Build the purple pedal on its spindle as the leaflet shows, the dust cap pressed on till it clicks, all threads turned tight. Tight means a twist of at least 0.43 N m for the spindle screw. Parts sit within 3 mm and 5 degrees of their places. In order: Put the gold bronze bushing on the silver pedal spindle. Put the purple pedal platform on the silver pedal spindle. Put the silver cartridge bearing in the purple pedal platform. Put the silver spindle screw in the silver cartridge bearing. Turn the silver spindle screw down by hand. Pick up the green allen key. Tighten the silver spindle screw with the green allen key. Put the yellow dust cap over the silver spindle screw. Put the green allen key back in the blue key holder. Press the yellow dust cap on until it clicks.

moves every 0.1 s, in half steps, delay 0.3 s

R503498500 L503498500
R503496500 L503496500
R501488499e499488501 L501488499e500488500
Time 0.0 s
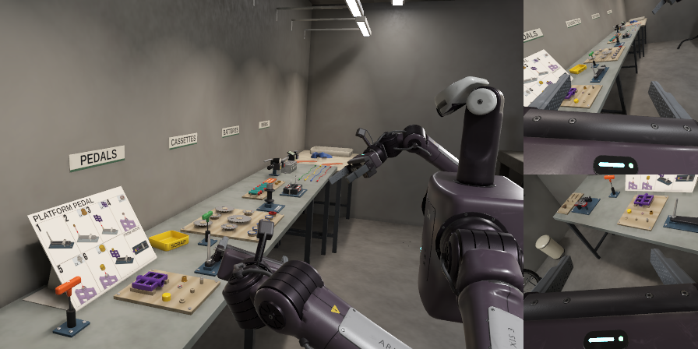C511 R561564565421550465473524593110e681570572 L499575442500507600596529498110e571591347

R501478499e500476500 L501478499e500476500
R503468500e500466500 L504466499e500464500
R503458500e499460501 L504458499e500458500
R503448500e496454504 L503450500e497454500
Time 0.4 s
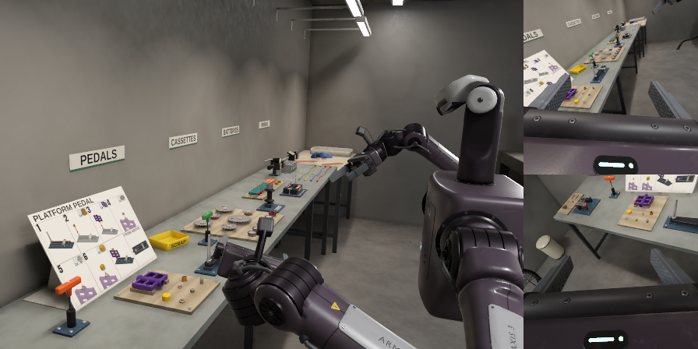C511 R561562565421550464473524593110e680569572 L499573442500507600596529498110e571591347

R501446499e494454506 L501446499e496454499
R501456499e497460503 L501454499e497460500
R503464497e500464500 L503464500e499464501
R504462499e500462500 L503462500e500462500
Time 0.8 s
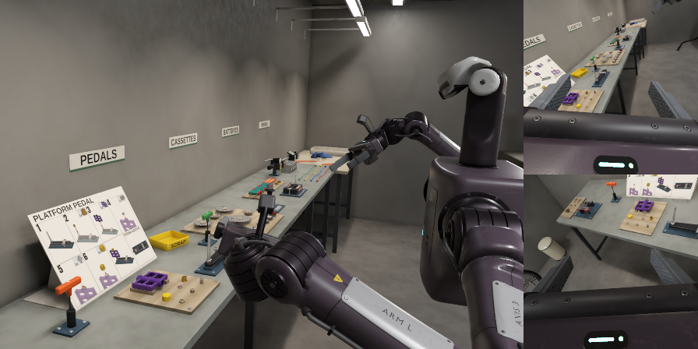C511 R561551565421550465474524593110e680560572 L499563443500507600596529498110e570582347

R503462500e500462500 L504462499e500460500
R503462500e499460501 L504460499e500460500
R501458499e499458501 L501458499e499458501
R501458499e499456501 L501458499e499456499
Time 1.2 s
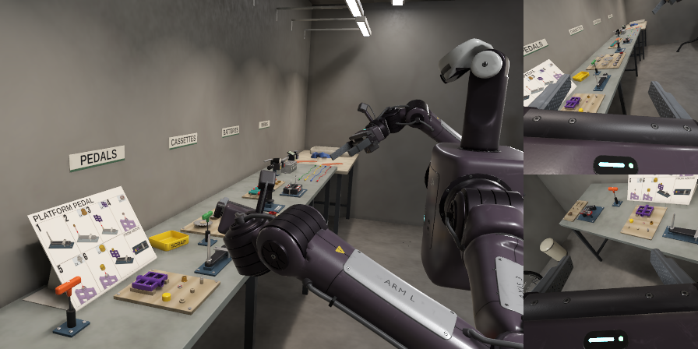C511 R561543565421550465473524593110e680551573 L499554442500507600596529498110e570573347

R503460500e500460500 L503460500e500458500
R503458500e499460501 L503458500e499458501
R503454500e499456501 L503454500e497456500
R503458500e499458501 L503458500e499458499
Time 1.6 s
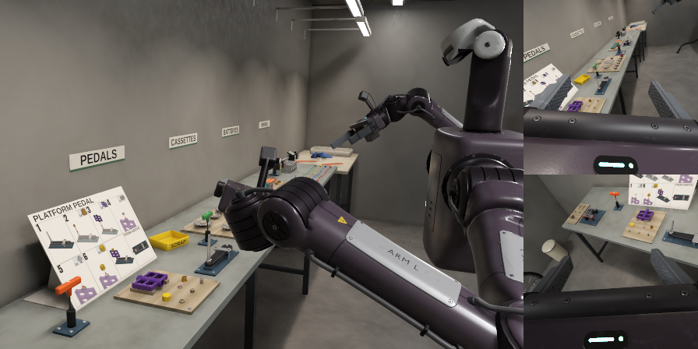C511 R561534565421550465473524593110e680542573 L499545442500507600596529498110e570564347

R503462497e500462500 L504462499e500462500
R503460497e499462501 L503460497e500460500
R503460500e500460500 L501460499e500460500
R503464500e500462500 L503462500e500462500
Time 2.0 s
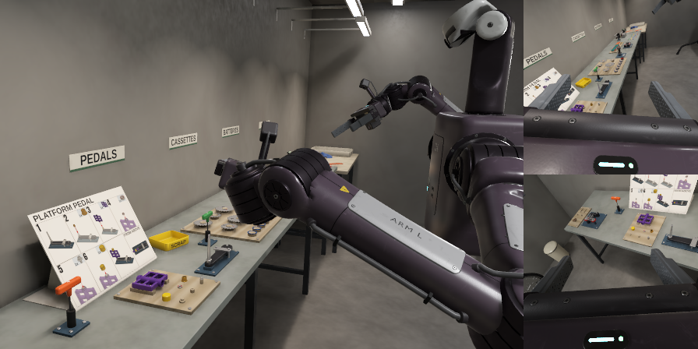C511 R561525565421550465474524593110e680533573 L499536443500507600596529498110e570555347

R503468500e501464499 L503468500e500464500
R501474499e503466497 L504476499e501466501
R501486499e503478497 L503484497e501478501
L501494499
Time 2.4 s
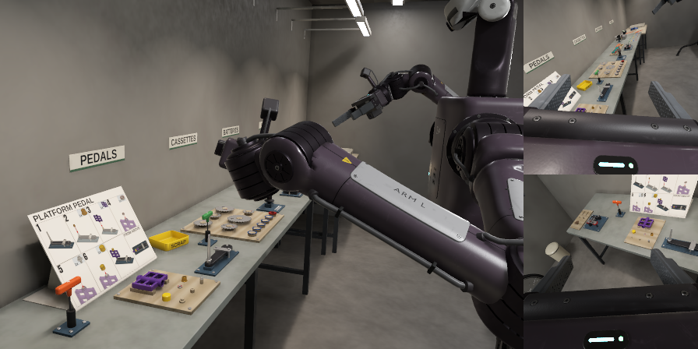C511 R561516565421550465473524593110e680522572 L499527443500507600596529498110e570544347

hold
R503496500
hold
hold
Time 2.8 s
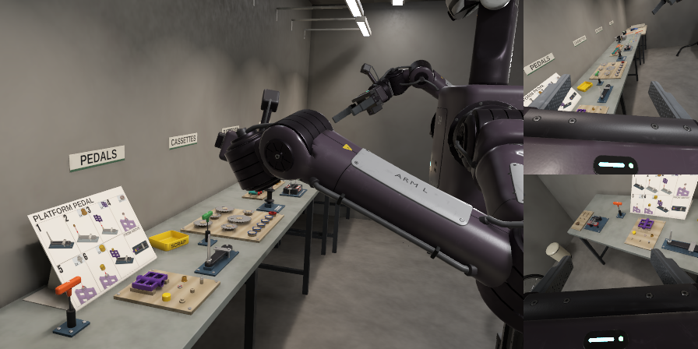C511 R561514565421550465473524593110e681520572 L499525442500507600596529498110e571542347

B501499500
B504495500
B509488500
B515482499
B520476499
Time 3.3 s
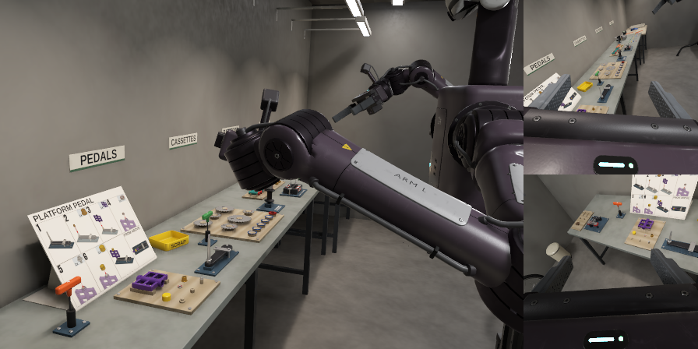C511 R561514565421550465473524593110e681520572 L499525443500507600596529498110e571542347

B524470499
B528464499
B532460498
B535456498
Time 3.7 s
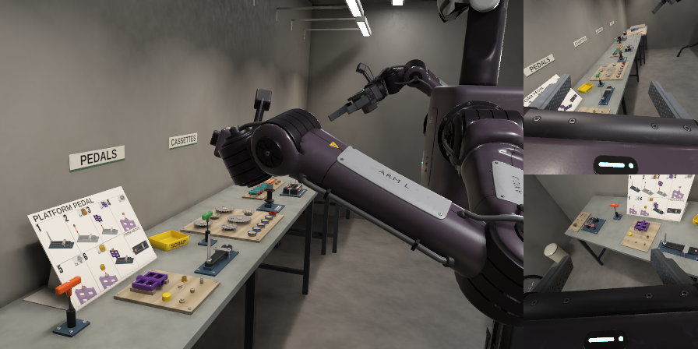C511 R557514575421550465474524593110e675520585 L494525453501507600596529497110e565542360

B538453499
B540451499
B542449498
B543447498
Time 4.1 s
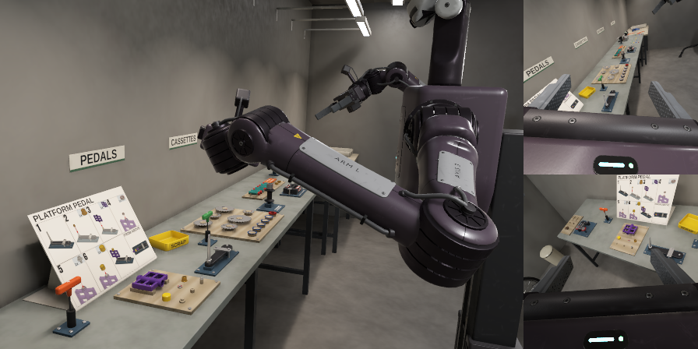C511 R550514595421550465474524594110e669520601 L486525473501507600596529497110e557542377

B543446498
B543446498
B542448498
B541450498
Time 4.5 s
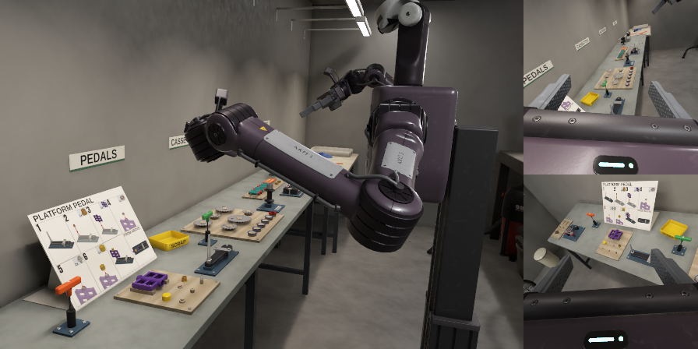C511 R539514622421550465475524594110e658520628 L475525501502507600596529497110e546542404

B539452498
B536455498
B533459499
B529464499
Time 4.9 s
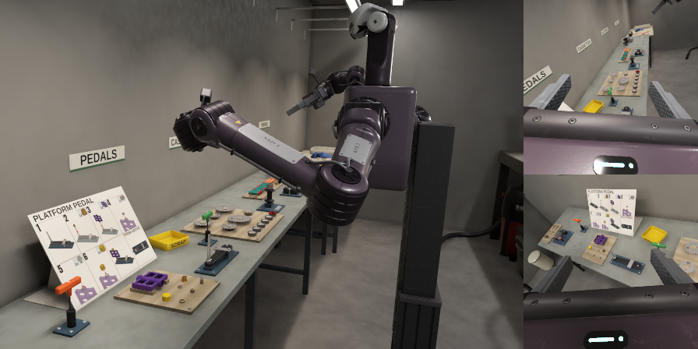C511 R527514655420550466475524594110e645520662 L462525533502507600596529496110e531542439

B525469499
B521474499
B516480499
B511486500
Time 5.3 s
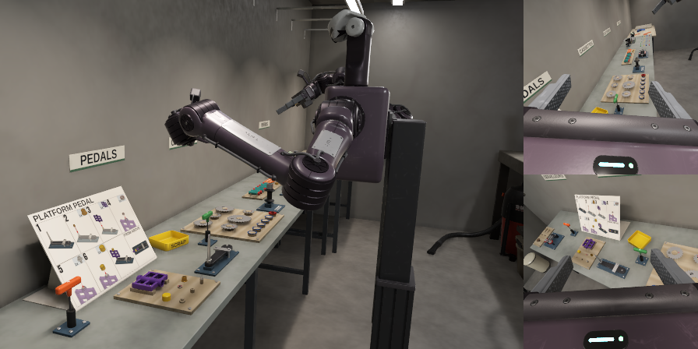C511 R520514674420550466475525594110e640520677 L455525553503507600596529495110e525542455

B506493500
hold
hold
hold
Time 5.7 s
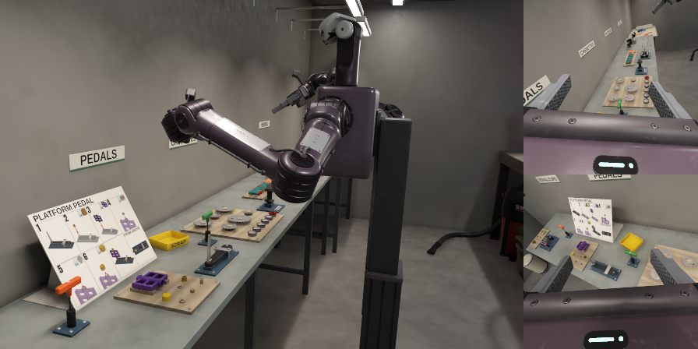C511 R515514686420550466476525594110e635520689 L450525565503507600596529495110e520542467

hold
hold
hold
hold
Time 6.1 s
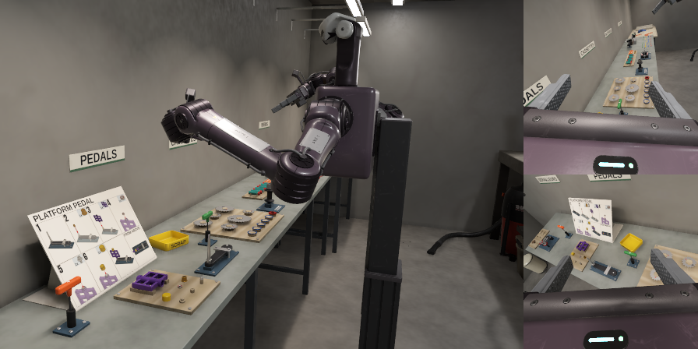C511 R516514684420550467476524594110e635520689 L450525564503507600596529495110e520542467

hold
hold
hold
L501514499499494499460
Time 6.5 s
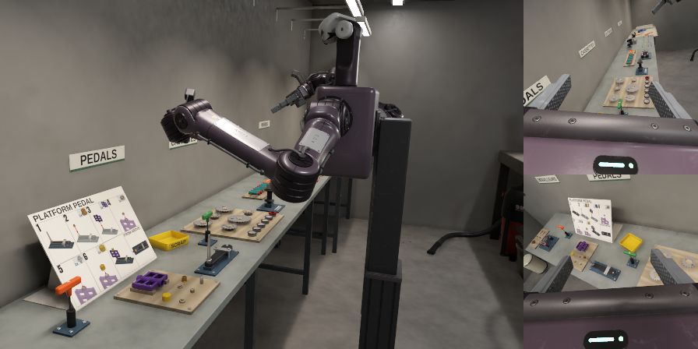C511 R515514685420550466476524594110e635520689 L450525565503507600596529495110e520542467

L499534501497488494460
L499558504493480490460
L497580506490470487500
L497602506489462483500
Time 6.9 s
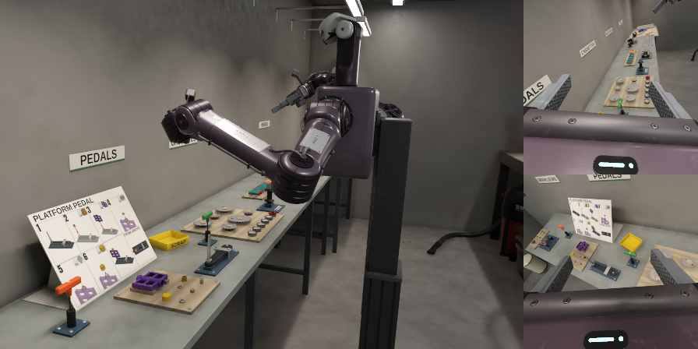C511 R516514685420550466476524594110e635520689 L450526564501508600596528497110e520543467

L496614504489458480460
L494620503486458480460
L494622503486458480460
L496622501486456480460
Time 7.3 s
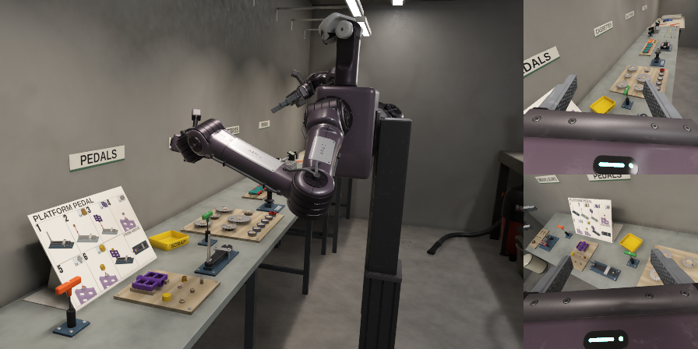C511 R515514685420550466476524594110e635520689 L449544566481515597597518516086e531553469

L496622501486456480500
L497622500488456479500e548538537
L499622499488456479500e545542546
L499622499485456479500e540544550
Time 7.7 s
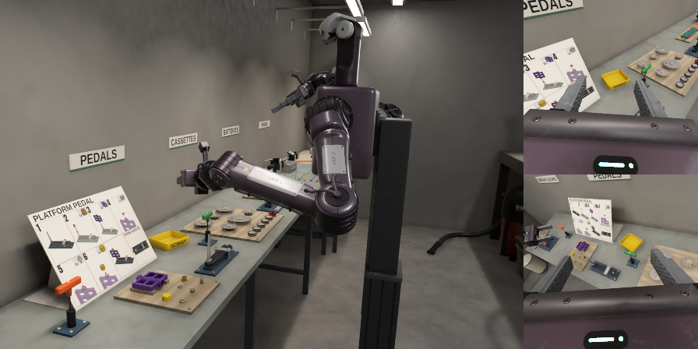C511 R516514685420550466476524594110e635520689 L447575566451531582587506550053e548563475

L497622497485456479500e534544559
L499620496486456480500e533544568
L503622497486458480500e516538560
L501616499488462481500e481526532
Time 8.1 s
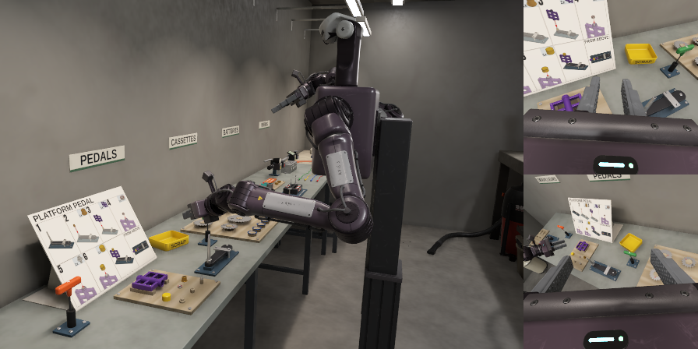C511 R516514685420550466476524594110e635520689 L446602567434547558566499575030e557573487

L496606499490466484500e454518516
L487588498493476490500e450514512
L483566500496488496500
L489536500
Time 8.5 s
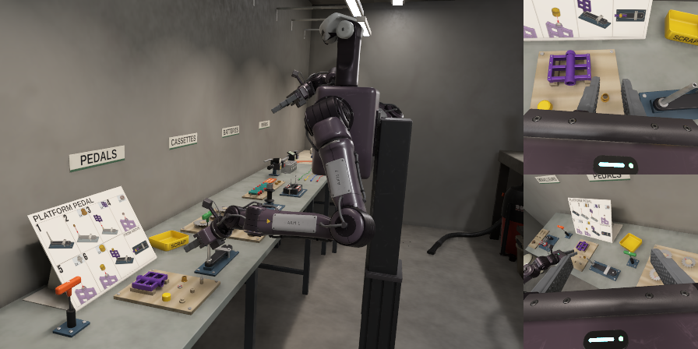C511 R516514686420550466476524594110e635520689 L446629567428562532540499592030e554579495

L494514500e484500498
L499502499e485496493
hold
hold
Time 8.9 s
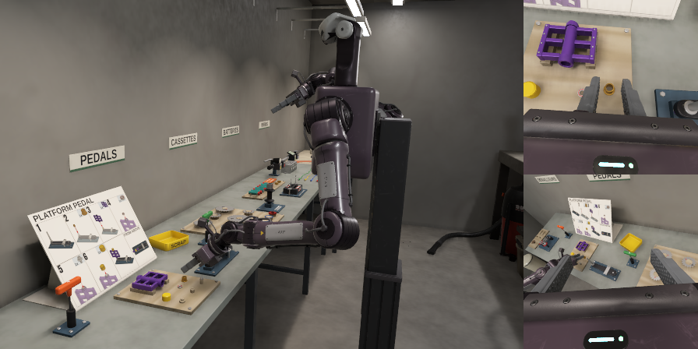C511 R515514685420550466476524594110e635520689 L443641567428566524532500595030e549581498

hold
hold
hold
L503498497
hold
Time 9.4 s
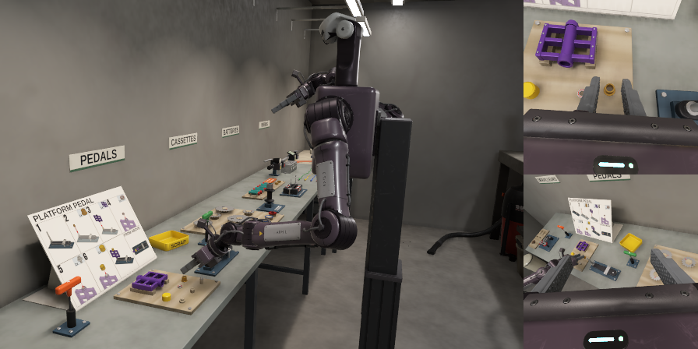C511 R516514685420550466476524594110e635520689 L443641568428565524532500595030e548581497

L501498496
hold
hold
L493516501
L487532504
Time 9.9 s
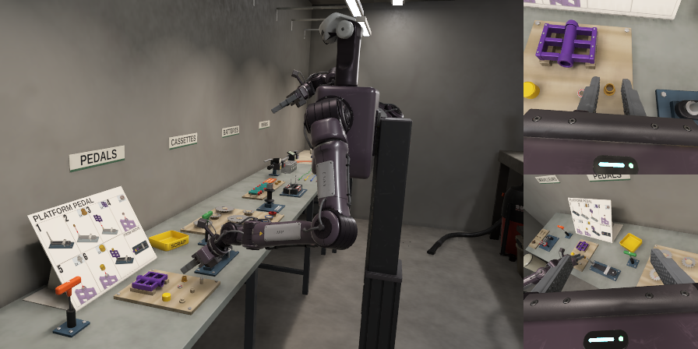C511 R516514685420550466476524594110e635520689 L443641567428565524532500595030e548581497

L490532504
L494526500
L499514499
hold
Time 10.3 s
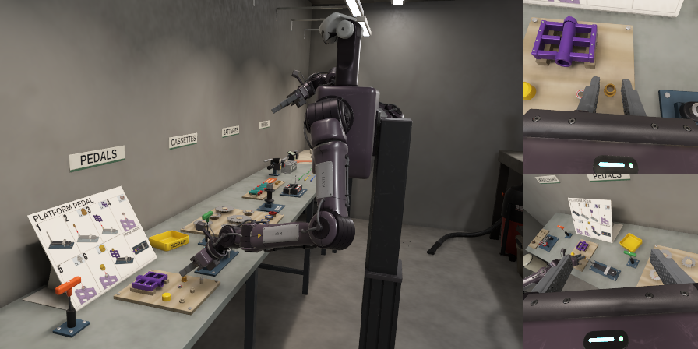C511 R516514685420550466476524594110e635520689 L441646568428565524532500595030e546582500

hold
L503500497500500500479
hold
hold
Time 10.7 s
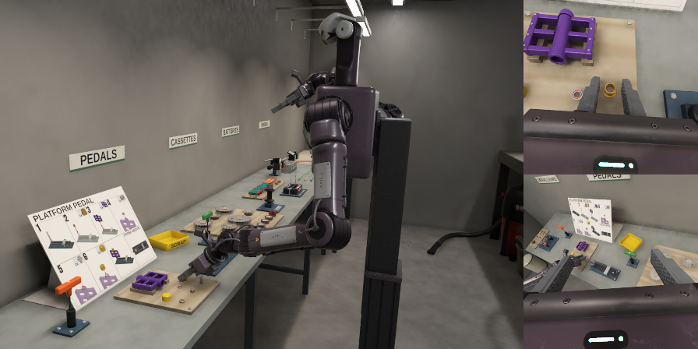C511 R516514685420550466476524594110e635520689 L440648568428565524532500595030e545582500

hold
hold
hold
hold
hold
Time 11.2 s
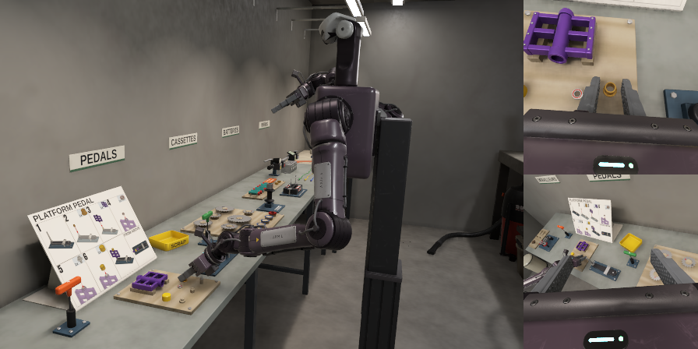C511 R516514685420550466476524594110e635520689 L441649568428565524532500595023e545582500

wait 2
L506470500500502500500
L515442504500504500500e513490479
L539432515500510500500e523484472
L563430525500516500500e529478464
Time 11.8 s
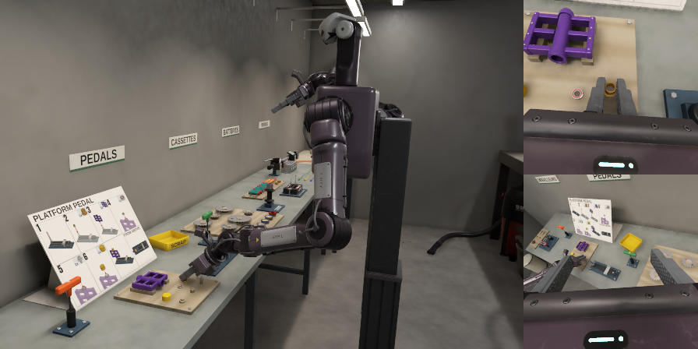C511 R516514685420550466476524594110e635520689 L441648568428565524532500595015e545582500

L572428536500520500500e523478464
L567428546501522501500e510480470
L551432559501522501500e481484474
L539438566500520500500e466496491
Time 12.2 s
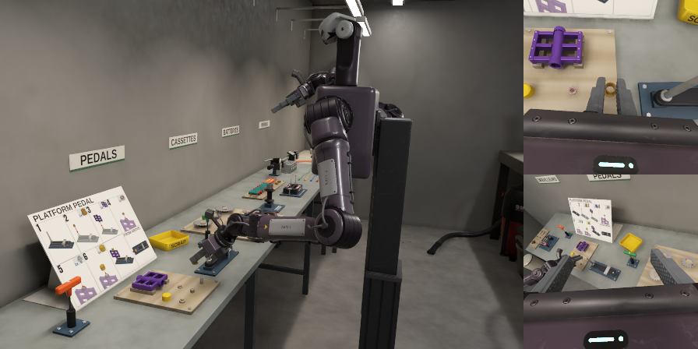C511 R516514685420550466476524594110e635520689 L453631574432566532543501590015e551578492

L522450560500516500500e472508508
L512466550501512499500e470508512
L507480530501508499500e470502504
L504490510e479498498
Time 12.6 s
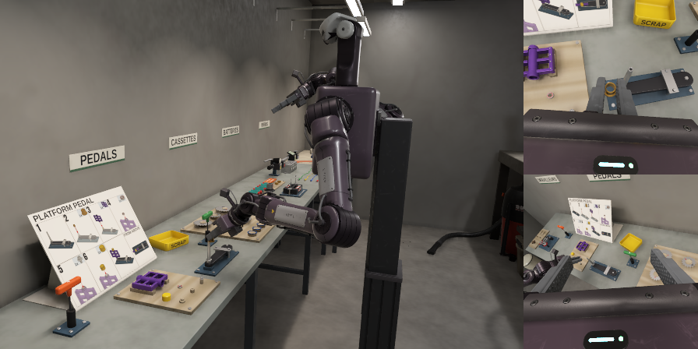C511 R516514685420550466476524594110e635520689 L461617588437565542556501583015e546577490

L503496500e490498498
hold
hold
hold
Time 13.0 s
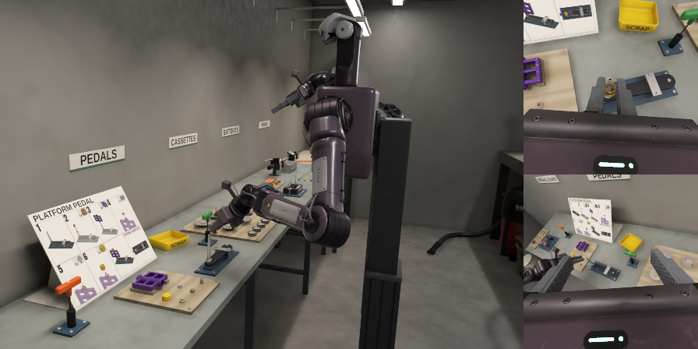C511 R516514686420550466476524594110e635520689 L462615592439566544559500581015e542577490

L486502508
L473508518
L479516515
L489526505
L497536500
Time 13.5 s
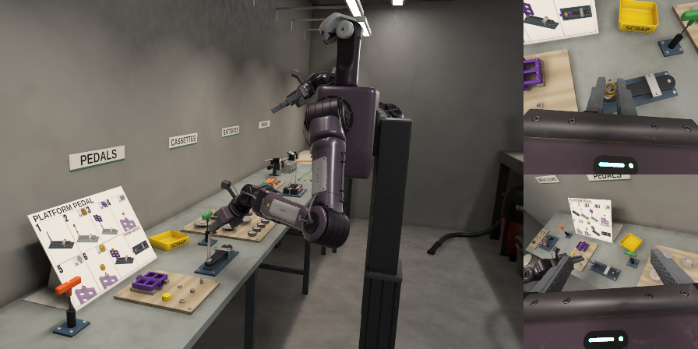C511 R516514685420550466476524594110e635520689 L461615593439565544558500581015e541577491

L501548499
L503562497e507508513
L501570496e507510516
L501562496e503508514
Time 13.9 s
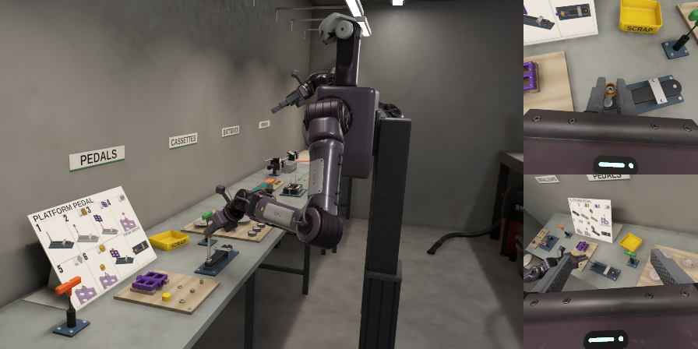C511 R515514686420550466476524594110e635520689 L457621596439566544558500581015e539579495

L501546499
L501534499
L500522497
L503510497
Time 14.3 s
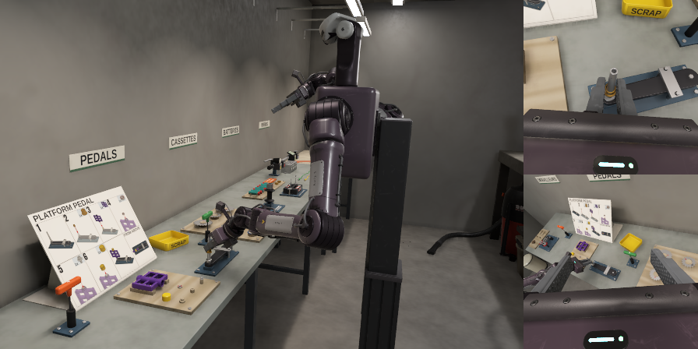C511 R516514685420550466476524594110e635520689 L457635596439565544559500581015e540581497

hold
hold
L501502499500500500519
hold
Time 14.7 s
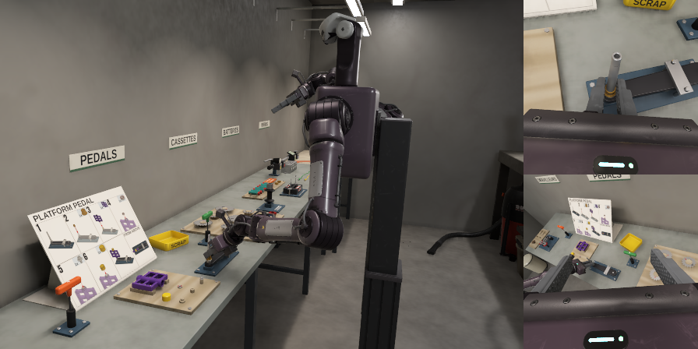C511 R516514685420550466476524594110e635520689 L457640596438565544558500581015e540582499

hold
hold
hold
hold
hold
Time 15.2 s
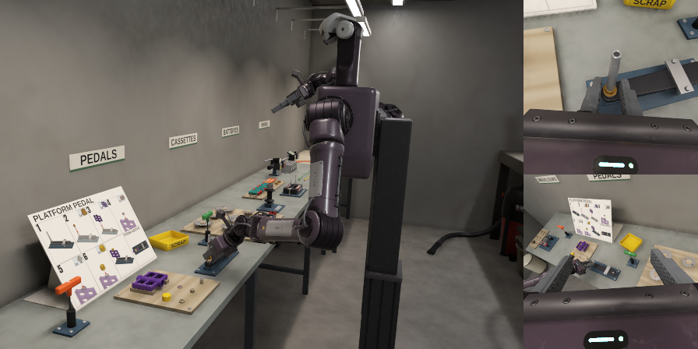C511 R516514685420550466476524594110e635520689 L457641596438565544558500581032e540582499

hold
hold
hold
L519482479499500499500
L533464457497498494540
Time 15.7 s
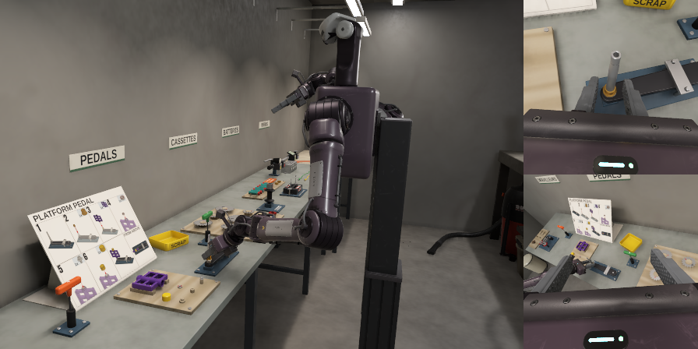C511 R516514685420550466476524594110e635520689 L457640596438565544558500581034e540582499

L522454428493494487540
L499452412489490477540
L477464416488488473540
L463476427486488474540
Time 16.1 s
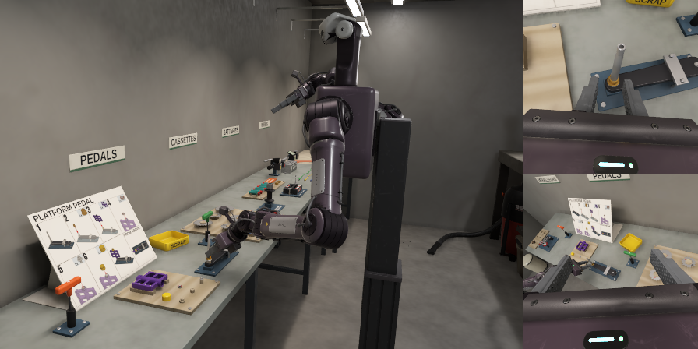C511 R516514686420550466476524594110e635520689 L462634587441569541557500582034e542577490

L454482436486488474540
L441494443486488472540
L429504449485486470529
L416510456484486469500e401534613
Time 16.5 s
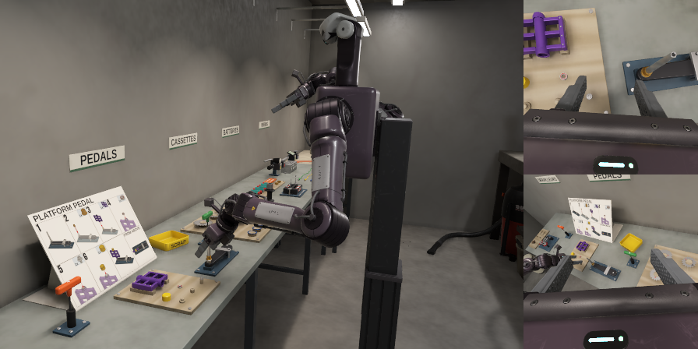C511 R516514685420550466476524594110e635520689 L456628572451582530550498587074e540574487

L403518463482486467500e375506613
L400520472485488467500e366476594
L404516473485488470500e374454580
L421520476486488474500e404454568
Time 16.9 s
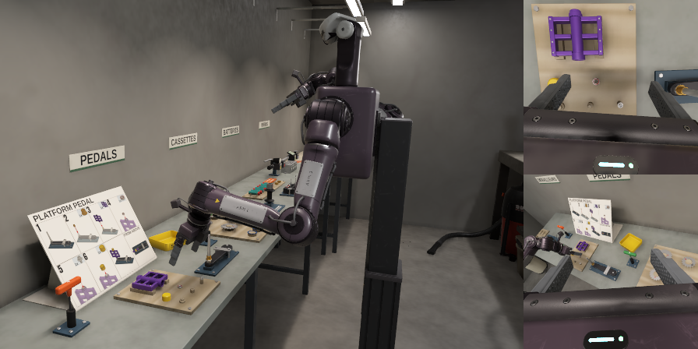C511 R516514685420550466476524594110e635520689 L439630562468594516540498592110e526582505

L449528485492492483500e439462540
L473530490496496490500e464474515
L489520491497498497500
L499510496
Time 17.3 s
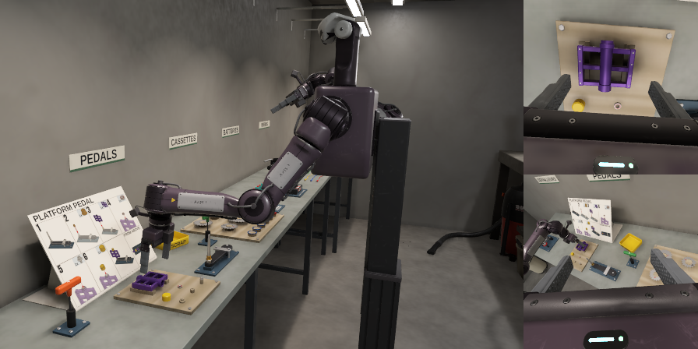C511 R515514685420550466476524594110e635520689 L419636556490599504531499595110e498573524

hold
hold
hold
hold
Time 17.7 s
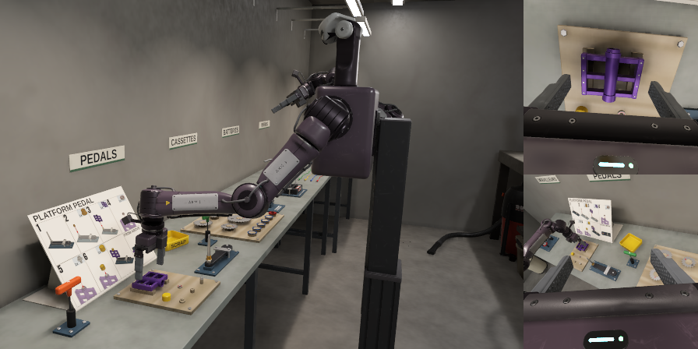C511 R516514685420550466476524594110e635520689 L417639555492600502530500595110e496571524

L501520499500500497500
L501538499500498494500
L503538497
L501528499501500499500
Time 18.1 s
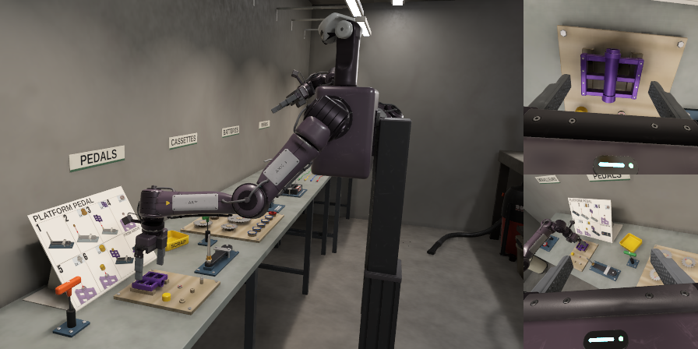C511 R516514685420550466476524594110e635520689 L417639556492600502530500595110e496571524

L503516497
hold
hold
L501498499500500500474
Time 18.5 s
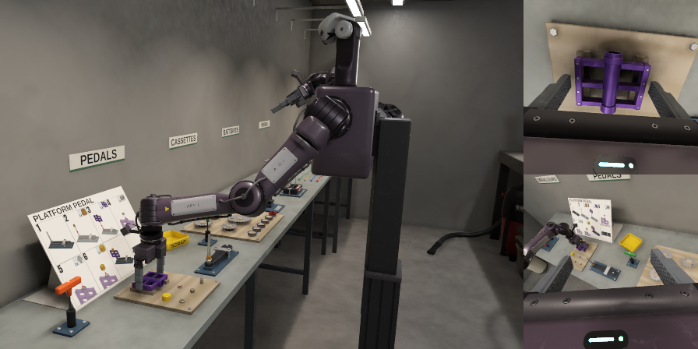C511 R515514685420550466476524594110e635520689 L417647556495600503530499596110e494570525

hold
hold
hold
hold
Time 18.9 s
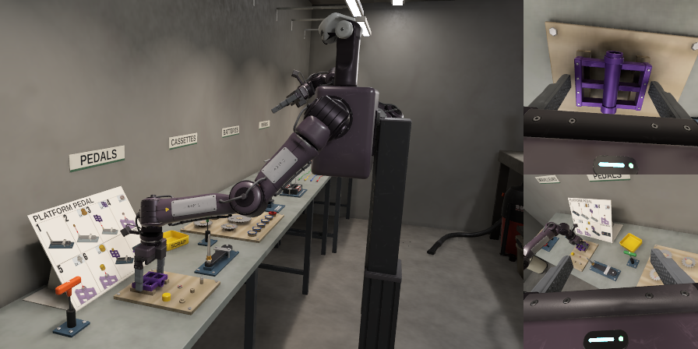C511 R516514685420550466476524594110e635520689 L417648555495600503530499596110e494570524

hold
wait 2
L506466503501500504500
L510436507503500511500
L517438512507500524500
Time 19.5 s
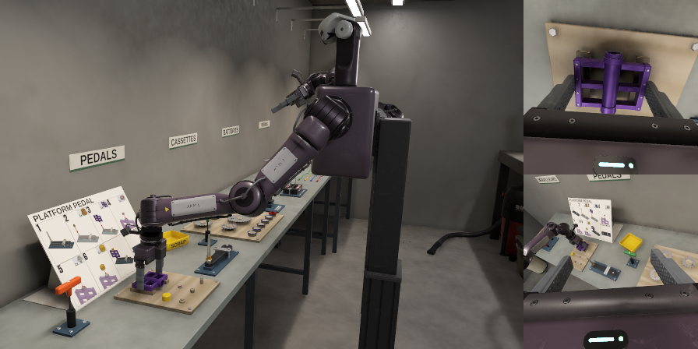C511 R516514685420550466476524594110e635520689 L417648556495600503530499596095e494570525

L527452522512500536500
L534456529516500546500
L538454533516500551500
L539452537516500551500
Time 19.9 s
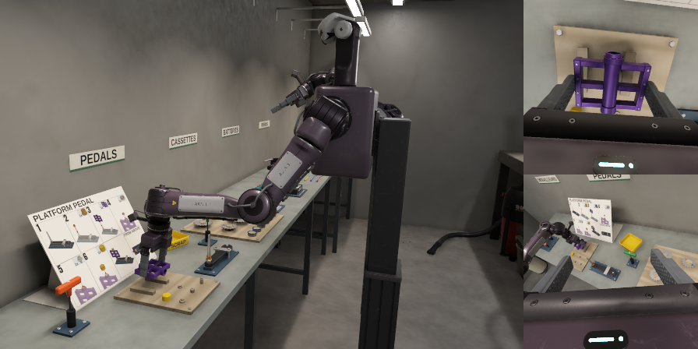C511 R515514685420550466476524594110e635520689 L419637558481598506530500596095e500574521

L536452537516502548500
L533456534515502544500e534462417
L532460530515502541500e519464439
L532462527515500541500e503468458
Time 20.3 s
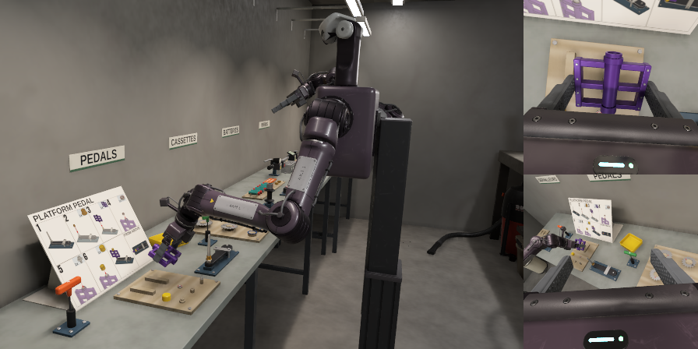C511 R516514685420550466476524594110e635520689 L428627566447583516529500596095e520578500

L535462527515498544500e500482480
L539462529516498546500e510510507
L543462530516498548500
L550460535518498553500
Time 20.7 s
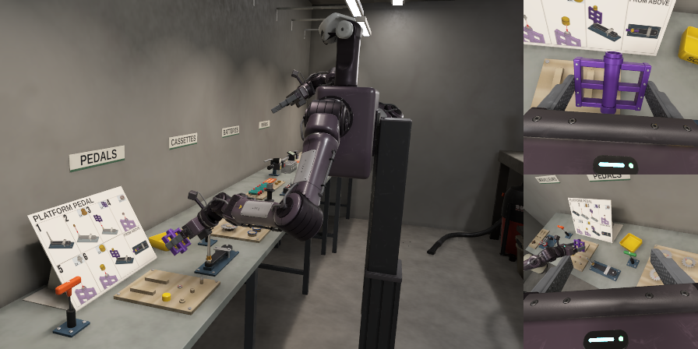C511 R515514685420550466476524594110e635520689 L435619574424560525531499595095e524570485

L555458536518498555500
L555462536516498554500
L552466536516498548500
L542482543511498534500
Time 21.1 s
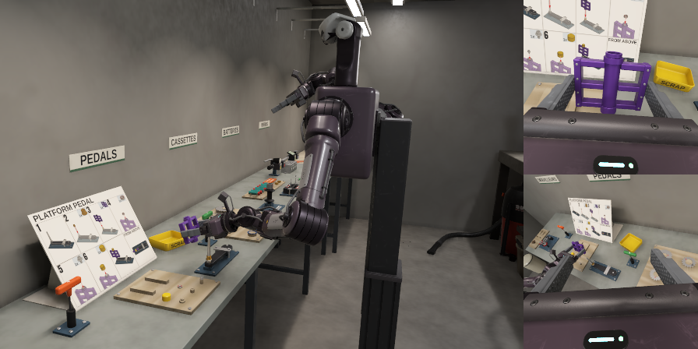C511 R516514685420550466476524594110e635520689 L447610583407519531531499595095e531577492

L532498550507500518500
L519504537
L508502517
L503500503
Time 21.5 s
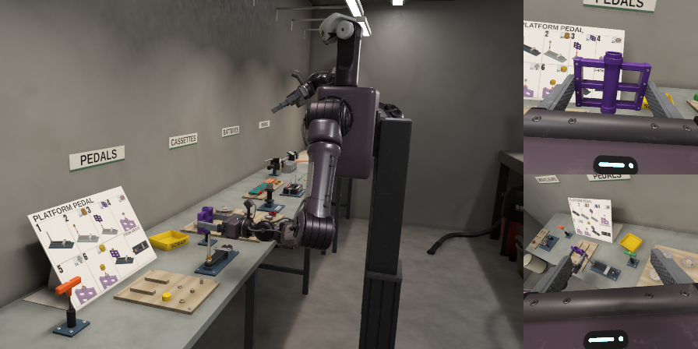C511 R516514686420550466476524594110e635520689 L457606593405492530530500595095e537584505

L501500496501500501500
hold
hold
L501510499499500496500
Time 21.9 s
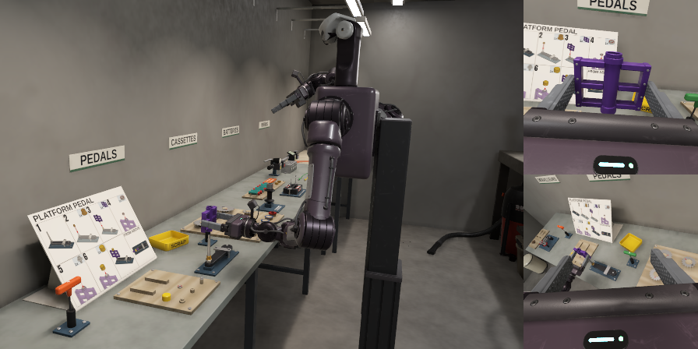C511 R516514685420550466476524594110e635520689 L458607595405491530531500595095e537585507

L501522499497500491500
L501532499497500494500
L503538497
L501552496
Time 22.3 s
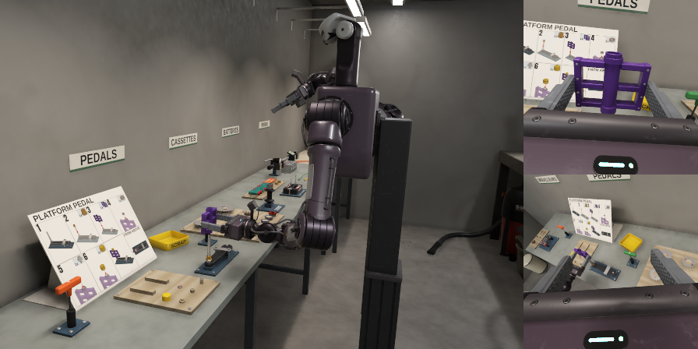C511 R516514686420550466476524594110e635520689 L458609595405493530530500595095e538585507

L500562497
L501556499
L501540499
L501526496
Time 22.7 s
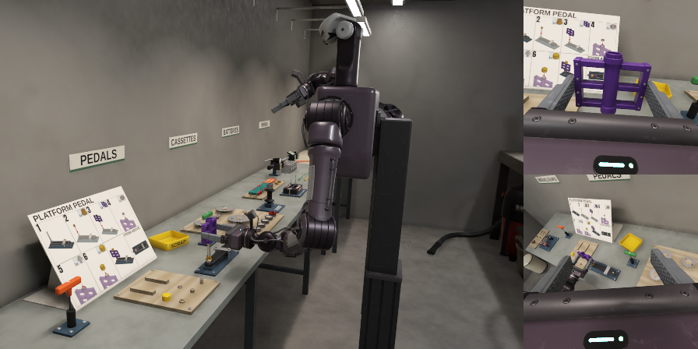C511 R516514685420550466476524594110e635520689 L458621595405495530531500595095e539587512

L501516496
L501512499
L501510499
hold
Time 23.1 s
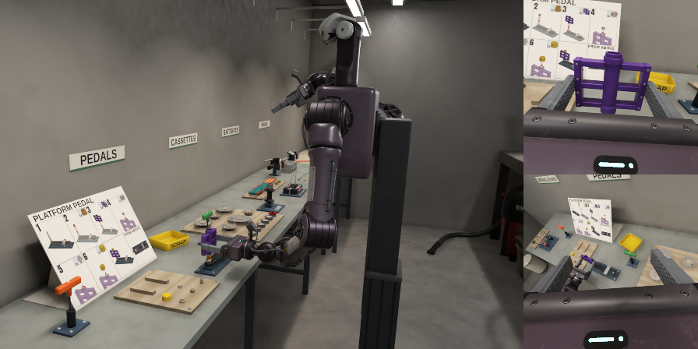C511 R516514686420550466476524594110e635520689 L458628595405495530530500595095e540588516

hold
L500500497
hold
hold
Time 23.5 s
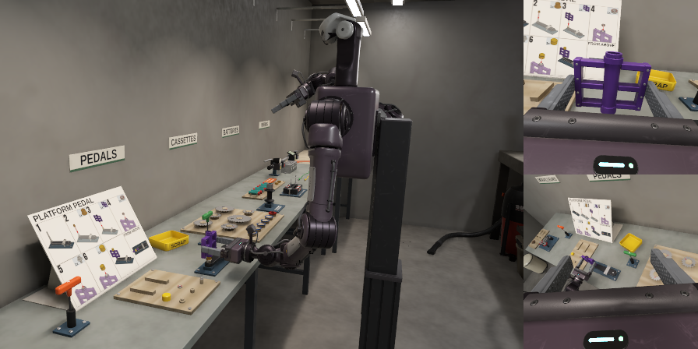C511 R516514685420550466476524594110e635520689 L458629595405495530530500595095e541588517

L501502499
L503506497
L503508497
L501510499500500500515
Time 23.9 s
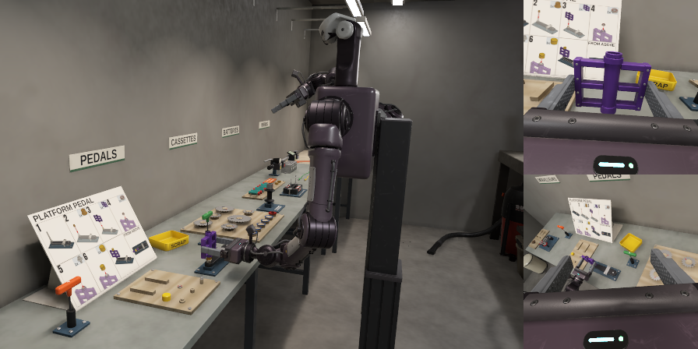C511 R516514685420550466476524594110e635520689 L457630595405495530530500595095e540588518

hold
hold
hold
hold
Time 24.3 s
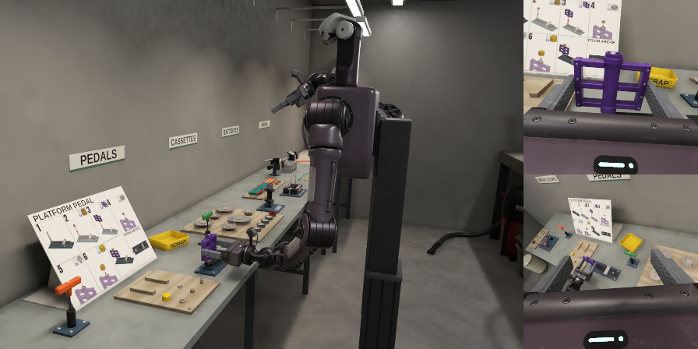C511 R516514685420550466476524594110e635520689 L458632595405495530530500595101e541589519

hold
hold
hold
L530492485
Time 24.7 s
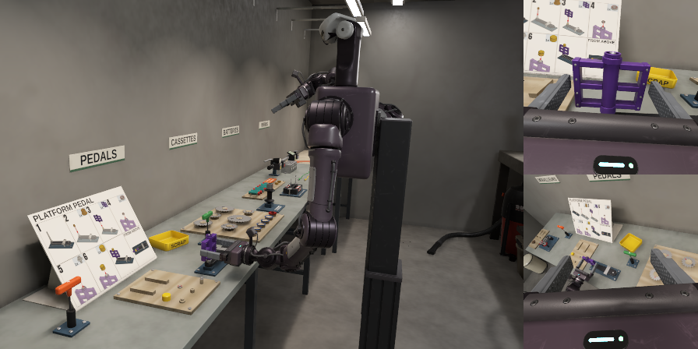C511 R516514685420550466476524594110e635520689 L458632595405495530530500595110e541589519

L556486471499500496460
L553490451493504484460
L532494433486508472460
L505504419481512457460
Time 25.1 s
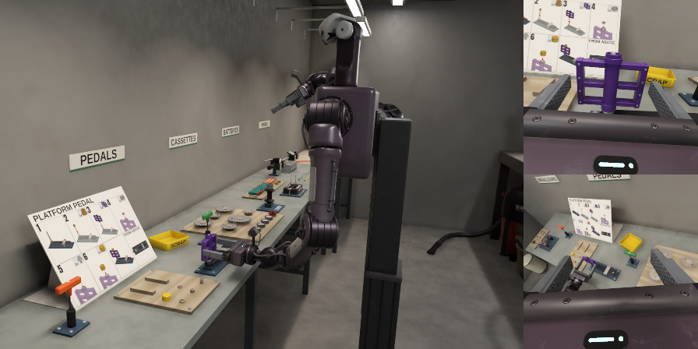C511 R515514686420550466476524594110e635520689 L462631594405496530530500595110e542588518

L480510413477514447460
L457510419474516442460
L445510428473518440465e402380402
L443506444475516449500e401386435
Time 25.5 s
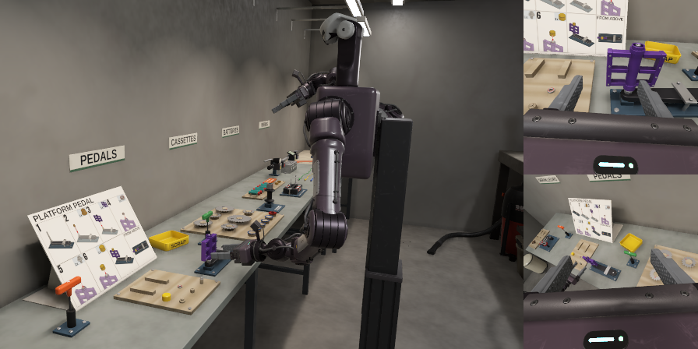C511 R516514685420550466476524594110e635520689 L467631579410525536537502593070e542580494

L447506454478512457500e421410465
L451506458479510461500e437434486
L458510463484498457500e440462508
L467518468485480450500e437492530
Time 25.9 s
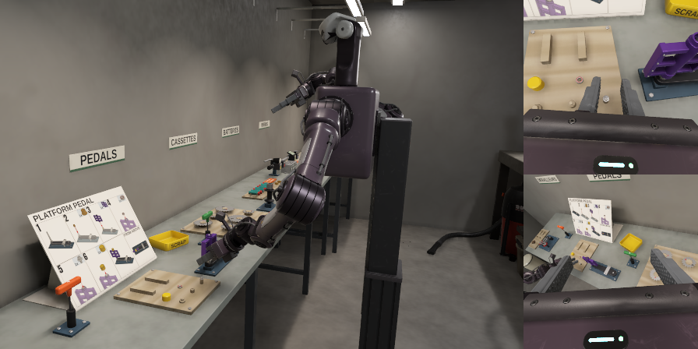C511 R515514685420550466476524594110e635520689 L453633564436567536550502587028e520552472

L476522478487466449500e437522553
L485524490488456450500e441542571
L494524497489452452500
L499522501489452455500
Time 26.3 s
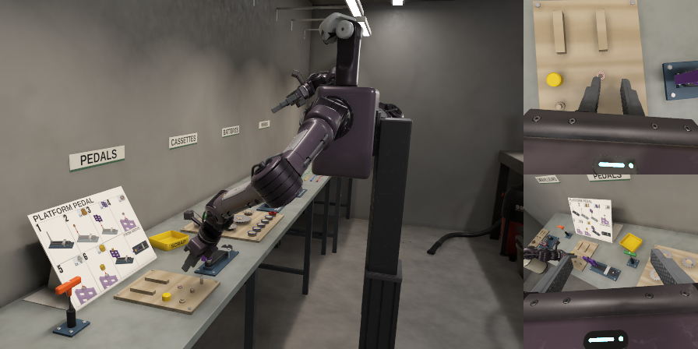C511 R516514685420550467476524594110e635520689 L445637556459589521538496592028e507548477

L501520501489458460500e449528583
L503516503492466469500
L504512501495474474500
L503508500497482483500
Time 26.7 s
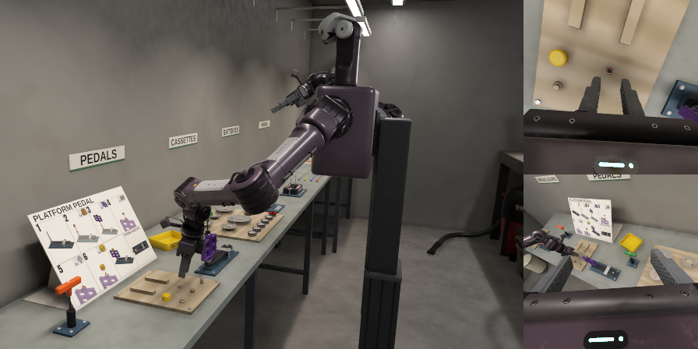C511 R515514685420550466476524594110e635520689 L443641556483598506506495600028e498556490

L500504500497490491500e481494524
L500506500499496496500
L497504500
Le494494503
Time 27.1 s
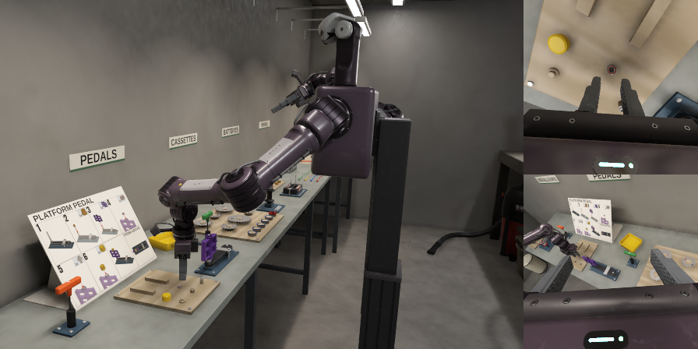C511 R515514685420550466476524594110e635520689 L443643556499600500488499599028e492558501

hold
hold
hold
hold
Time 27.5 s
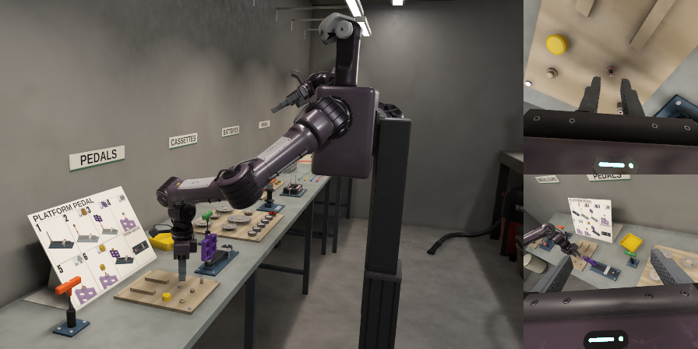C511 R516514685420550466476524594110e635520689 L442644556500600500487500599028e489556503

L494516497
L490532496
L492534497
L497526497
L501512499
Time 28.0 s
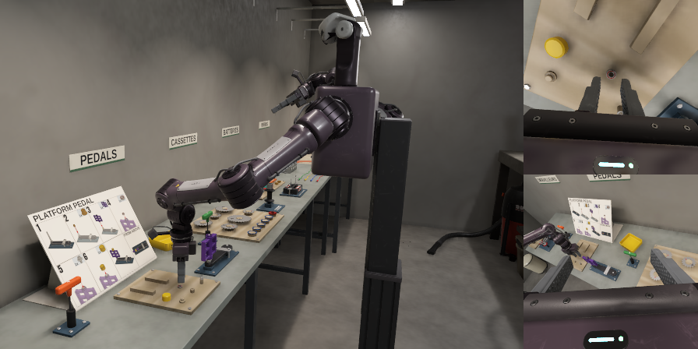C511 R516514685420550466476524594110e635520689 L441647556500600500487500599028e489556503

L501502499
hold
L501498499501500501481
hold
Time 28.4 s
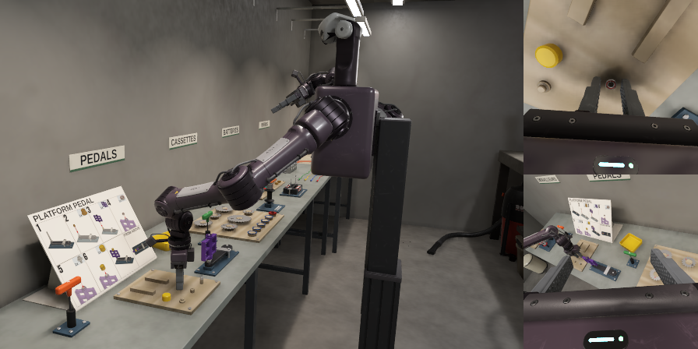C511 R516514685420550466476524594110e635520689 L440651556500600500487500599028e489558506

hold
hold
hold
hold
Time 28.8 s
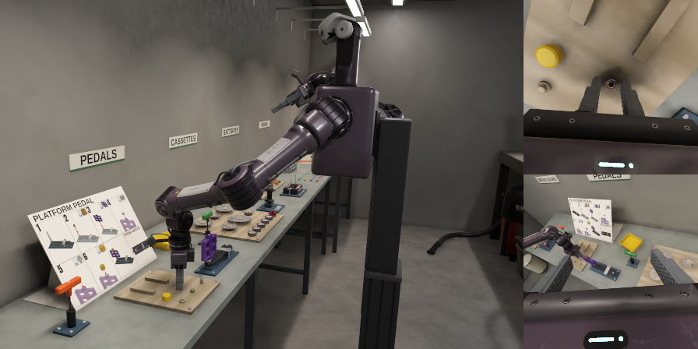C511 R516514685420550466476524594110e635520689 L440651556500600500487500599019e490558505

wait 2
L503470503
L508440511500498500500
L515424530500496500500e479470501
L525418548500494500500e466458511
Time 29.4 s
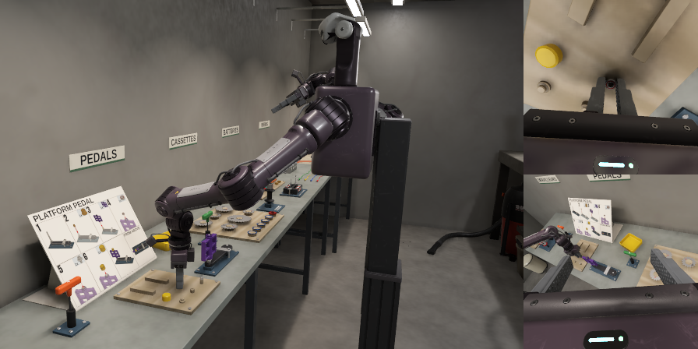C511 R516514685420550466476524594110e635520689 L441651556500600500487500599015e490558505

L530414560499494499500e460450519
L534418564499494499500e454438528
L536424571500494500500e454430536
L538432574501494499500e457432547
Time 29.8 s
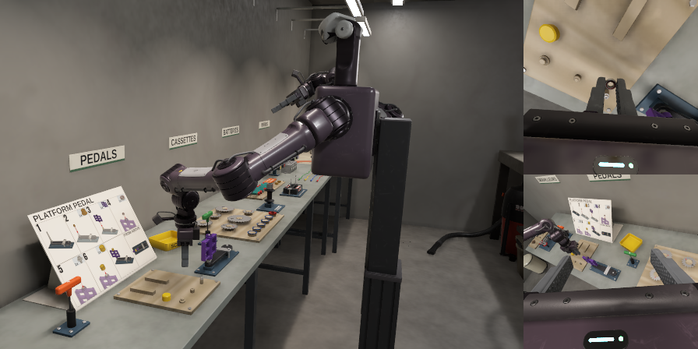C511 R516514685420550466476524594110e635520689 L445631566499600500483499599015e484549505

L543446578501492499500e464444560
L541460580500492500500e472460569
L534480567e481470563
L526496547501498499500e488478548
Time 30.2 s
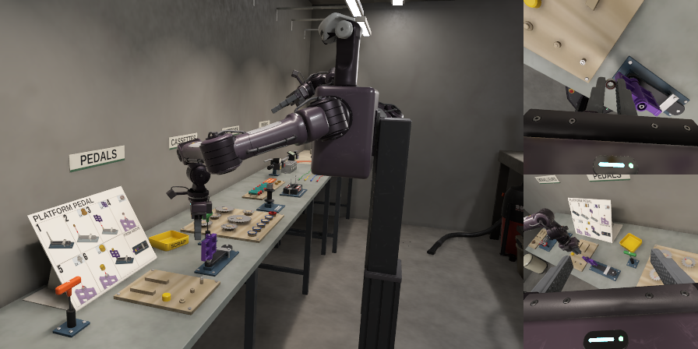C511 R516514685420550466476524594110e635520689 L453616584499600501478499598015e474535514

L514504523501498499500e494486525
L504506504e497492511
hold
hold
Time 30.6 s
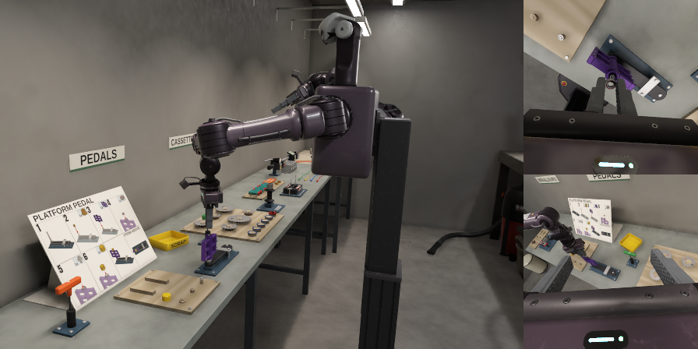C511 R516514686420550466476525594110e635520689 L459614595500600500476500597015e472530524

hold
L501500499
hold
hold
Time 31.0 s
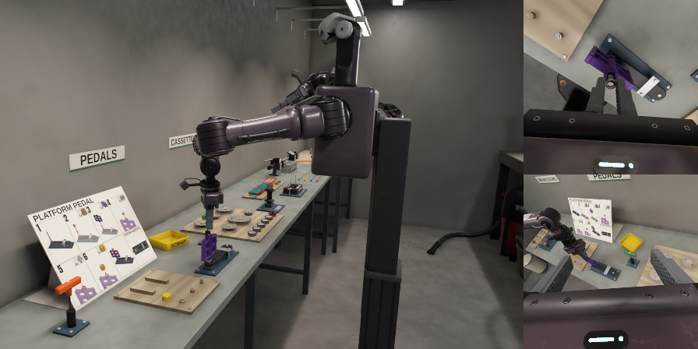C511 R516514685420550466476524594110e635520689 L459615595500600500475500597015e471529525

L500510497
L500520497e498496507
L501522496e498496507
L500518497e498496507
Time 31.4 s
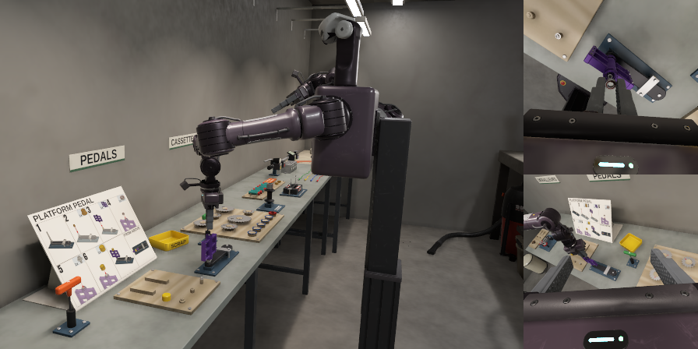C511 R516514686420550466476524594110e635520689 L458615595500600500475500597015e471529525

L501512499e498494507
L499506499e497490511
L501502496e497488508
L502502493e499492501
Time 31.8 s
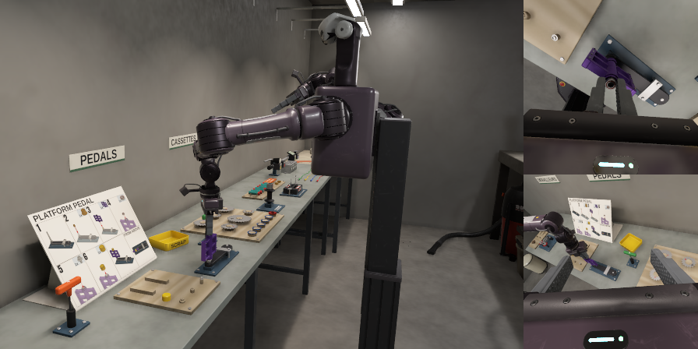C511 R516514685420550466476524594110e635520689 L458620595500600500475500597015e471528526

L503504494e500498500
L506502497e500500503
L506502500
L503502503
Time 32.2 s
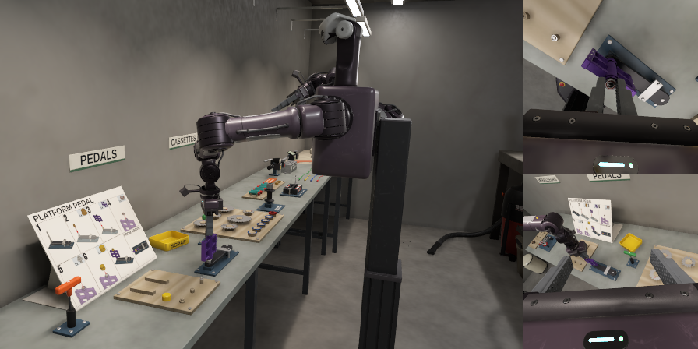C511 R516514686420550466476524594110e635520689 L458620595500600501475499597015e471526526

L500502500
L499504499
L500506497
hold
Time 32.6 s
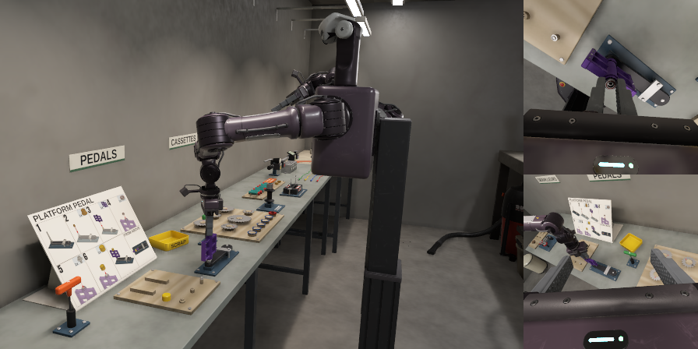C511 R516514685420550466476524594110e635520689 L458621595500600500475500597015e470526527

hold
L501504499
L501500499500500500510
L501500499500500500506
hold
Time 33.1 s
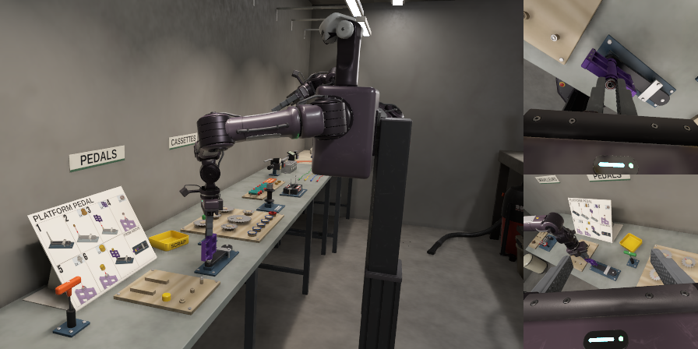C511 R516514685420550466476524594110e635520689 L458621595500600500475500597015e471526527

hold
hold
hold
hold
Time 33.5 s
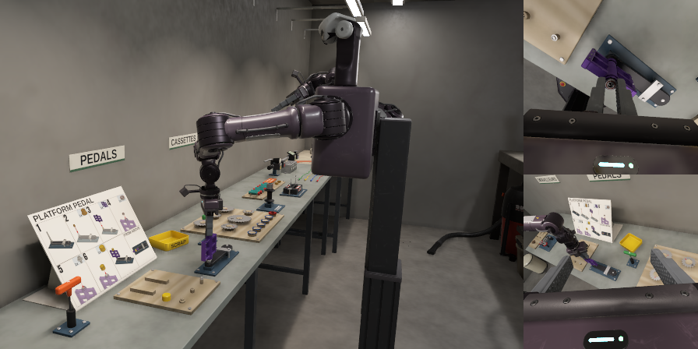C511 R516514685420550466476524594110e635520689 L458621595500600500475500597020e470526527

L501492496
L501486496
L503486497
hold
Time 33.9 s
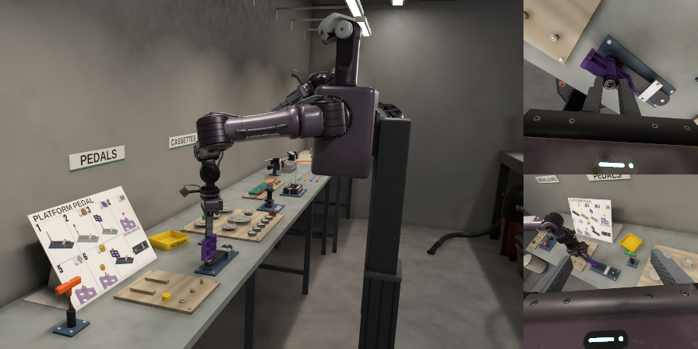C511 R516514686420550466476524594110e635520689 L458621595500600500475500597021e471526527

hold
L500498497501500501479
hold
hold
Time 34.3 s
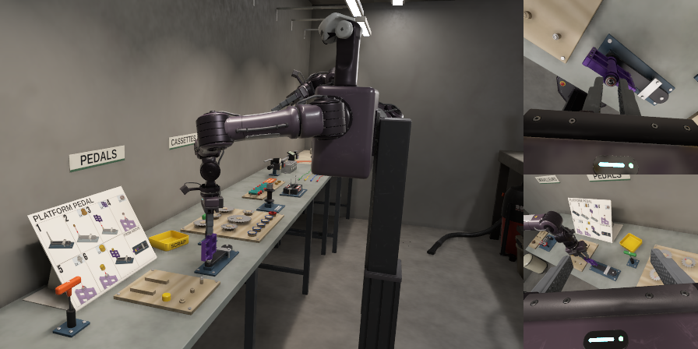C511 R516514685420550466476524594110e635520689 L459619595500600500475500597021e470525526

hold
hold
hold
L501500499
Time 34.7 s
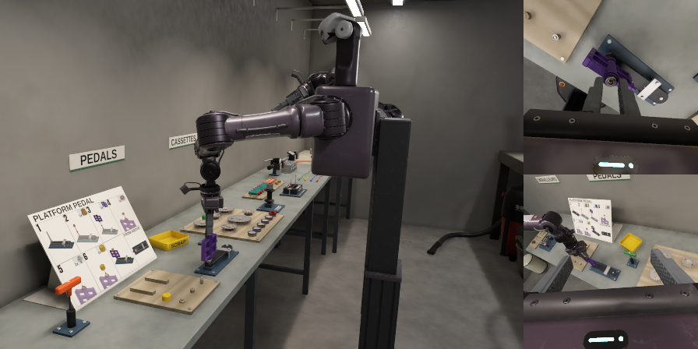C511 R516514685420550466476524594110e635520689 L458619595499600501475499597020e470525526

L501508499
L501518496
L501520496
L501520496
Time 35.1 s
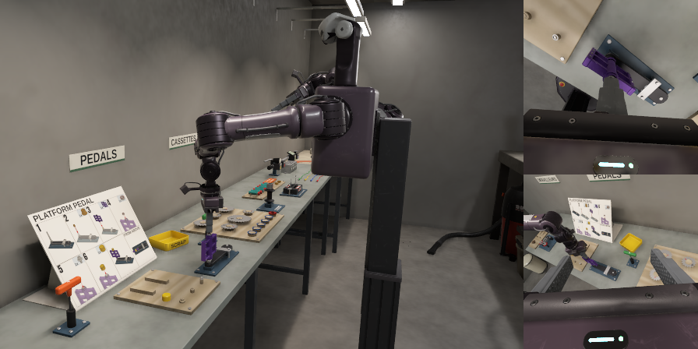C511 R516514685420550466476524594110e635520689 L458619595499600501475499597000e470525526

L501526496
L501528496499500499500
L501530496
hold
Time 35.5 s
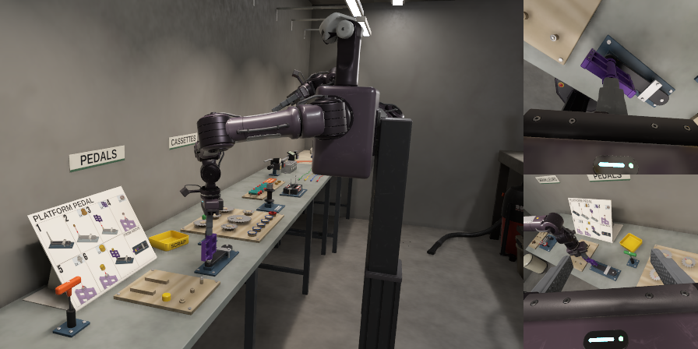C511 R516514685420550466476524594110e635520689 L458621595499600501475499597000e471526527

hold
L502502490500496500524
L500478483500490500500e497476486
L498472460500476500500e499464465
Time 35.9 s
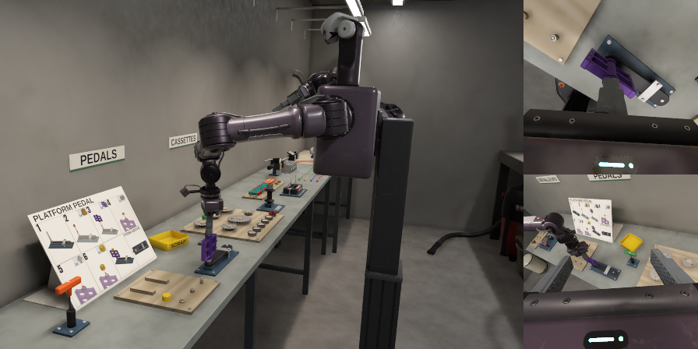C511 R516514685420550466476524594110e635519689 L458621595499600500475499597000e471526527

L500482434500462500500e505480445
L501498412500450500500e514500425
L499512407500442500500e520506423
L496534415500440500500
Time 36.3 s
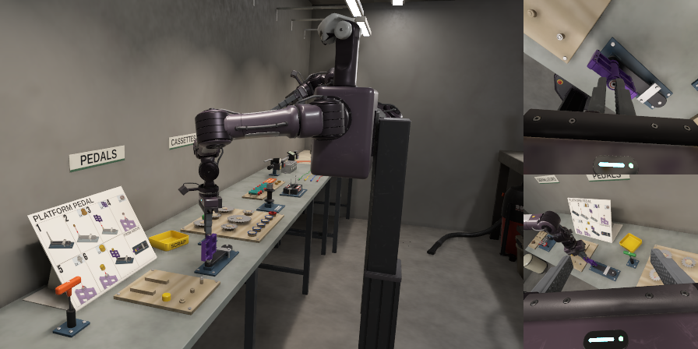C511 R515514686420550466476525594110e635520689 L457618591500600500466500594019e470522523

L495550432500442500500
L497562450500450500500
L496568465500460500500
L502564479500476500500
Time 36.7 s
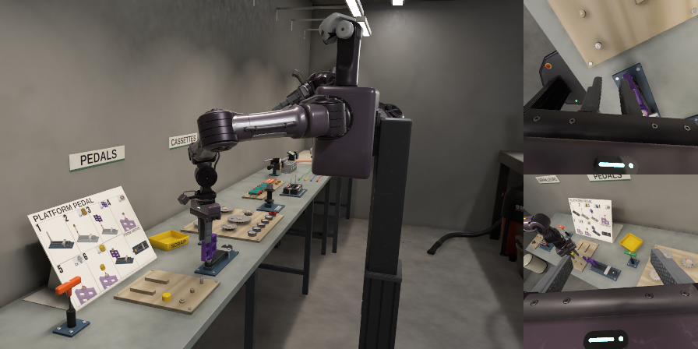C511 R516514685420550466476524594110e635520689 L457623570500600500426500568024e476525504

L502556490500490500500
L501536496
L503516497
L501504499
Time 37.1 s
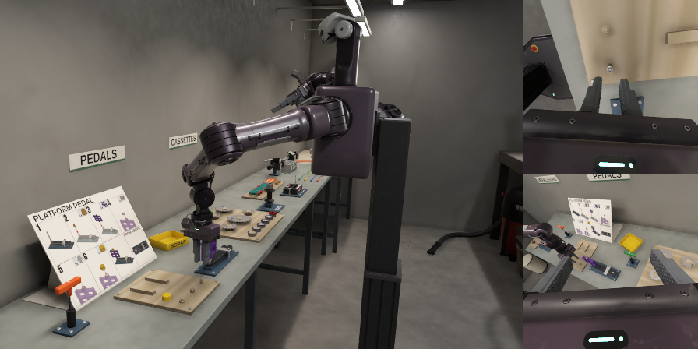C511 R515514685420550466476524594110e635520689 L456636564500600500412500547024e478531503

hold
hold
L501516499
L501532499501498501500
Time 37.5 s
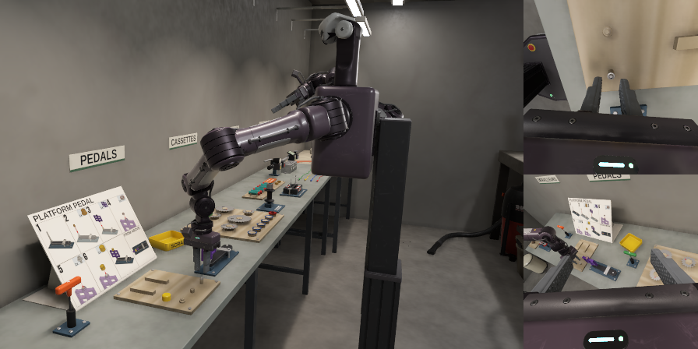C511 R516514685420550466476524594110e635520689 L457641564500600500411500546024e478533504

L501530499
L500520497
L501510499
hold
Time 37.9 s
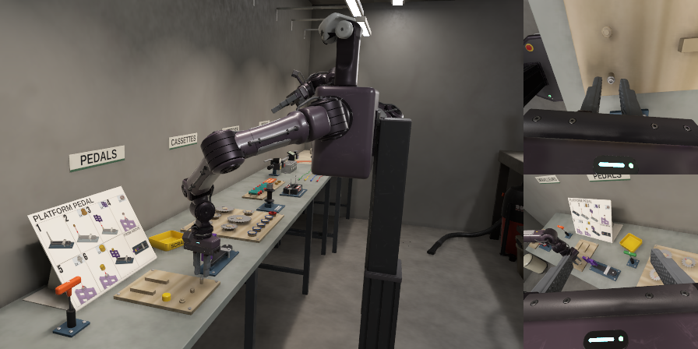C511 R516514685420550466476524594110e635520689 L456646564500600500411500546024e478536505

hold
L501498499500500500476
hold
hold
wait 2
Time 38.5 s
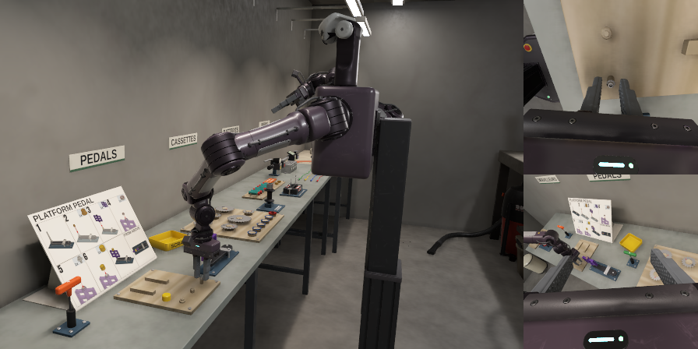C511 R516514685420550466476524594110e635520689 L456647564500600500411500546024e478537505

hold
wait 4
L503470500500498500500
L503442503500492500500
L503444509500476500500
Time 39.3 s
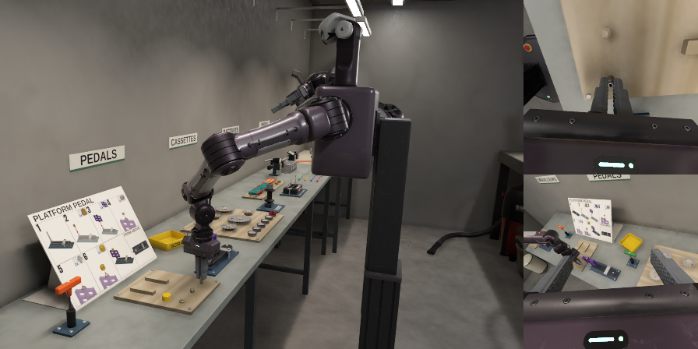C511 R516514685420550466476524594110e635520689 L456647564500600500411500546007e478537505

L504456516500460500500
L504458524500448500500
L502456528500440500500
L504452530500434500500
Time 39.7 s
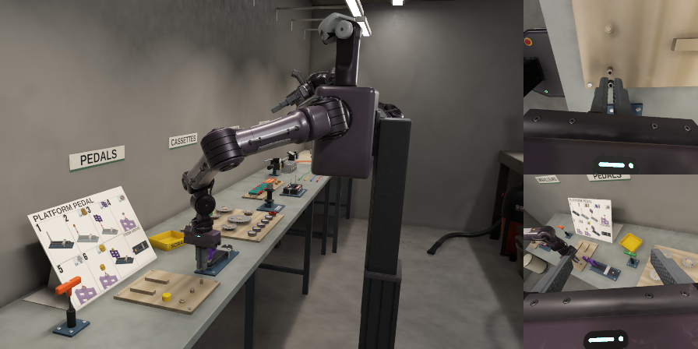C511 R516514685420550466476524594110e635520689 L457638565499600500407499537007e478534503

L504450533500430500500e487484524
L504450533500430500500e480464534
L505450534500430500500e478454538
L506458538501428499500e480450542
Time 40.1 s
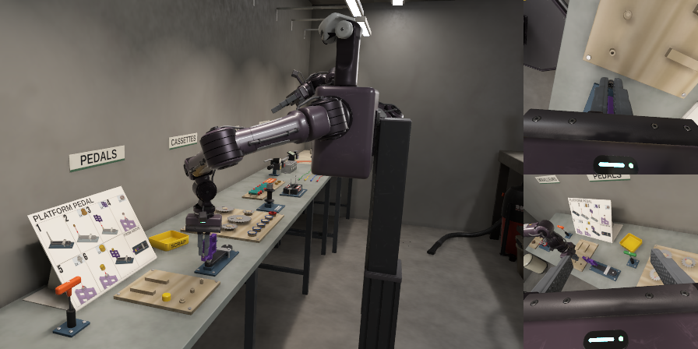C511 R515514685420550466476524594110e635520689 L457628572499600500400499494007e477533505

L505468543501428499500e482460548
L504476547500432500500e485470554
L505484548500438500500e489488552
L505488543500446500500e494500542
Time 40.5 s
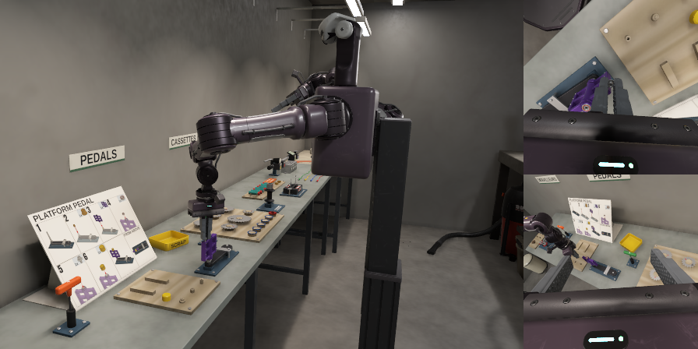C511 R516514685420550466476524594110e635520689 L458617581499600500422499437007e472522515

L505494534501456499500
L504502524501468499500
L503510514500478500500
L501510507501488501500
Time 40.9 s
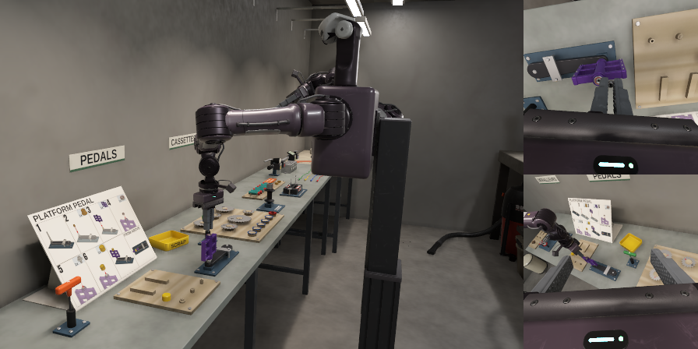C511 R516514686420550466476524594110e635520689 L458614592500600499457499410007e470521524

L500508500
L501504496
hold
hold
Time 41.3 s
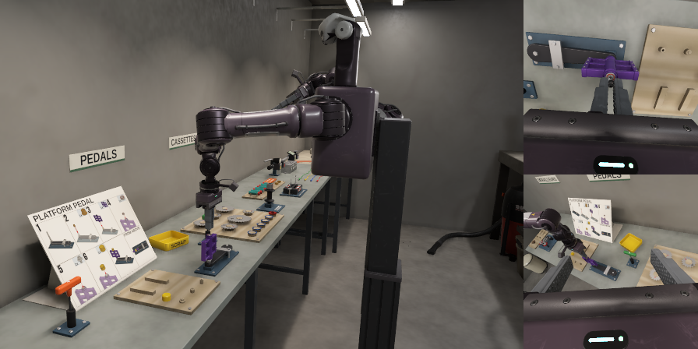C511 R516514685420550466476524594110e635520689 L459616595500600500470500405007e470522527

hold
L501504499
L501510499
L503510497
L503508497
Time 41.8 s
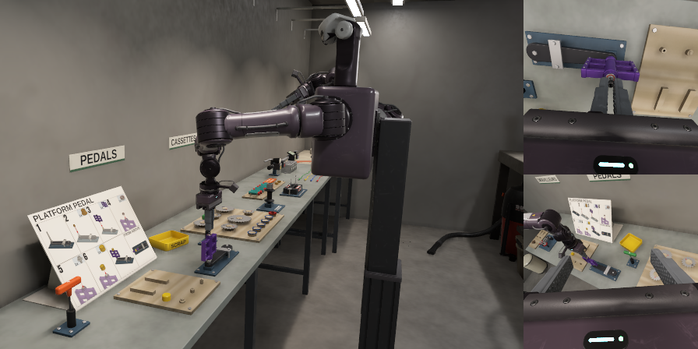C511 R516514685420550466476524594110e635520689 L459616595500600500470500405007e470523527

L501508499
L501506499
hold
L501502499
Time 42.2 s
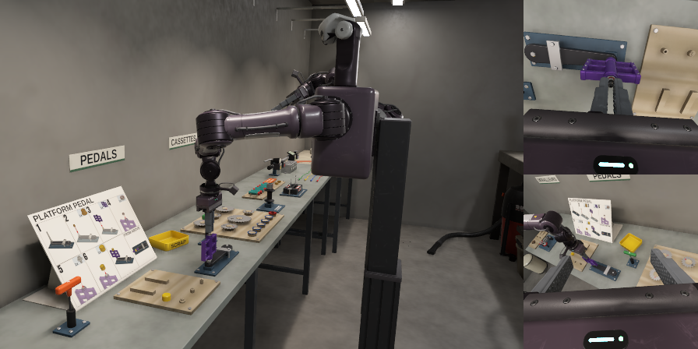C511 R516514686420550466476524594110e635520689 L459619595500600500470500405007e470524527

L501502499500500500500
hold
L501502499500508500500
L501502499500548500500
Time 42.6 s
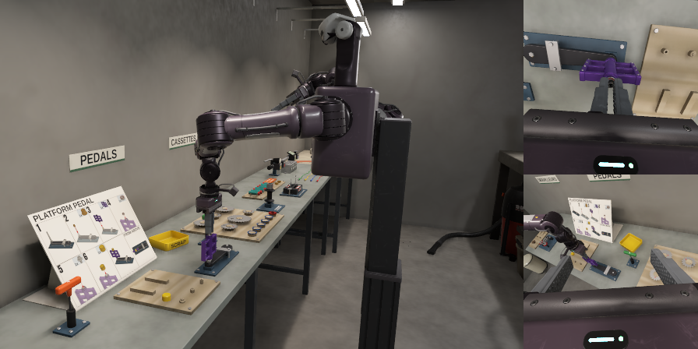C511 R516514685420550466476524594110e635520689 L459619595500600500470500405007e470524527

L501502499500592500500e497478511
L501502499500610500500
L501500499501614499500
L501500499501614499500e498474510
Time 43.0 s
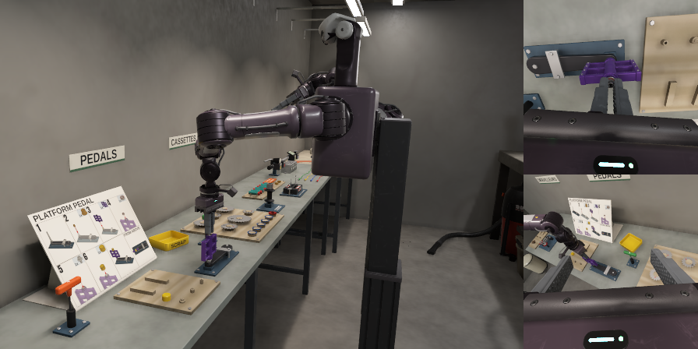C511 R516514685420550466476524594110e635520689 L459619595500600499447499415007e470524528

L501500499501614501500
L501500499501614501500e500472514
L501500499500614500500
L503500500500614500500e501472521
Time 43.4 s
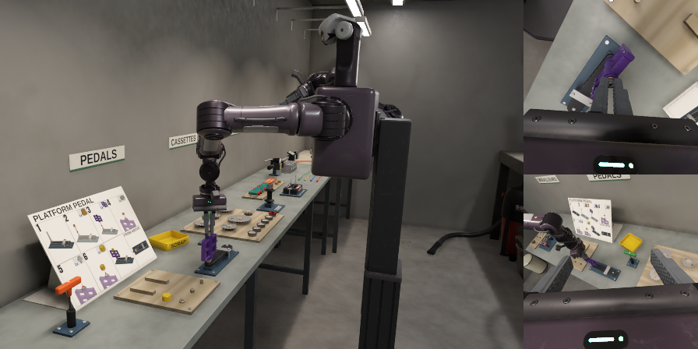C511 R516514685420550466476524594110e635520689 L458619595500600500400500496007e469516530

L503500500500614500500
L503500500501614499500e503468520
L503500500501612499500
L503500497500612500500e503482514
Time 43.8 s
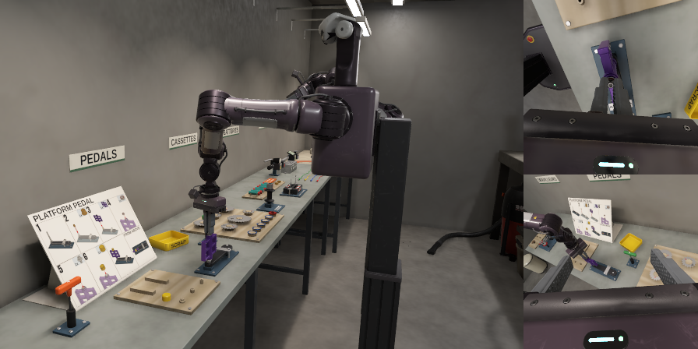C511 R516514685420550466476524594110e635520689 L458619595500600500425500566007e470511533

L503500497501614501500e501496507
L503500497501614499500e500500500
L503500497501614499500e500502503
L503500497501614499500e501496507
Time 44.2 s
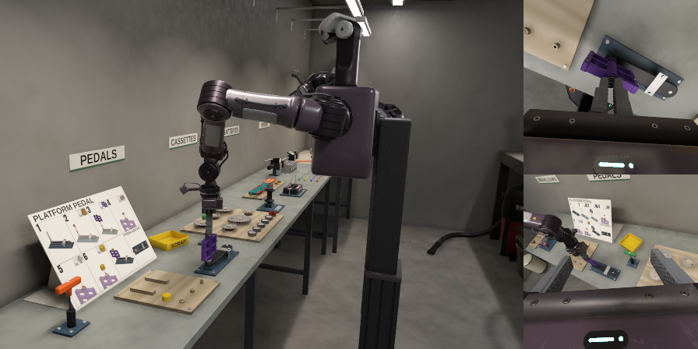C511 R516514685420550466476524594110e635520689 L458619595500600500502500600007e470505536

L503500497500614500500e500502503
L503500497500612500500e499508499
L503500497501612499500e500502503
L503500497501614499500e500500503
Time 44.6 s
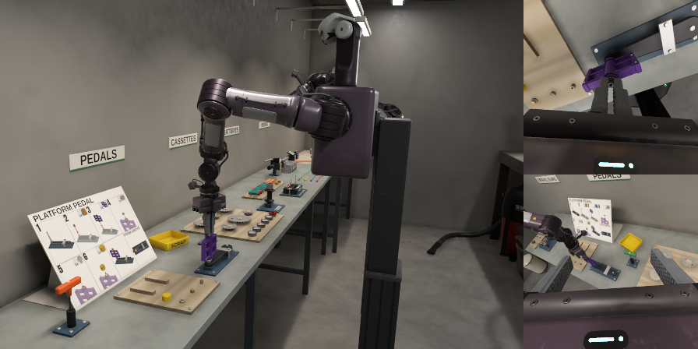C511 R516514685420550466476524594110e635520689 L458619595500600500578500562007e470504537

L503500497500614500500e500506506
L503500497500612500500e500506506
L503498497501612499500e500502503
L503498497501614499500
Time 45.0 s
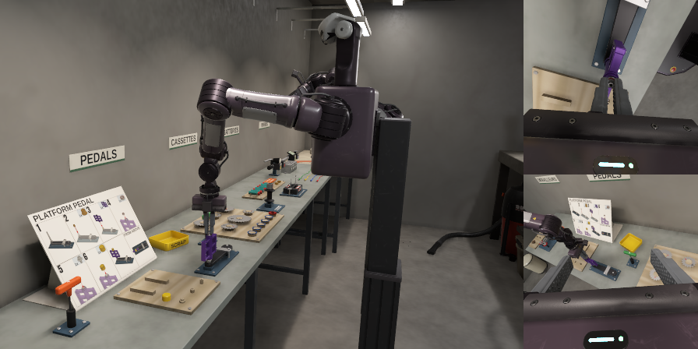C511 R516514685420550466476524594110e635520689 L458620595500600500598500480007e470504537

L503498497500606500510
L503498497500566500509
hold
hold
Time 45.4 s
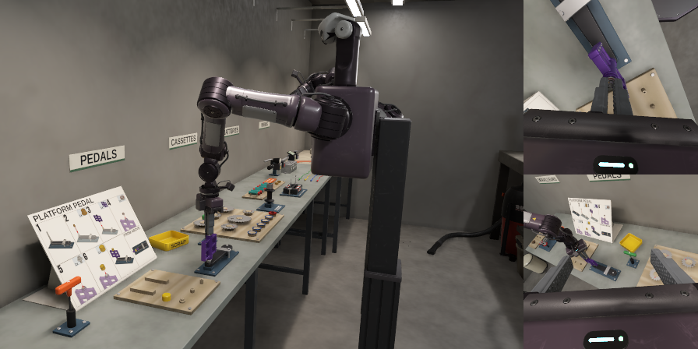C511 R515514685420550466476524594110e635520689 L459620595500600500549500413007e470503537

hold
L500500497
L500500497500492500500
L500500497500452500500
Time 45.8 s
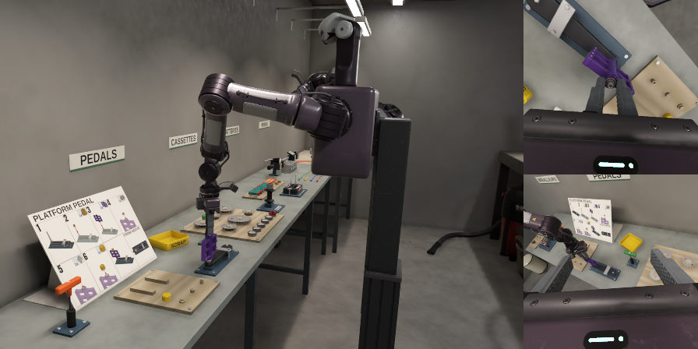C511 R516514686420550466476524594110e635520689 L459619595500600500532500405016e471501539

L500498497499408501500
L501498499499390501500
L503500497500388500500
L501500496500386500500
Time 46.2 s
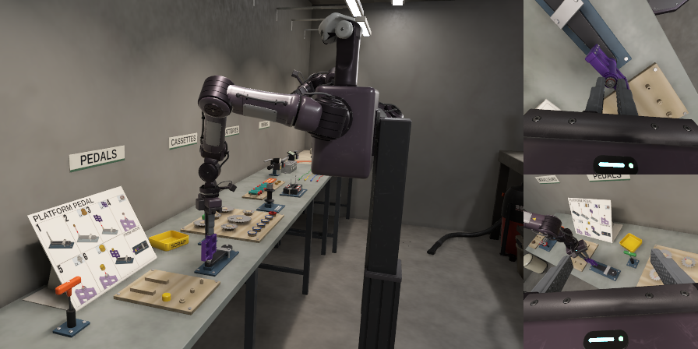C511 R516514686420550466476524594110e635520689 L459620595500600500555500416016e471502538

L500498497500386500500
L501498499501388501500
L501500499501388501500
L501500499500386500500e500528492
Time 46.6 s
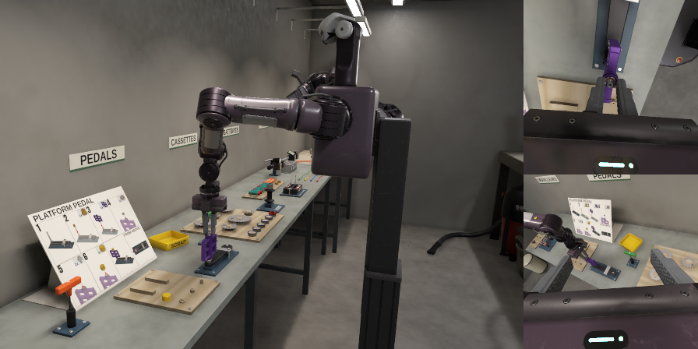C511 R516514685420550466476524594110e635520689 L459619595501600499600499499016e470512533

L500498497500386500500
L503498497500386500500
L503500497500388500500
L501500499500388500500e501520499
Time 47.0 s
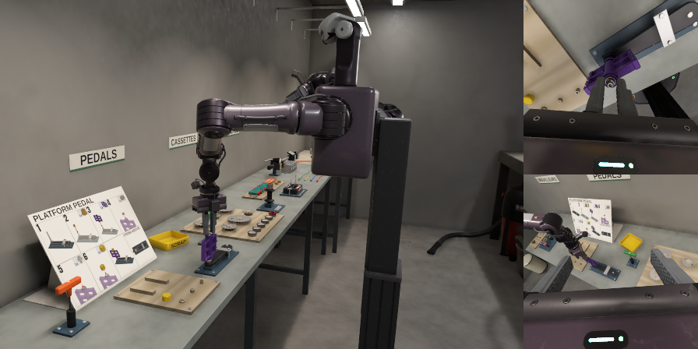C511 R516514685420550466476524594110e635520689 L459620595501600500573499568016e470517530

L500498497499386501500
L501498499499386501500
L501500499500386500500e501508501
L501500496500386500500
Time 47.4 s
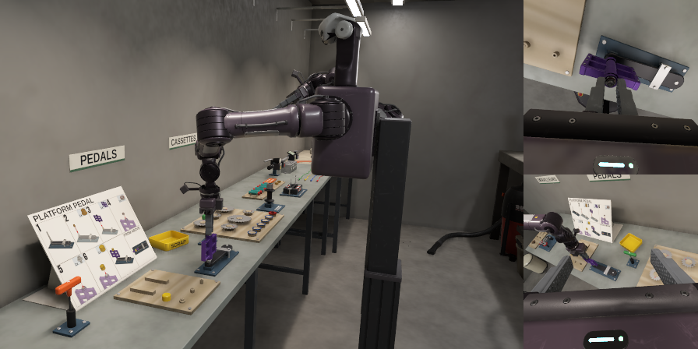C511 R516514685420550466476524594110e635520689 L459620595500600500496500600016e470522527

L500498497500388500500e500500503
L503500497500388500500e500502503
L501498499500386500500e498494507
L503498497500386500500
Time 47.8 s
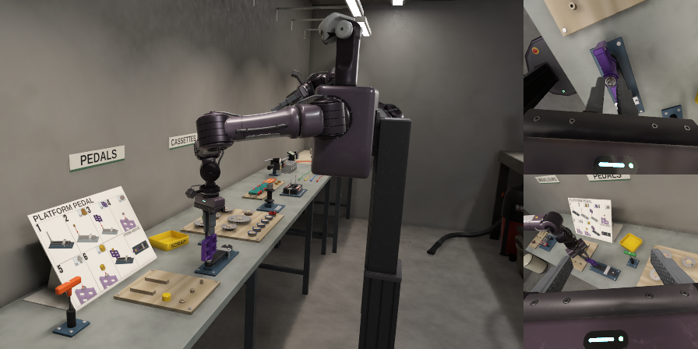C511 R516514685420550466476524594110e635520689 L459620595500600500421500561016e470525527

L501498499500388500500e498494507
L501500496500386500500
L500498497499386501500e500498506
L503500497500386500500e500500506
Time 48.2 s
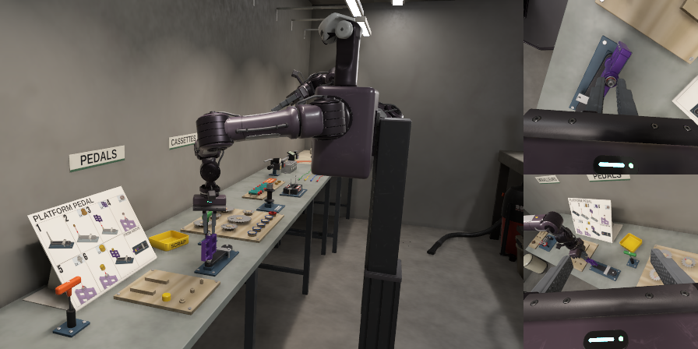C511 R516514686420550466476524594110e635520689 L459620595500600500402500479016e470525527

L501498499501396501484
L501500496500436500500
L501498496500478500500
L501498499
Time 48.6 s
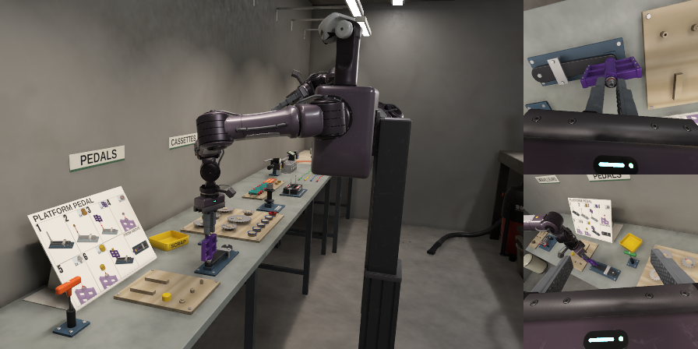C511 R516514686420550466476524594110e635520689 L459620595500600500461500408016e471526527

hold
hold
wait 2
L501498499500548500500
L501498499500596500500e496476510
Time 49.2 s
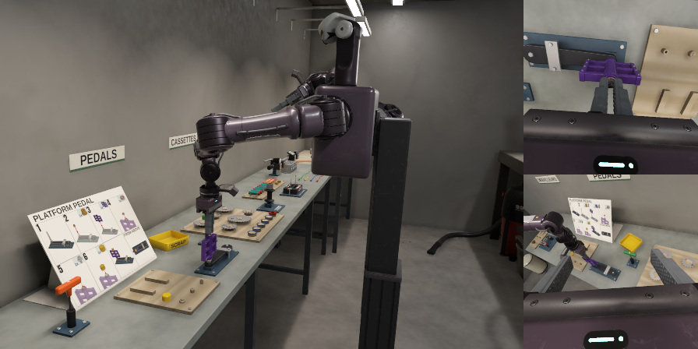C511 R516514685420550466476524594110e635520689 L459620595500600499470499405007e471527527

L501498499500612500500
L501498499500614500500
L501498499501614499500e497474511
L501498499501612499500
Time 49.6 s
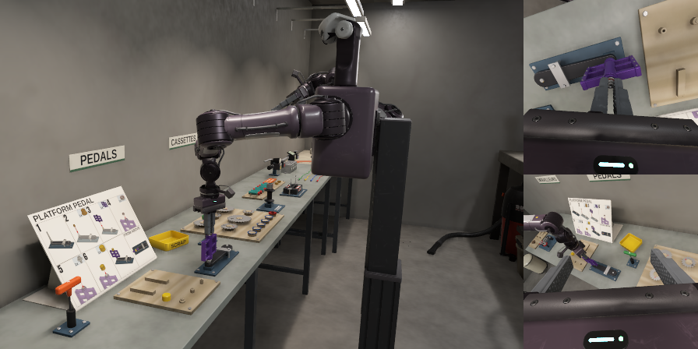C511 R516514685420550466476524594110e635520689 L459620595500600499423499437007e470523528

L501498499500612500500
L503498500501614501500e497468514
L503498500503614500500
L503498500501612499500
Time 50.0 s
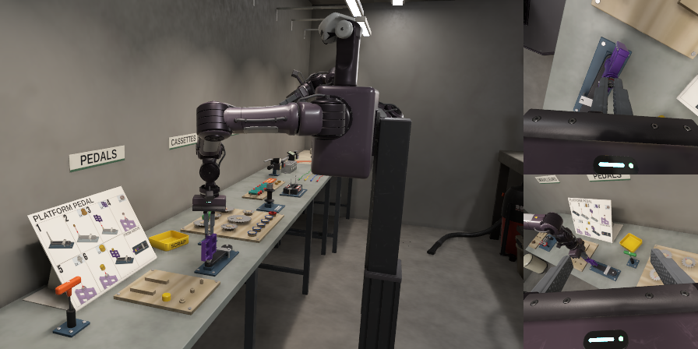C511 R516514685420550466476524594110e635520689 L458620595500600499402500518007e470517530

L503498500500614500500
L503498500500614500500e502468523
L504498499501614499500
L504498499501612499500
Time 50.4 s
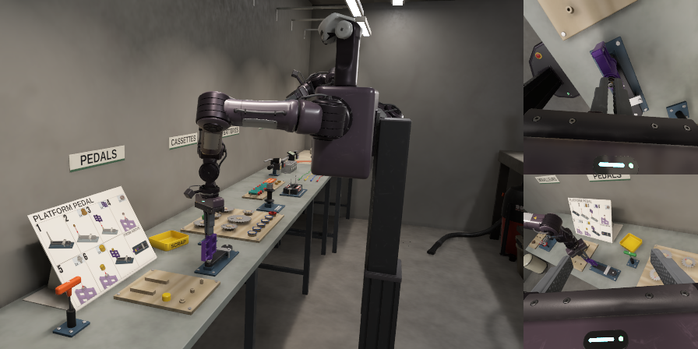C511 R515514685420550466476524594110e635520689 L458620595500600500441500581007e469512532

L504498499500614500500e503482514
L504498499500614500500e500498506
L504498499501612499500e500502503
L503498497501612499500e500502503
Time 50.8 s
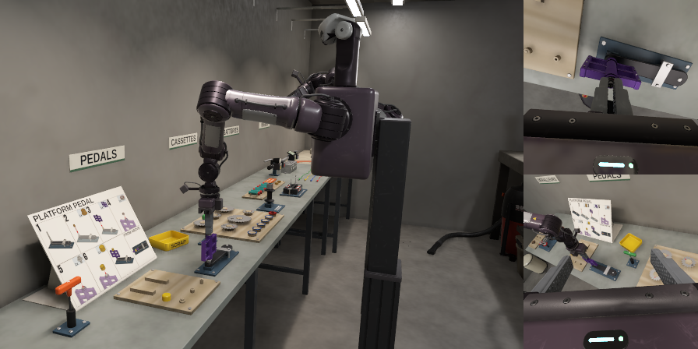C511 R515514686420550466476524594110e635520689 L458620595500600500524500597007e470506536

L503498497501614499500e499506496
L503498497501614499500e500504503
L503498497501612499500e500502503
L503498497500612500500e500500503
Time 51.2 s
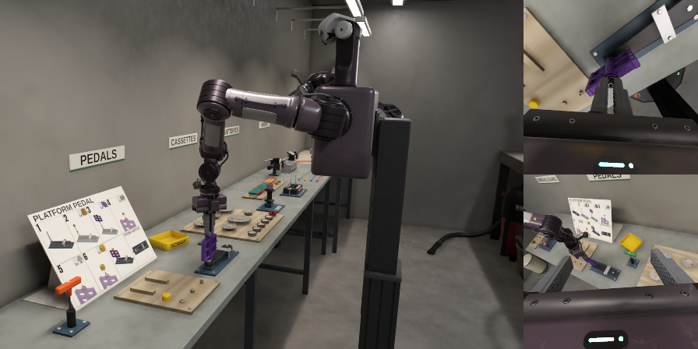C511 R516514685420550466476524594110e635520689 L458620595500600499590500544007e470505537

L503498497500614500500e501498510
L503498497501614499500e501498507
L503498497501612499500
L503498497500606500510
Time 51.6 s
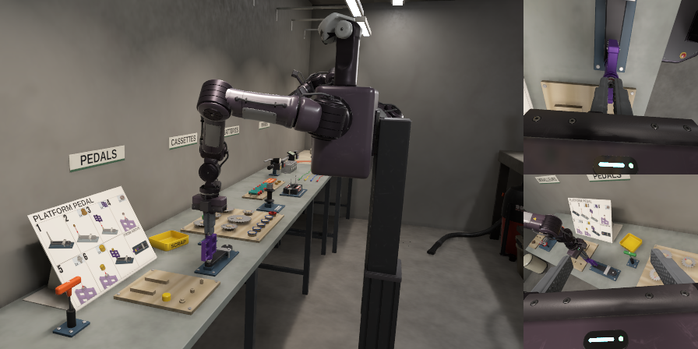C511 R516514685420550466476524594110e635520689 L459620595500600499587500450007e470504537

L501498499500566500509
L501498499500522500500
hold
hold
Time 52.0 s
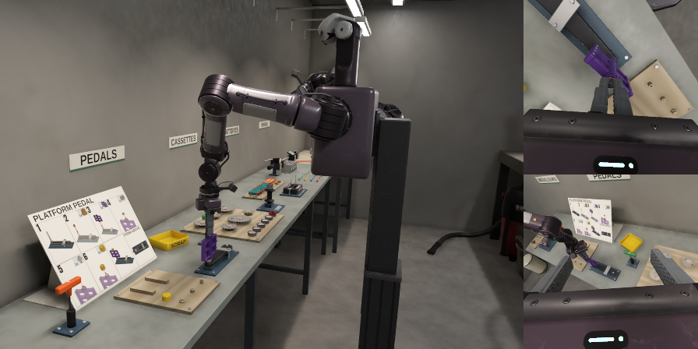C511 R516514685420550466476524594110e635520689 L459620595500600500535500406007e471501539

hold
L501498496500492500500
L501500496500452500500
L501500496500408500500
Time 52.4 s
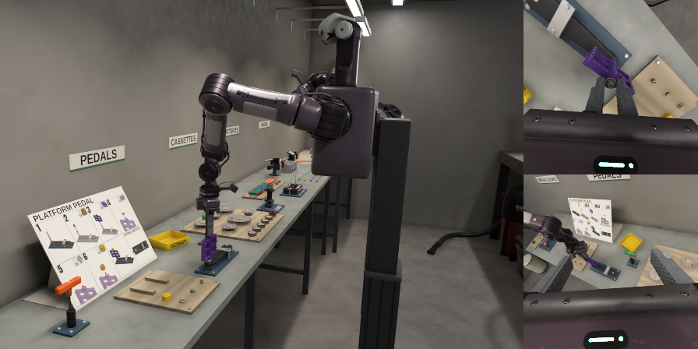C511 R516514685420550466476524594110e635520689 L459620595500600500532500405016e471501540

L501500496500388500500
L500498497500386500500
L500498497500388500500
L503500497500388500500
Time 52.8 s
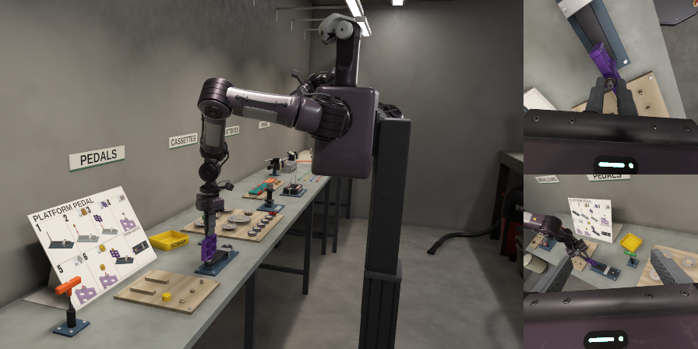C511 R516514685420550466476524594110e635520689 L459620595501600500579499438016e470506536

L503500497499386501500
L500500497499386501500
L501500499500386500500
L503498497500388500500
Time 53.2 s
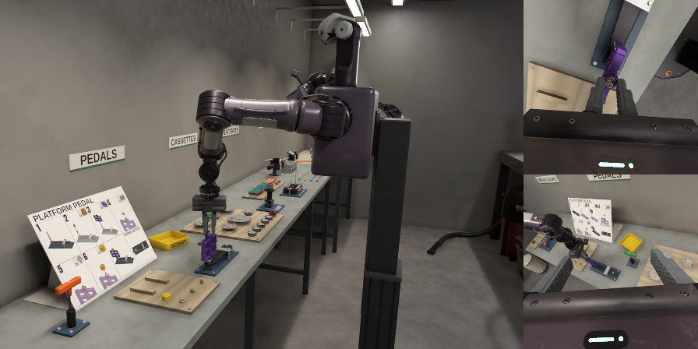C511 R516514685420550466476524594110e635520689 L459620595501600500600499509016e470511532

L501498496500388500500
L501500499500386500500e501522496
L501500499499386501500
L501498499499388501500
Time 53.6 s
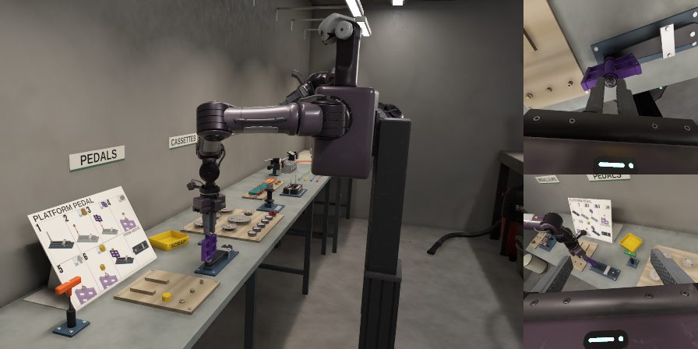C511 R516514685420550466476524594110e635520689 L459620595501600500557500582016e470519529

L500498497500388500500
L500498497501386501500e500504503
L503500497500386500500
L501498499500388500500e500498503
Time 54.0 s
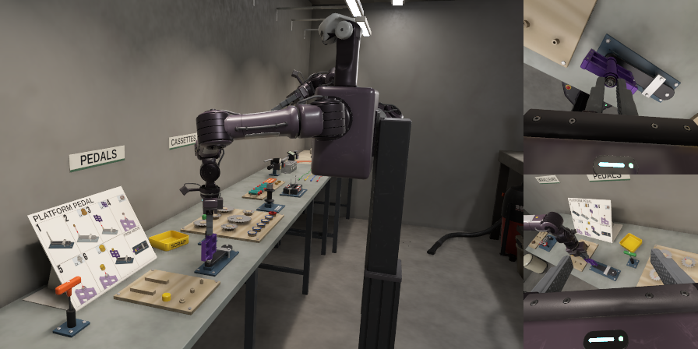C511 R516514686420550466476524594110e635520689 L459620595501600500464500593016e470525527

L501500496500388500500
L501498499499386501500e500496503
L503500497500386500500e498494507
L501498499500388500500e498494507
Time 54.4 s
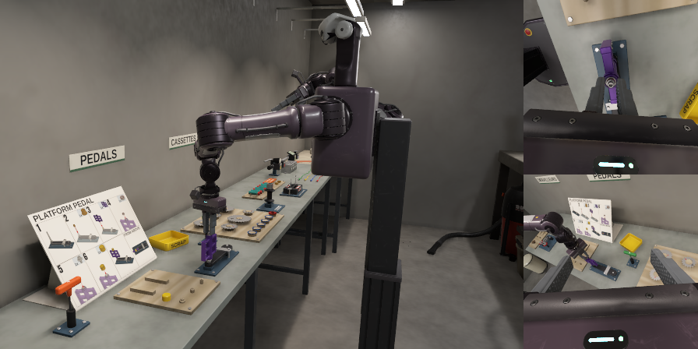C511 R516514685420550466476524594110e635520689 L458620595500600500406500533016e470526527

L501498496500386500500
L500498497500386500500e500498503
L501500496500386500500
L501498499500394500484e501512504
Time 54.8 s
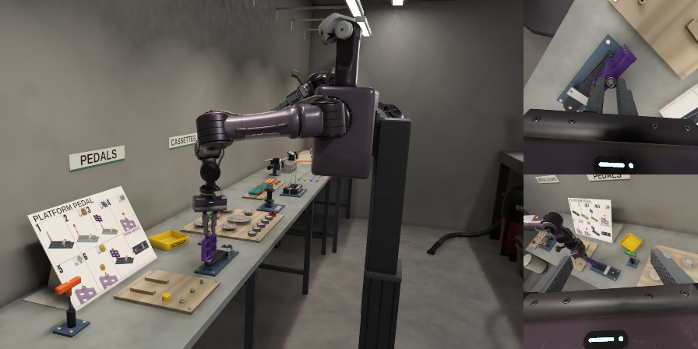C511 R516514686420550466476524594110e635520689 L459620595500600500414500449016e470526527

L503500497500436500500
L501498499500478500500
hold
hold
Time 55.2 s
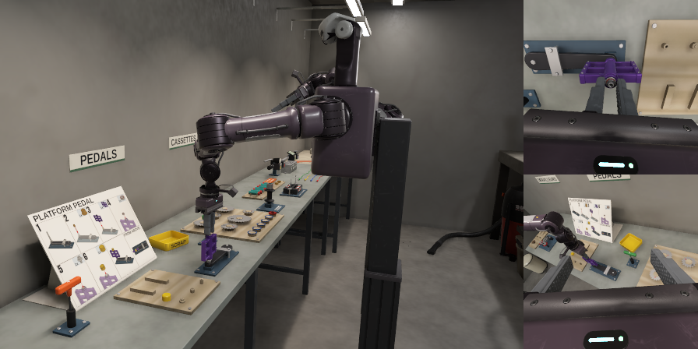C511 R516514685420550466476524594110e635520689 L459620595500600499466500406016e471526527

hold
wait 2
L501500499501550501500
L501500499501598501500
L501500499500612500500e496472513
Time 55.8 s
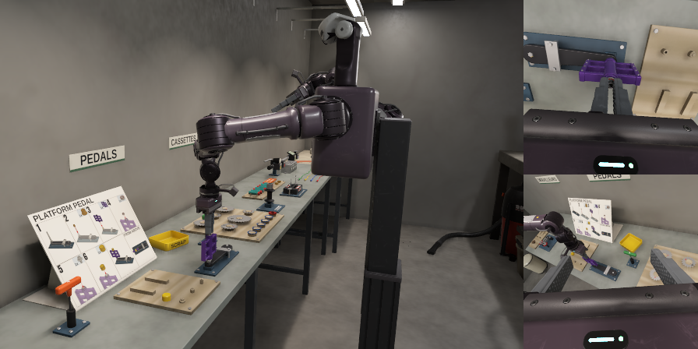C511 R516514685420550466476524594110e635520689 L459620595500600499470499405007e471527527

L501500499500614500500
L501500499501614499500
L501500499501612499500e497476511
L501500499500612500500
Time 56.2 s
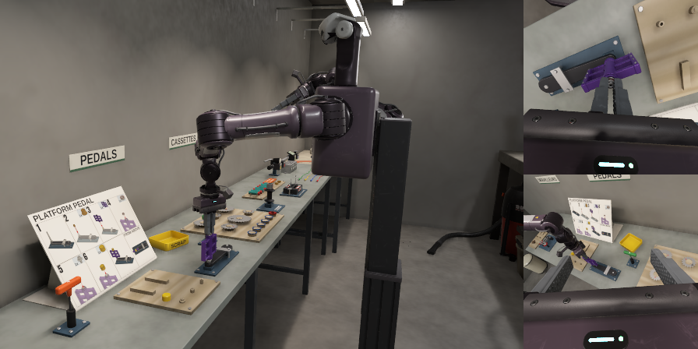C511 R516514685420550466476524594110e635520689 L459620595500600499423499437007e470523528

L501498499500614500500
L501500499500614500500e498472516
L503500500501614501500
L503498500503614500500e501468516
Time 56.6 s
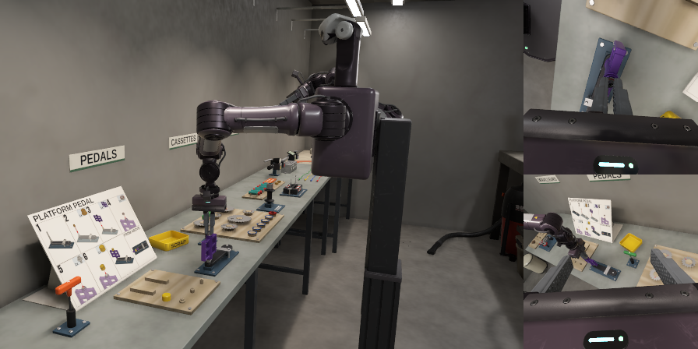C511 R516514685420550466476524594110e635520689 L458620595500600500402500518007e470517530

L503498500501612499500
L503498500500612500500
L504498499500614500500
L504498499501614499500
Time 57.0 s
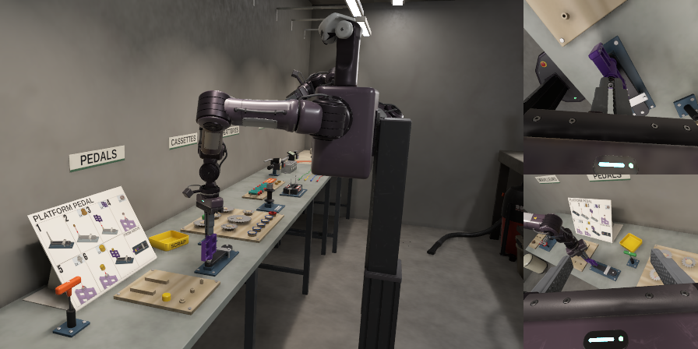C511 R516514685420550466476524594110e635520689 L458620595500600500451500587007e470511533

L504498499501614499500e501494507
L503498497501614499500e500504503
L503498497501612499500e500504503
L503498497501612499500e499506496
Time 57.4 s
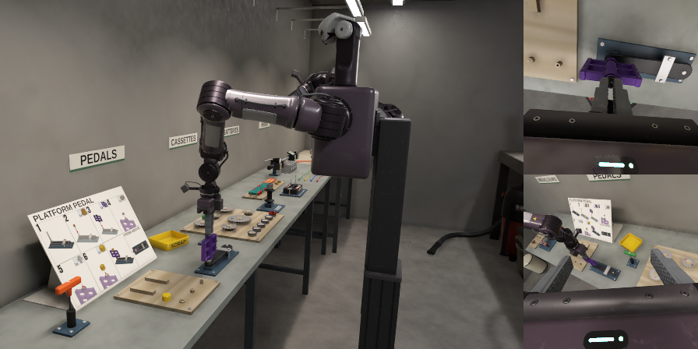C511 R515514685420550466476524594110e635520689 L458620595500600500535500594007e470505537

L503498497501614499500e499506499
L503498497501614499500e500500503
L503498497500612500500e500500503
L503500497500612500500e501498510
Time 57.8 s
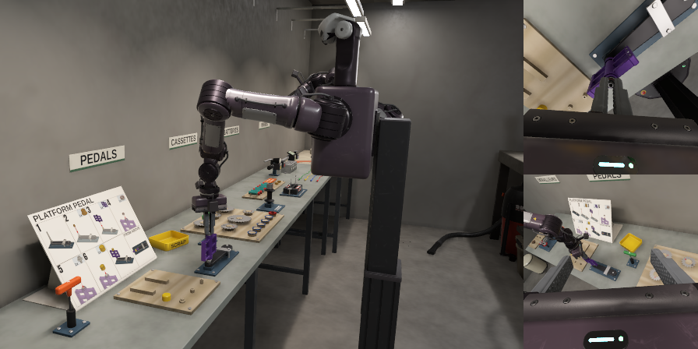C511 R516514686420550466476524594110e635520689 L458620595500600500594500534007e470505536

L503500497501614499500e500500503
L503500497501614499500
L503498497500606500510
L503498497500566500509
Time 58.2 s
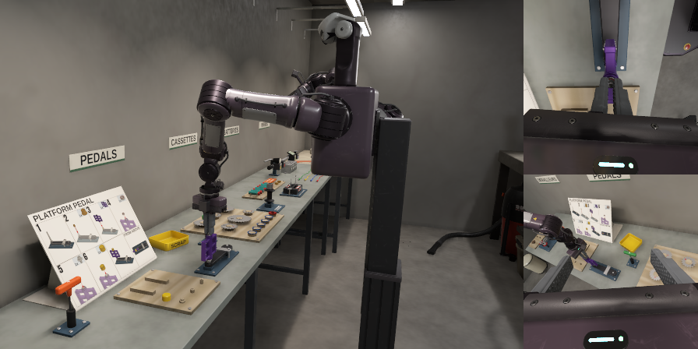C511 R516514685420550466476524594110e635520689 L459620595500600499581499441007e470505537

hold
L501498499500502500500
L500500497500492500500
L501500496500452500500
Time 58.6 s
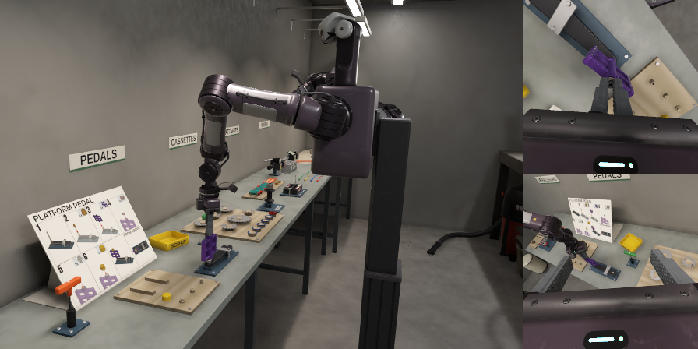C511 R516514686420550466476524594110e635520689 L459620595500600500532500405015e471501539

L500500497500408500500
L500498497500390500500
L501498496500386500500
L501500496499386501500
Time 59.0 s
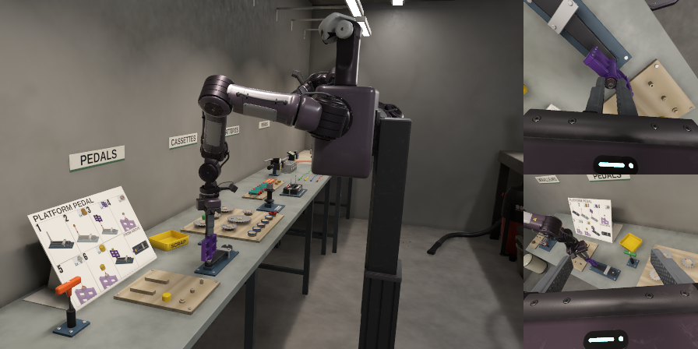C511 R516514686420550466476524594110e635520689 L459620595500600499546499411016e471503538

L501500499499388501500
L501498499500386500500
L501498499501386501500
L501500499501388501500
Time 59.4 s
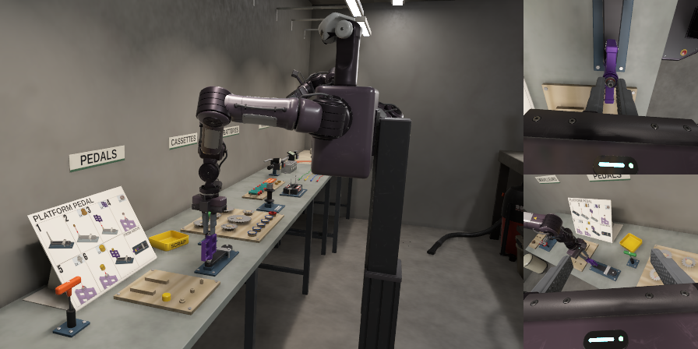C511 R516514685420550466476524594110e635520689 L459620595501600499599499487016e469512533

L501500499500388500500e502522493
L501498496500386500500
L501498499500386500500
L501500499500386500500
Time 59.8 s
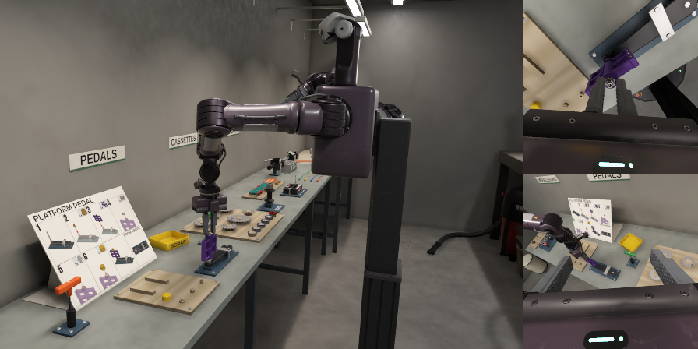C511 R516514685420550466476524594110e635520689 L459620595501600500574499568016e470518529

L500500497499388501500
L501498496499388501500e501518501
L503498497500386500500e500504503
L501498499500386500500
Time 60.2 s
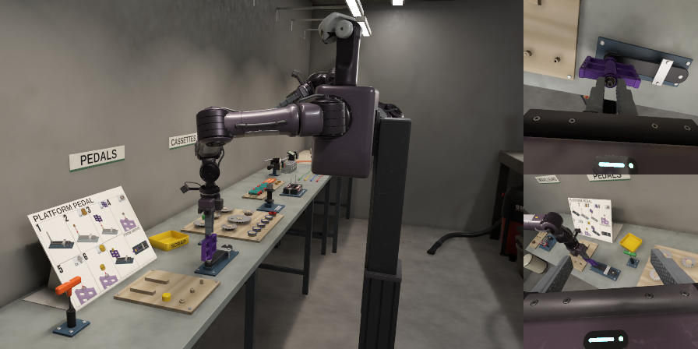C511 R516514685420550466476524594110e635520689 L459620595500600500496500600016e470525527

L501498499500386500500e500498503
L503500497500386500500
L501498499500388500500e500498503
L501500496500386500500e498496507
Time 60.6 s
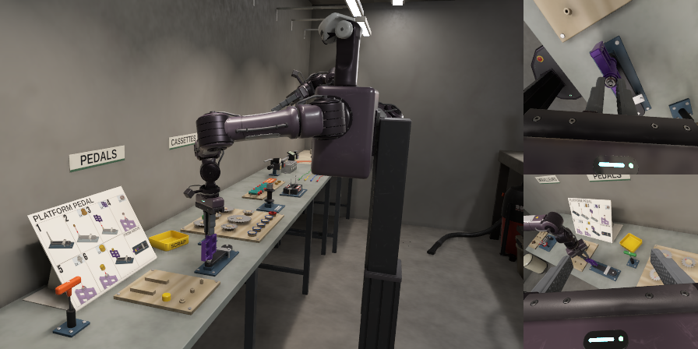C511 R516514686420550466476524594110e635520689 L458620595500600500428500569016e471526527

L500498497500386500500e499492504
L503500497500388500500
L501498499500388500500e500498503
L501500496500386500500e498496507
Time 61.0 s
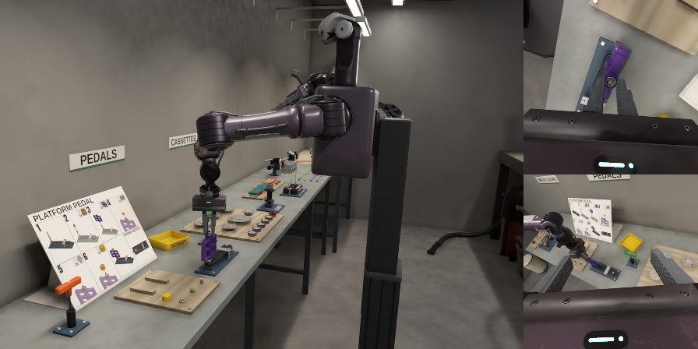C511 R516514685420550466476524594110e635520689 L459620595500600500402500479016e470525527

L501498499499394501484
L503498497500434500500
hold
hold
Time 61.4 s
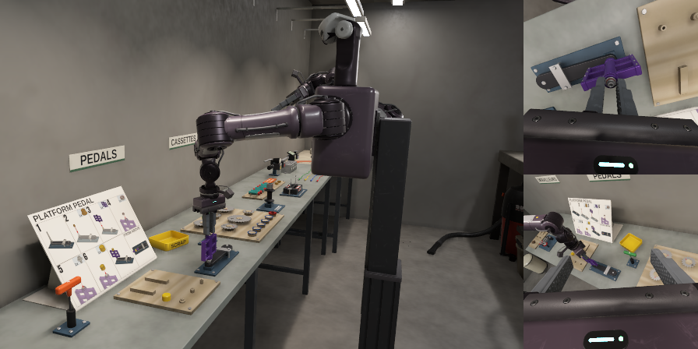C511 R516514685420550466476524594110e635520689 L459620595500600499452499412016e470526527

L501500499
hold
hold
hold
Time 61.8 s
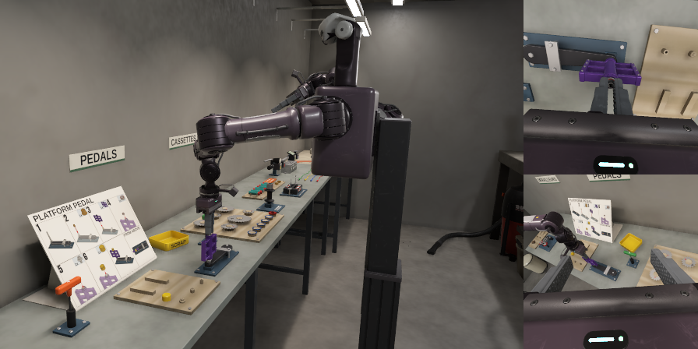C511 R516514685420550466476524594110e635520689 L459620595500600500470500405007e471527527

L501500499500548500500
L501500499500596500500
L501500499500612500500e497476508
L501500499500612500500
L501500499501614499500e497470508
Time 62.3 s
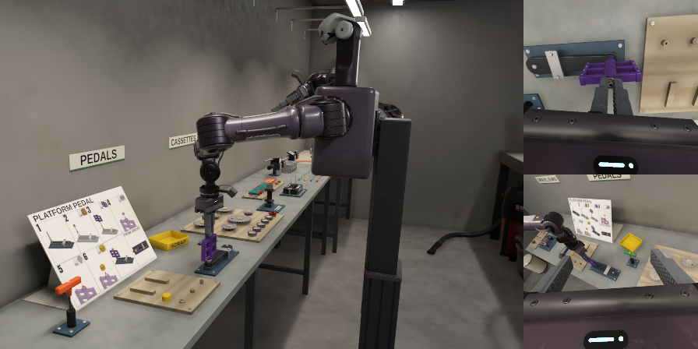C511 R516514685420550466476524594110e635520689 L459620595500600499447499415007e471526527

L501500499501614499500
L501500499501612501500
L503500500501612501500e497474514
L503500500500614500500
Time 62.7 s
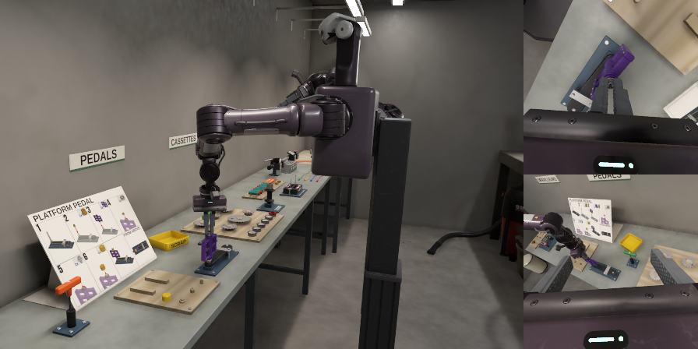C511 R516514685420550466476524594110e635520689 L458620595500600500400500497007e470519529

L503500500501614499500e500468517
L503500500501614499500
L503500500500614500500
L504500499501614501500
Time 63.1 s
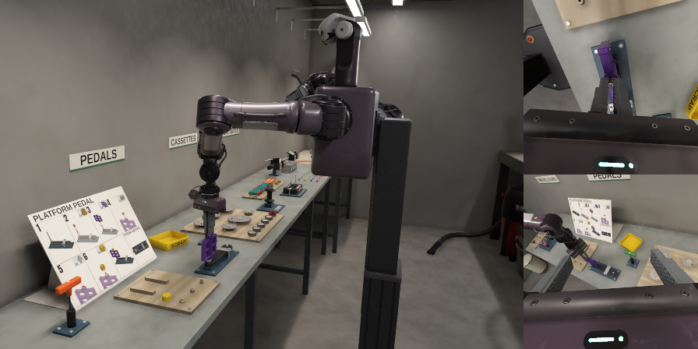C511 R516514685420550466476524594110e635520689 L458620595500600500433500574007e469512532

L503500497501612499500e504468518
L503500497501612499500e503482514
L503500497500614500500e500500503
L503500497500614500500e500502503
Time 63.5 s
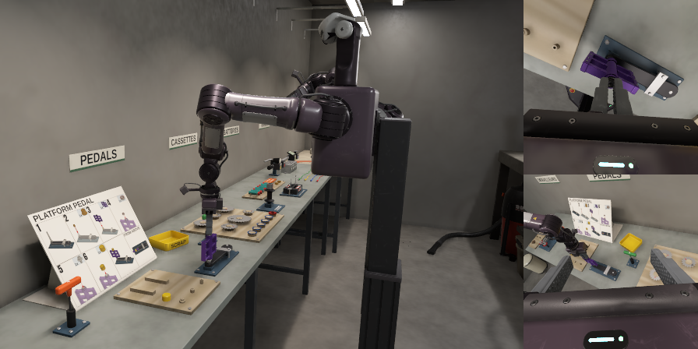C511 R516514685420550466476524594110e635520689 L458620595500600500503500600007e470508535

L503500497501612499500e500502503
L503500497501614499500e500504503
L503500497500614500500e500500503
L503500497500612500500e500502506
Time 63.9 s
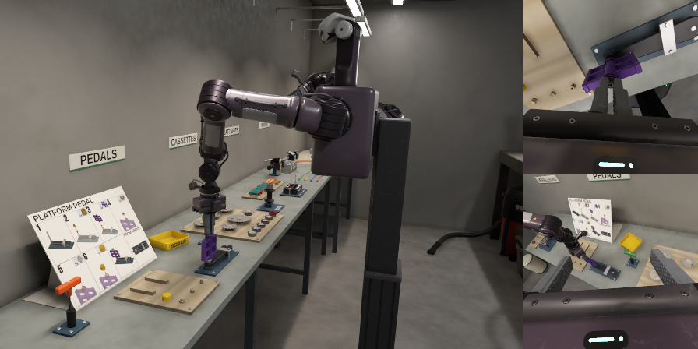C511 R516514685420550466476524594110e635520689 L458620595500600500578500562007e470505536

L503500497501612499500e500502503
L503500497501614499500e500502503
L503500497500614500500e500504506
L503500497500614500500
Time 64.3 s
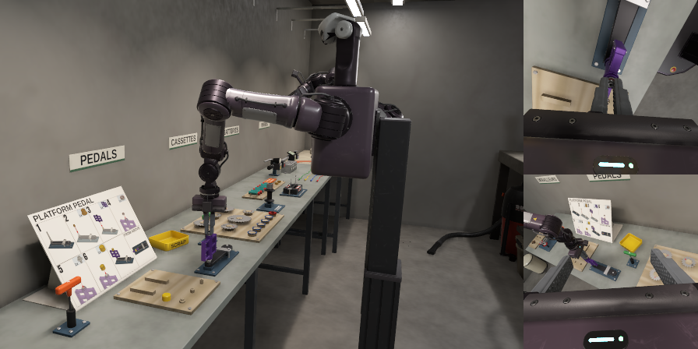C511 R516514686420550466476524594110e635520689 L458620595500600500598500481007e470505537

L503500497500606500510
L503500497499564499509
L503500497499522499500
hold
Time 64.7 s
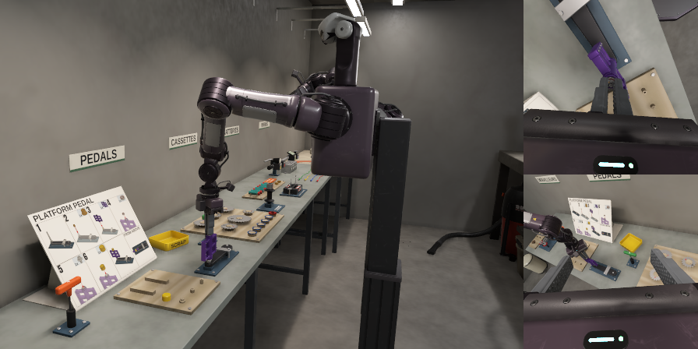C511 R516514685420550466476524594110e635520689 L459620595500600500549500413007e470503538

hold
hold
L500498497501492501500
L500498497501452501500
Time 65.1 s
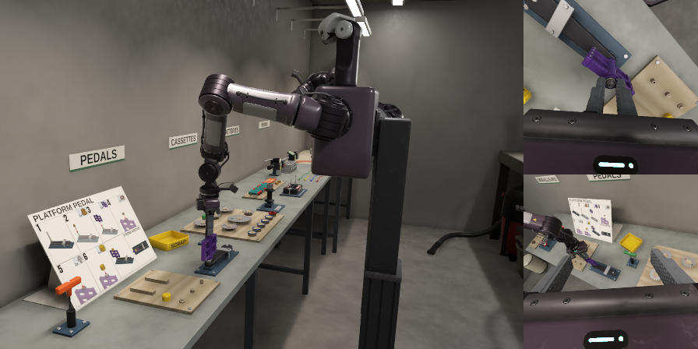C511 R516514686420550466476524594110e635520689 L459620595500600499531499405016e471501540

L500498497500408500500
L500500497500388500500
L501500499500386500500
L501498499500386500500
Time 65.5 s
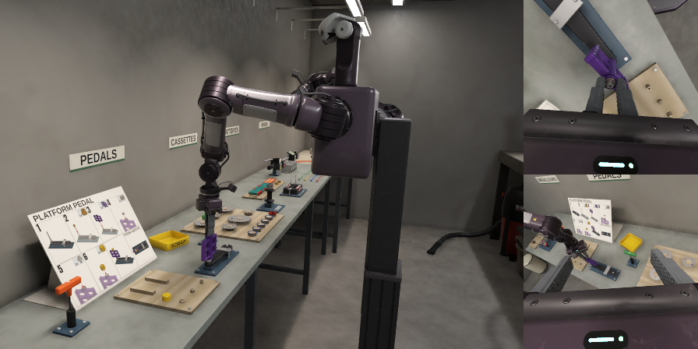C511 R516514686420550466476524594110e635520689 L459620595500600500555500416016e471503538

L501498499500388500500
L503500497500388500500
L501500496499386501500
L500498497499386501500
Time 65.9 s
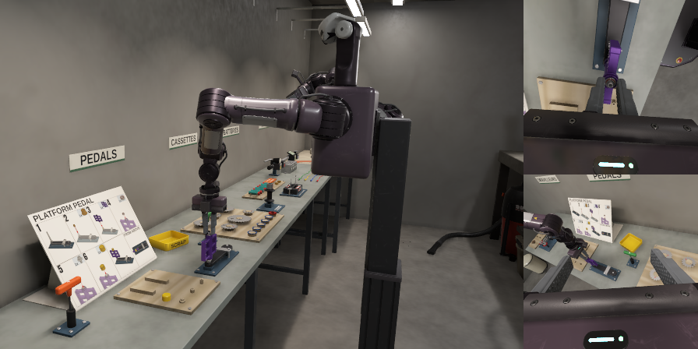C511 R516514685420550466476524594110e635520689 L459620595501600500600499498016e470512533

L501498499501388501500
L501500499501388501500e502524493
L503500497500386500500
L500498497500386500500
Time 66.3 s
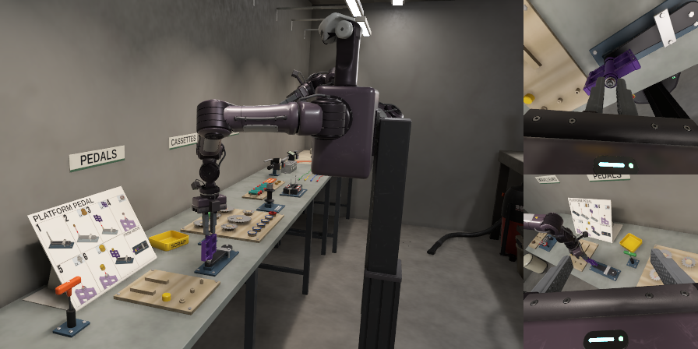C511 R516514685420550466476524594110e635520689 L459620595501600500573500568016e470517530

L500500497500388500500
L500500497500388500500e501518501
L503500497500386500500e500504503
L503498497500386500500
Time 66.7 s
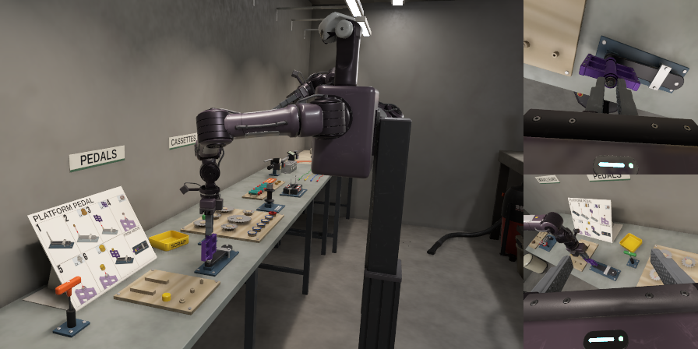C511 R516514685420550466476524594110e635520689 L458620595500600500485500599016e470525527

L501498499500388500500e500498503
L503500497500388500500
L501498499500386500500e498494507
L501500496500386500500
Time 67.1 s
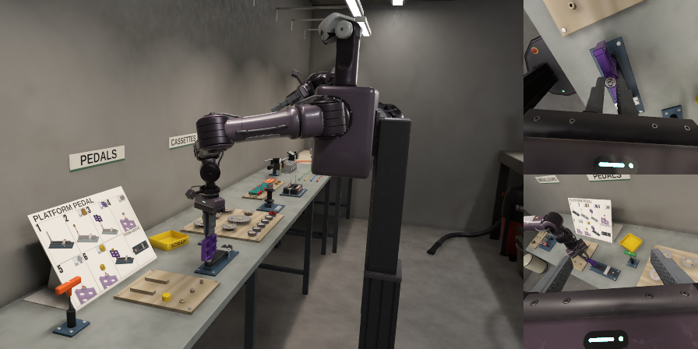C511 R516514686420550466476524594110e635520689 L459620595500600500421500561016e471526526

L501496499500388500500e498496507
L503500497500386500500e498498510
L501498499500386500500e498496510
L501498496500386500500
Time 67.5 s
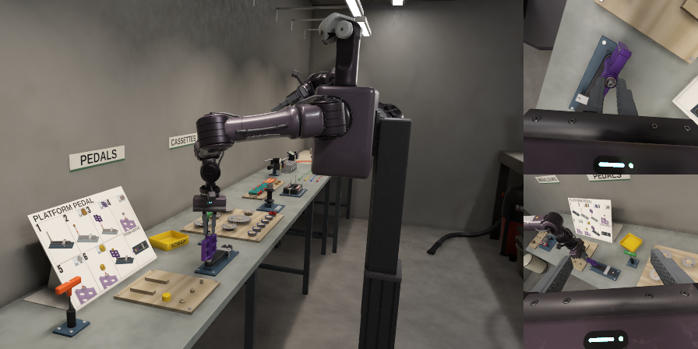C511 R516514686420550466476524594110e635520689 L459620595500600500402500479016e471526527

L500498497500394500484e501510501
L501500496500436500500
L501498499500478500500
hold
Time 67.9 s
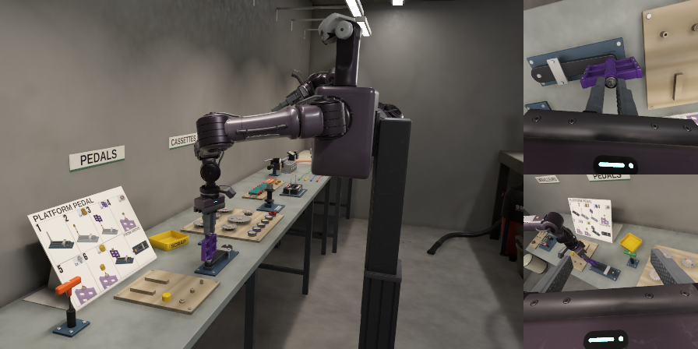C511 R516514686420550466476524594110e635520689 L459620595500600499453499412016e470526527

hold
hold
hold
hold
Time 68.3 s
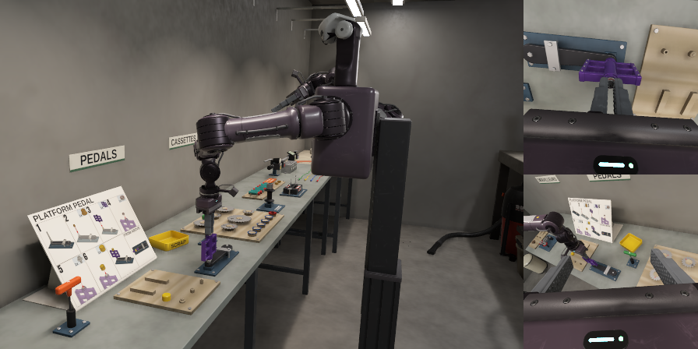C511 R516514685420550466476524594110e635520689 L458620595500600499470499405007e471527527

L503500497500548500500
R500500497500500500460 L503500497501598499500
R492514494503496497460 L503500497501612499500
R480530488509490494460 L501500499500612500500e497472508
R464550480516484490500 L501500499500614500500
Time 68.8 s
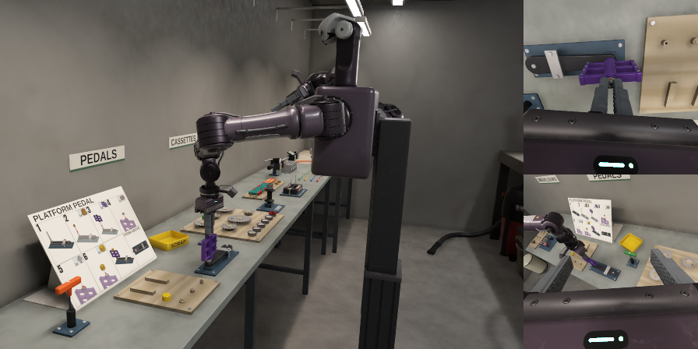C511 R515514685420550466476524594110e635520689 L458620595500600499438500422007e470525528

R449570477520478486460 L501500499500614500500
R440584475523472483460 L501500499500614500500e498474513
R435590474526470483469 L501500499501612499500
R435592474527472482500 L501500499501612499500e501470516
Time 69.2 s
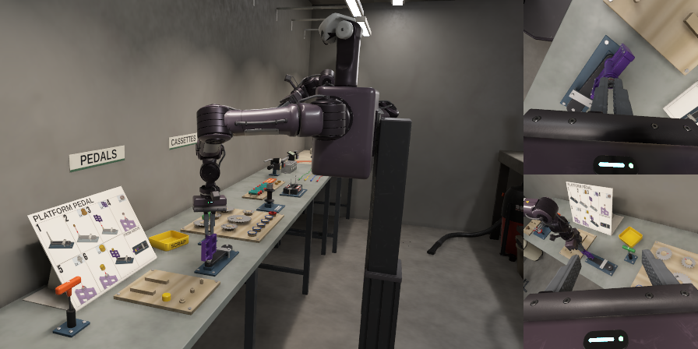C511 R509523683427557464468518593079e631516693 L458620595500600500401500486007e470521529

R437592472527472482500 L501500499500614500500
R437592472527470482500 L501500499501614501500
R437592475527470482500 L501500499503614500500
R435590476526472483500e357524513 L501500499501614499500e504468524
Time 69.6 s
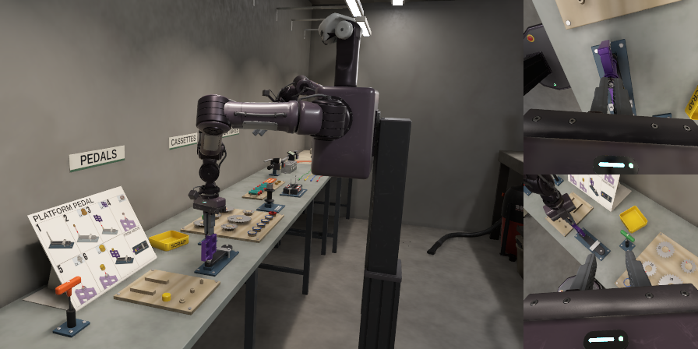C511 R495543678444573461449506586040e610511708 L459620595500600500425500566007e469514531

R435592474526472483500e361510501 L501500499500614500500
R437590475529470483500e364494487 L501500499501612501500e503486517
R435588476529470483500e365478472 L501500499501612501500e500502503
R435588476527472482500e365464458 L501500499501614499500e499504499
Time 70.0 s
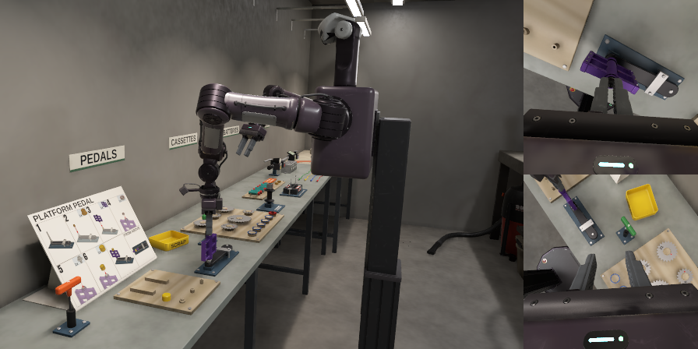C511 R480564672463587466431499572040e579517715 L459620595501600500503500600007e470507535

R435586479527472482500e365464441 L501500499501614499500e499506499
R435586482527472485500e367472423 L501500499501612499500e500502503
R435586482527472485500e373490406 L501500499500612500500e500496506
R441586485523474486500 L503500497501612501500e500502503
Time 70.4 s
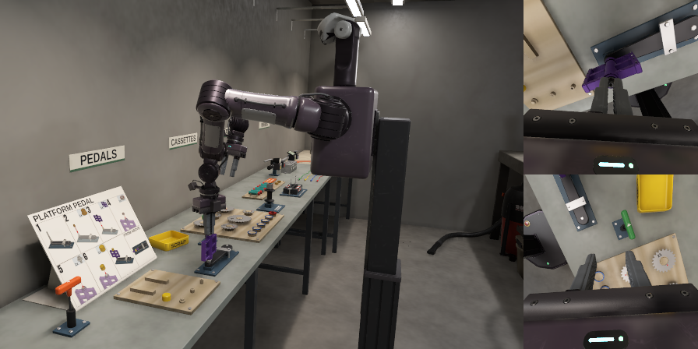C511 R465585667483596479416497554040e550513709 L459620595501600499578500562007e470505536

R452584485520480489500 L501500499501614499500e499508499
R470576490513488493500 L503500497500614500500e500504506
R489562494504494499500 L501500499500612500500e500502506
R500538500 L501500499500614500500
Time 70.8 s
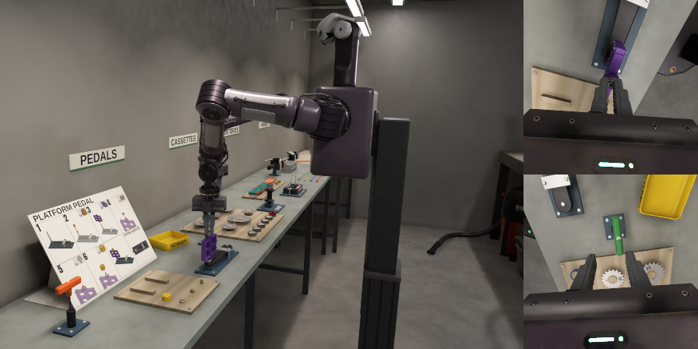C511 R450607664499600498405500533040e519513685 L458620595501600500595499470007e470505537

R503514503 L501500499500606500500
R503502500 L503500497500564500500
R501500499 L503500497500522500500
hold
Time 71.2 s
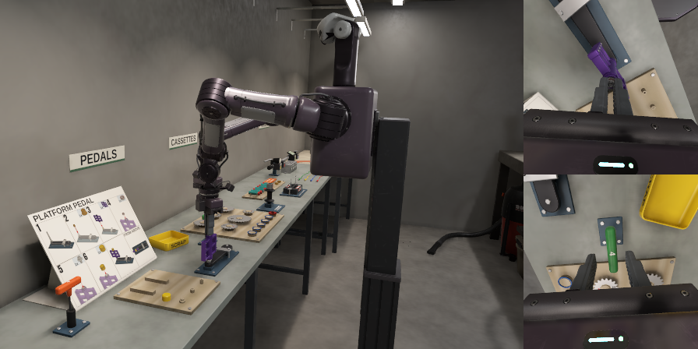C511 R448617663500600500405500530040e515518680 L458620595500600500549499413007e470504538

R503498497
hold
hold
R504496499
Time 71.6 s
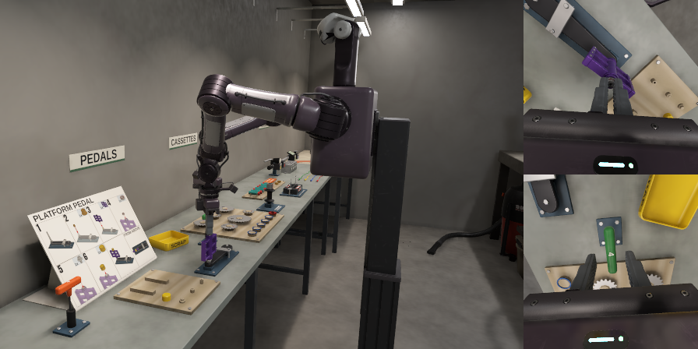C511 R448617663500600499405500530040e515518680 L458620595500600500532500405007e471501539

R506496497
R506496497
hold
R504498499
hold
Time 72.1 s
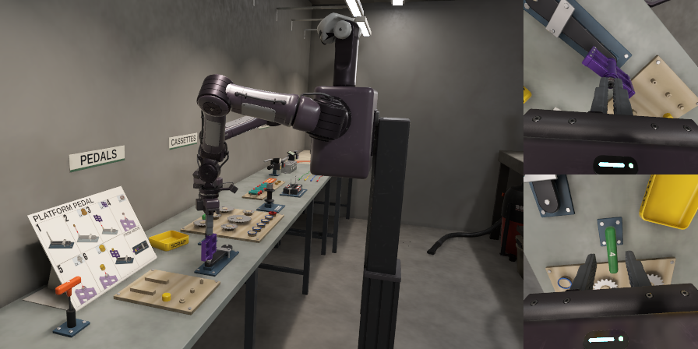C511 R449617663500600499405500530040e515518680 L458620595500600500532500405007e471501539

L503500497500500500517
hold
hold
hold
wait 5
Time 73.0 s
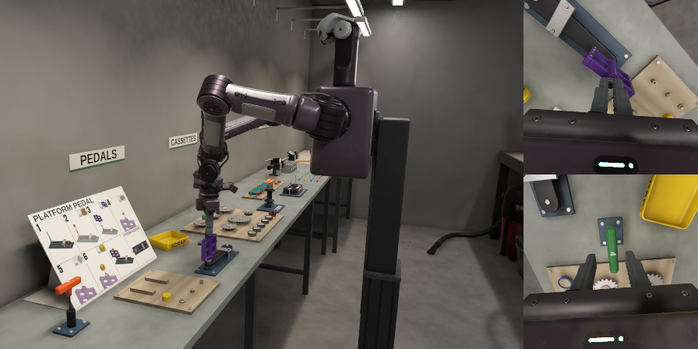C511 R449617663500600499405500530040e516518681 L459620595500600500532500405010e471501539

hold
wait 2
L503498500
hold
L503498500
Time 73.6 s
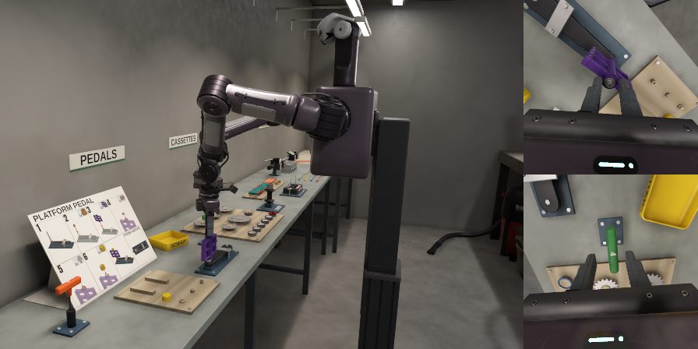C511 R449617663500600499405500530040e516518681 L459620595500600500532499405024e471501539

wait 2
R503516500 L501470496501494501520
R503534503501500499500 L499448490504488501500
R503540503 L496466482513476502500
R501538499501500501500 L493498473518462502500
R501532499 L489514463523450503500
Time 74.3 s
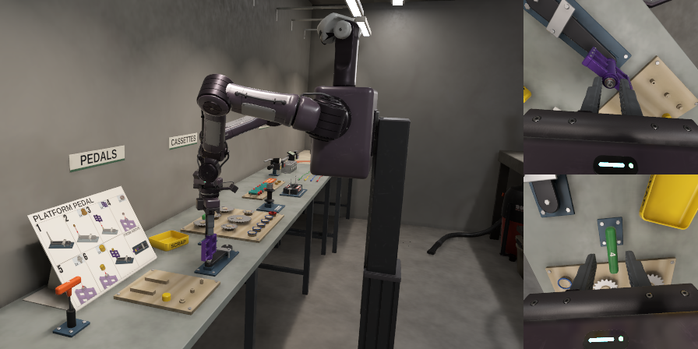C511 R449618663500600499405500530040e515518680 L459618595500600500533500406024e471500538

R503520497500500500467 L487518457527442505500e507548395
R504508499500500500500 L485520450530434505500e520568377
R504502499 L482520447532430505500e537576372
L481520446535428505500e548564381
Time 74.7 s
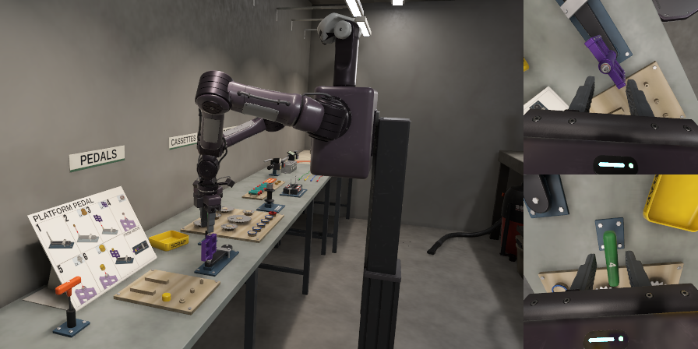C511 R448628664500600500405500530040e514524677 L456616588495599514562514423044e472503516

L481518443534426506500e555546402
L481518446534426506500
L480518447534428506500
L480518445532428505500
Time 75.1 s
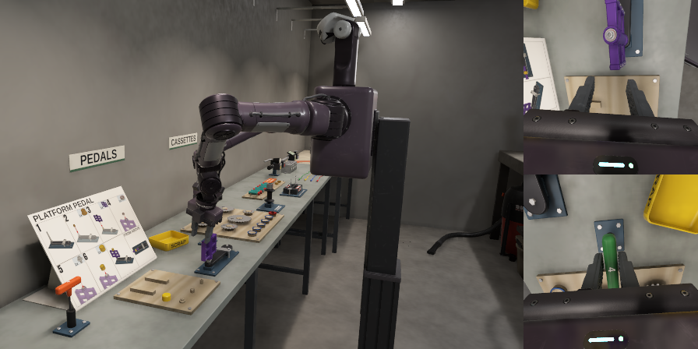C511 R448628664500600500405500530016e514524677 L452620578481593530589529464044e480515495

L480518442532426505500
L480518439534426506500
L480518439534428506500
L481518440534428506500
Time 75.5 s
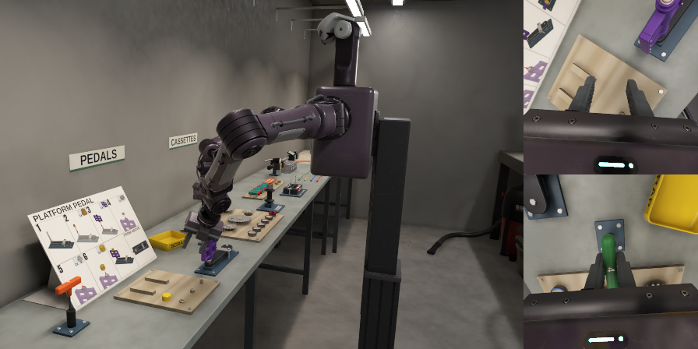C511 R448628663500600500405500530015e514525677 L448624565458584536590534526044e492522479

L483518439532428508500
L485516442530434508500
L487514449527440505500
L488514456524448505500
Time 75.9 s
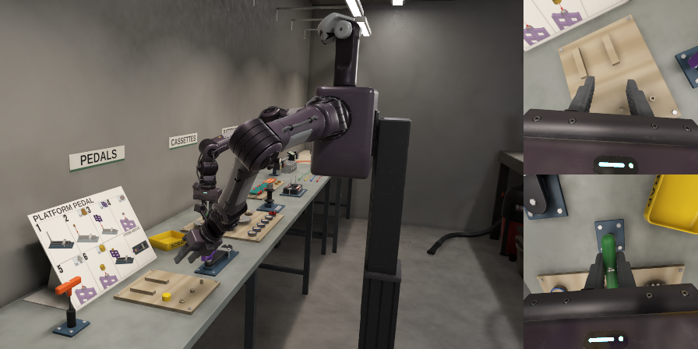C511 R448628663500600500405500530015e514525677 L443629551437573526559523577044e499527474

L489516466518460505500
L485532479511474503500
L479544490506486500500
L483534497
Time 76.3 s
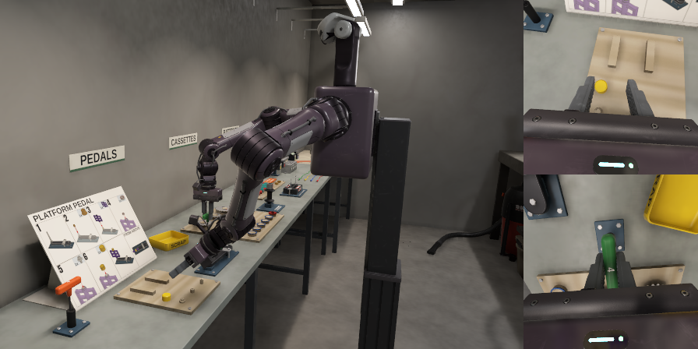C511 R448628663500600500405500530015e514525677 L439633538426566507512504599044e499533475

L493514501
L501502501499500501500
hold
hold
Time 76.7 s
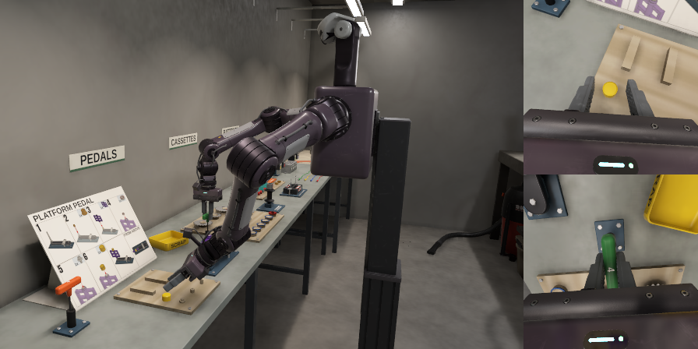C511 R448628663500600500405500530015e514525676 L435641536425566502503500600044e497537479

hold
hold
hold
hold
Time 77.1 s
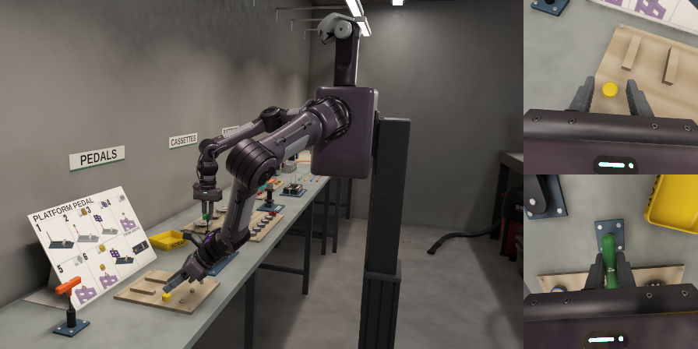C511 R448628664500600500405500530015e514525677 L435641536425566502503500600044e497538479

R503498503 L503498503
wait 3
R504480501 L496514501
R504460501 L490530501
R504452501 L493530501
R504452501 L499522501500500500471
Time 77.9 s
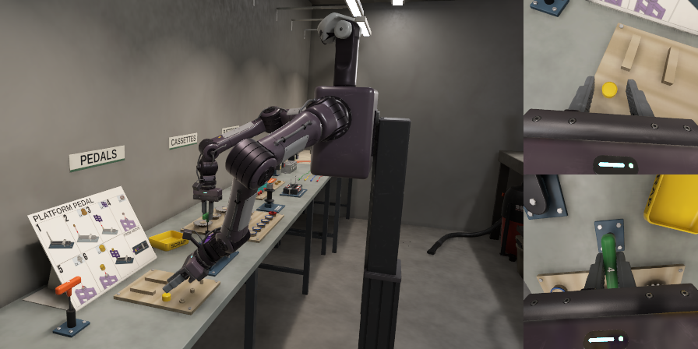C511 R448628664500600500405500530015e514525676 L435641536425566502503500600044e497538479

R504452501 L503512500
R503456500
R504474499
R504492501
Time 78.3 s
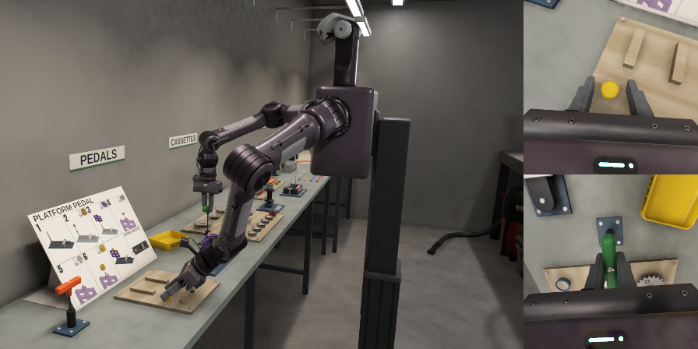C511 R448619664500600500405500530015e515519680 L433648536425566502503500600044e495541483

hold
hold
hold
hold
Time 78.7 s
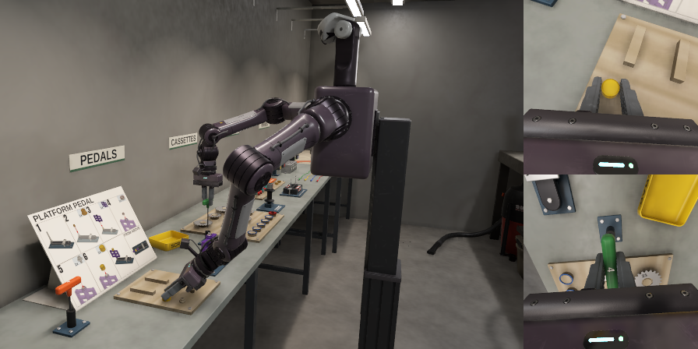C511 R448613664500600500405500530015e516516681 L433648536425566502503500600025e495542483

R507490479 L508470509500504500500
R511480453 L517442520500510500500
R514468425 L536438546500524500500
R516460407e483474474 L554444570501538501500
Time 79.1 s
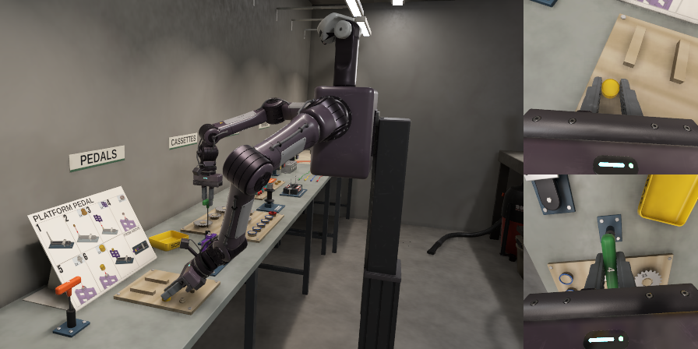C511 R449613662500600500405500530015e516516681 L433646537425566503504500600025e495540482

R517458397e479468464 L562446584501546501500
R517458394e478472457 L564446589500546500500
R517458394e477466447 L561452583500544500500
R517460394e478468443 L557458573500540500500
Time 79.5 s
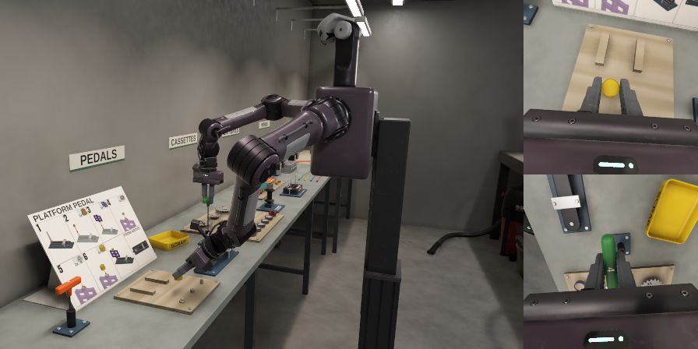C511 R452605643500600501405500530015e513510676 L443633551428566522529500596025e498534477

R517458394e481464437 L544466554500530500500
R517458394e483466430 L531476537500520500500
R517458397e487464426 L517488517
R516462404e490472429 L507496507
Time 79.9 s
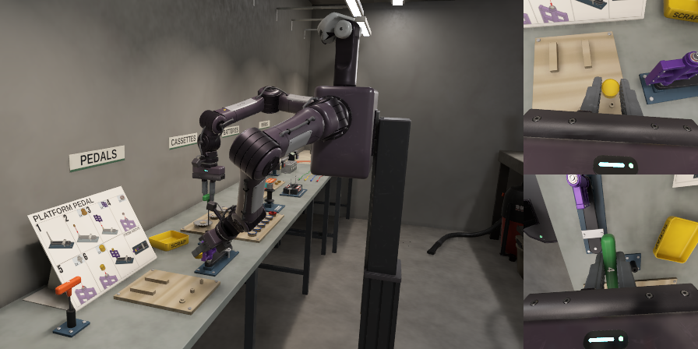C511 R455596619500600501405500530015e508502664 L455624566437566542555500583025e499531475

R514484425e491496445 L503498503
R511508451e492510460 L501498501500500500500
R506516477
R504512496499502501500
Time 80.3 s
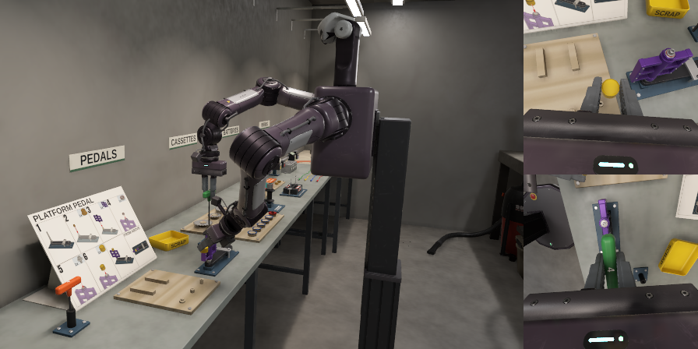C511 R458589597500600501405500530015e506497650 L457622568439566544559500581025e499530475

R503508503
R503504503
hold
hold
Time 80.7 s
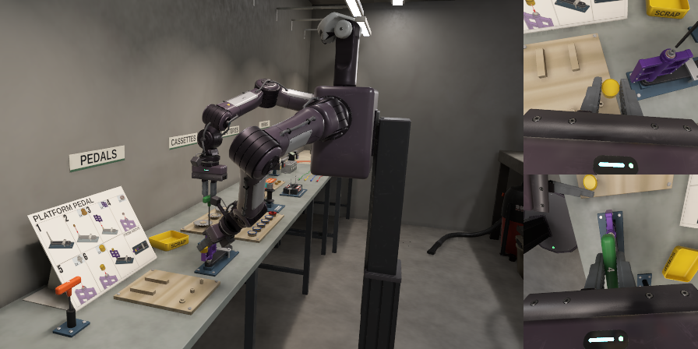C511 R458592594500600500405500531015e506499647 L456622569439566544559500581025e499530475

hold
hold
hold
hold
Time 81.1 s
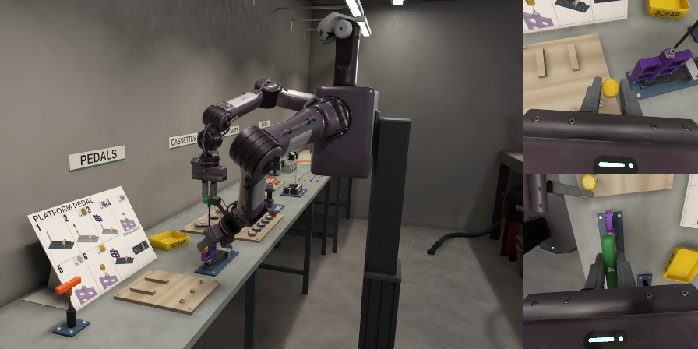C511 R458593594500600500405500531015e505499647 L457622568439566544559500581025e499530475

hold
R503498503
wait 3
R504504504
R506508506
R507508504
R506506503
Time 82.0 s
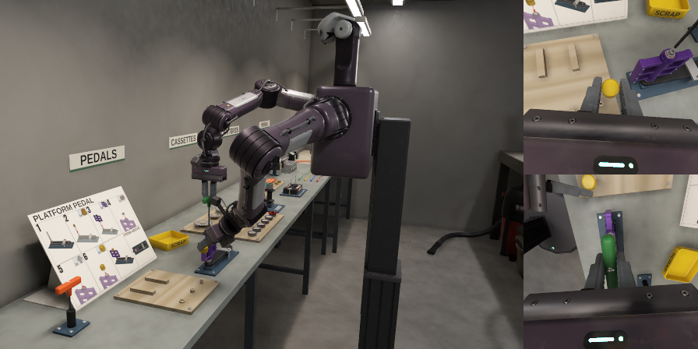C511 R458593595500600500405500531015e505499647 L457622568439566544559500581025e499530475

R504504501
R503504500
R503506500
hold
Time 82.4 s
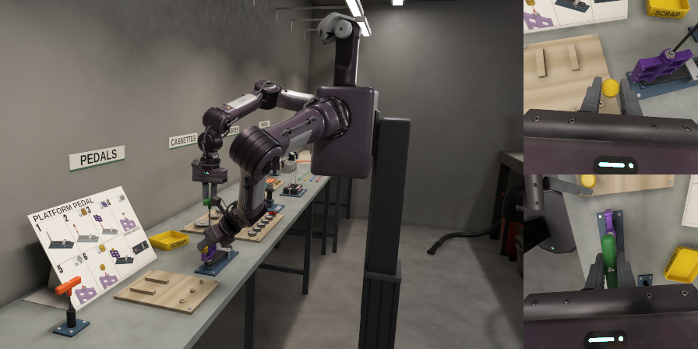C511 R458595595500600500405500531015e505500648 L457622568439566544559500581025e499530475

hold
R503502500
R503496500
hold
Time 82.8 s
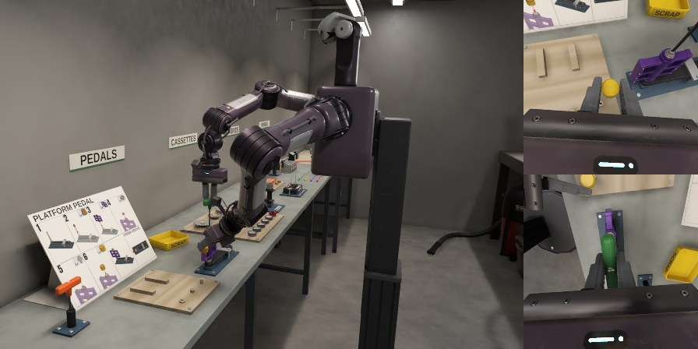C511 R458595595500600501405499531015e505500648 L457622568439566544559500581025e499530475

R503500500
R504502501
R504502501
R504502501
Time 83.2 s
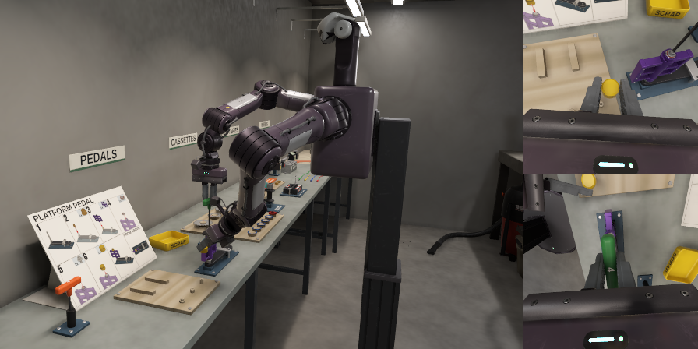C511 R458595595500600500405500531015e505500648 L456622568439566544559500581025e499530475

R504504501
hold
hold
R503502503500540500500
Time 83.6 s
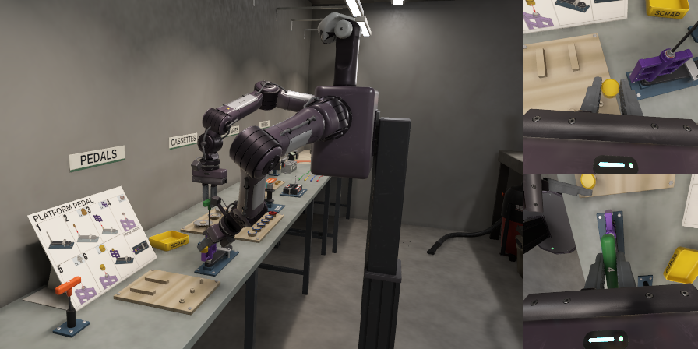C511 R458596595500600500405500531015e505501648 L457622568439566544559500581025e499530475

R504502501500582500500e497516497
R504502501500598500500e497512494
R504502501500600500500e499504493
R504502501499600499500e499502493
R504502499500598500500e499504493
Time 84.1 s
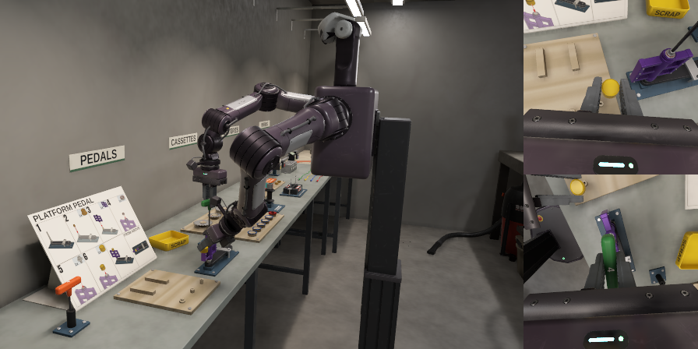C511 R458596595500600500419499558015e505502648 L457622568439566544559500581025e499530475

R504502499500600500500e499504493
R504502499500600500500e499508496
R504502499499598499500e499504496
R504502499499598499500e499504496
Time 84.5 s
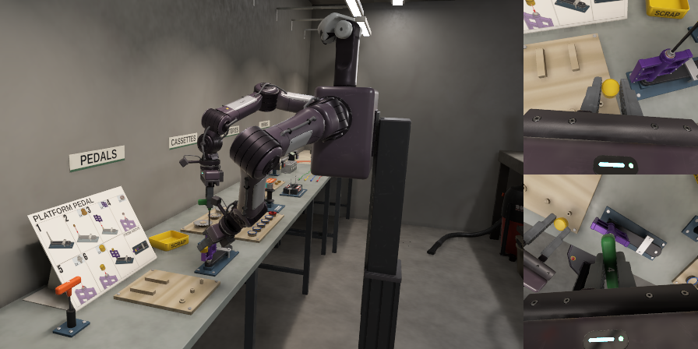C511 R458596595500600501480499598015e505502648 L457622569439566544559500581025e499530475

R504502499499600499500e499506496
R503502497499600501500e499506496
R503502497499598501500e499506496
R503502497497598500500e499506499
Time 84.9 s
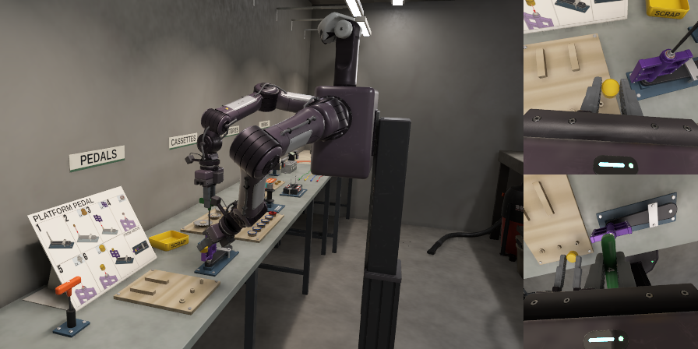C511 R458596595500600501553499585015e505502647 L457622569439566544559500581025e499530475

R501502499497598500500e499510501
R501502499497598500500e499506499
R501502499497600500500e499508499
R501502499499598501500e500502500
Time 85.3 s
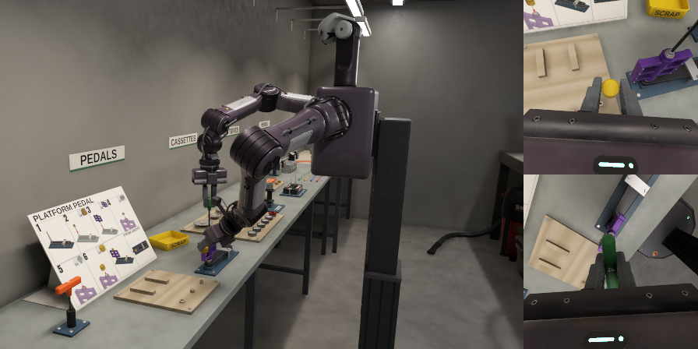C511 R458596595500600501597499526015e505503647 L457622568439566544559500581025e499530475

R501502499499584501500
R501502499499570501500e500502500
R500502500497558500500
R500502500497546500500
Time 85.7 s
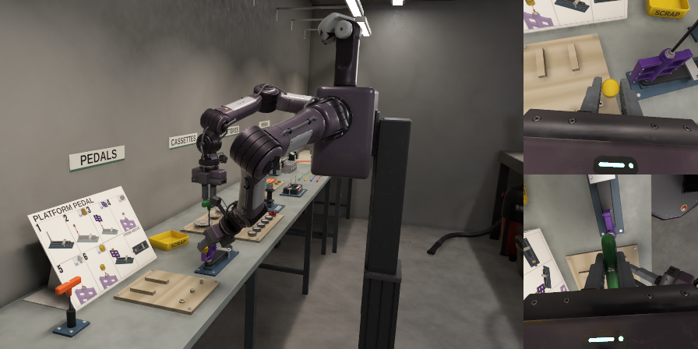C511 R458596595501600501589500454015e505503647 L457622569439566544559500581025e499530475

R501502499499530501500
hold
hold
R501502501499478499500e501490496
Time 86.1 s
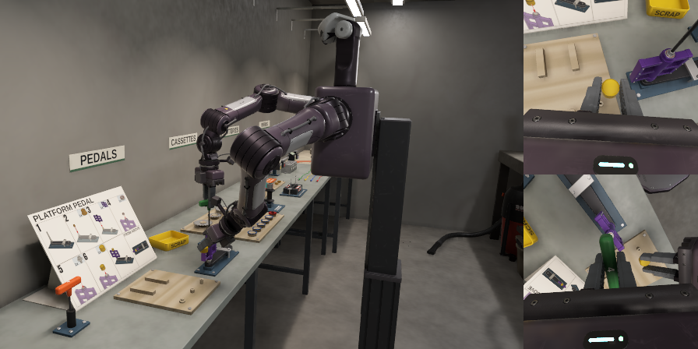C511 R458596595500600500563500422017e505504648 L457622568439566544559500581025e499530475

R501498501499450499500
R503482506500458500500
R503466511499474501500
R500474523499472501500
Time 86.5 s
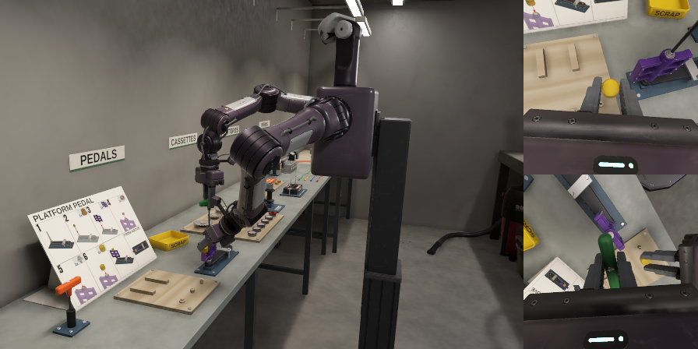C511 R458596595500600500568500426016e505503647 L457622568439566544559500581025e499530475

R501496533500460500500
R499508542500444500500
R496512548500432500500
R495514555500422500500e508480514
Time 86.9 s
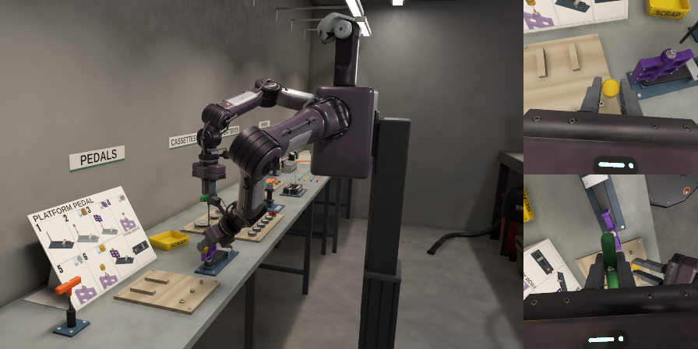C511 R457592598500600500588500452015e506497650 L457622568439566544559500581025e499530475

R495516561499412501500e510476516
R496516565499408501500
R498516566501406501500
R495516566501406501500e505506526
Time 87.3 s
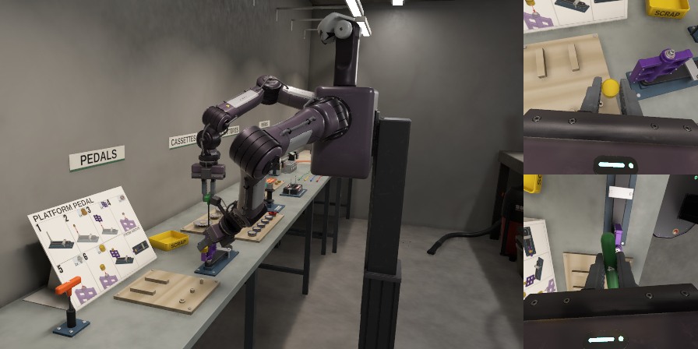C511 R456594607501600500600499496015e507494653 L457622569439566544559500581025e499530475

R495516566500406500500e504524538
R495518566500406500500e505528540
R495518566499406501500e505528537 L503496506
R496518565500406500500e505530534 L510482524
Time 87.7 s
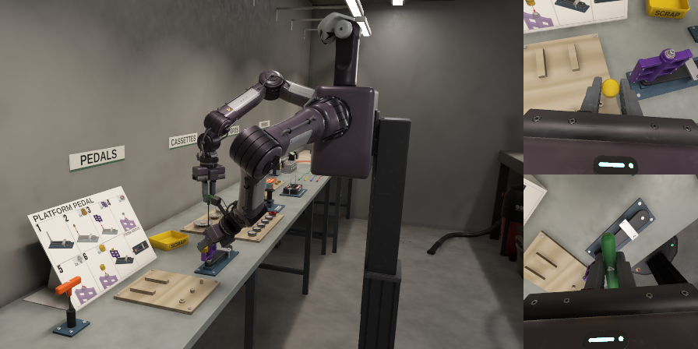C511 R454598621500600501578499563015e510492659 L457622568439566544559500581025e499530475

R495516564500406500500e505526528 L515468547
R496516565500404500500e507526527 L522464571
R495516566499404501500e507530527 L526466584
R493518565499408501500e507528524 L523478578
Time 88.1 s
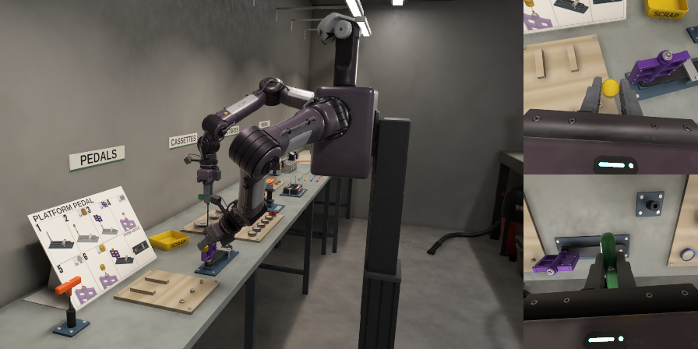C511 R452603636500600500517500599015e511497668 L457621571439566544559500581025e498530475

R496516562501412501500e504522516 L519490563
R498514555501420501500e504520513 L515498536
R499512545500430500500e501520507 L510500513
R498508535500442500500e500524506 L506500503
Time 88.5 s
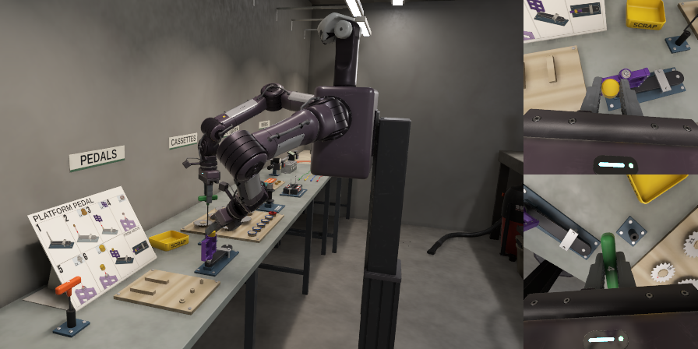C511 R450607650500600500448500585015e513503675 L461614587439566544559500581025e490534484

R498506527500454500500e497518500
R501516521500468500500e496512496
R501522516501480501500e494518494
R501516507500490500500e494520497
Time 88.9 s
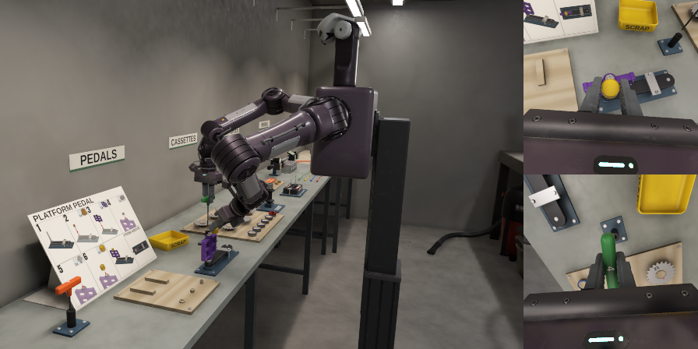C511 R449610661500600500412500547015e515506678 L463614592439566544559500581025e488536489

hold
hold
hold
hold
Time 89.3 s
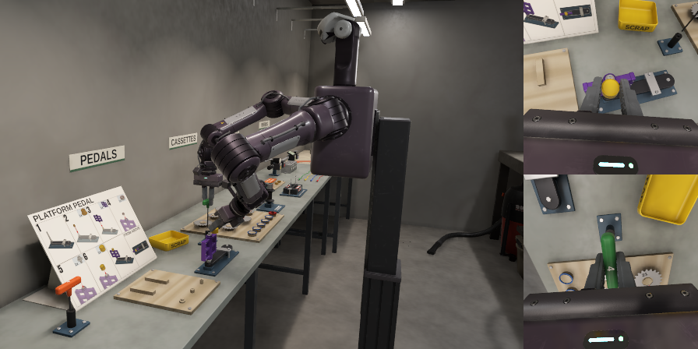C511 R449614664500600500405500530015e514509679 L463614592439566544559500581025e488536489

hold
R503498500
R503498497 L501500499
hold
L504500499
hold
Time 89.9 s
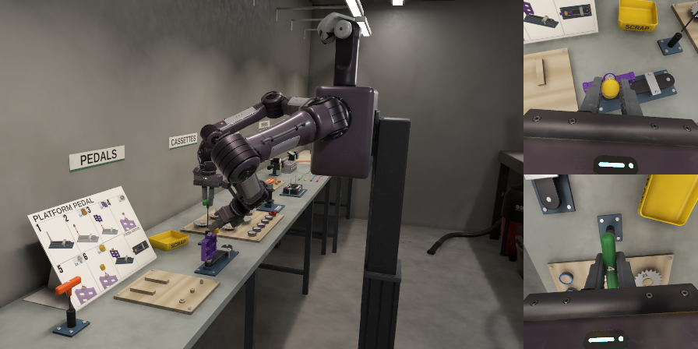C511 R449614664500600500405500530015e514509679 L463614592439566544559500581025e488536489

hold
R504504501 L498500507506502506500
R506510503 L493502510510502513500
R506514503 L489504511510500516500
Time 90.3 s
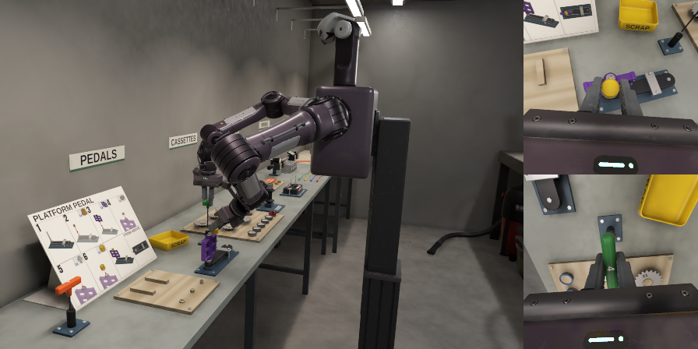C511 R449614664500600500405500530015e514509678 L463614592439566544559500581025e488536489

R503512503 L487504510510498516500
R503510500 L490508510507500510500e501524513
R504508499 L494512506e507522504
R504506499 L499510504
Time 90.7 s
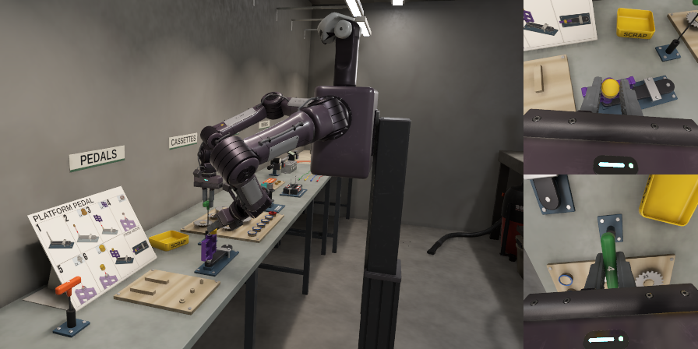C511 R449616664500600500405500531015e514511678 L460615594434558548559500581025e486540493

R503506500 L501506501
L501502501
L500502503499500499500
L499504504494500491500
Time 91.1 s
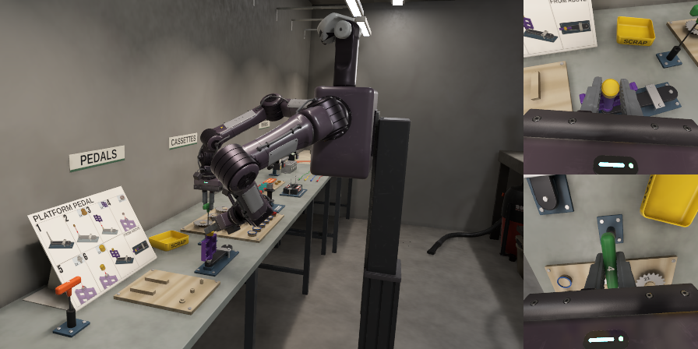C511 R449618664500600500405500530015e514512678 L458617595432554550559500581025e487543494

L499506504490500484500
L500508503489500486500
L501506501492500489500
L503504500496500493500
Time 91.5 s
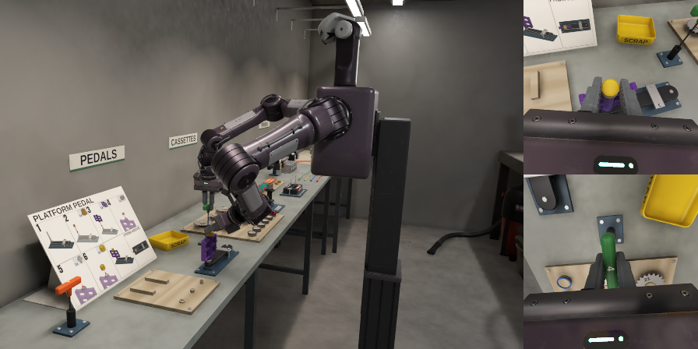C511 R449619664500600500405500530015e514513678 L458618595434557548559500581025e487542493

L504504499
hold
hold
R503516500 L504506499
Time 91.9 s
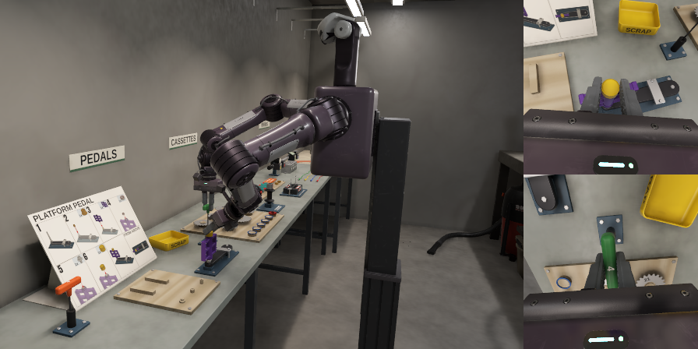C511 R449619664500600500405500530015e514513678 L457618596439565545559500581025e487540492

R503532500 L503508500
R503536500e496538490 L503510500
R501532501e497536491 L503512500e497504508
R503524500 L503516500
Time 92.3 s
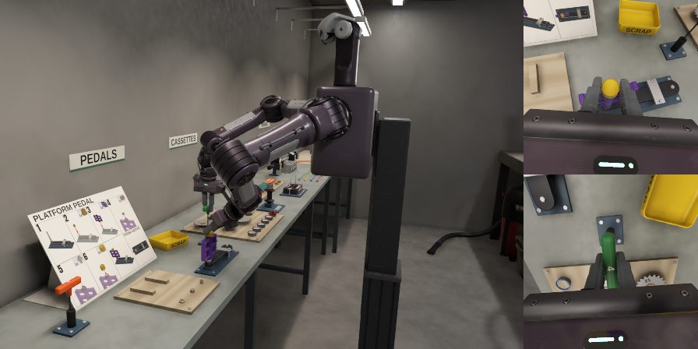C511 R449622664500600500405500530015e513515677 L457618596439565545559500581025e487540492

R501516501 L501518501
hold
R501502501
hold
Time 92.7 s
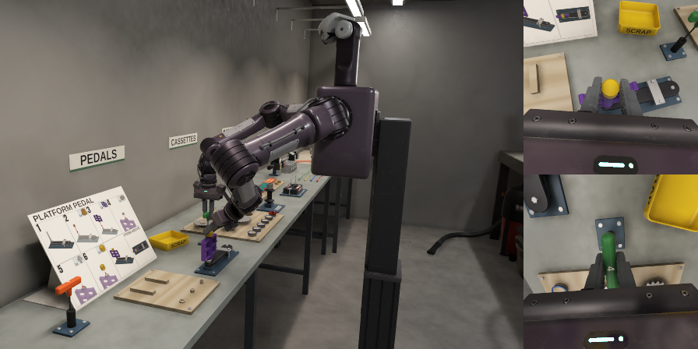C511 R449628664500600500405500530015e513520675 L457618596438564545558500581025e486540492

hold
L501520501
L501522501
hold
hold
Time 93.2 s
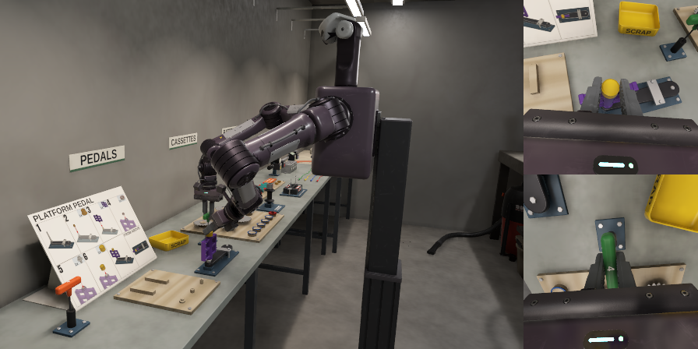C511 R449628664500600500405500530015e513521675 L457618596438564545558499581025e486540493

hold
L503510500
L504502499496502499510
L504502499
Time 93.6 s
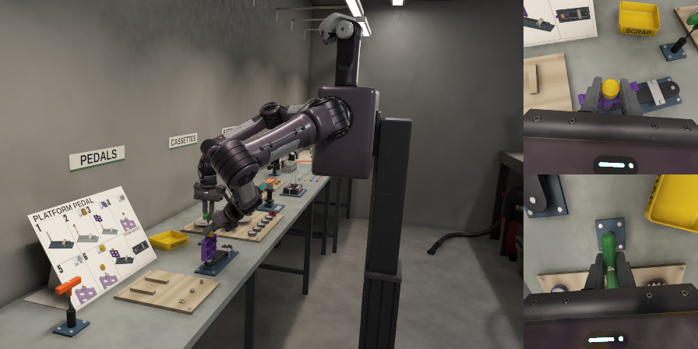C511 R449628664500600500405500530015e513521675 L457619596438564545558499581025e486540493

hold
L504502499499500499500
L504494501
L503478500
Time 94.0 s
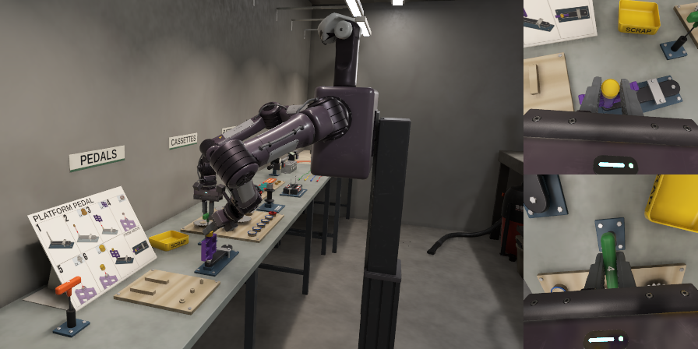C511 R449628664501600500405501530015e513520676 L457619596439565545559500581035e486540492

L503466500499500499465
L504474501496500493500
L503492503492500489500
L501502501488500481500
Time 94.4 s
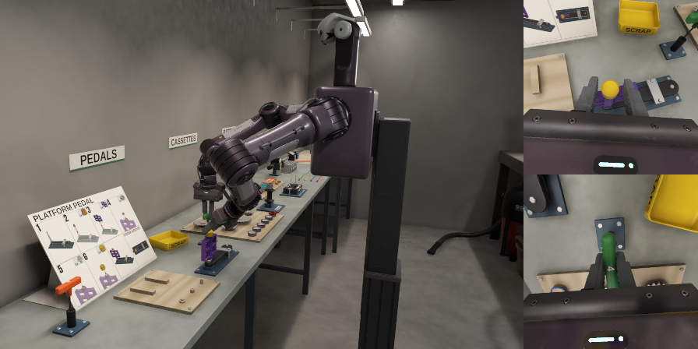C511 R449628664500600500405500530015e513520676 L457616596439566544559500581035e487539492

L503504500482500476500
L504504499478500471500e465492550
L504504499474500467500
L503502497469500463500e456486579
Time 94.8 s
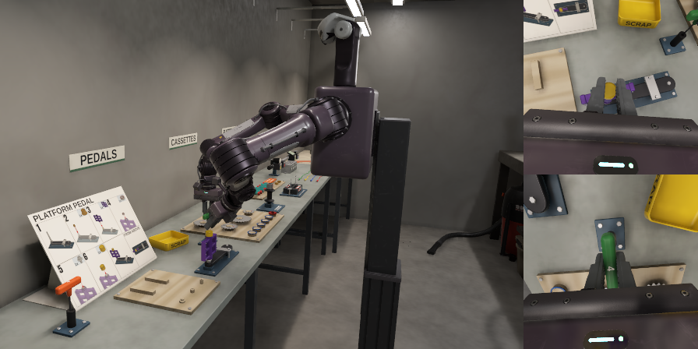C511 R449628664500600500405500530015e513520676 L457614596447575539559499581007e486538491

L506502494467500457500
L507498496467500457500e462474590
L509498497471500461500e469468583
L506496497476500470500e478466569
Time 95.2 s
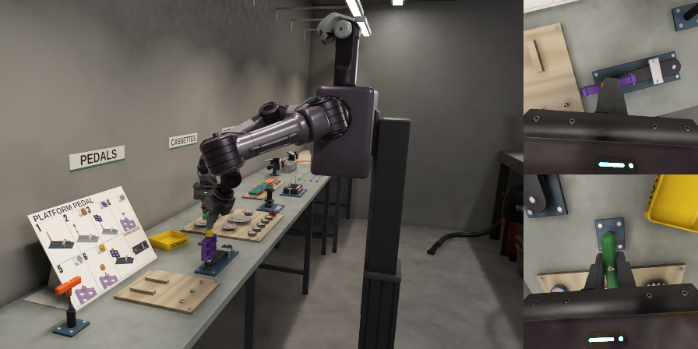C511 R449628664500600500405500530015e513520676 L458615596469592523559500581000e479537504

L506498497483500477500e485470554
L506500497489500486500
L504506499e495490524
L501514499499500499500e497492514
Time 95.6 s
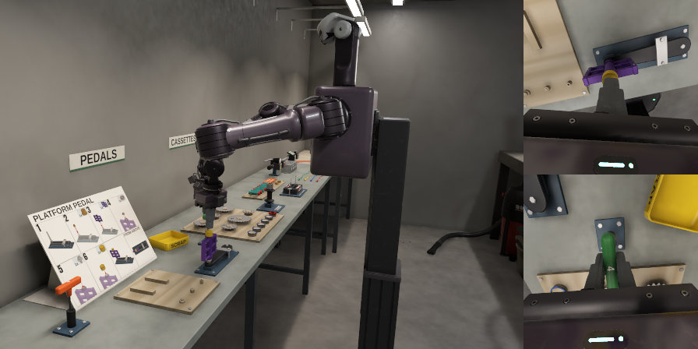C511 R449628664500600500405500530015e513520676 L459615595497600503559499581000e471529523

L501518499e498496510
L501516499e498496510
L500514500e498496510
L501518499e498498513
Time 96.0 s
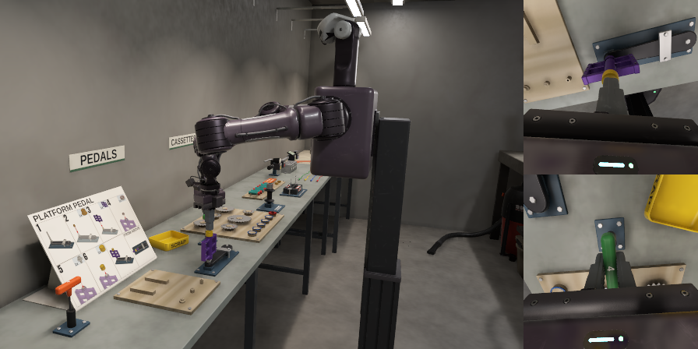C511 R449628664500600500405500530015e513520676 L459618595500600500559500581000e471527526

L501526499e500502508
L501530499e500504511
L501530499
hold
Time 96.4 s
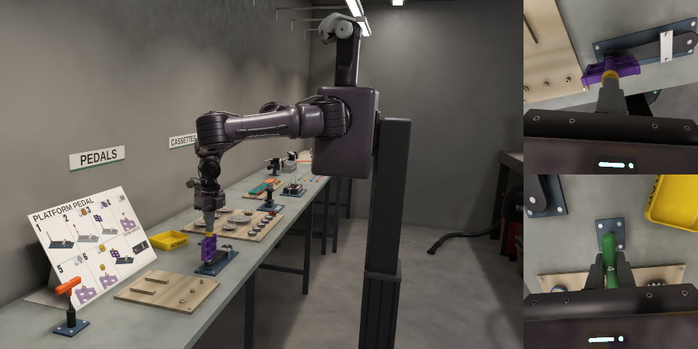C511 R449628664500600500405500530015e513520676 L459618595500600500559500581000e470525527

hold
R501500501500500500525 L501498499e499492501
L507468496500500500540e497464494
R501500501 L533448479e499448473
Re497508494 L561450457e504450455
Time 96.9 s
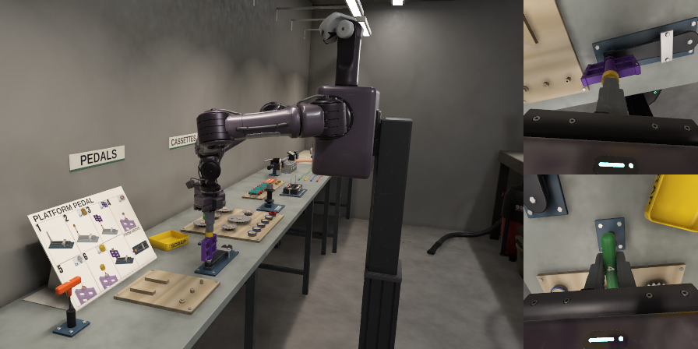C511 R449628664500600500405500530015e513521675 L459618595500600500559500581000e470524527

R506500500501500501500 L569470450e505472451
R504494499 L557484458e506488463
R503472500 L534494475e503498480
R503448500
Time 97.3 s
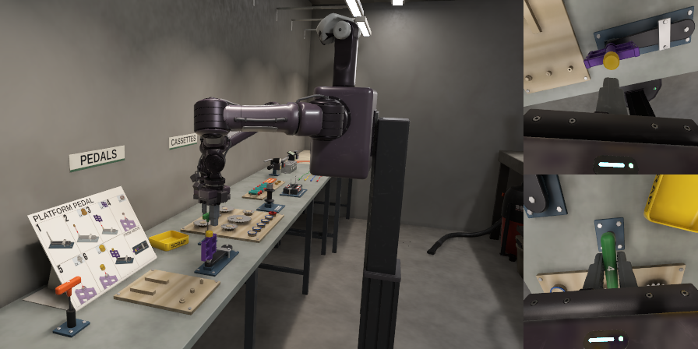C511 R449629664500600500405500530032e513521676 L467609589500600501559500581005e471513519

R510434499
R521426493
R544430488
R563440481
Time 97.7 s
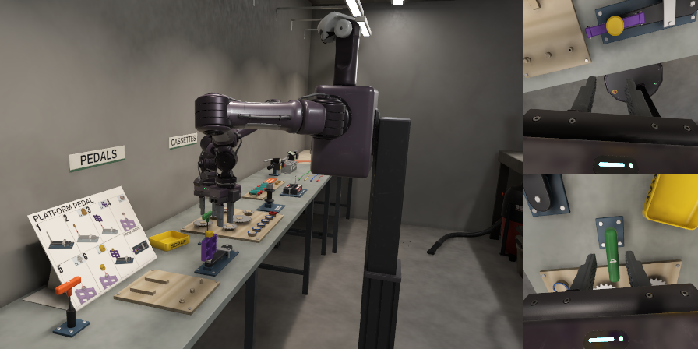C511 R449623664500600500405500530040e514517678 L473608585500600501559500581040e471513516

R561454480 L504498499
R546466484
R526482492
hold
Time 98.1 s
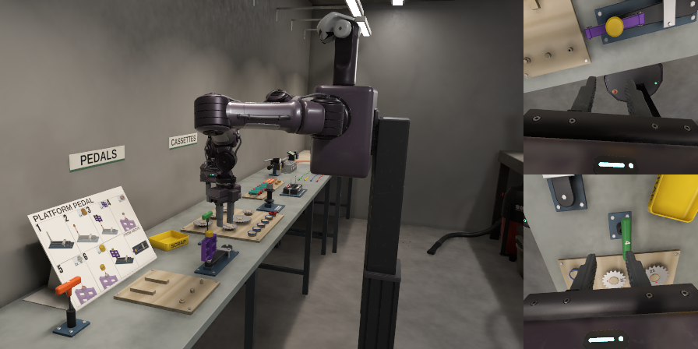C511 R457608662499600500405499530040e521506687 L473608585500600500559500581040e471513516

hold
hold
hold
hold
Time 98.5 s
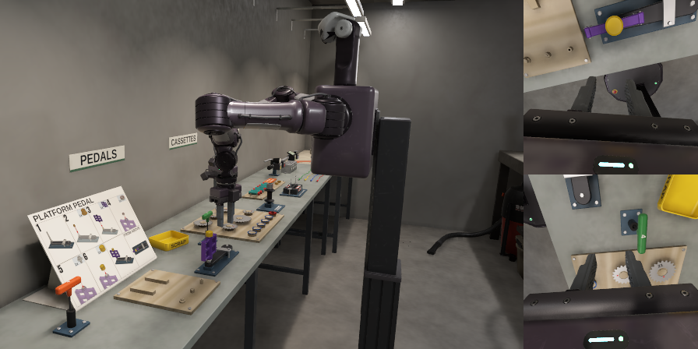C511 R463603660499600500405499530040e524504691 L473608585500600500559500581040e471513516

hold
L503498497
R503500497
R503500497
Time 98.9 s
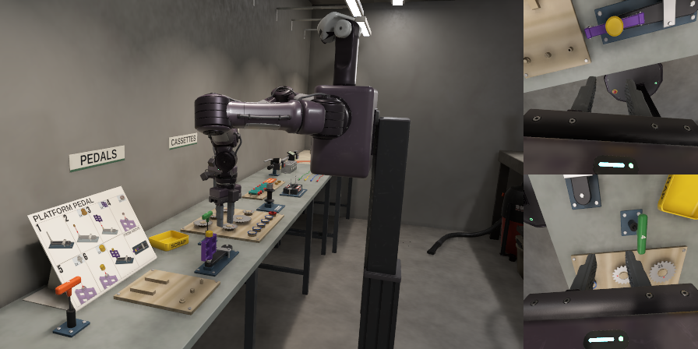C511 R463604660500600500405500530040e524504691 L473608585500600500559500581040e471513516

hold
hold
hold
hold
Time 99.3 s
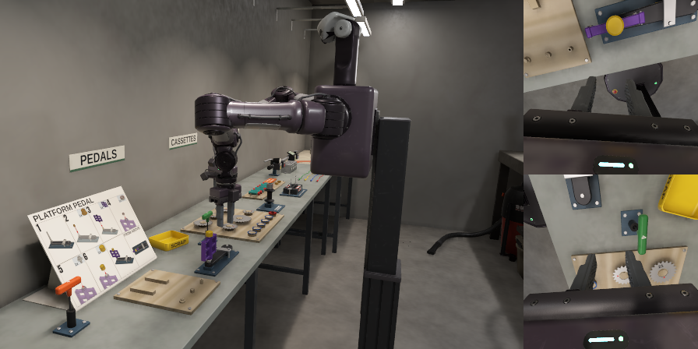C511 R463604660500600500405500530040e524504691 L473608585500600500559500581040e471513516

hold
hold
hold
hold
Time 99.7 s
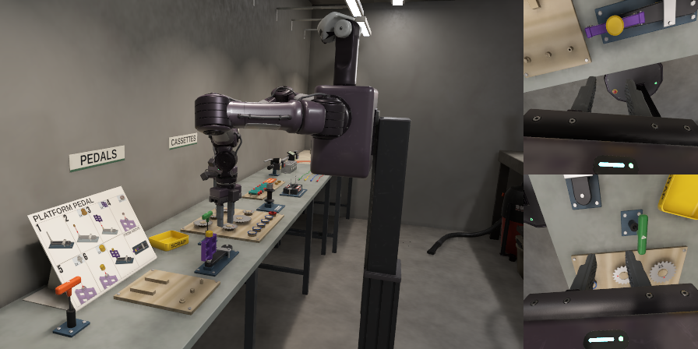C511 R463604660500600500405500530040e524504691 L473608585500600500559500581040e471513516

hold
hold
hold
hold
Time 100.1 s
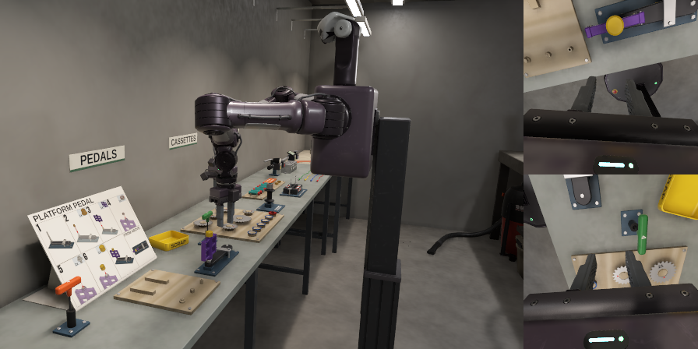C511 R463604660500600500405500530040e524504691 L473608585500600500559500581040e471513516

done
